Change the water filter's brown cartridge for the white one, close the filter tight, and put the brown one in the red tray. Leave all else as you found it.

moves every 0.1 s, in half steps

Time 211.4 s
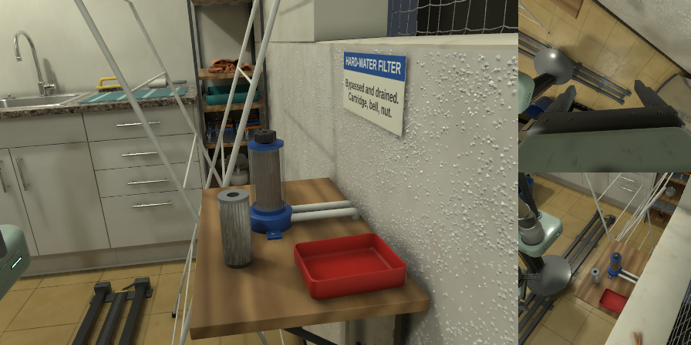C519 R459521299504600500566497425110e386460356

hold
R502500502
R510500510500502500500
R525502525500504500500
R543502542502506500500
R556502560502510500500
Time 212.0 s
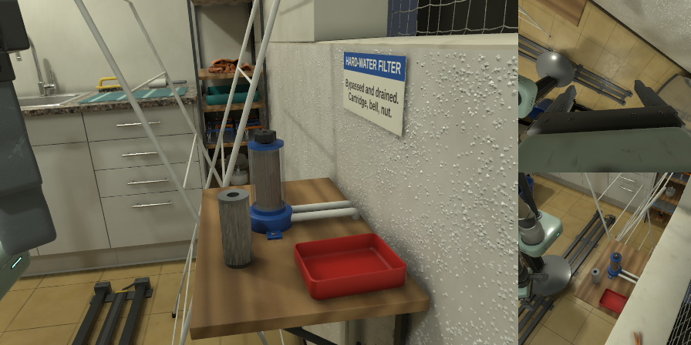C519 R464521305504600500564498423110e388460357

R565502576502512502500
R575504595500514502500
R580506611500516502500e543510540
R577506627502518502500e544510546
R575506639502518500500e540512547
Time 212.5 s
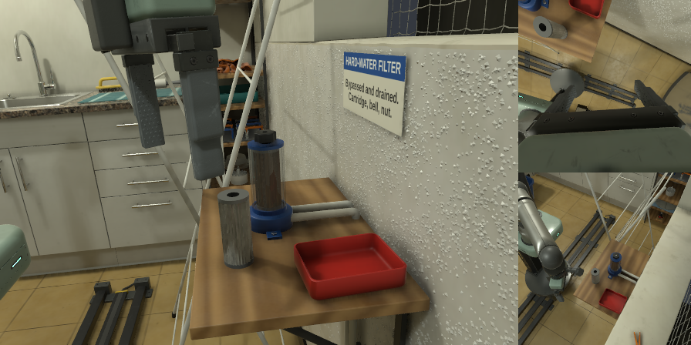C519 R484522332502600501553500415110e399463366

R569504649500518500500e538514551
R560504656500518502500e536514557
R548506656500518502500
R537508649500518502500
R525506641500516500500
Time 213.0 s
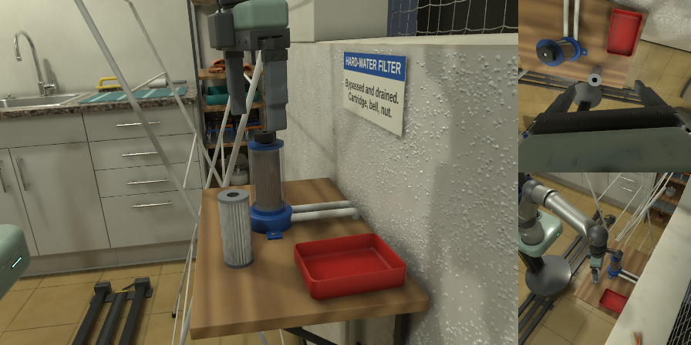C519 R499524374500600500537500407110e408467381

R517506629500514500500
R510504612500512500500
R505504590500510500500
R500502566500506500500
R499502540500504500500
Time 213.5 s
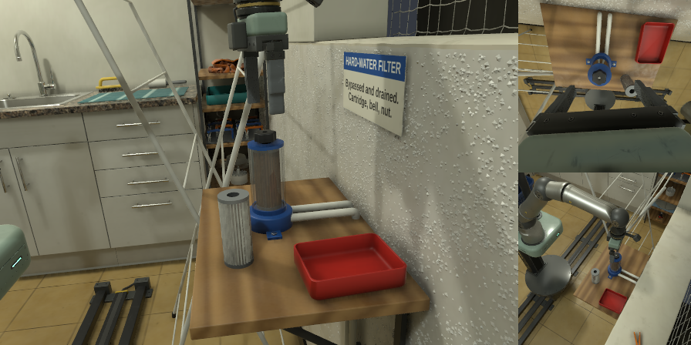C519 R501525402500600500527499404110e411469392

R499500516
hold
hold
R500500500
hold
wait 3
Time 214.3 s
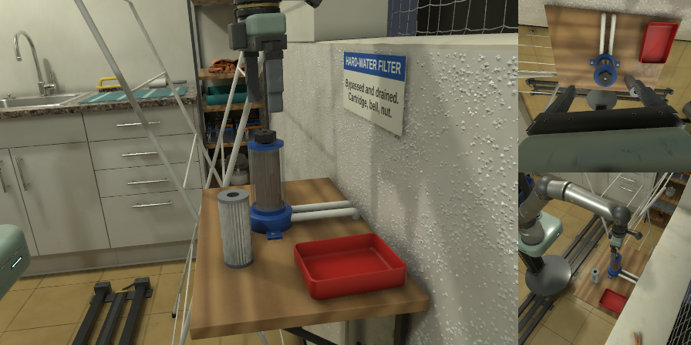C519 R501525404500600500526500404110e411469393

R500522498500508500474e500500512
R500546498500518500460e497502532
R500554500500520500460e498506548
R500550500500520500476e500510552
R500536500500514500500e501508538
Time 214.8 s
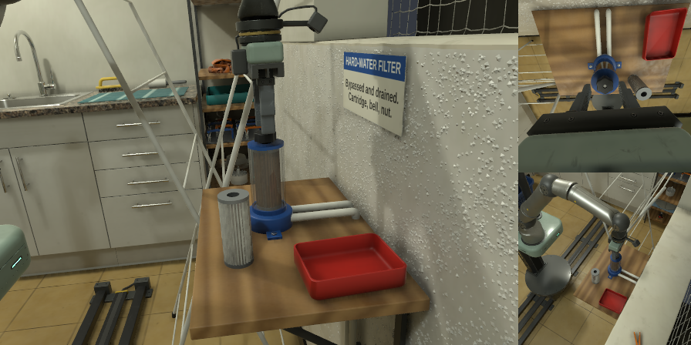C519 R501535404500600500513500401050e411470402

R500520500500508500460e499506522
R500506498500504500460e500502510
R500504500500502500490e500502504
R500504500500500500490
R500504500500500500490
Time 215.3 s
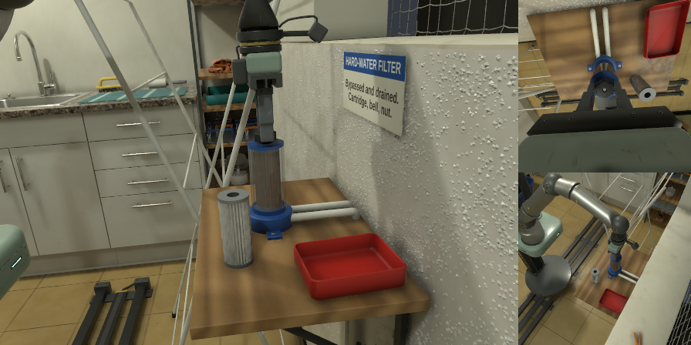C519 R501537404500600500509500400035e411471405

hold
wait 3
R500504500500452500500
R500504500500402500500
R500504500500384502500
R500504500500384502500
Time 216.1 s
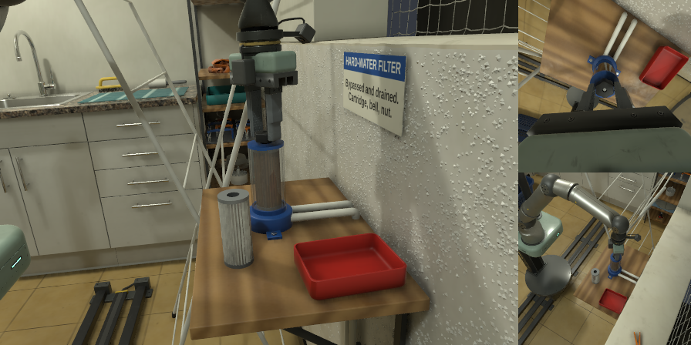C519 R501537404500600500569500428035e411470402

R500504500500382500500
R500504500500382500500
R500504500500382500500
R500504500500382500500
R500504500500382500500
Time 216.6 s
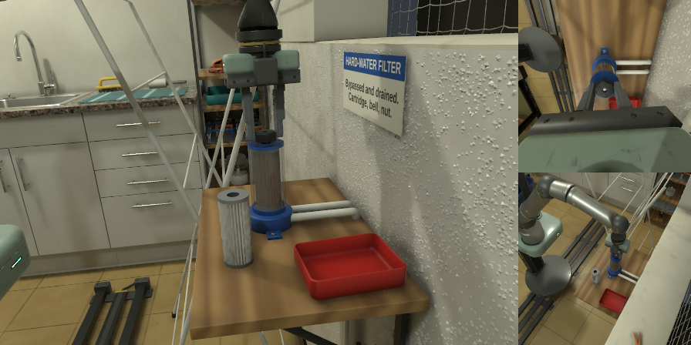C519 R500537404500600500598500518035e411469396

R500504500500384500500
R500504498500382500500
R500504498500382500500
R500504498500382500500
R500504500500382500500
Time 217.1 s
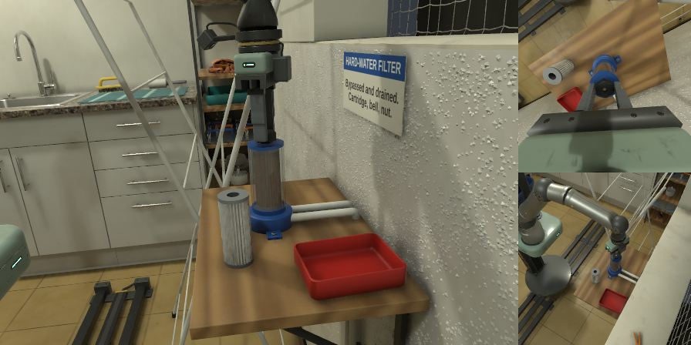C519 R500537404500600500518500598035e411469391

R500504500500382500500
R500504500500382500500
R500504498500382500500
R502504500500382500500
R502504500500382500500
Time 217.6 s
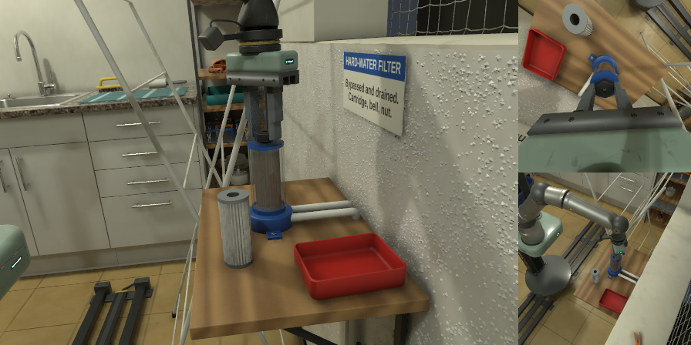C519 R500537404500600500421500561035e412470385

R502504500500382500500
R502504500500382500500
R502504500500382500500
R502504500500382500500
R500504500500382500500e507508470
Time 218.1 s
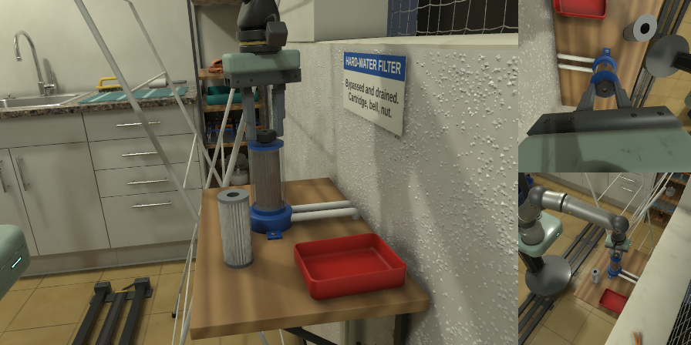C519 R501537404500600500410500457035e414471380

R500504500500384500500
R500504500500384500500
R500504500500382500500
R500504500500386500500
R500504500500414500500
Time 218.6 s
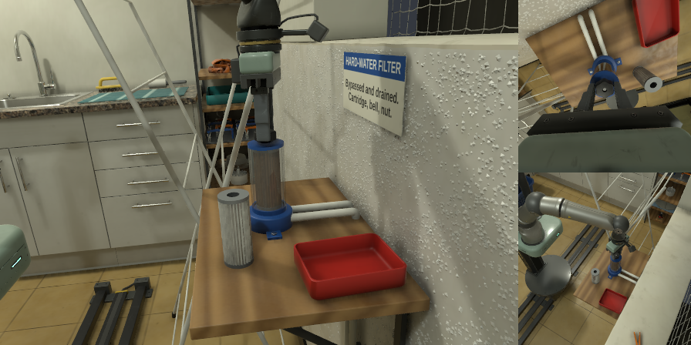C519 R501537404500600500492500400035e416473373

R500504500500444500500
R500504500500458500500
R500504500500460500500
R500506500500460500500e511516474
R500506500500462502500e522534451
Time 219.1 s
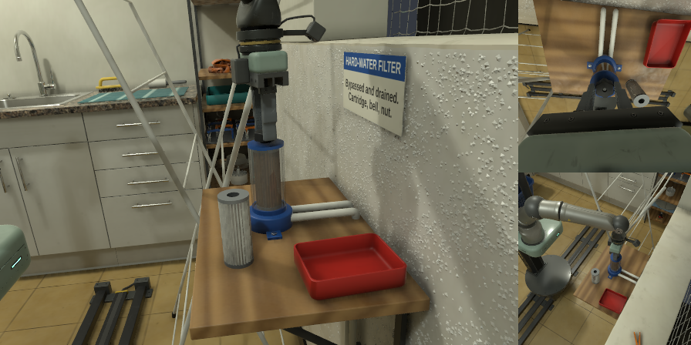C519 R501537404500600500531500405035e417475369

R500504498500476500500e518530457
hold
hold
hold
R500504498500500500510
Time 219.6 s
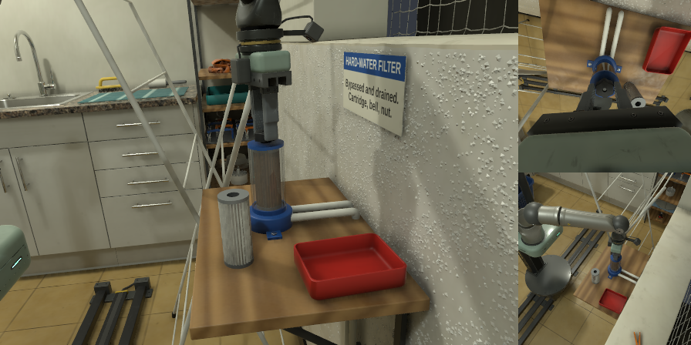C519 R501537404500600500537500407038e419479364

hold
hold
hold
R500498500500526500527
R500500500500574500500
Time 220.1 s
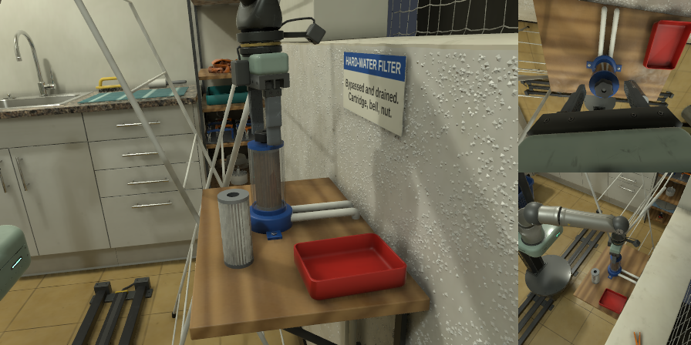C519 R501538404500600500522500403072e419479365

R500500502500608500500
R500498500500618500500
R500498500500618500500
R500500500500618500500
R500500500500618500500
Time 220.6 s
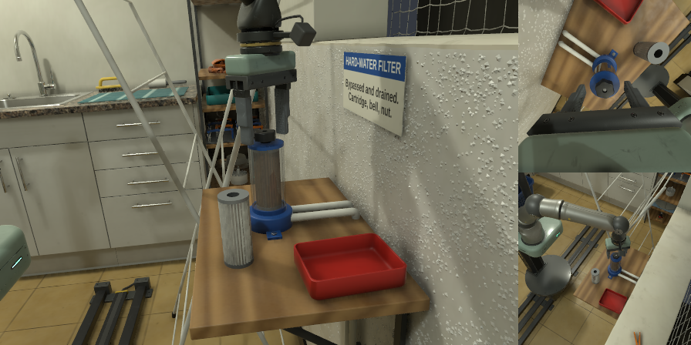C519 R501538404500600500423500437072e416475371

R500500500500618500500
R500500500498618500500
R500500500498618500500e493490518
R500500500500618500500
R500500500500618500500
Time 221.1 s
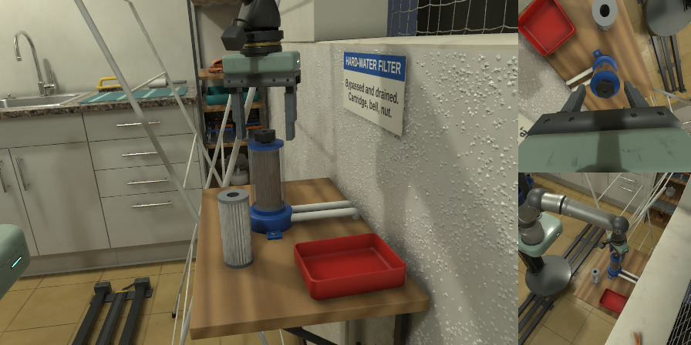C519 R501538403500600500409500542072e414472377

R500500502500618500500
R500500500500618500500
R500500498500618500500
R500500500500620500500
R498500500500618500500
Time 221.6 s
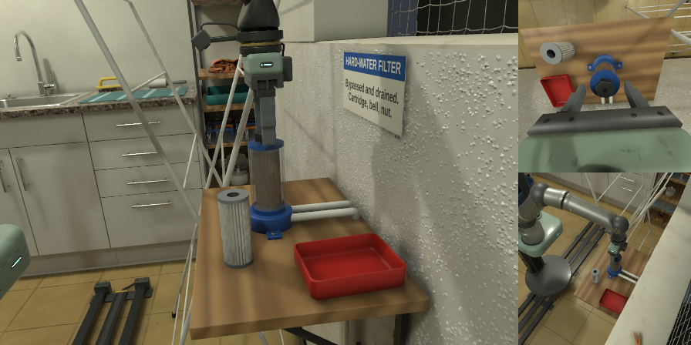C519 R501538404500600500499500600072e413470384

R500500500500618500500
R500500502500618500500
R500500502500618500500
R500500500500618500500e497500516
R500500500500618500500
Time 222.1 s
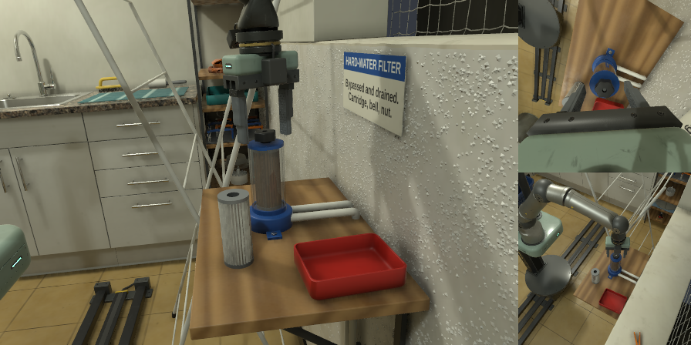C519 R501538404500600500590500544072e412469390

R500500500500620500500
R500500500500618500500
R500500500500618500500
R500500500500618500500
R500500500500618500500
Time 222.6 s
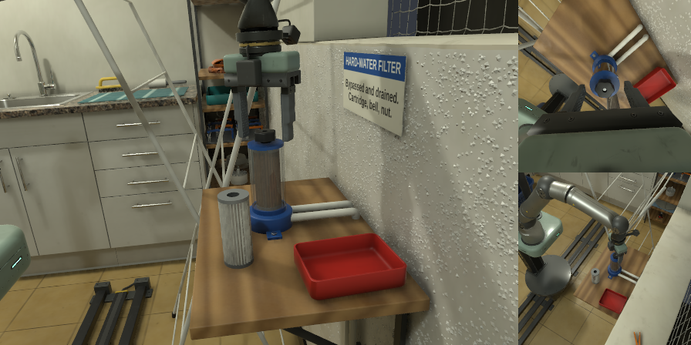C519 R501538404500600500578500438072e411469396

R500500500500618500500
R500500500500592500460
R500500500500544500460
R500502500500510500460
hold
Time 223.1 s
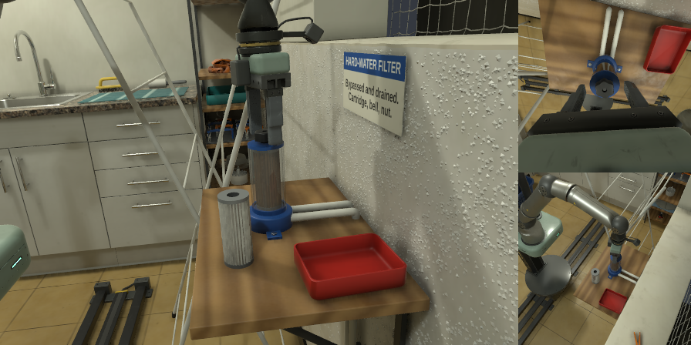C519 R501538404500600500536500407072e411470399

R500500500
hold
R500500500500500500460
R500500500500500500465
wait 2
R500500500500474500500
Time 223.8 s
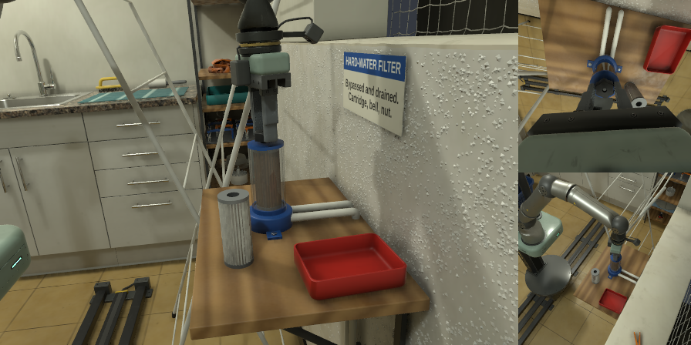C519 R501538404500600500536500407035e411470399

R500500500500426500500
R500500500500392500500e503498474
R500500500500382500500
R500500500500382500500
R500500500500382500500
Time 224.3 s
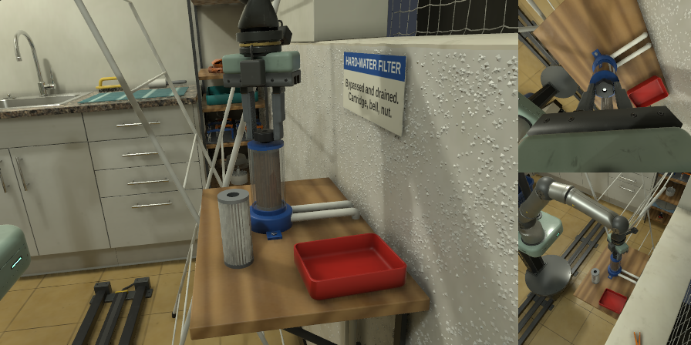C519 R501538404500600500596500473035e411469394

R500500500500382500500
R500500500500382500500
R500500500500380500500
R500500500500380500500
R500500500500382500500
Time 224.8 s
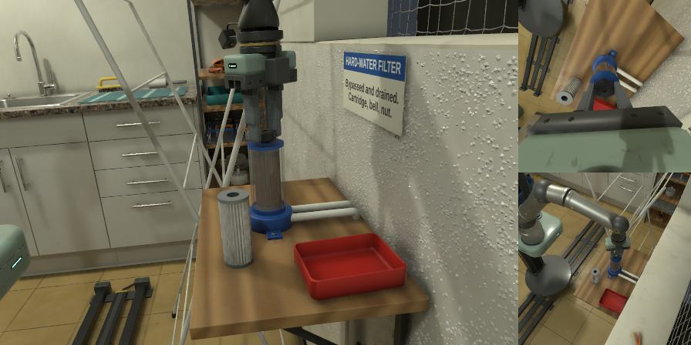C519 R501538404500600500566500575035e412469388

R500500500500382500500
R500500500500382500500
R500500500500382500500e505504470
R500500500500382500500
R500500500500382500500
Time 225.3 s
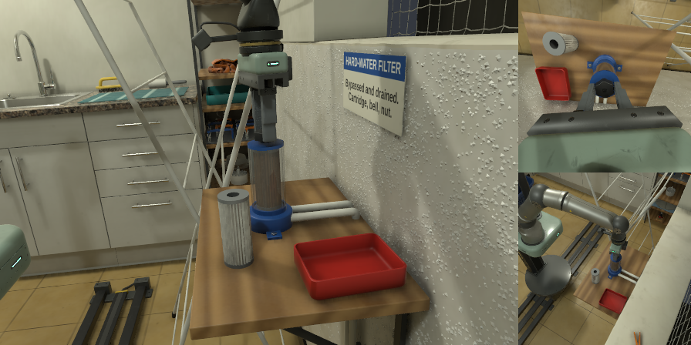C519 R501538404500600500461500592035e413470382

R500500500500380500500
R500500500500380500500
R500500500500382500500
R500500500500382500500
R500500500500382500500
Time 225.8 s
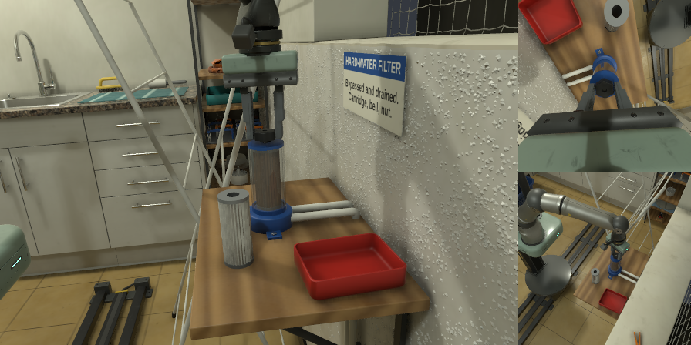C519 R501537404500600500400500504035e414472376

R500500500500382500500
R500500500500380500500
R500500500500380502500e511516470
R500500500500382500500
R500500498500382500500
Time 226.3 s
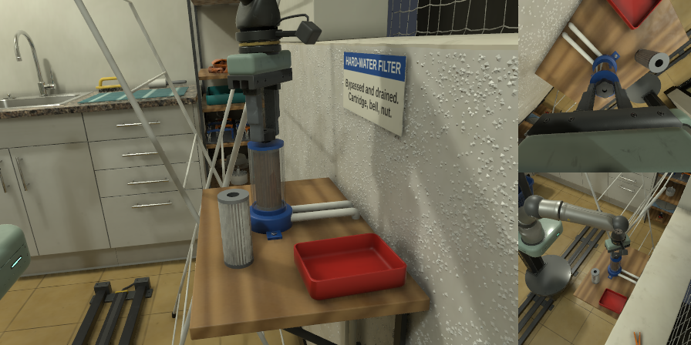C519 R501537404500600500444500417035e417475369

R500500498500382500500
R500500500500382500500
R500500500500408500500
R500500500500456500500
hold
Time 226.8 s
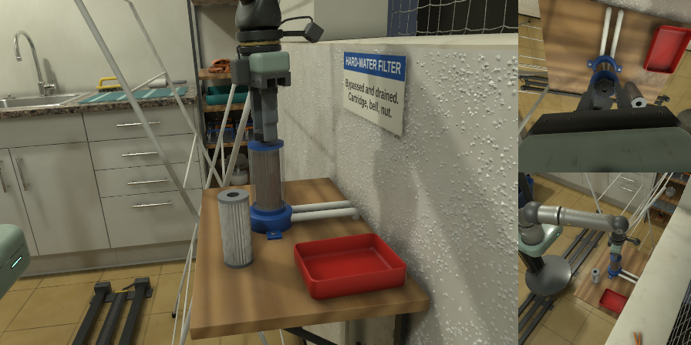C519 R501537404500600500537500407035e419478364

hold
R500500498500500500510
hold
hold
hold
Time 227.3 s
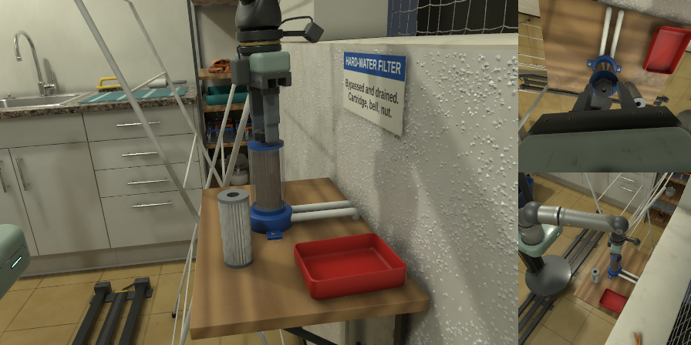C519 R501537403500600500537500407045e419478364

R500500502500508500527
R500500502500550500500
R500500500500594500500e495490518
R500500500500614500500
R500500500500618500500
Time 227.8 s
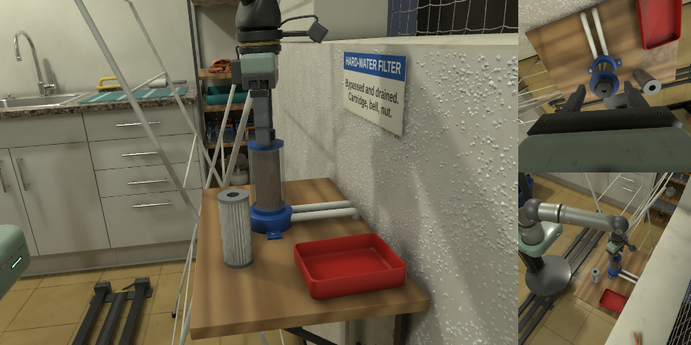C519 R501538404500600500490500400072e417476367

R500498500500618500500
R500500500500618502500
R500500500500618500500
R500500500498618500500
R500498500500620500500
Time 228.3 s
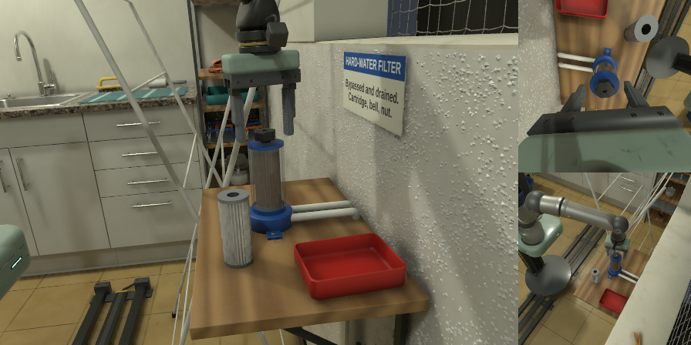C519 R500537404500600500403500476072e415473375

R500500500500618500500e495494518
R500500500500618500500
R500500500500618500500
R500500500500618500500
R500500500500618500500
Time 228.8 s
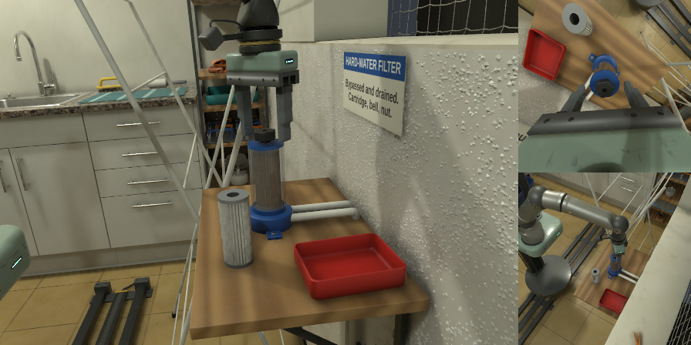C519 R501537404500600500437500577072e413471381

R500500500500618500500
R500500500500618500500
R500500500500618500500
R500500500500618500500
R500500500500618500500
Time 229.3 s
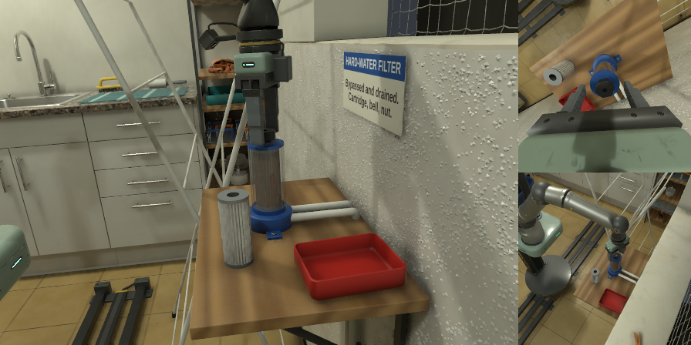C519 R501537404500600500532500595072e412470387

R500500500500620500500
R500500500500620500500e498498514
R500500500500618500500
R500500500500618500500
R500500502500618500500
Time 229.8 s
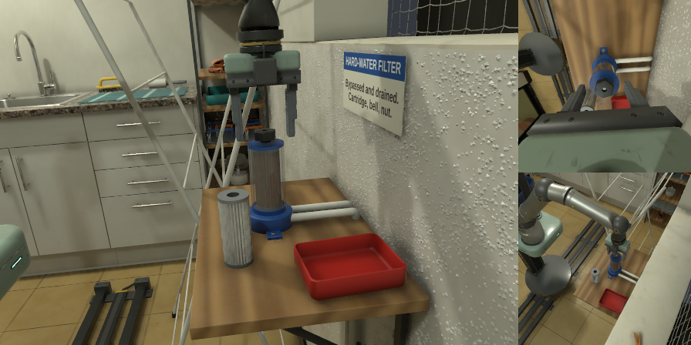C519 R501537403500600500599500512072e411469392

R500500500500618500500
R500500500500618500500
R500500500500618500500
R500500500500610500460
R500502500498568500460
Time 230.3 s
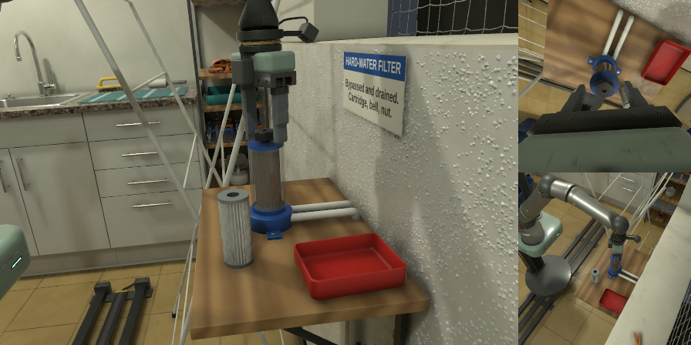C519 R501537404500600500546500411060e411470398

R500500500498524500460
R500500500500504500465
hold
hold
R500500500500492500500
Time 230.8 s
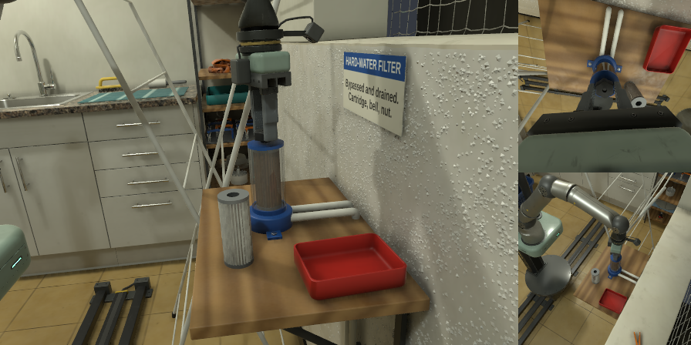C519 R501537404500600500537500407035e411470399

R500500500500450500500
R500500500500404500500
R500500500500386500500
R500500500500382500500
R500500500500380500500e503498472
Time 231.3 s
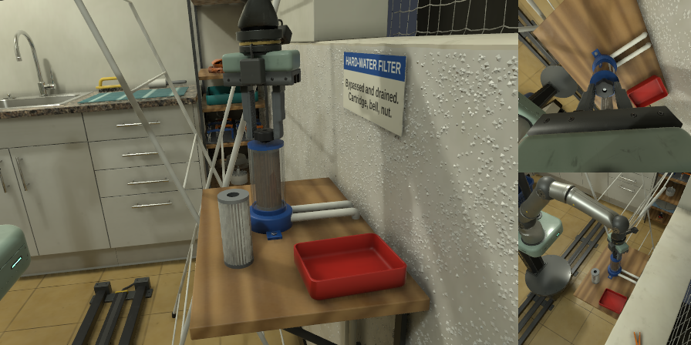C519 R501537404500600500596500473035e411469395

R500500500500382500500
R500500500500382500500
R500500500500382500500
R500500500500380500500
R500500500500380500500
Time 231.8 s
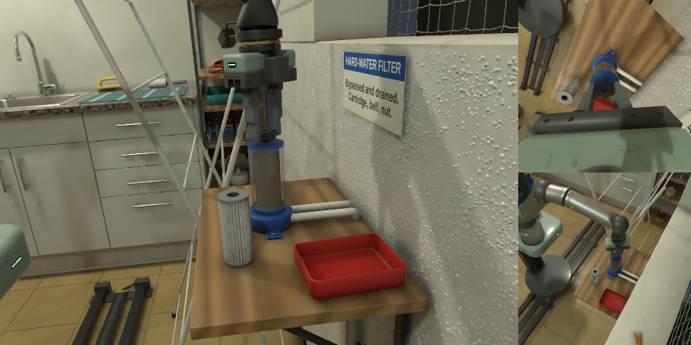C519 R500537404500600500566500575035e412469389

R500500500500382502500
R500500500500382502500
R500500500500382500500
R500500500500382500500
R500500500500380500500e509508472
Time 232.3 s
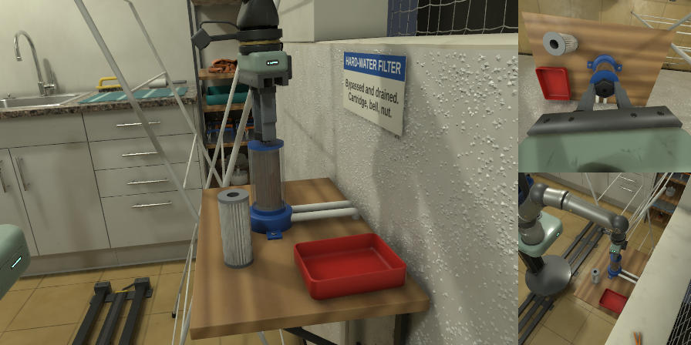C519 R500537404500600500471500596035e413470383

R500500500500380500500
R500500500500382500500
R500500500500382500500
R500500500500382500500
R500500500500382500500
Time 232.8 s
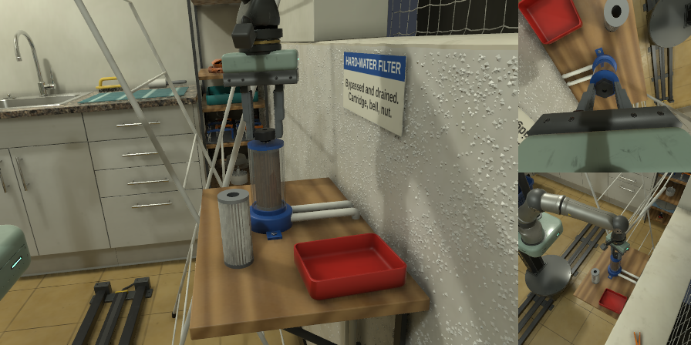C519 R501537404500600500400500504035e414472376

R500500500500380500500
R500500500500380500500
R500500500500382500500
R500500500500382500500e511516472
R500500500500382500500
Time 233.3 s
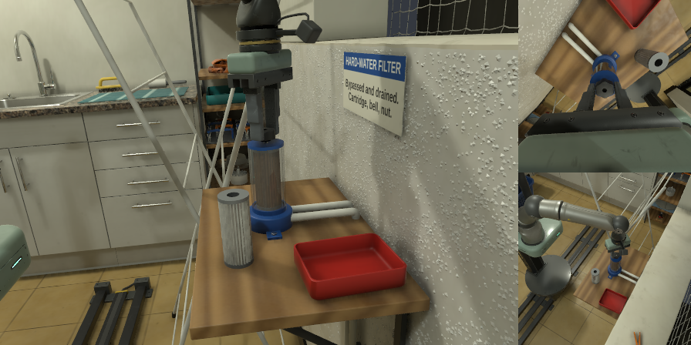C519 R501537404500600500453500412035e417475370

R500500500500380500500
R500500500500380500500
R500500500500390500500
R500500498500432500500
R500500498500476500500
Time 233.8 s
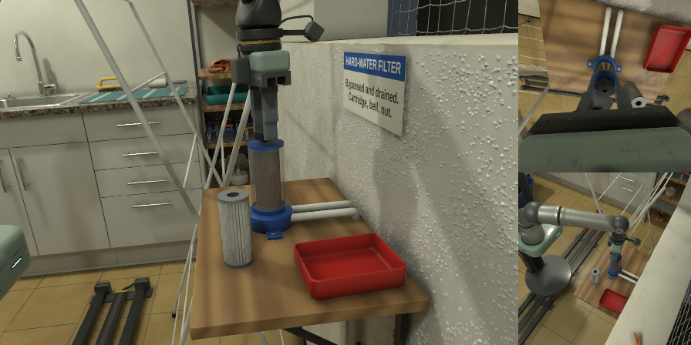C519 R501537404500600500536500407035e419479365

hold
hold
R500500500500500500510
hold
R500500500
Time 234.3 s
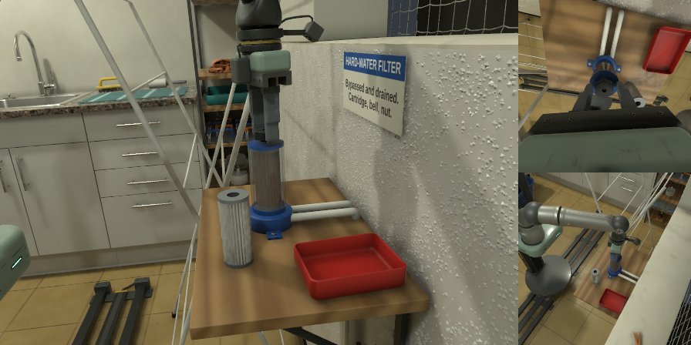C519 R501537404500600500538500407045e419479365

hold
R500500500500528500527
R500500500500574500500
R500500500500606500500e493486516
R500500500500618500500
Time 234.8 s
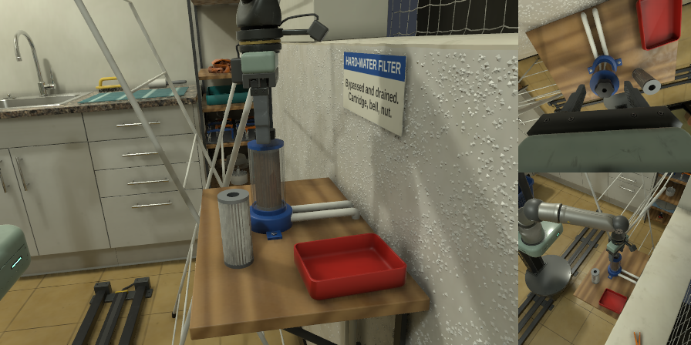C519 R501537404500600500480500402072e418477367

R500500500500620500500
R500498502500618500500
R500500500500618500500
R500500500500618500500
R500500502500618500500
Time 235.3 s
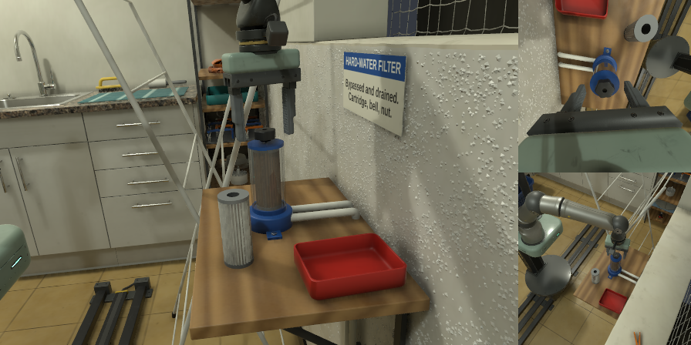C519 R501537404500600500406500466072e415473374

R500500500500618500500
R500500500500618502500e497496518
R500500500500618502500
R500500500500618500500
R500500500498620500500
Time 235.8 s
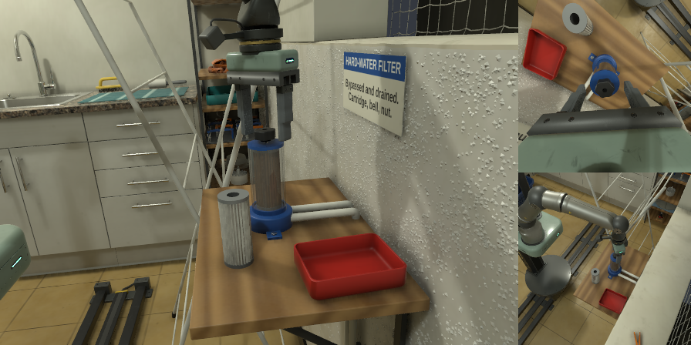C519 R501537404500600500437500577072e414471380

R500500500500620500500
R500500500500618500500
R498498500500618500500
R500500500500618500500
R500500500500618500500
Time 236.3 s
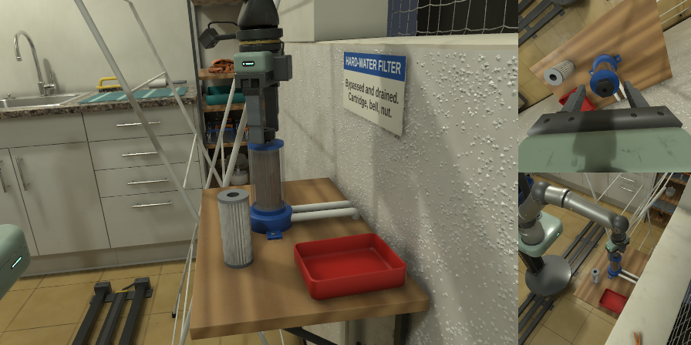C519 R501537404500600500543500590072e412469386

R500500500500618500500
R500500500500618500500
R500500500500618500500e498500514
R500500500500618500500
R500500500500618500500
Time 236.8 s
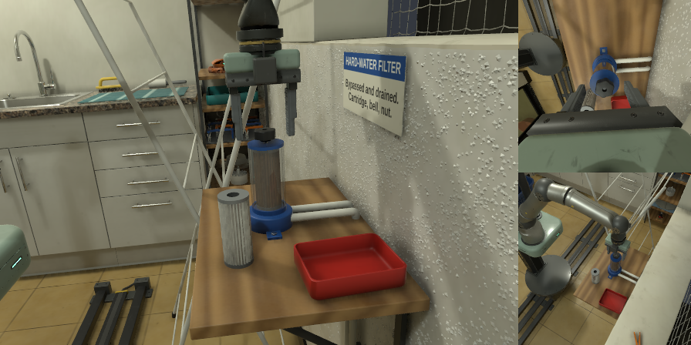C519 R501537403500600500600500501072e411469391

R500500502500620500500
R500500500500620500500
R500500500500618500500
R500500500500618500500
R500500500500592500460
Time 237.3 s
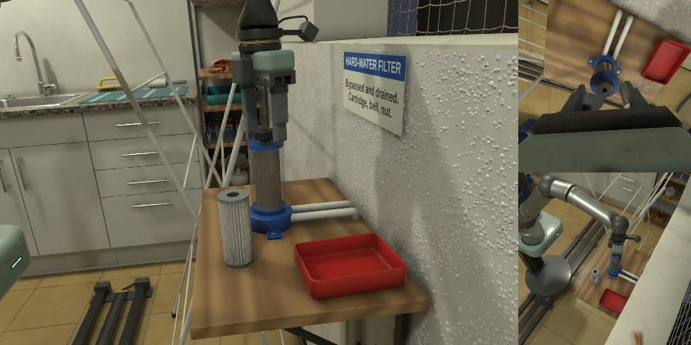C519 R501537404500600500546500411072e411469398

R500500500498544500460
R500500500498510500460
R500502500500500500462
hold
hold
R500502500500472500500
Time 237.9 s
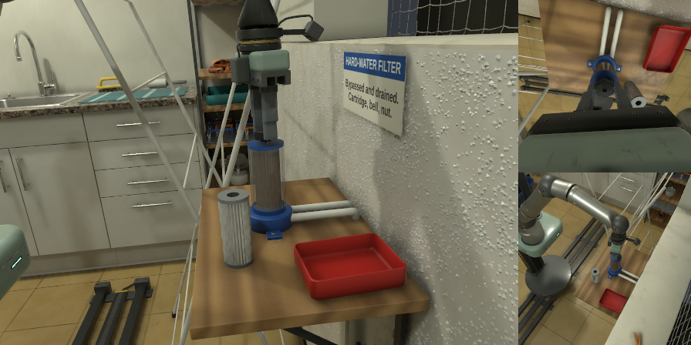C519 R501537404500600500536500407035e411469399

R500500500500424500500
R500500500500392500500
R500500500500382500500
R500500500500382500500
R500500500500382500500e505500472
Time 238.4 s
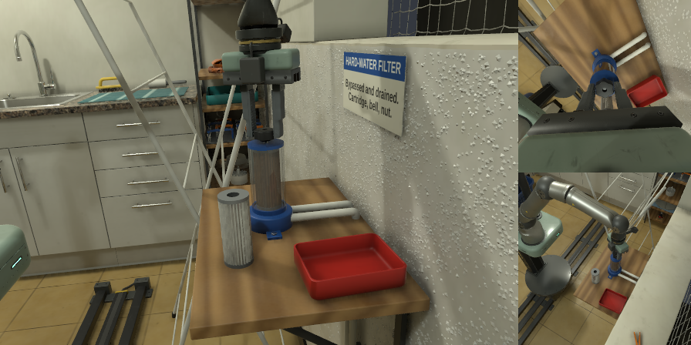C519 R501537404500600500596500473035e411469394

R500500500500380500500
R500498500500380500500
R500498500500382500500
R500498500500382500500
R500498500500382500500
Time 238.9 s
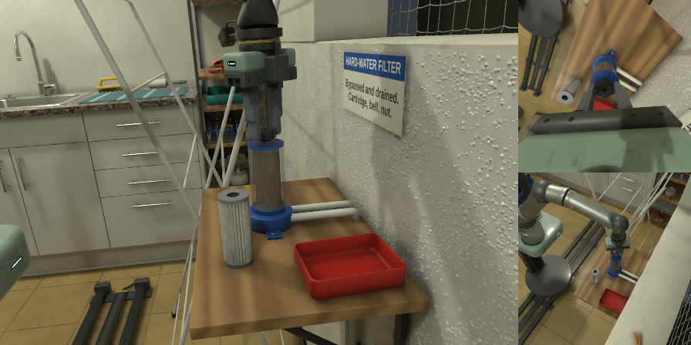C519 R501537404500600500566500575035e412469388

R500498500500382500500
R500498500500380500500
R500496500500380500500
R500496500500382500500
R500496500500382500500
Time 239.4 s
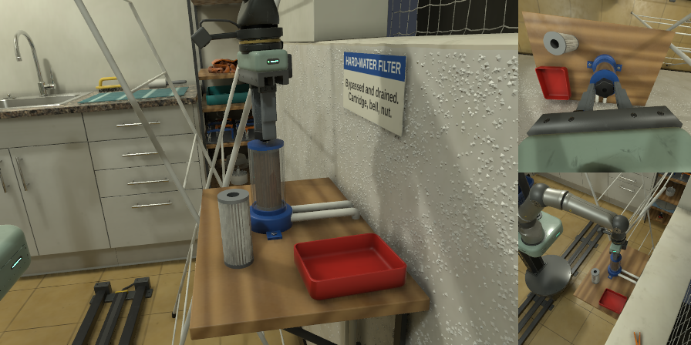C519 R501537404500600500460500592035e413470382

R500496500500382500500e507508472
R500496500500382500500
R500496500500380500500
R500496500500380500500
R500494500500382500500
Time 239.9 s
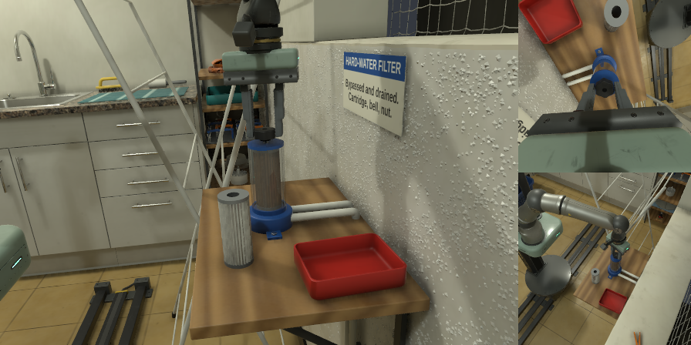C519 R501537404500600500400500504035e415472376

R500494500500382500500
R500494500500380500500
R500494500500382500500
R500494500500382500500e511514472
R500494500500382500500
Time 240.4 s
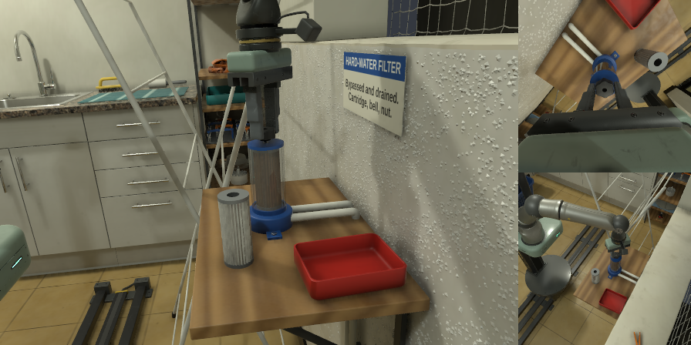C519 R501537404500600500453500412035e417475369

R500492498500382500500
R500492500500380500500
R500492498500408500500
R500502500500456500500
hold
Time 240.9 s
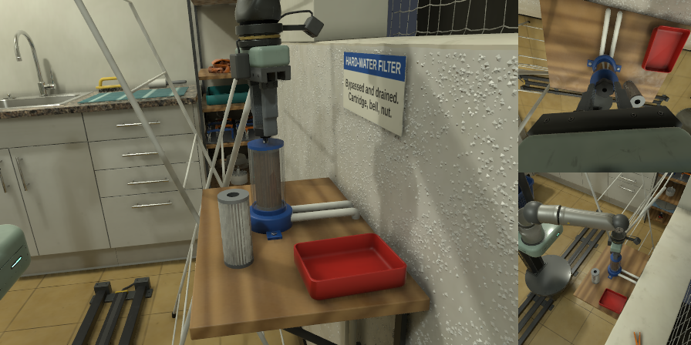C519 R501535404500600500537500407035e419478365

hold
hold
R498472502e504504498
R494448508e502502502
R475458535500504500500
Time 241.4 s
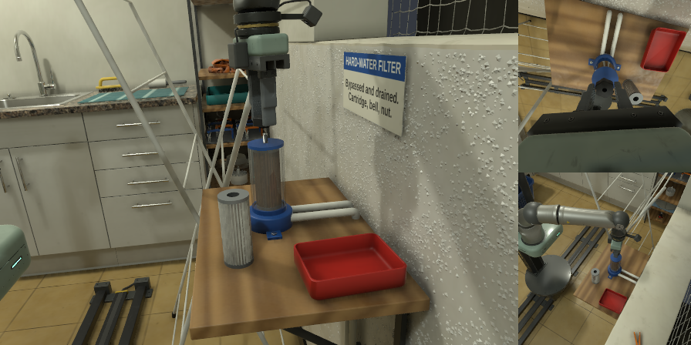C519 R500530404501600500537500407036e419478365

R454484564500508502500
R441510578500510500500
R441536578500510500500
R447560570500508500500
R460580559502508502500
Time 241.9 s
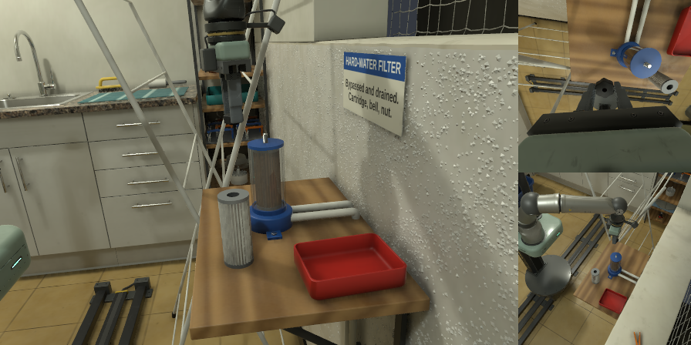C519 R487533422501600499530499405035e413472369

R473594537
R485602519500502500500
R494606508
R500604502
R500588498
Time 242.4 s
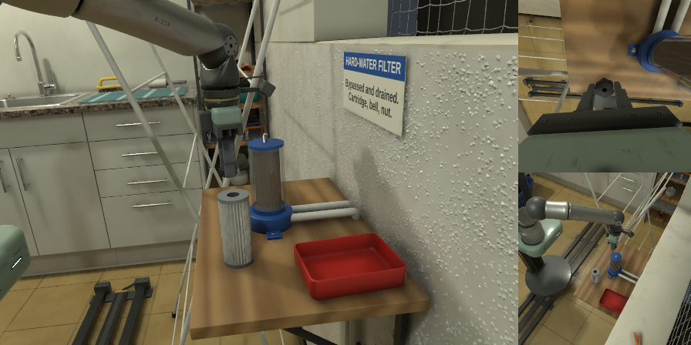C519 R482563429500600499527500404035e419477370

R500566500e522524493
R500544500
R502528500
R500512500
R500504500
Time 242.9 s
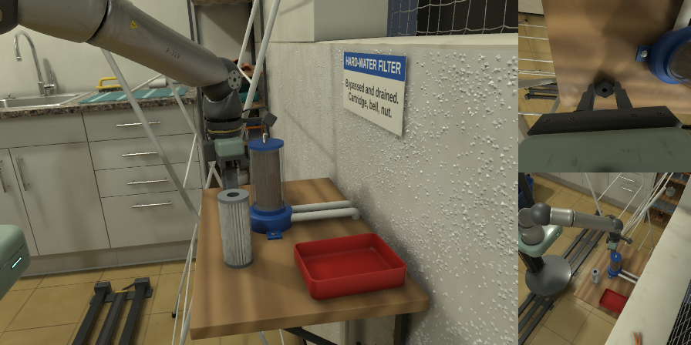C519 R482574429500600500527500404035e423481369

hold
hold
R500502500500500500521
hold
hold
hold
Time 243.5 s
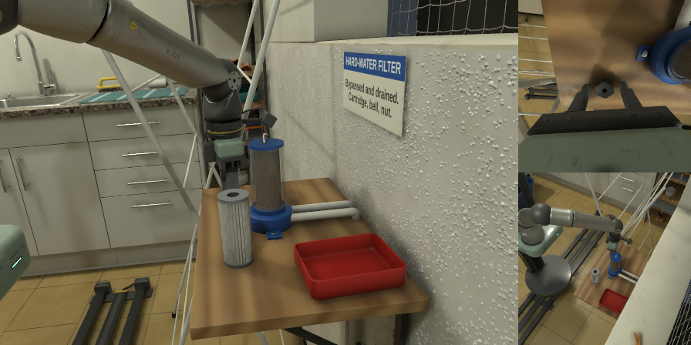C519 R482575429500600500527500404056e423482369

R502488498500504494500
R504466496501510484500
R506448492501512474504
R508442486501514470500
R509442476501516468506
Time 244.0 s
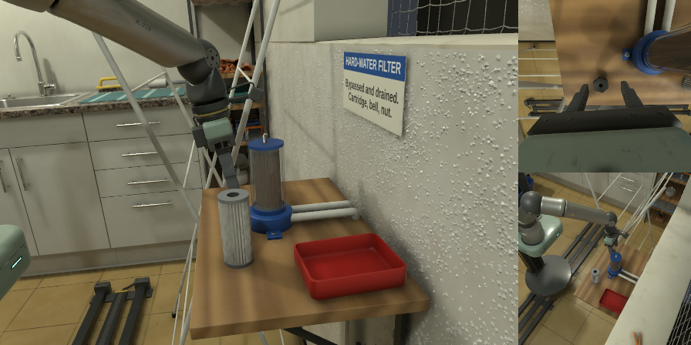C519 R483563426520598500516496401066e413472370

R509442470501518468500
R509444462499518468507
R510444458499516468500
R508444456501516468508
R508444456501516470500
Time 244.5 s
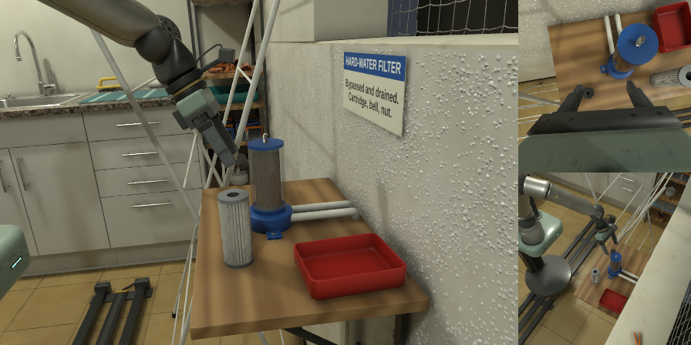C519 R486549417546589496501495400081e391458373

R510448456499516470505
R511452460499516468500
R515464467501518468500
R519480475501518468500
R531504481499514472500
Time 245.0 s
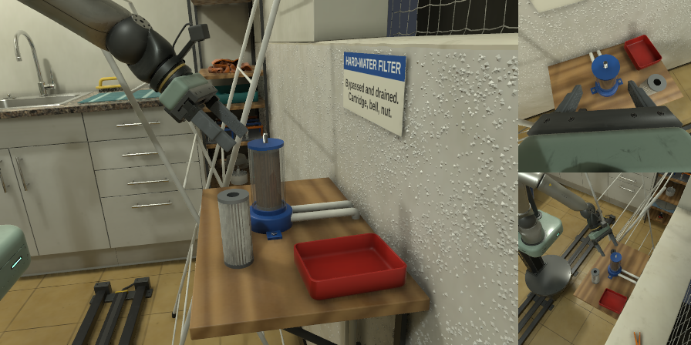C519 R489539407568572487483498401086e378452381

R545526484499510478500
R555540486501508484503
R554542488
R546536490e563528478
R538532489
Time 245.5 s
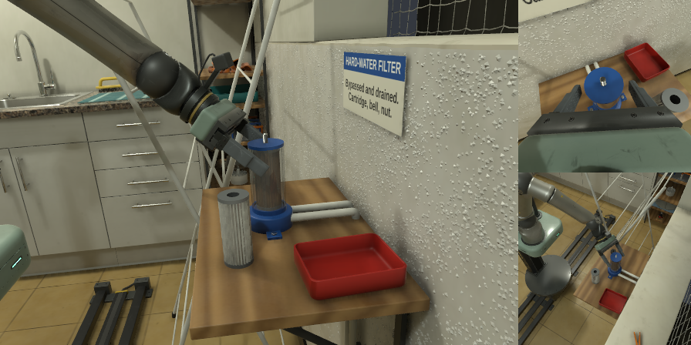C519 R504549403575563483477500403089e394458378

R526522493
R512510498
R504502498
hold
hold
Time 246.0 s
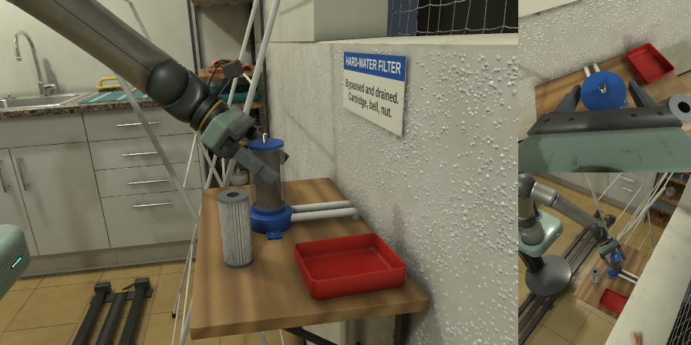C519 R506551402575563483478500403089e398461376

R500500500500500500463
hold
hold
hold
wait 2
R500472500500500500490
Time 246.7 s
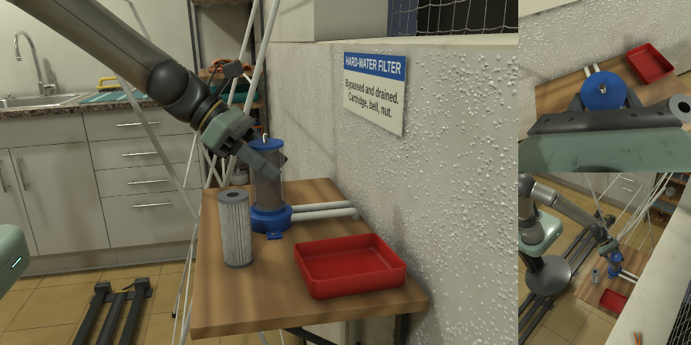C519 R506551402575563483478500403058e398461376

R500442500
R498414500
R500400500
R500392502
R500394504
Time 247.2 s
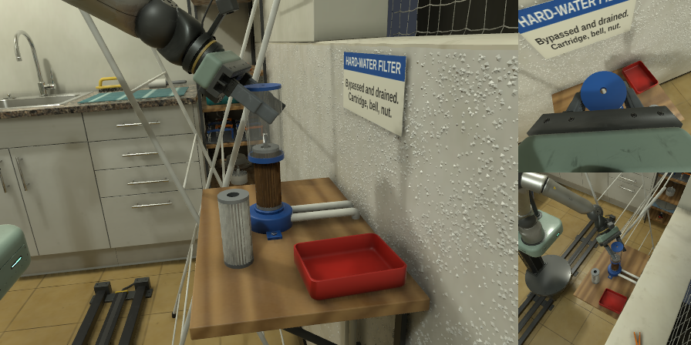C519 R506525402576563483478500403058e386455379

R505402524500496500500
R510416546500492500500e498500498
R517448575500488500500
R521482595500484500500
R522516603500482500500
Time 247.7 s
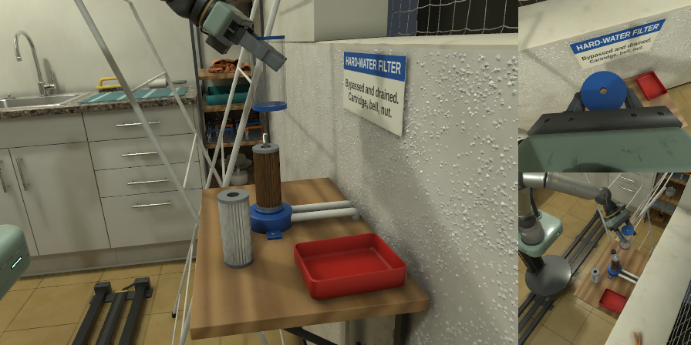C519 R510511421577564491488500401058e388456379

R519542591500484500500
R514570565500488498500
R509592538
R503602516500498500500e540522507
R500606506e540524503
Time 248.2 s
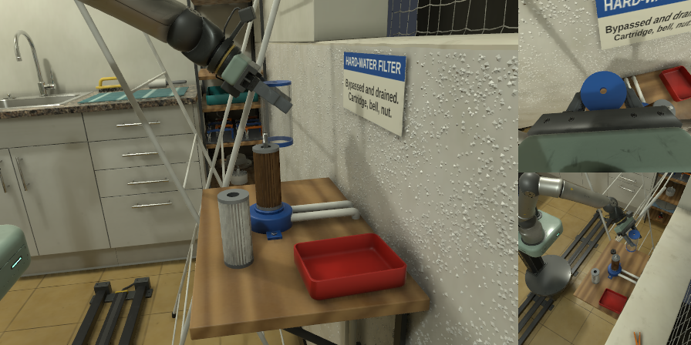C519 R513530433577563496495500400058e401462383

R500606500
R500600500
R498582500
R498560500
R500540500
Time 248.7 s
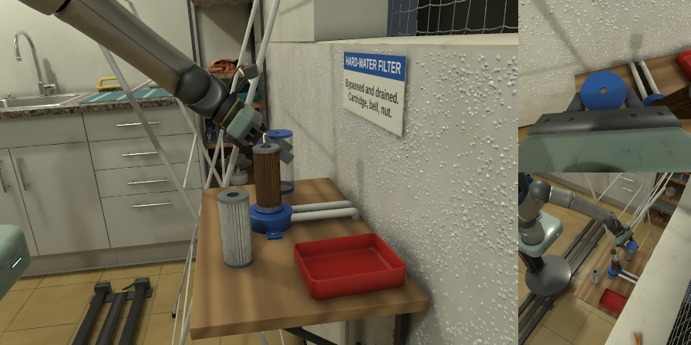C519 R513556433577563496495500400058e410468385

R500528498
R498514500
hold
hold
R500502500500498500522
hold
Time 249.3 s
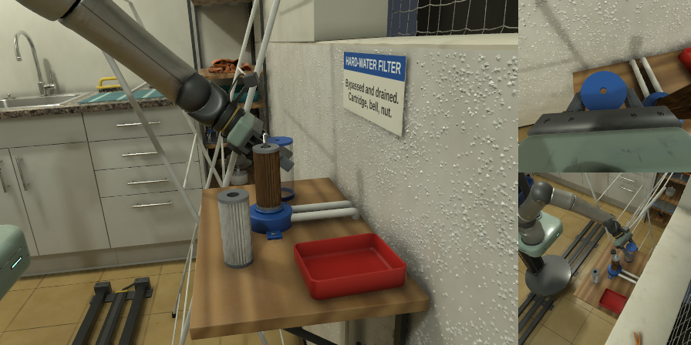C519 R512558433577563497496500400070e412469386

hold
hold
R498496500
R482484501
R462468503
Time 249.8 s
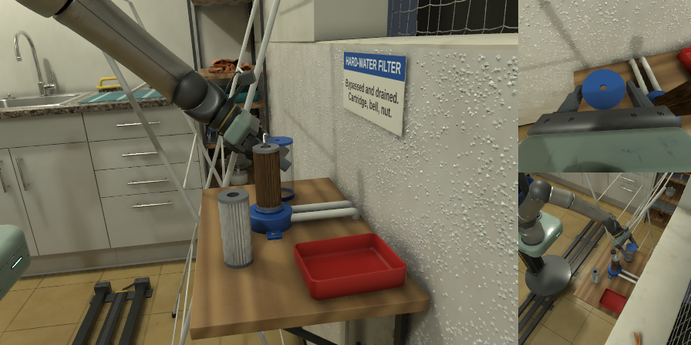C519 R510556434577563497496500400080e410468386

R440450502
R428442497500502500500e424452497
R429442477500506500500
R440448452500510500496
R455460426500514500500
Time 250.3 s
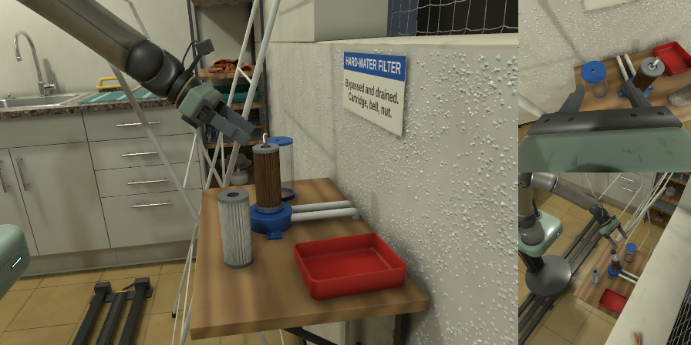C519 R492541427578563493491500400076e389456385

R471476409500518500500
R490488402500518500500
R501498408500516500500
R526520437500510500500
R549540470498504500497
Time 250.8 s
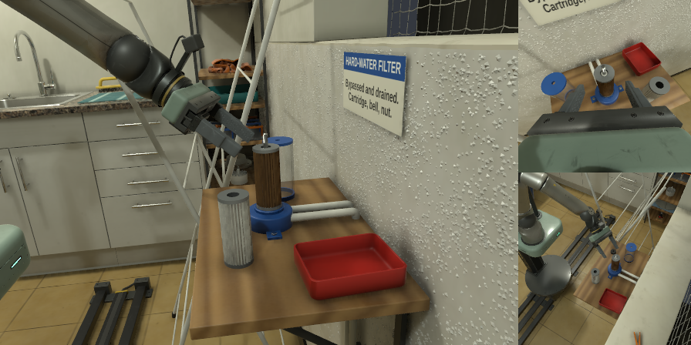C519 R494542405576562483478500402076e380453383

R559548486498502500497
R552542488
R540534491
R530526493
R518514497e522514487
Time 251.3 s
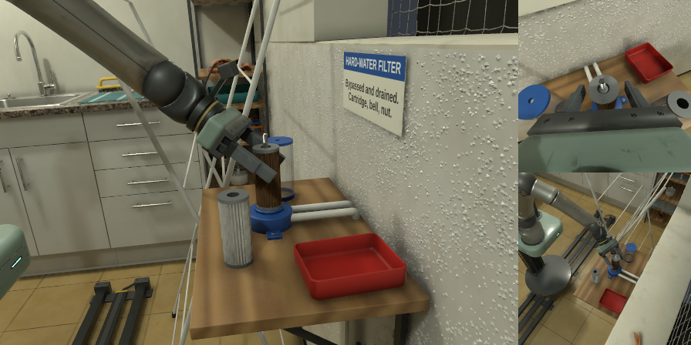C519 R505552403576562482477500403073e397460379

R508506498
R502500498
hold
R500500500500500500464
R500500500
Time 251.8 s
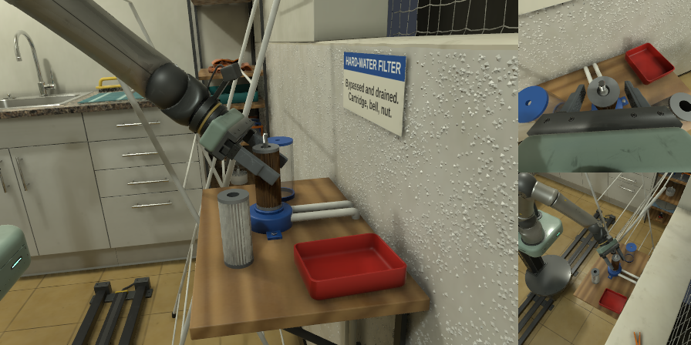C519 R506552402576562482477500403058e398461378

hold
hold
hold
hold
R500474500502500500494
R500442500
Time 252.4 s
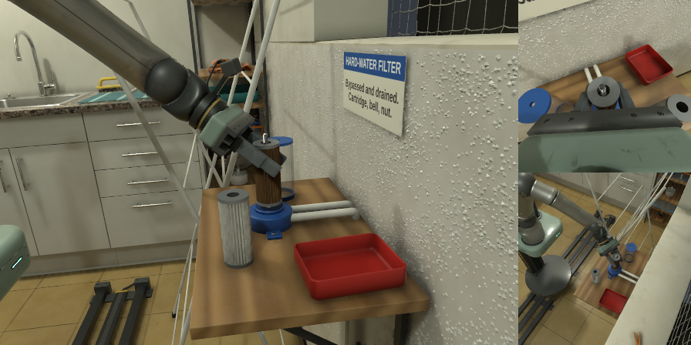C519 R506548402576562482477500403041e397460378

R500414500
R500402500
R500392500
R500392500
R504396490
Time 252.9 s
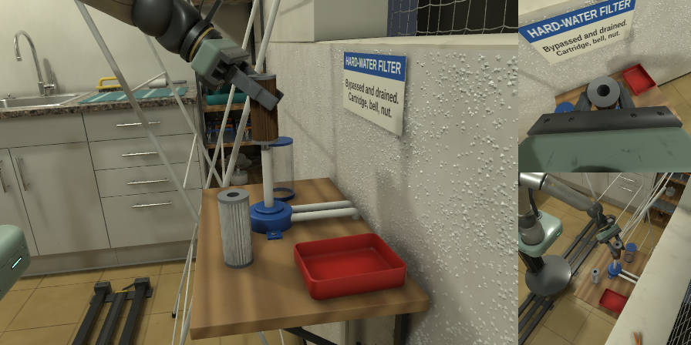C519 R506520402576562483477501403041e383454380

R513402476500502500500
R528430449500508500500
R543462423498512500500
R551486408500512500500e539516463
R553496406500512500500
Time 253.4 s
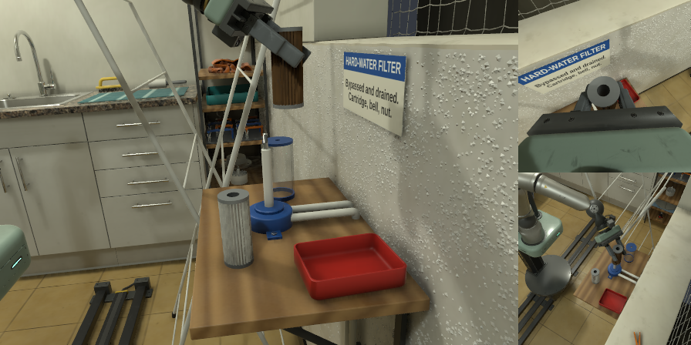C519 R516507384574563476469500405041e385455375

R553504404500514500500
R551512408500514498500
R545534416498512498500
R539558429498510500500
R526582457500506500500
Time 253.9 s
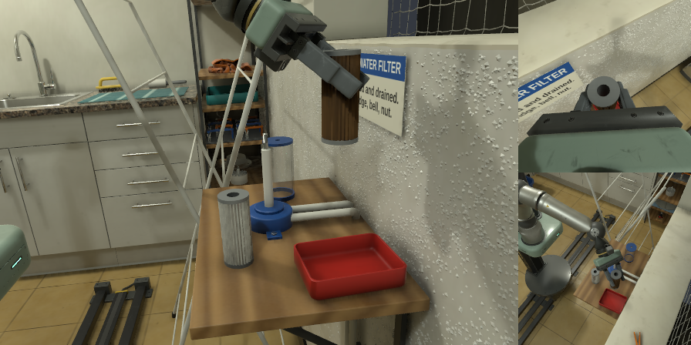C519 R529517362571563468459500409041e398462367

R513598478
R504604492
R500602500e530518501
R498580502e524516501
R498558500e520512503
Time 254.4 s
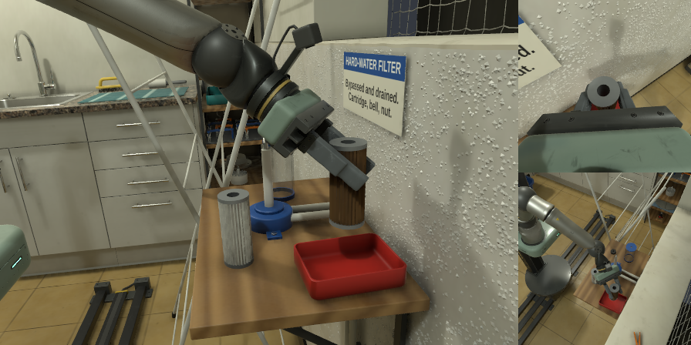C519 R530541360571563468459500409041e406467367

R500530502e510508502
Re504502500
hold
hold
R500526500
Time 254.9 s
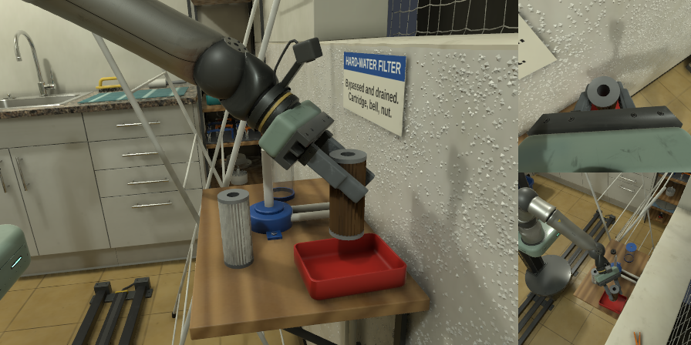C519 R530545360571563468459500409041e408468367

R500552500
R500560500
R498550500
R498540500
R500528500
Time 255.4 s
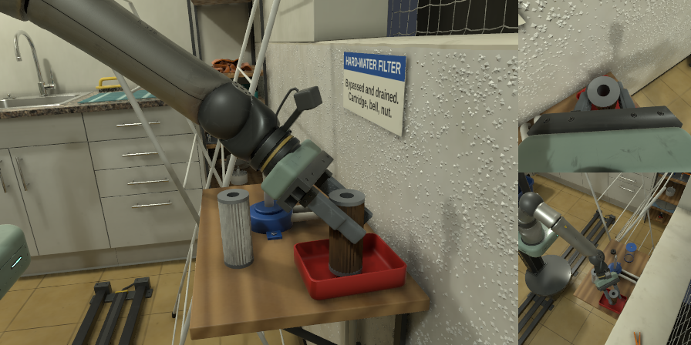C519 R530559361571563468459500409041e413472368

R500514500
hold
hold
R500502500500500500523
hold
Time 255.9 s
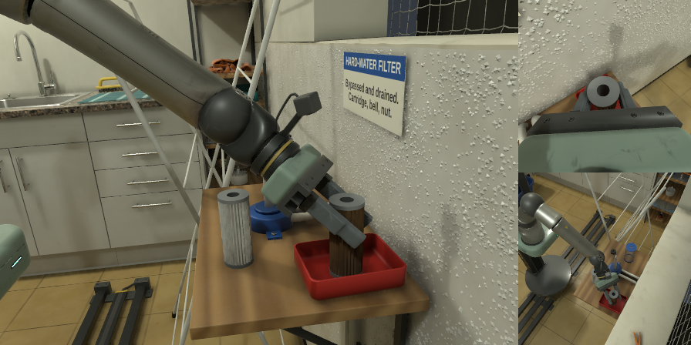C519 R530560361571562468459500409059e414472368

hold
hold
R490490504
R472476513
R451458522
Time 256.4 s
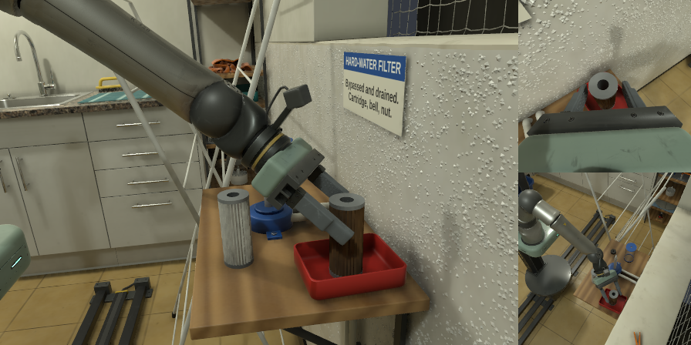C519 R525556362571562468459500409064e411470369

R437444530
R423446533500502502503
R415458537
R409478539502498502500
R403496537502498504500
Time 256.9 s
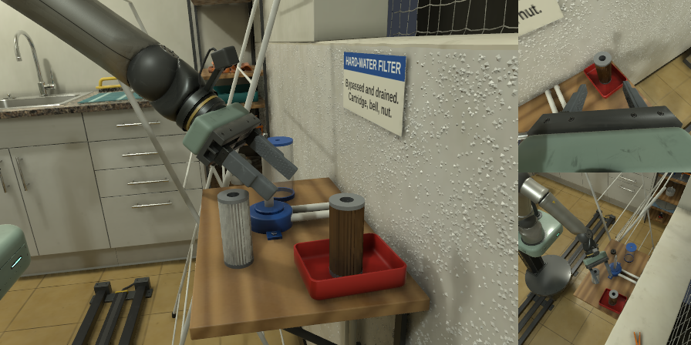C519 R503545372571563468459500409067e391457377

R403510535502500504505
R403514537502500504500
R415512531502498504500
R439510522
R464508513
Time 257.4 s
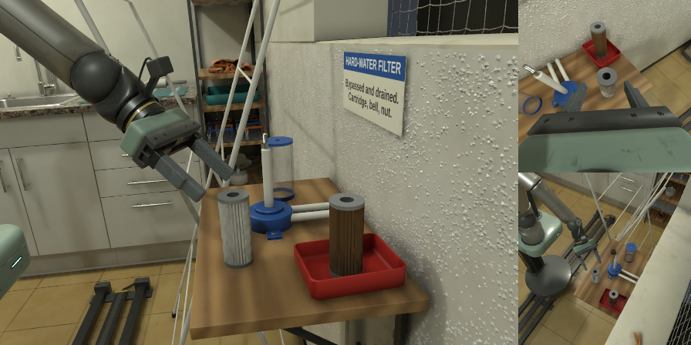C519 R481548379570565470460500408072e374451383

R482504507500500502500
R494502504500500502503
R500502500
hold
hold
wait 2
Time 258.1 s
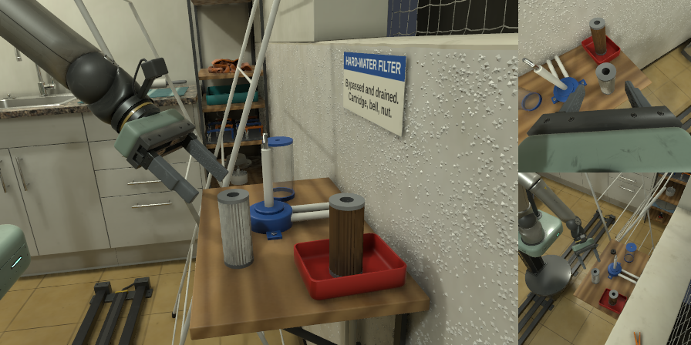C519 R480548380569566470460500408075e372451384

R516516491
R535532481
R545542476e565520468
R545542476
R543538478
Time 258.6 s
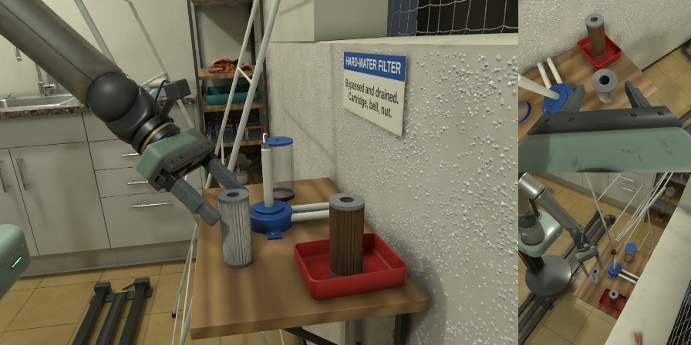C519 R488557375569566470460500409075e385455378

R535530483
R518516489
hold
hold
R498500500500500500462
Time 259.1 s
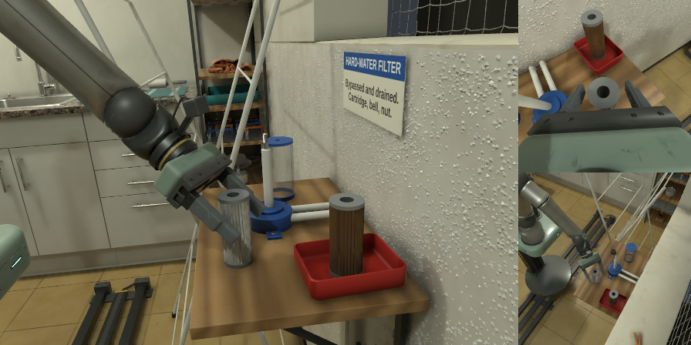C519 R493561373569566470460500408075e391457375

hold
R500500500
hold
hold
hold
R500476500500500500490
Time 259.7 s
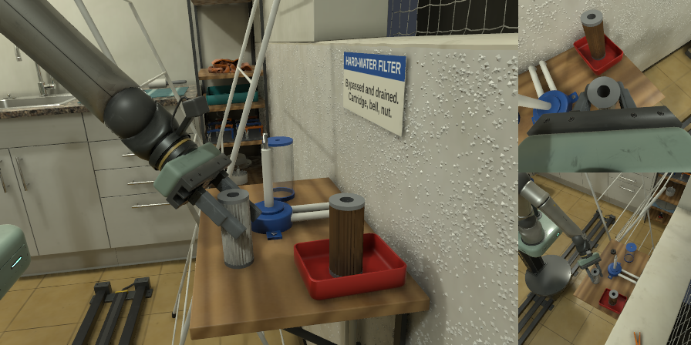C519 R493561373569566470460500408043e391457375

R500450500
R500428502
R502414506
R505406514500498500500
R509406520500496500500
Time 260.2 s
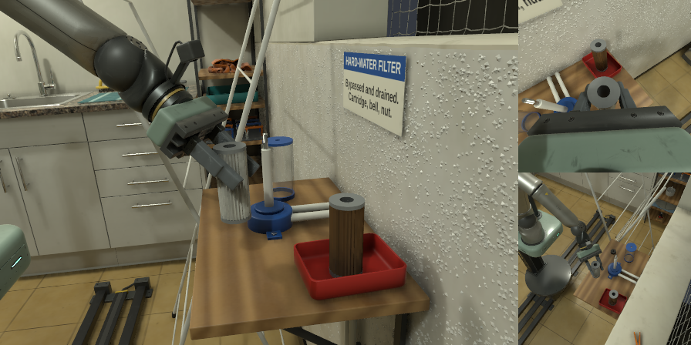C519 R494541374569566470460500408043e378452380

R513412530500494500500
R518418543500492500500
R526430557500490500500
R530442569500486500500
R533460579500484500500
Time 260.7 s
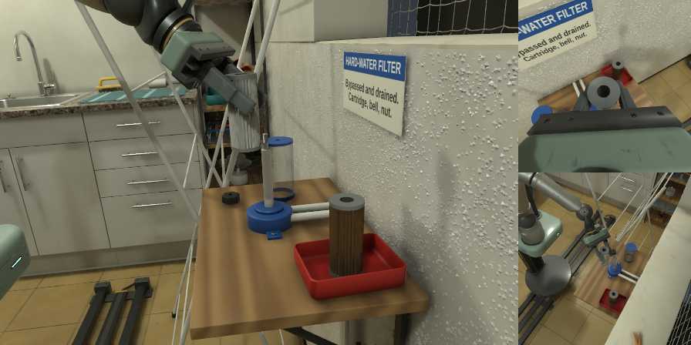C519 R499520387571566476468500405043e374451383

R535476579500486500500
R530490565500488500500
R518496545500492500500
R509498524
R504500508500498498500
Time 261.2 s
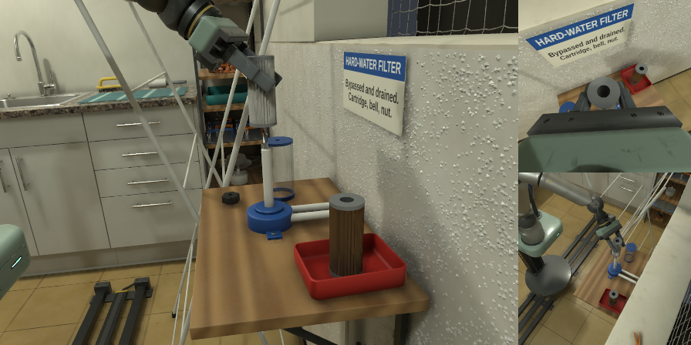C519 R506517402573566482477500403043e381453383

hold
hold
R500518500
R500534500
R502542500
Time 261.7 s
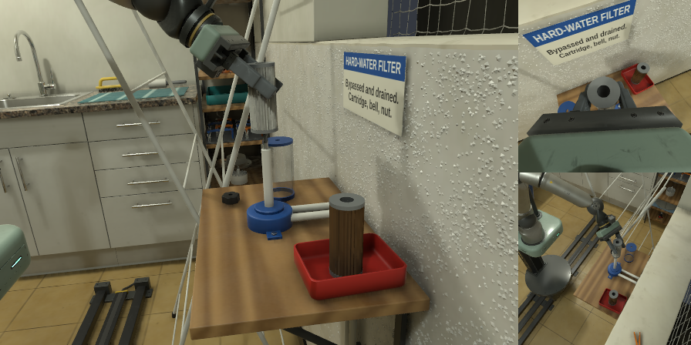C519 R506519403574565483478500403043e382453383

R500540500
R500534500e514506493
R500522500
R500512498
hold
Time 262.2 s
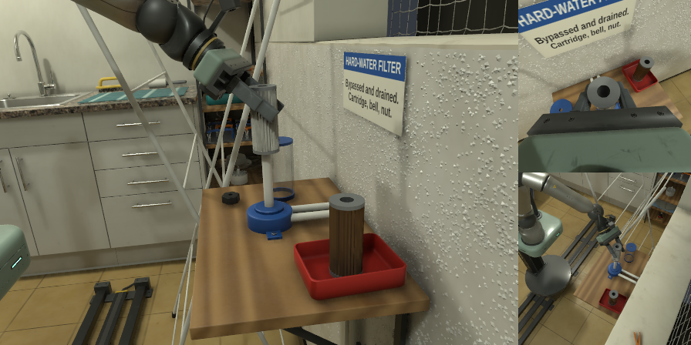C519 R506528402574565483477500403043e385455382

hold
hold
R500524500
R500554500
R502576500
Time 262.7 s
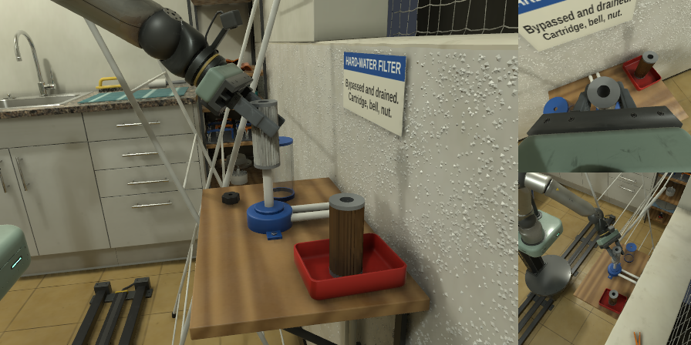C519 R506536402574565483478500403043e387455382

R500582500
R500572502
R498552500
R498536500
R500526500
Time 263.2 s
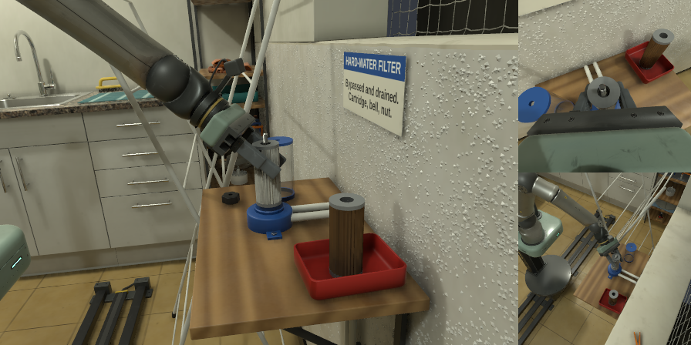C519 R506551402574565483478500403043e396459383

R500514500
hold
hold
R500504500500500502521
hold
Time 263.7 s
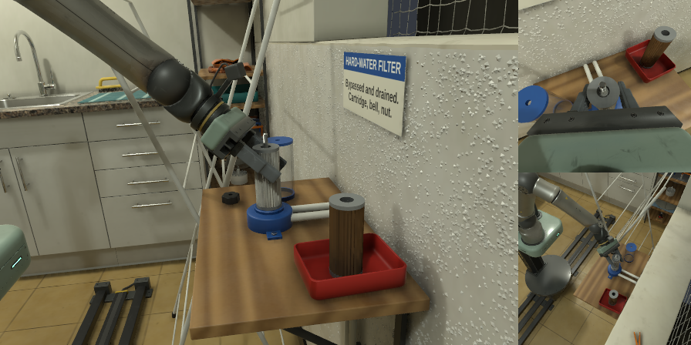C519 R506553403573566483478500403062e397460383

R500502500
hold
R496496500
R480480505
R458462510
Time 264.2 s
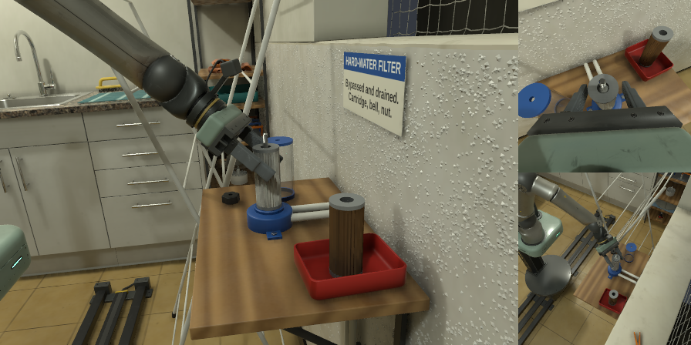C519 R504551403573566483478500403064e394458383

R437444518
R433440528500498500510
R456460556500492498500
R489492586500486498510
R516518599500482498500
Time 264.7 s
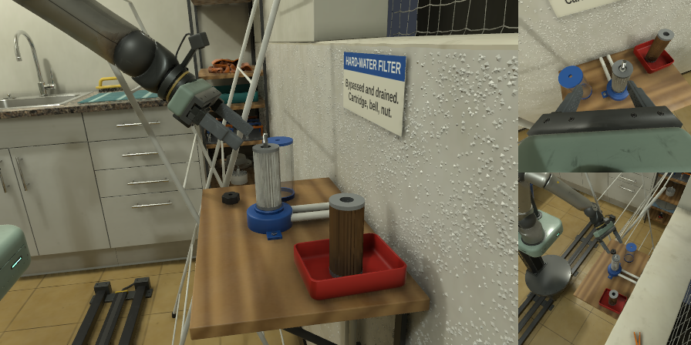C519 R492541418575565489485500401084e381453387

R529530597500482498505
R529528577500486498500
R520520553500490498500
R509508528500494498500
R506504510
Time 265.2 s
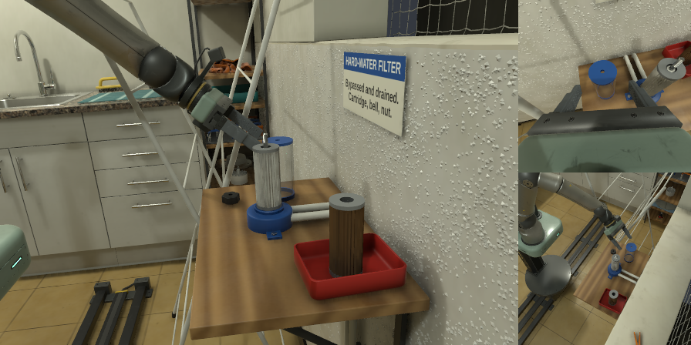C519 R498546434577564496495500400089e393458390

R502500502
hold
hold
R518516499e524512493
R538532499
R550540500
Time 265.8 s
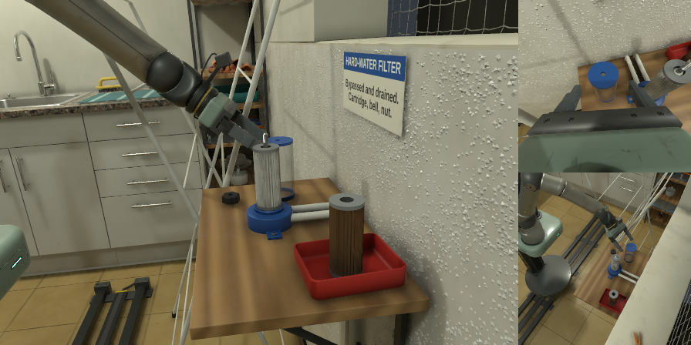C519 R500548434577564496495500400089e399461390

R548538502
R546538498
R538532499
R520516501
R506504500
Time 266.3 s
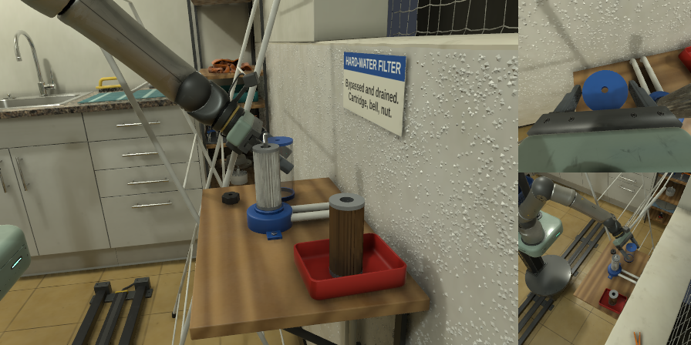C519 R512558434577564496495500400089e410468390

hold
R500500500500500500464
hold
hold
hold
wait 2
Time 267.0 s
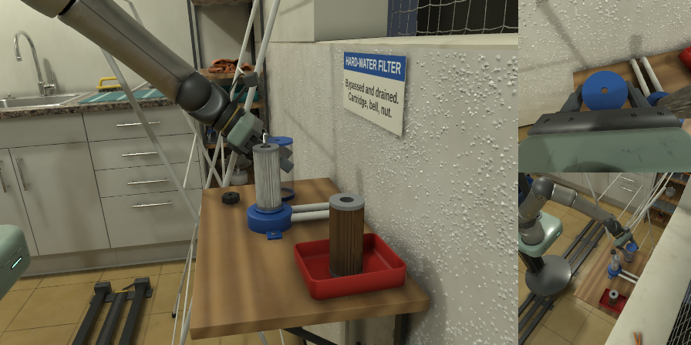C519 R513558434577564496495500400074e410468390

hold
hold
hold
R500500500500500500490
hold
hold
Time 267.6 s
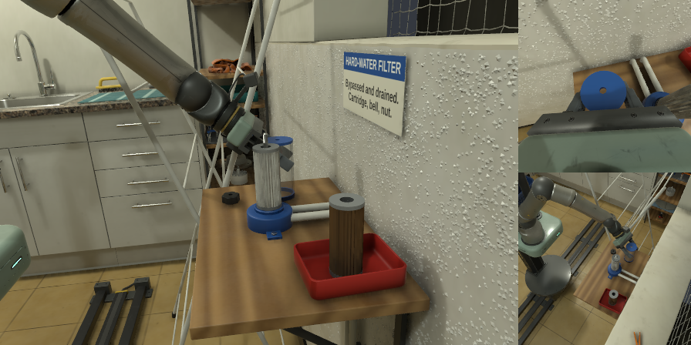C519 R513558434577563496495500400058e410468390

R500478500
R500452500
R498426498
R498412494
R498404488500502500500
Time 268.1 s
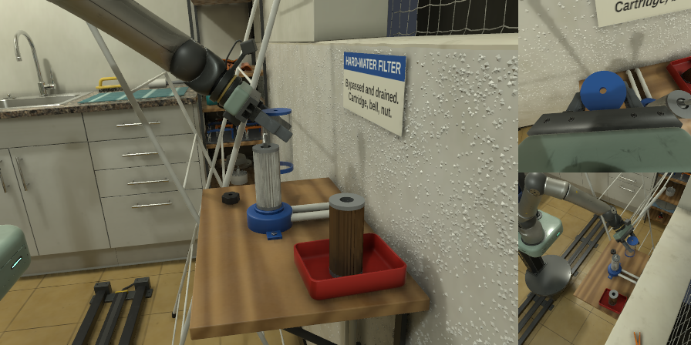C519 R512541433577563496495500400058e402463389

R497408480500504500500
R493412468500506500500
R490416454500508500500
R488428440500510500500
R485442427500512500500
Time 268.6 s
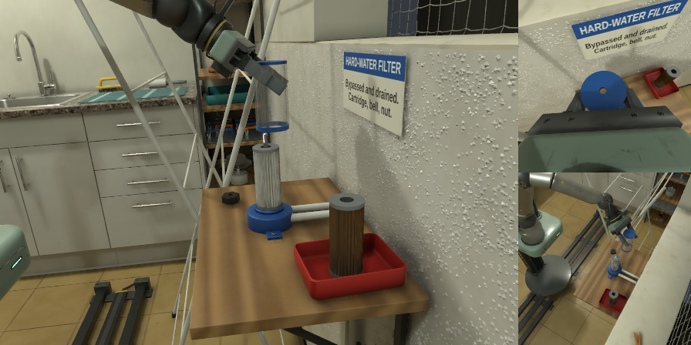C519 R510519421577564490487500401058e390456385

R483460417500512500500
R481476415500514500500
R487490429500512500500
R490496454500508500500
R495500474
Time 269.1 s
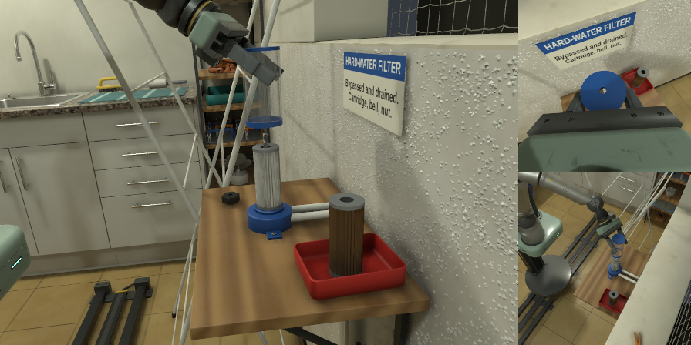C519 R506514403575563483478500402058e380453383

hold
hold
hold
R500520500
R500542500e516504493
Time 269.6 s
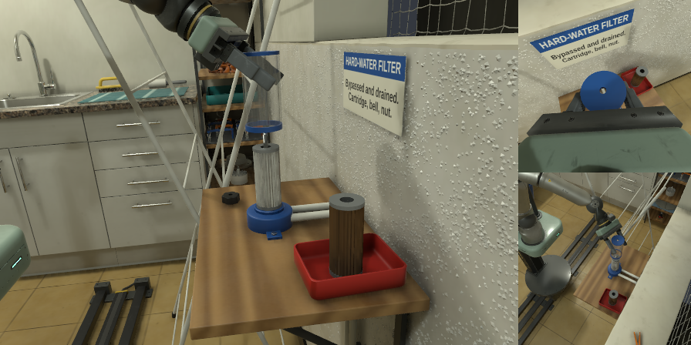C519 R506517402575563483478500403058e380453383

R502560502
R502570500
R500582502
R498582500
R498574500
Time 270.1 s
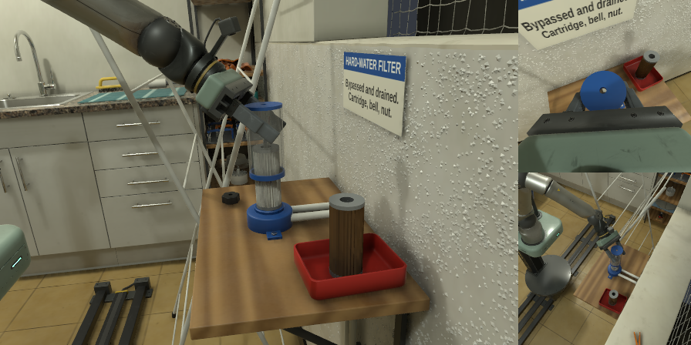C519 R506536402575563483478500402058e388456382

R500560500
R500544500
R498530500
R500522500
R500522500
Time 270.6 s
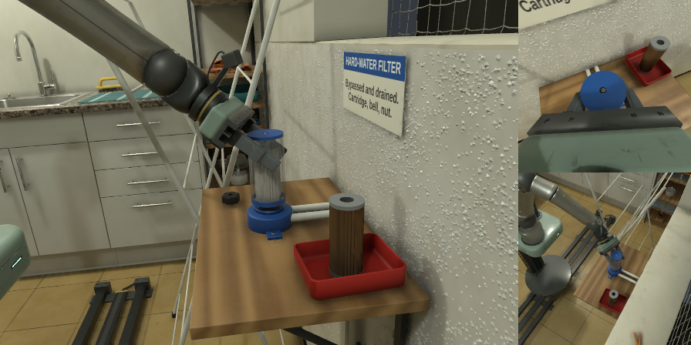C519 R506548402575564483478500402058e394458383

R500522500
R500520500
R500512500
hold
hold
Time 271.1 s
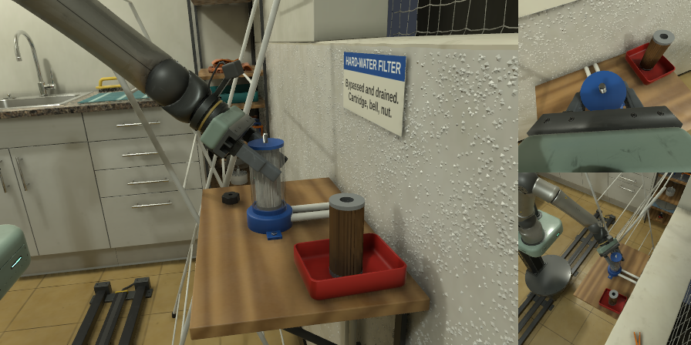C519 R506551402575563483478500403058e396459382

R500502500500500500522
hold
hold
hold
R496498500
R480486505500500506500
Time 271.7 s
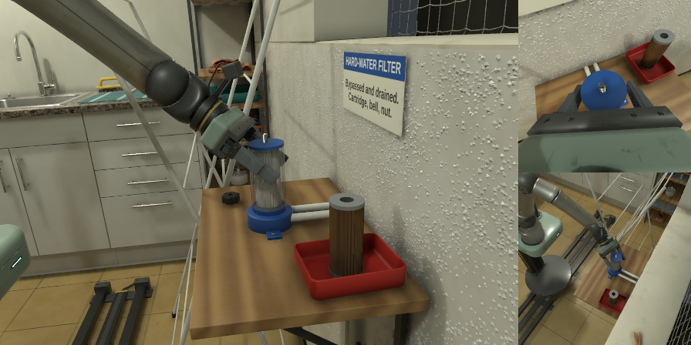C519 R506551402575563483478500403080e396459383

R460468511502498510500
R439454514501496516500
R429450515501498520497
R437466526503496526500
R449488534505494532496
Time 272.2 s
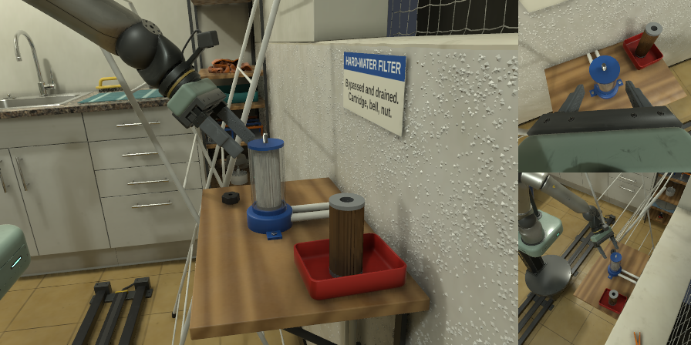C519 R492541406567573485480499402077e380453384

R467510537507494536500
R477524539507494536496
R487536538505494536500e561524474
R491540538505494536496e571530475
R493540536507494534500
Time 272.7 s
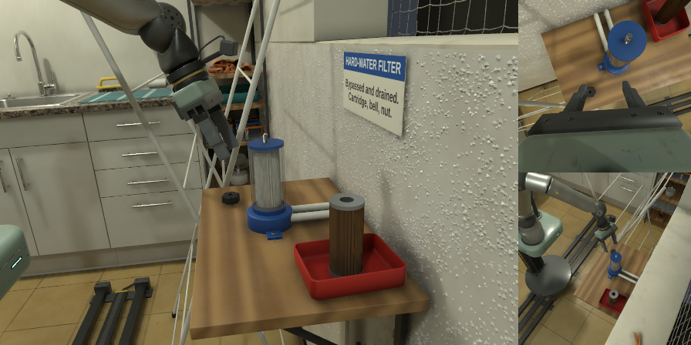C519 R485547417537593493486498401065e391457379

R491540540507492534496
R491538538505494536500
R493538536505494534497
R493532532505494528500
R495524524503496522500
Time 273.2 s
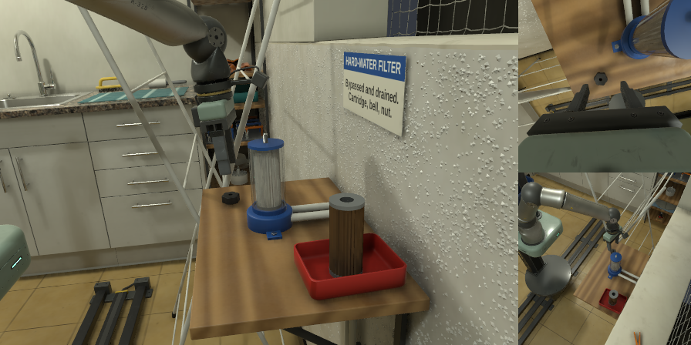C519 R482557426509600499493499400058e410468377

R497514514501498514500
R498506506
R500502502
R500500502500500500500
hold
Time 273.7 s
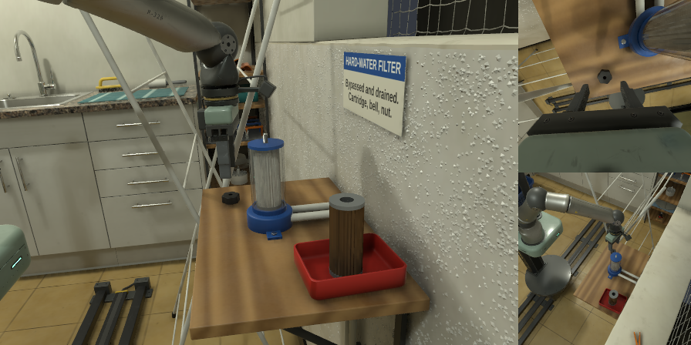C519 R482560429500600500494500400058e414471377

hold
R502518500
R502538500
R500552500
R498554500
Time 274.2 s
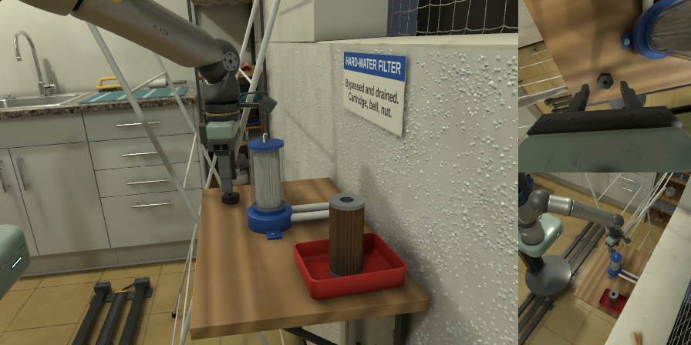C519 R482568429500600500494500400058e416473377

R500548500
R500536500
R500520500
hold
hold
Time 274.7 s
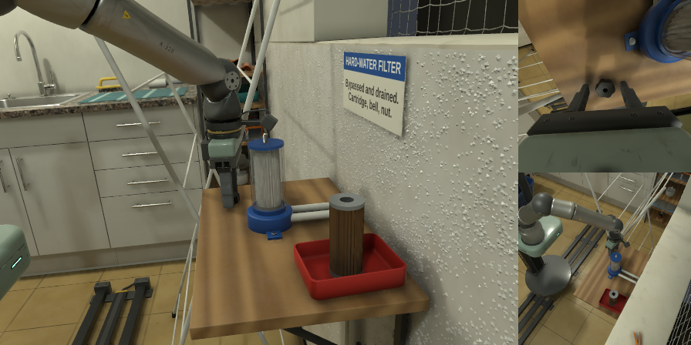C519 R482575429500600500494500400058e419476378

R500500500500500500460
R500500500500500500460
R500500500500500500460
R500500500500500500490
R500500500500500500490
R500500500500500500490
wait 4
R500474500
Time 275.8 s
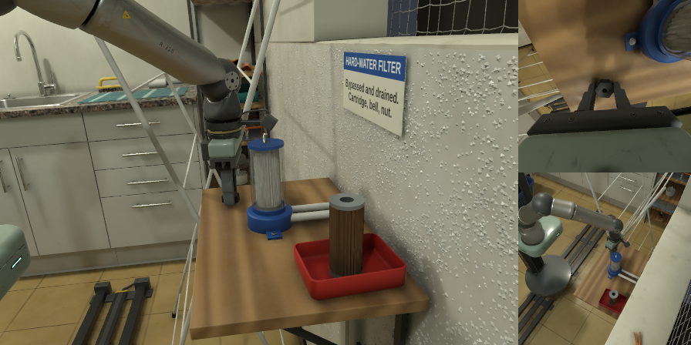C519 R482575429500600500494500400033e419476378

R500444500
R502418498
R502404498
R504396492500496500500
R508396488500494500500
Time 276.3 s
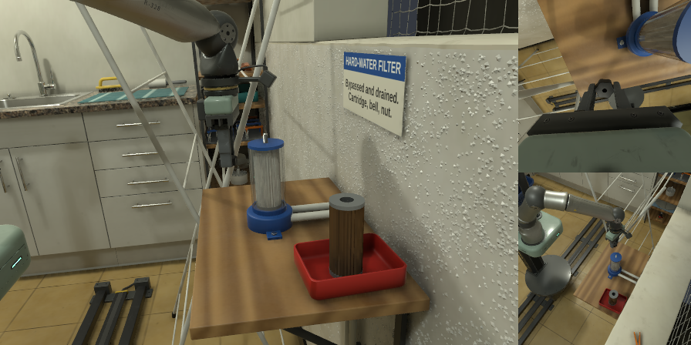C519 R482552428501600500495500400033e411469377

R515400481500492502500
R523408469500486502500
R536428451500478500500
R546450436500470500500
R555478426500466500500
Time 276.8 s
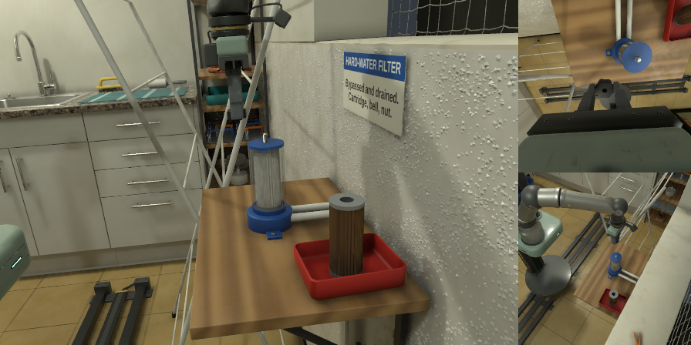C519 R490530418500600500513500401033e411469374

R555498426500466500500
R544512442500474500500
R529516459500482500500e525528471
R515510481e515520477
R504504492
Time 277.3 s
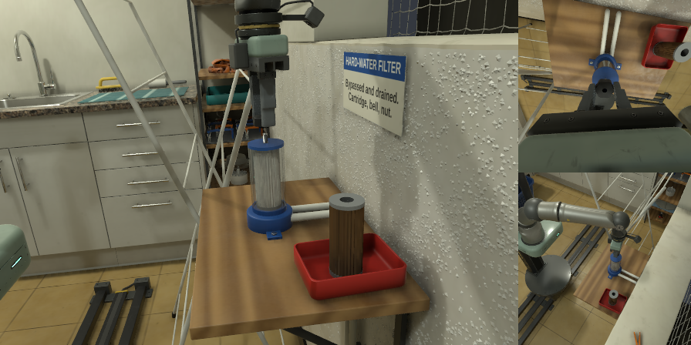C519 R501532404500600501533501406033e418477367

hold
hold
R502508500
R502514500
R500518500
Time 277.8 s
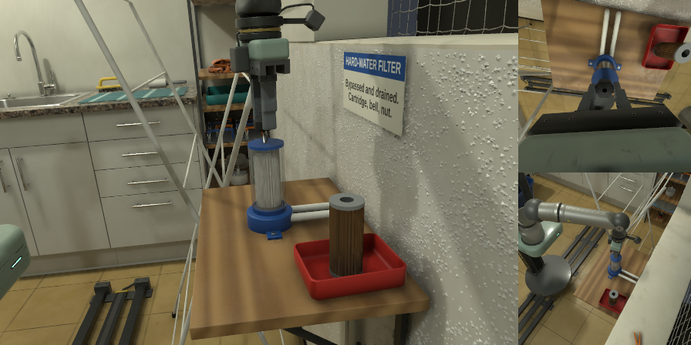C519 R501533404500600500533500406033e418477367

R500516500
R500516500
R500516500500506500500
R500510500500548500500
R500504500500594500500
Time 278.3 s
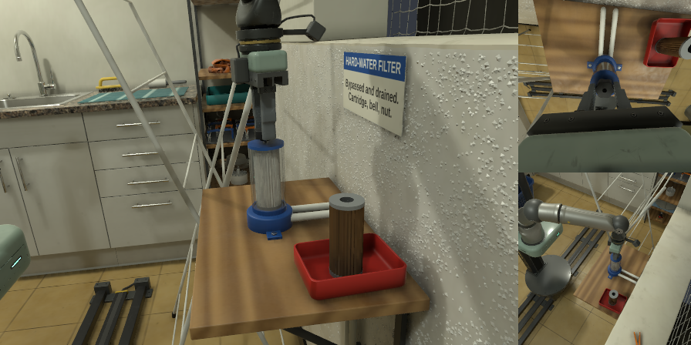C519 R501537404500600500519500402033e418477367

R500504500500616500500
R500504500500618500500
R500504500500620500500
R500504500500620500500
R500504500500620500500
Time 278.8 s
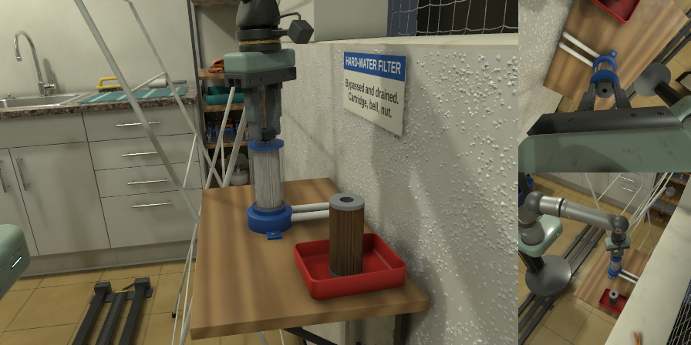C519 R501537404500600500421500439032e415473374

R500504500500620500500
R500504500500620500500
R500504500500620500500
R500504500500618500500e497496518
R500504500500620500500
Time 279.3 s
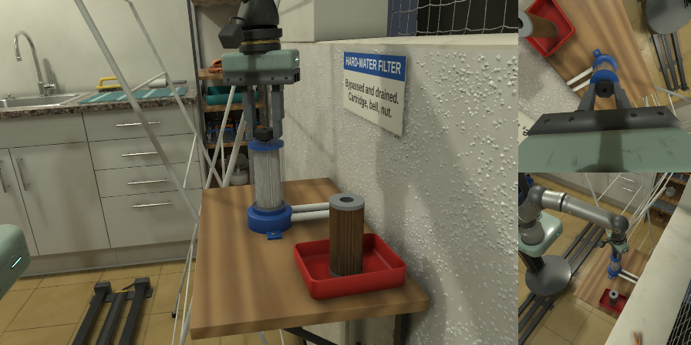C519 R501537404500600500410500545032e413471380

R500504500500620500500
R500504500500620500500
R500504500500620500500
R500504500500620500500
R500504500500618500500
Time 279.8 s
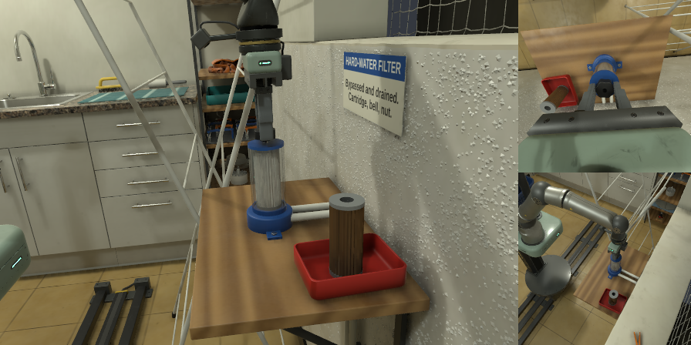C519 R501537404500600500501500600032e412469386

R500504500500620500500
R500504500500620500500
R500504500500620500500
R500504500500620500500
R500504500500620500500
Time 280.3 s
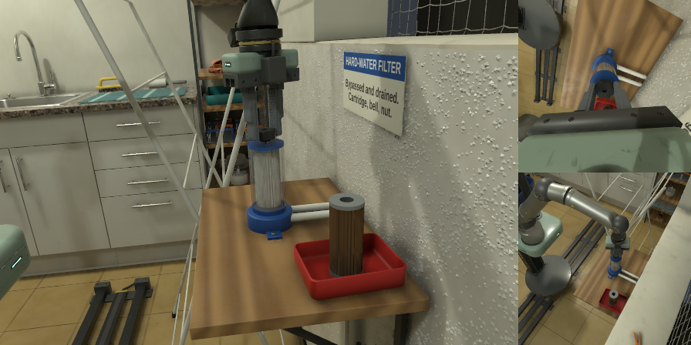C519 R501537404500600500591500542032e411469392

R500504500500620500500
R500504500500618500500e499502514
R500504500500618500500
R500504500500620500500
R500504500500620500500
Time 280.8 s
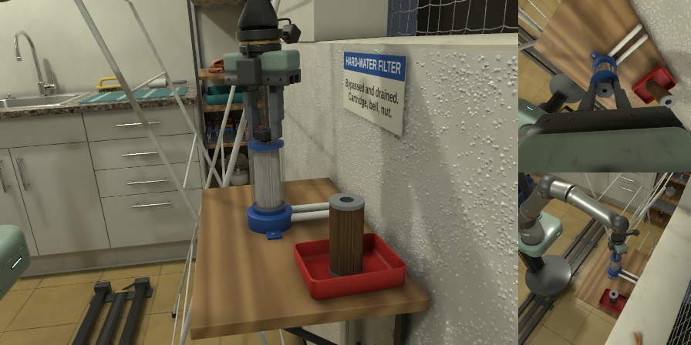C519 R501537404500600500578500437032e411470397

R500504500500614500500
R500504500500586500500
R500504500500554500500
R500506500500538500500
R500506500500536500500e501508534
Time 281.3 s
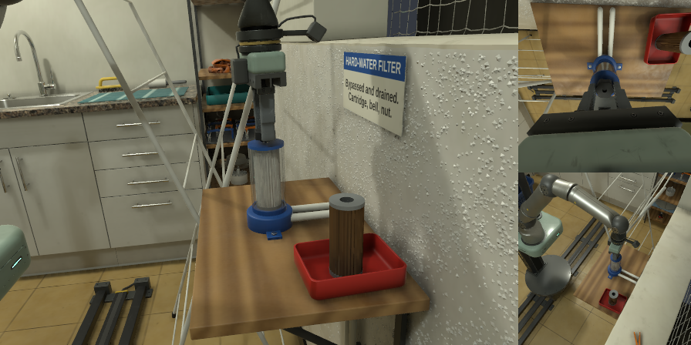C519 R501537404500600500518500402032e411470401

R500508500500536502500e504520568
R500508500500536502500e507532586
R500506500500530500500e507538582
R500506502498516500500
hold
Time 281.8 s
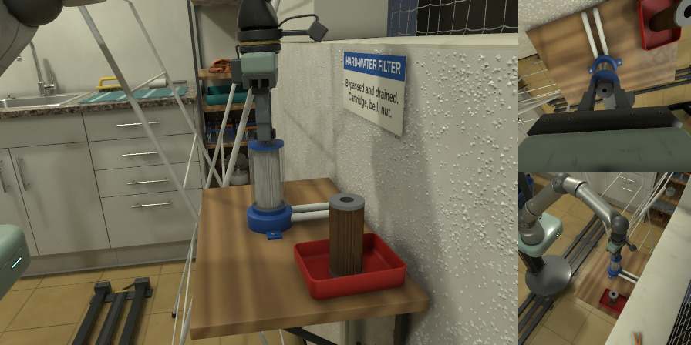C519 R501537404500600500491500400032e411477418

hold
R500504500500500500512
hold
hold
R500500502
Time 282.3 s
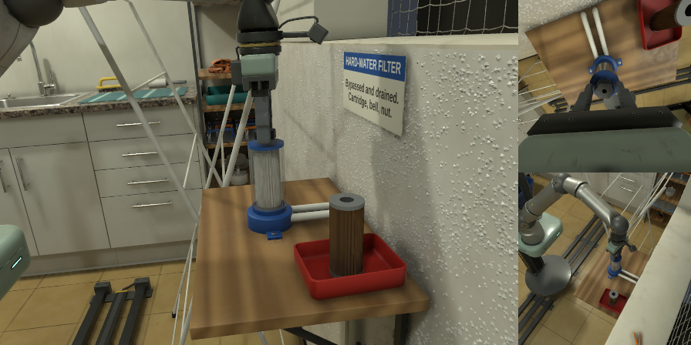C519 R501538404500600500491500400044e411477418

R500500502498486500528
R500498500500442500500
R500496500500400500500
R500496498500384500500
R500498502500380500500
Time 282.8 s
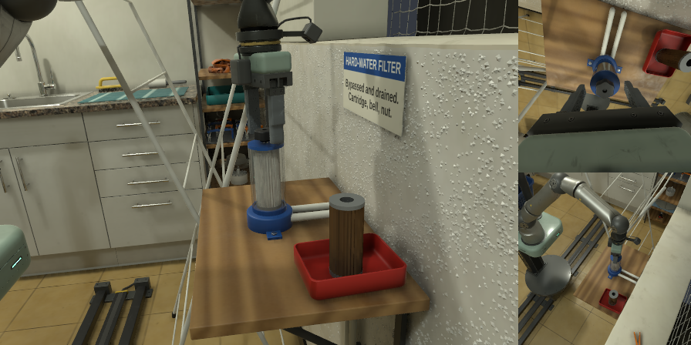C519 R501537404500600500551500414072e411474414

R502500500500382500500e501492480
R500500500500382500500
R500500500500380500500
R500500498500382500500
R500500500500382502500
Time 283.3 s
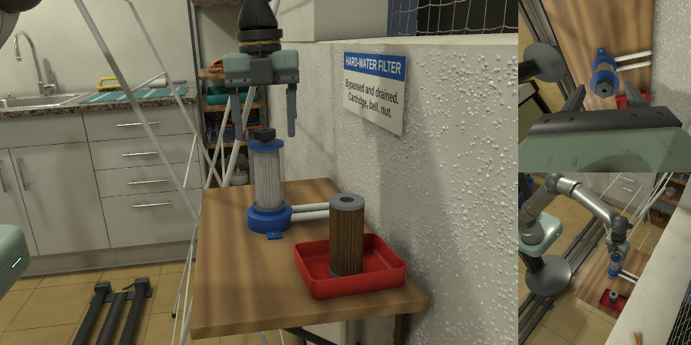C519 R501537404500600500600500509072e410472408

R500500500500382502500
R500500500502382500500
R500500500502382500500
R500500500500380500500
R500500500500382500500
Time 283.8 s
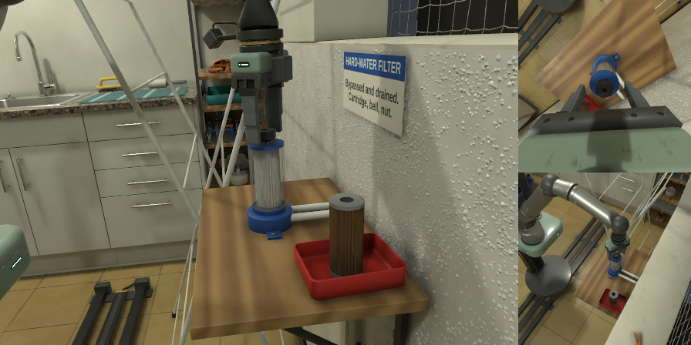C519 R501537404500600500534500594072e411470401

R500500500500382500500
R500500500500382500500
R500500500500382500500e501498486
R500500500500382500500
R500500502500380500500
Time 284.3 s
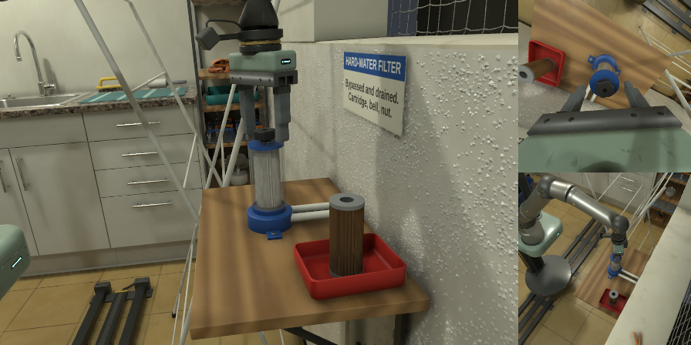C519 R501537404500600500430500572072e411469396

R500500500500382500500
R500500498500382500500
R500500500500382500500
R500500500500382500500
R500500500500382500500
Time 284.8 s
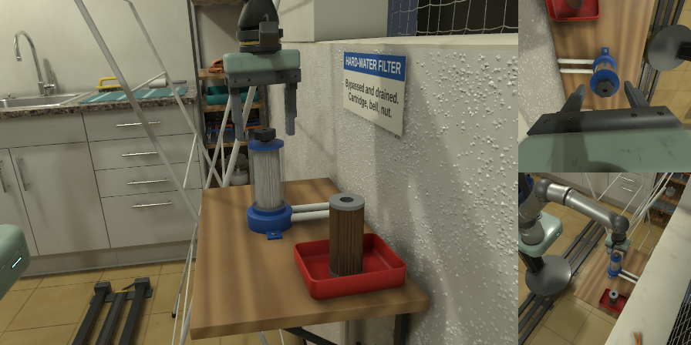C519 R501537404500600500402500479072e412469390

R500500500500382500500
R500500500500382500500
R500500500500382500500
R500502500500396500460
R500500500500440500460
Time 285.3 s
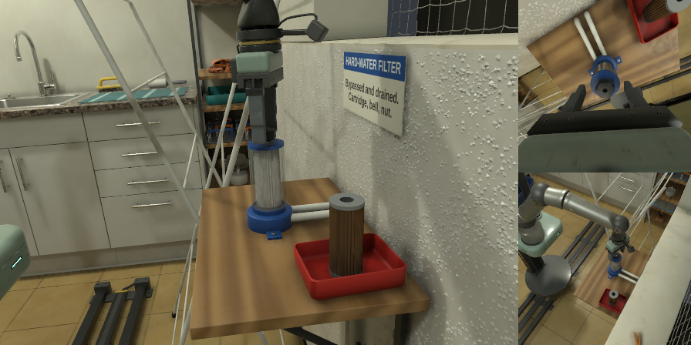C519 R501537404500600500484500401058e413470384

R500500500500482500460
R500500500502498500490
R500500500502500500490
R500500500500500500490
R500500500500516500500
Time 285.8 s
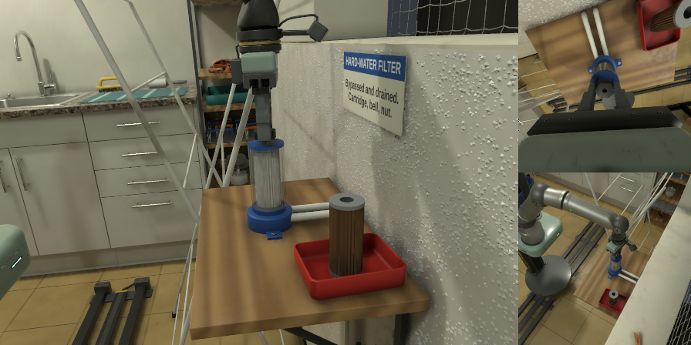C519 R501537404500600500492500400032e413470383

R500500500500560500500
R500500500500600500500
R500500502500616500500
R500500502500618500500
R500500502500620500500e495498528
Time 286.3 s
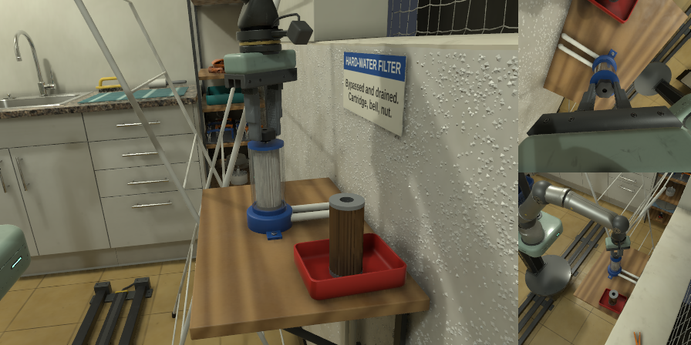C519 R501537404500600500419500441032e412469388

R500500502500620500500
R500500502500618500500
R500500502500618500500
R502500502500618500500
R502500502500618500500
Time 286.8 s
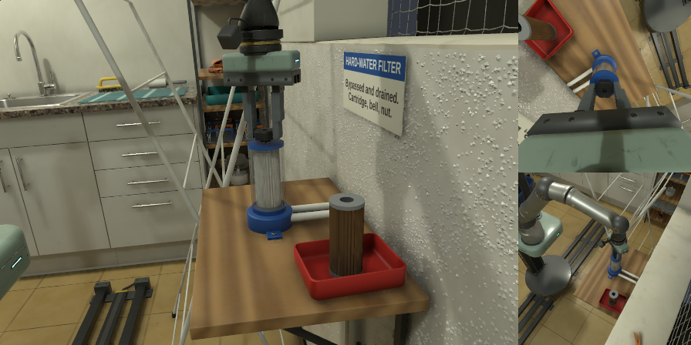C519 R500537404500600500407500538032e411469394

R502500502500618500500
R502500502500618500500
R502500502498620500500
R502500502500620500500
R502500502500618500500
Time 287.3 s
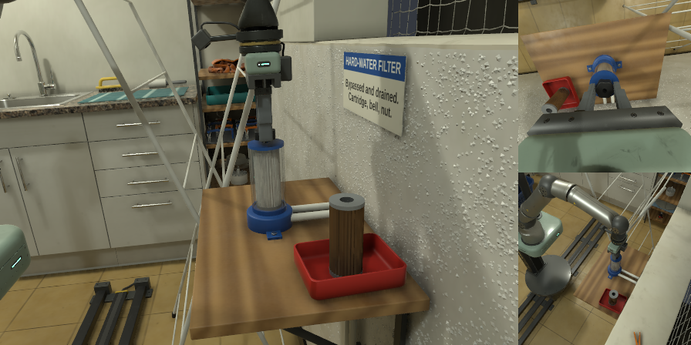C519 R500537404500600500505500600032e411470399

R502500500498618500500
R502500500498618500500e499506530
R502500500500618500500
R502500500500618500500
R502500500498620500500
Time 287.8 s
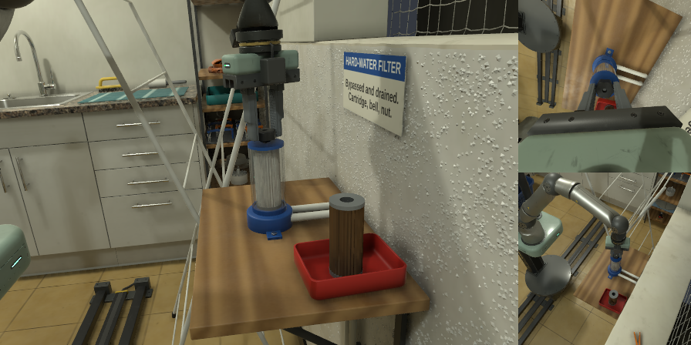C519 R501537404500600500587500549032e410471406

R500500500500620500500
R500500500500618500500
R500500500500618500500
R500500500500618500500
R500500500500618502500
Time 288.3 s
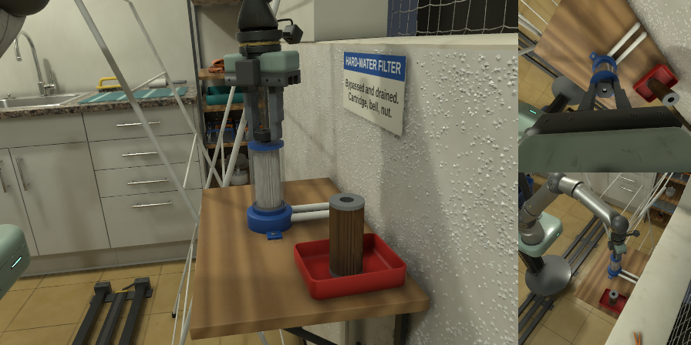C519 R501537404500600500575500434032e411473413

R500500500500618502500e505518530
R500500500500620500500
R500500502500604500500
R500500502500560502500
hold
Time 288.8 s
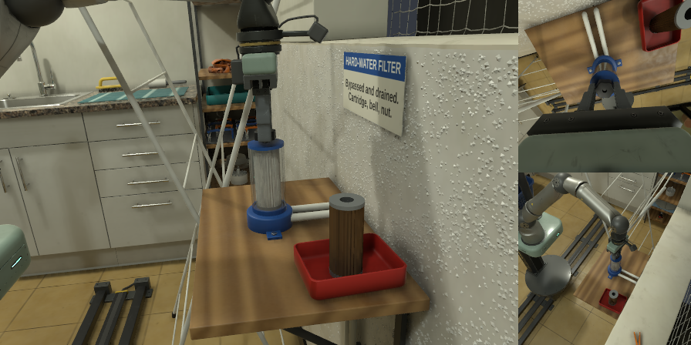C519 R501537404500600500491500400032e411477419

hold
R500500502500498500512
hold
hold
hold
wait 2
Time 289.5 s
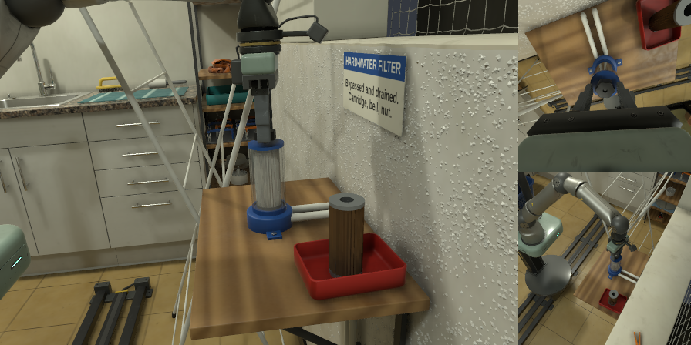C519 R501537404500600500490500400044e411477419

R500500498500498500528
R500500498500464500500
R500500500500416500500
R500500500500390500500
R500500498500382500500
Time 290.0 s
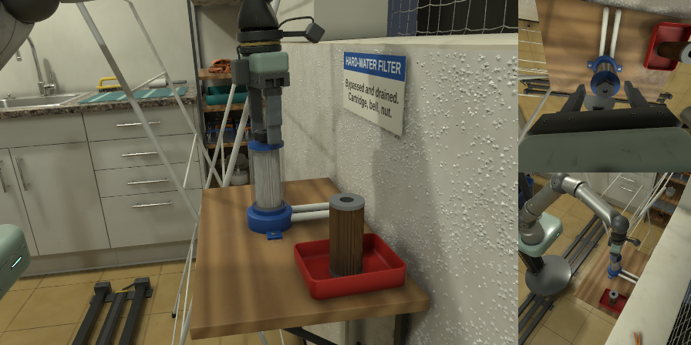C519 R501537404500600500531500405072e411475416

R500500500500382500500
R500500500500382500500
R500500500500382502500
R500500498500382502500
R500500500500382500500
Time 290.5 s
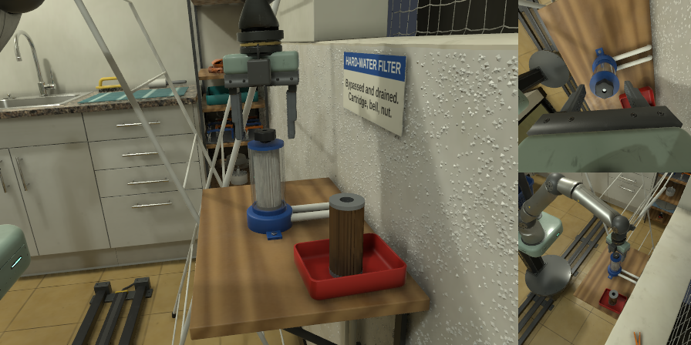C519 R501538404500600500599500487072e411472408

R500500500502382500500e497494482
R500500500500380500500
R500500500500380500500
R498498500500382500500
R500500500500382500500
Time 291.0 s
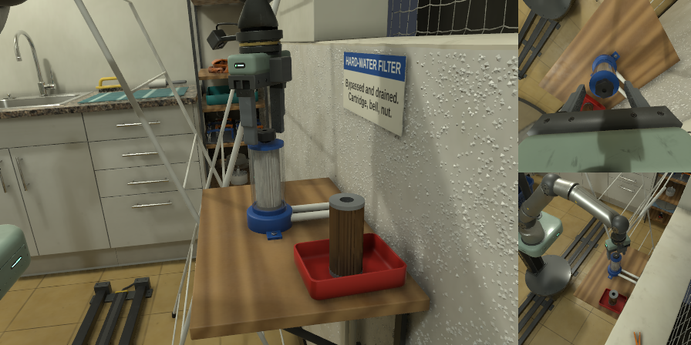C519 R501537404500600500545500590072e410470402

R500500500500382500500
R500500498500382500500
R500500500500382500500
R500500500500382500500
R500500500500382500500
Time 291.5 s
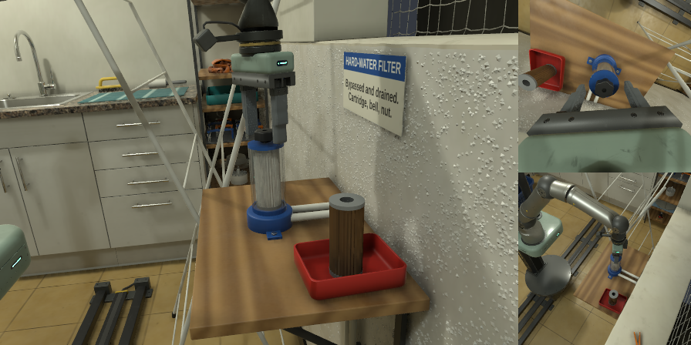C519 R501538404500600500439500579072e411469396

R500500500500382500500
R502500500500382500500
R500500500500382500500
R500500500500382500500
R500500500500382500500
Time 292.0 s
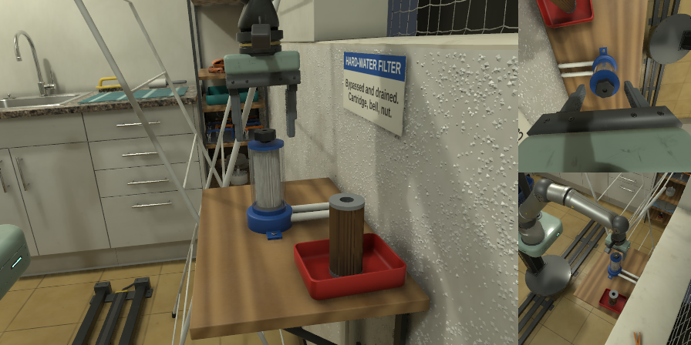C519 R501538404500600500402500479072e412469390

R500500500500380500500e502502486
R500500500500382500500
R500500500500382500500
R500500498500382500460
R500500500500418500460
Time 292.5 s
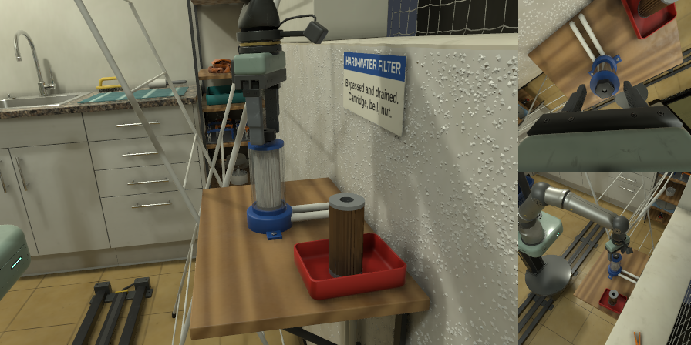C519 R501537404500600500477500403054e413470385

R500500500500466500460
R500502500500492500490
R500502500500500500490
R500502500500502500490
hold
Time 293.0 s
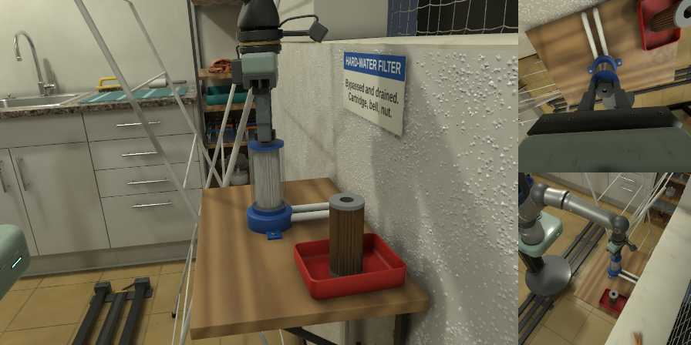C519 R501537404500600500492500400032e413470384

R500502500500536500500
R500502500500584500500
R500502502500612500500
R500502502500620500500
R500502502500620500500
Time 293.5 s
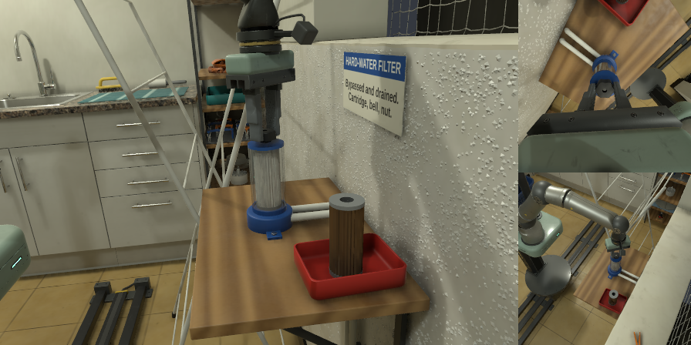C519 R501537404500600500426500432032e412470388

R500502502500618500500
R500502502500618500500
R500502502500620500500
R500502502500620500500
R502502502500620500500
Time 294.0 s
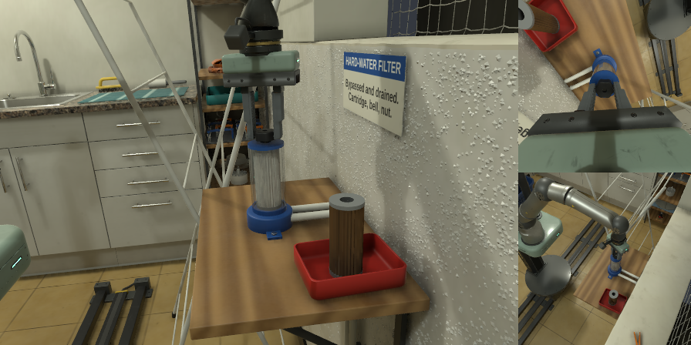C519 R500537404500600500407500537032e411469393

R502502502500620500500
R502502502500618500500
R502502502500618500500e499502530
R502502502500620500500
R502502502500620500500
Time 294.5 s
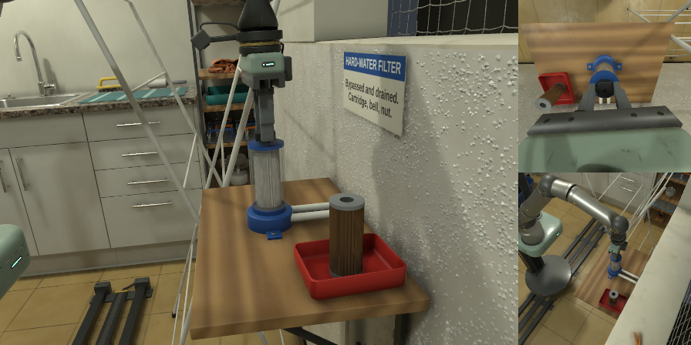C519 R500537404500600500493500600032e411469400

R502502502500620500500
R502502500500620500500
R502502500500620500500
R502502500500620500500
R502502500500618500500
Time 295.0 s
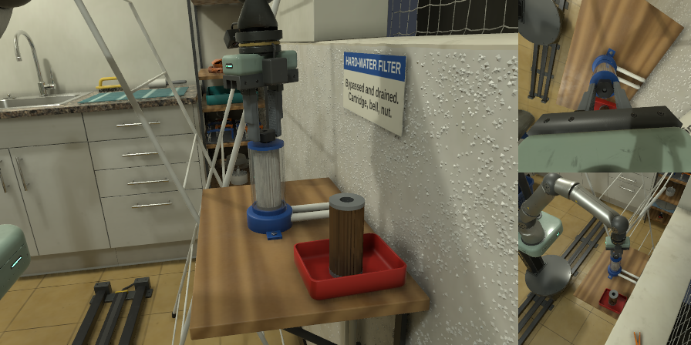C519 R500538404500600500587500549032e410471405

R502502500500618500500
R500502500500620500500
R500502500500620500500
R500502500500620502500
R500502500500618500500e505518532
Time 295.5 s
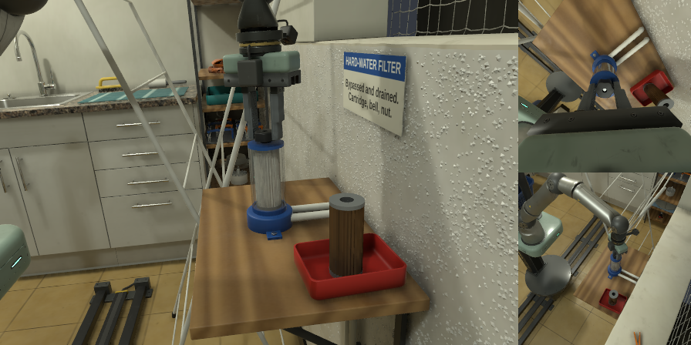C519 R501538404500600500581500442032e411473412

R500502500500618500500
R500502500500618500500
R500502500500618500500
R500502502500584500500
R500502502500534500500
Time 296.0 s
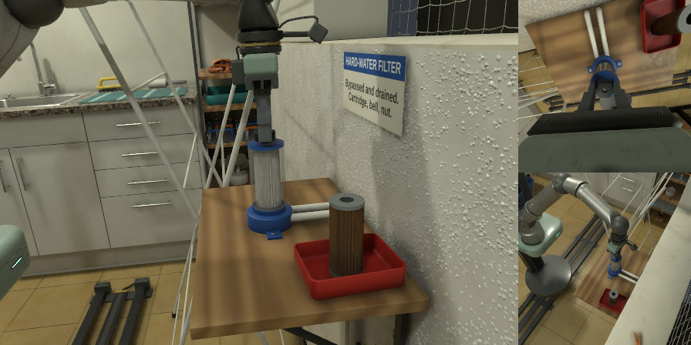C519 R501538404500600500498500400032e411477419

hold
hold
R500502502500500500512
hold
hold
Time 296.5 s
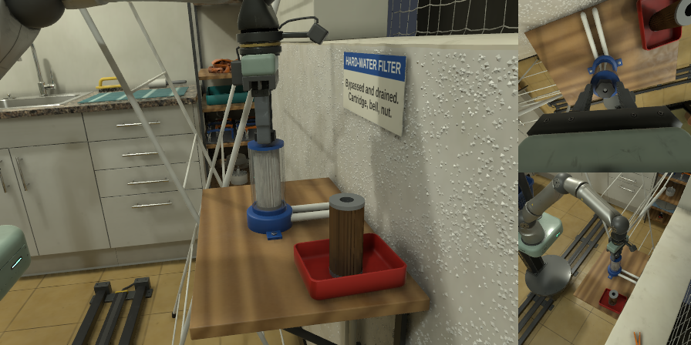C519 R501538404500600500490500400044e411477419

hold
R500500498500486500528
R500500498500440500500
R500500500500400500500
R500498500500384500500
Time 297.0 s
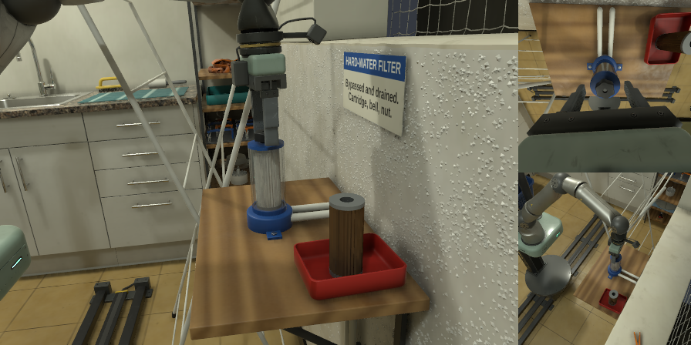C519 R501538404500600500531500405072e411476416

R500500500500382500500
R500500500500382500500
R500500500500382502500
R500498500500382502500
R500500500502382500500
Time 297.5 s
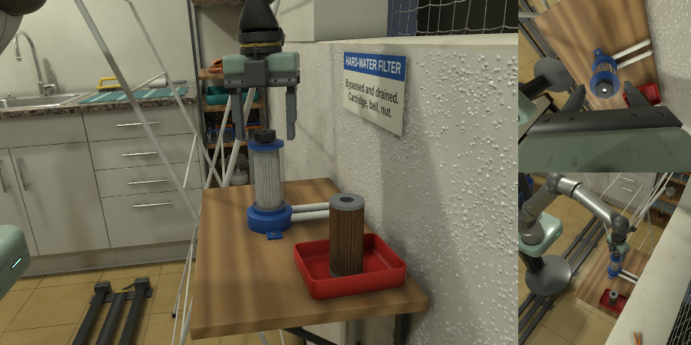C519 R501538404500600499599500487072e411472409

R500500500502382500500
R500500498500380500500
R500500500500382500500e501494484
R500500500500382500500
R500500500500382500500
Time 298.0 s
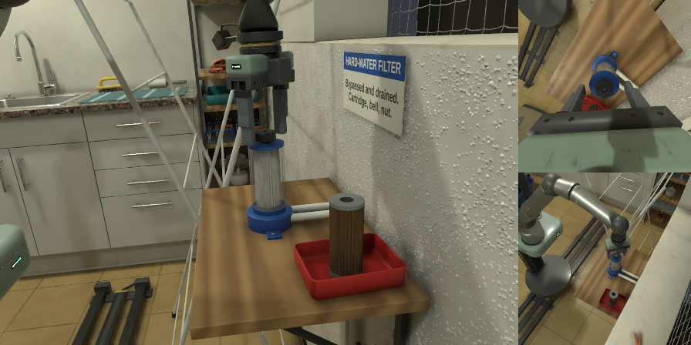C519 R501538404500600500564500577072e411470403

R500500500500382500500
R500500500500380500500
R500500500500380500500
R500500500500382500500
R500500500500382500500
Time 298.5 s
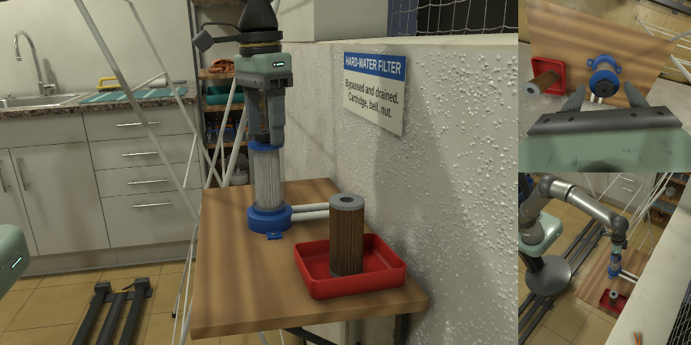C519 R501538404500600500448500585072e411469397

R500500500500382500500
R500500500500382500500
R500500500500382500500
R500500500500382500500
R500500500500382500500
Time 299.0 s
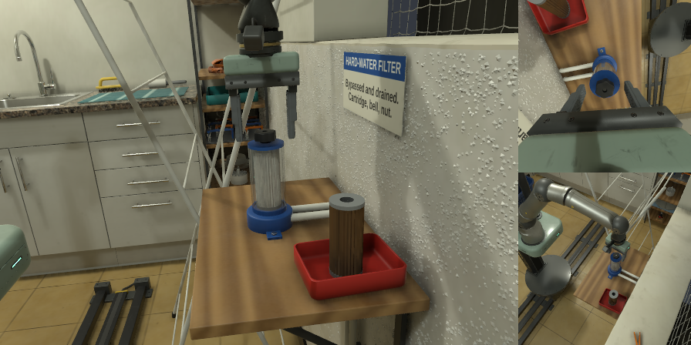C519 R501538404500600500401500490072e412469390

R500500500500382500500
R500500500500382500500e503502486
R500500500500382500500
R500500500500382500500
R500500498500396500460
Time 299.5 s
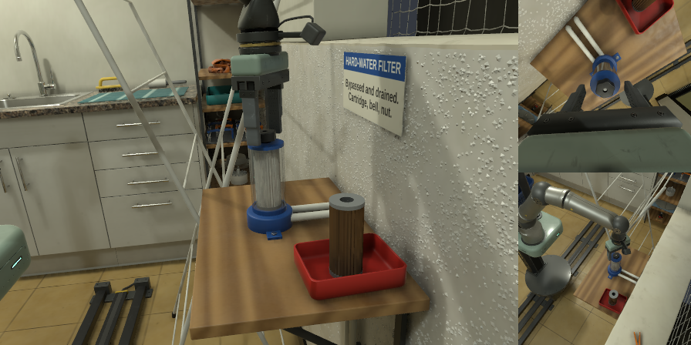C519 R501538404500600500466500406072e413470385

R500500500500440500460
R500502502500482500460
R500500502500498500464
hold
hold
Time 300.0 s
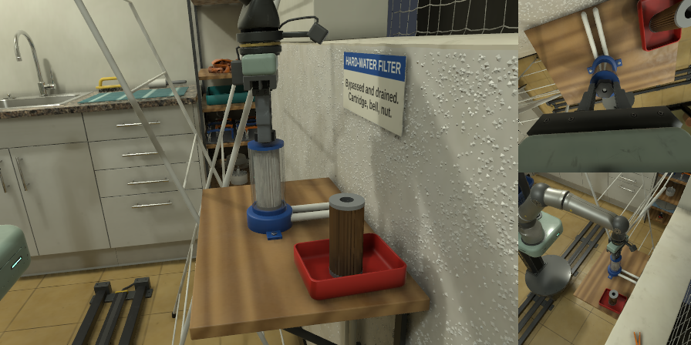C519 R501538404500600500492500400032e413470384

R500500500500516500500
R500500500500560500500
R500500500500600500500
R500500502500616500500
R500502502500618500500
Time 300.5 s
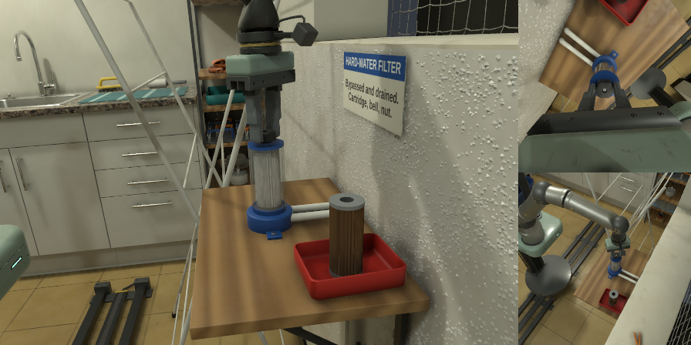C519 R501538404500600500434500425032e412470387

R500502502500618500500
R500502502500620500500
R500502502500620500500
R500502502500618500500
R500502502500618500500
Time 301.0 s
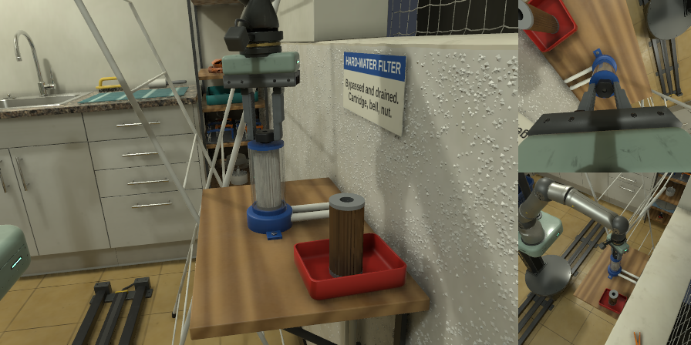C519 R500538404500600500407500538032e411469392

R502502502500618500500
R502502502500618500500
R502502502500618500500
R502502502500620500500e499504530
R502502502500620500500
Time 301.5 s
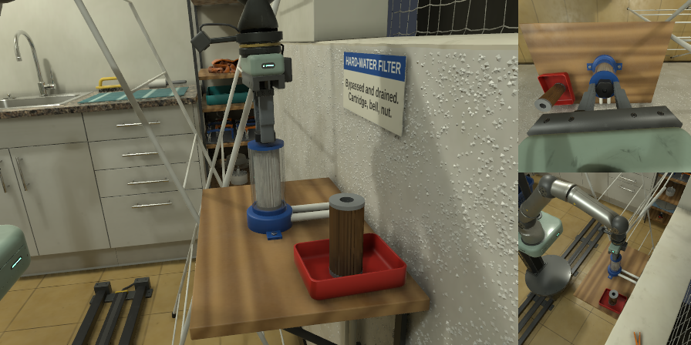C519 R500538404500600500494500600032e411470399

R502502502500618500500
R502502500500618500500
R502502500500620500500
R502502500500618500500
R502502500500618500500
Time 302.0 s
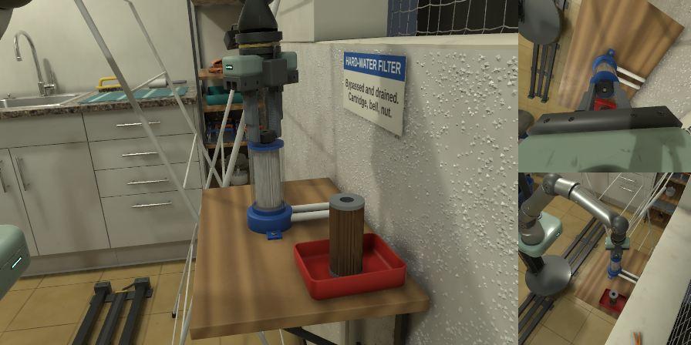C519 R500538404500600500581500558032e410471405

R502502500500620500500
R500502500500620500500
R500502500500618500500
R500502500500618500500
R500502500500618500500e505514530
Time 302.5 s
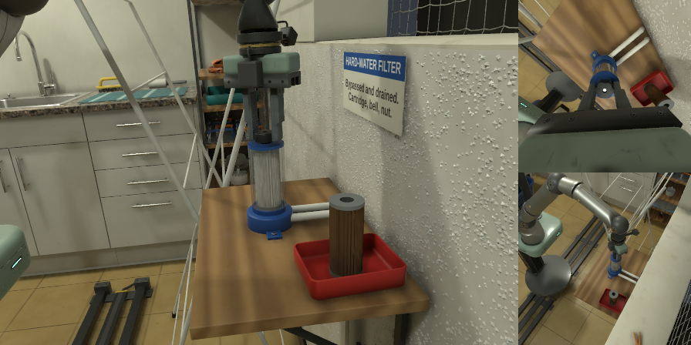C519 R501538404500600500582500442032e411473411

R500502500500620500500
R500502500500620500500
R500502500500618500500
R500502502500604500500
R500502502500560500500
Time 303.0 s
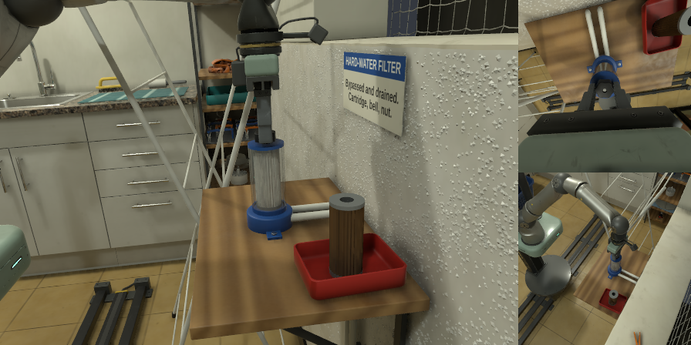C519 R501538404500600500495500400032e411477418

R500502502500522500500
hold
hold
R500502502500504500512
hold
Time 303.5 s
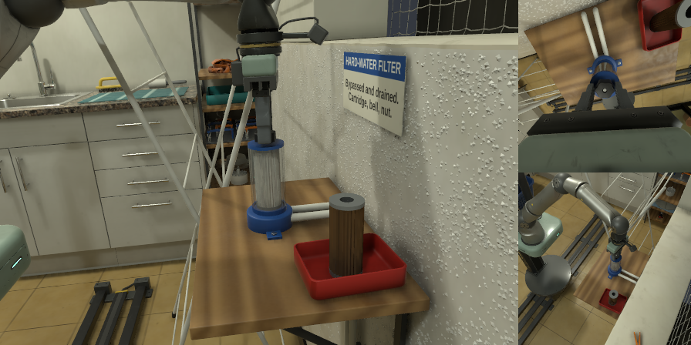C519 R501538404500600500492500400044e412477419

hold
hold
R500500498500488500512
R500500498500448500500
R500498498500414500500
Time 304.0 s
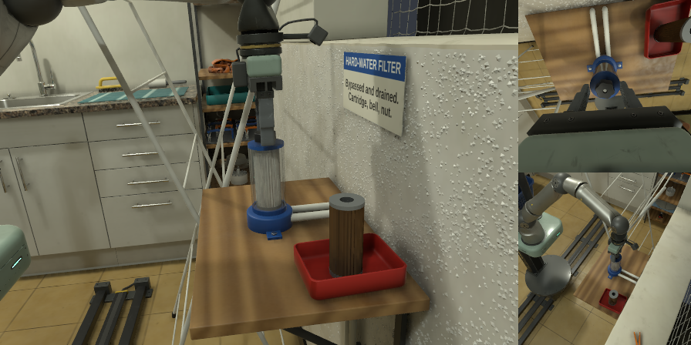C519 R501538404500600500517500401056e411476418

R500500500500400500500
R500500500500410500460
R500500500500448500460
R500500500500484500460
hold
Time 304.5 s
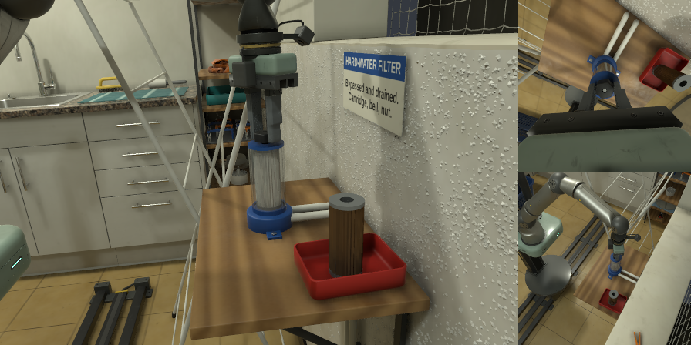C519 R501538404500600500563500423033e411474414

R500500500500506500500
R500500500500528500500
R500500500500544500500
R500500500500534500500
hold
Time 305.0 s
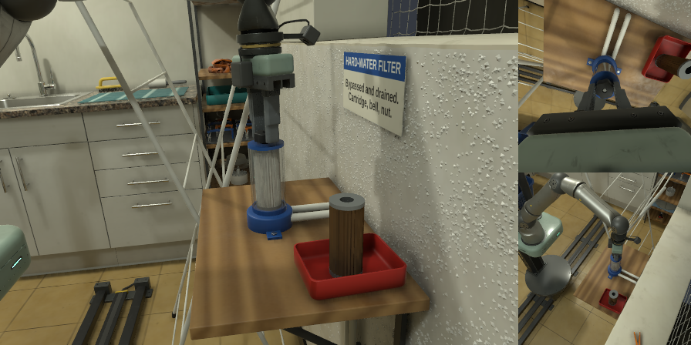C519 R501538404500600500549500413032e411475415

hold
R500500500500508500524
hold
hold
hold
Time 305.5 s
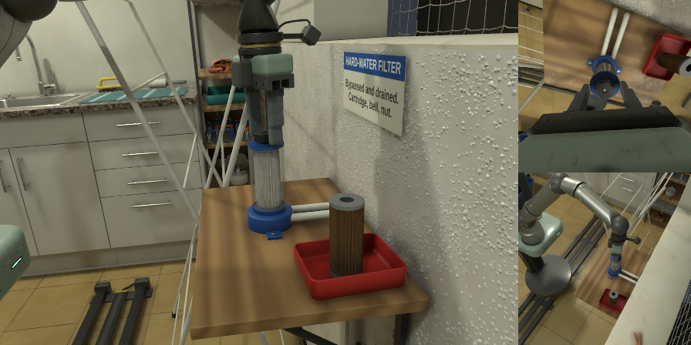C519 R501538404500600500546500411056e411475415

R500492502502502498505
R504470502502502488500
R504450500503502478511e458468500
R498440500503500470500
R496442500503500466513
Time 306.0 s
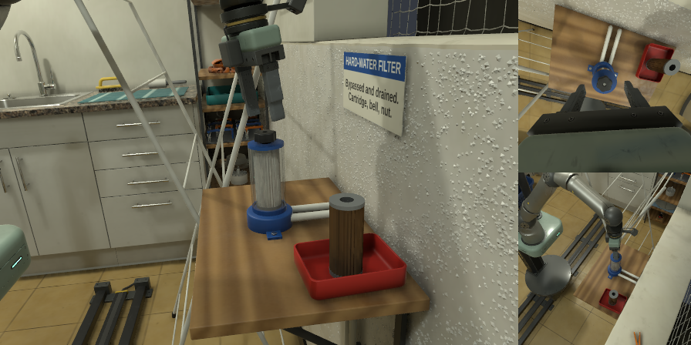C519 R501527404518598502545494411085e403468414

R492446498503500464500
R488454498503500464514
R484458497505500464500
R484464499505500466511
R486470498503500470500
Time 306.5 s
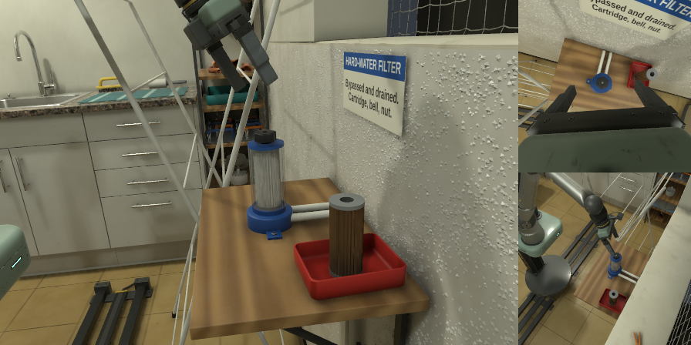C519 R498516403547588506541484410110e381455406

R488476500503500476500
R494486500
R498496500
hold
hold
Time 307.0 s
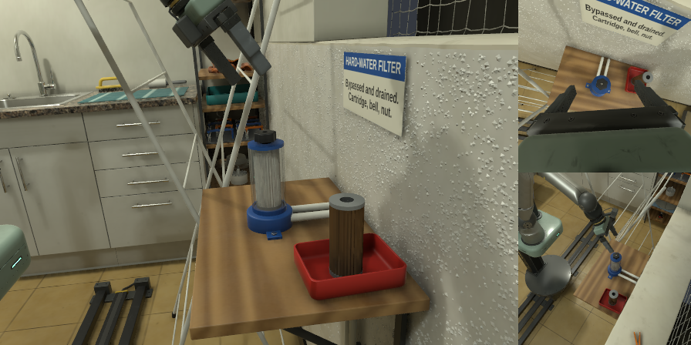C519 R496513403556583507539481410110e374453401

hold
hold
hold
hold
hold
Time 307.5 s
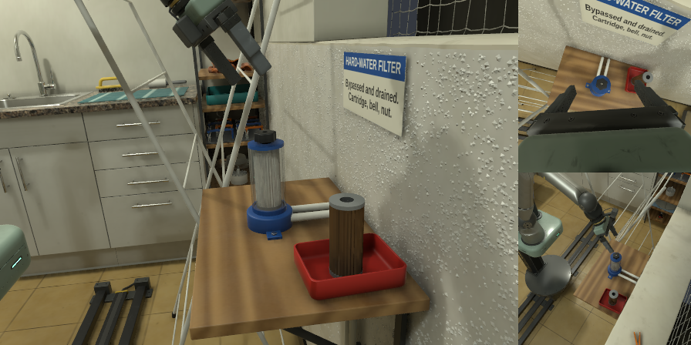C519 R496513403556583507539481410110e374453402

hold
hold
hold
hold
hold
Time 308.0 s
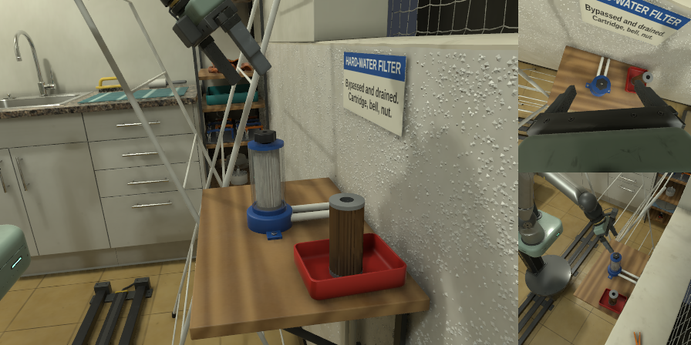C519 R496513403556583507539481410110e374453402

done
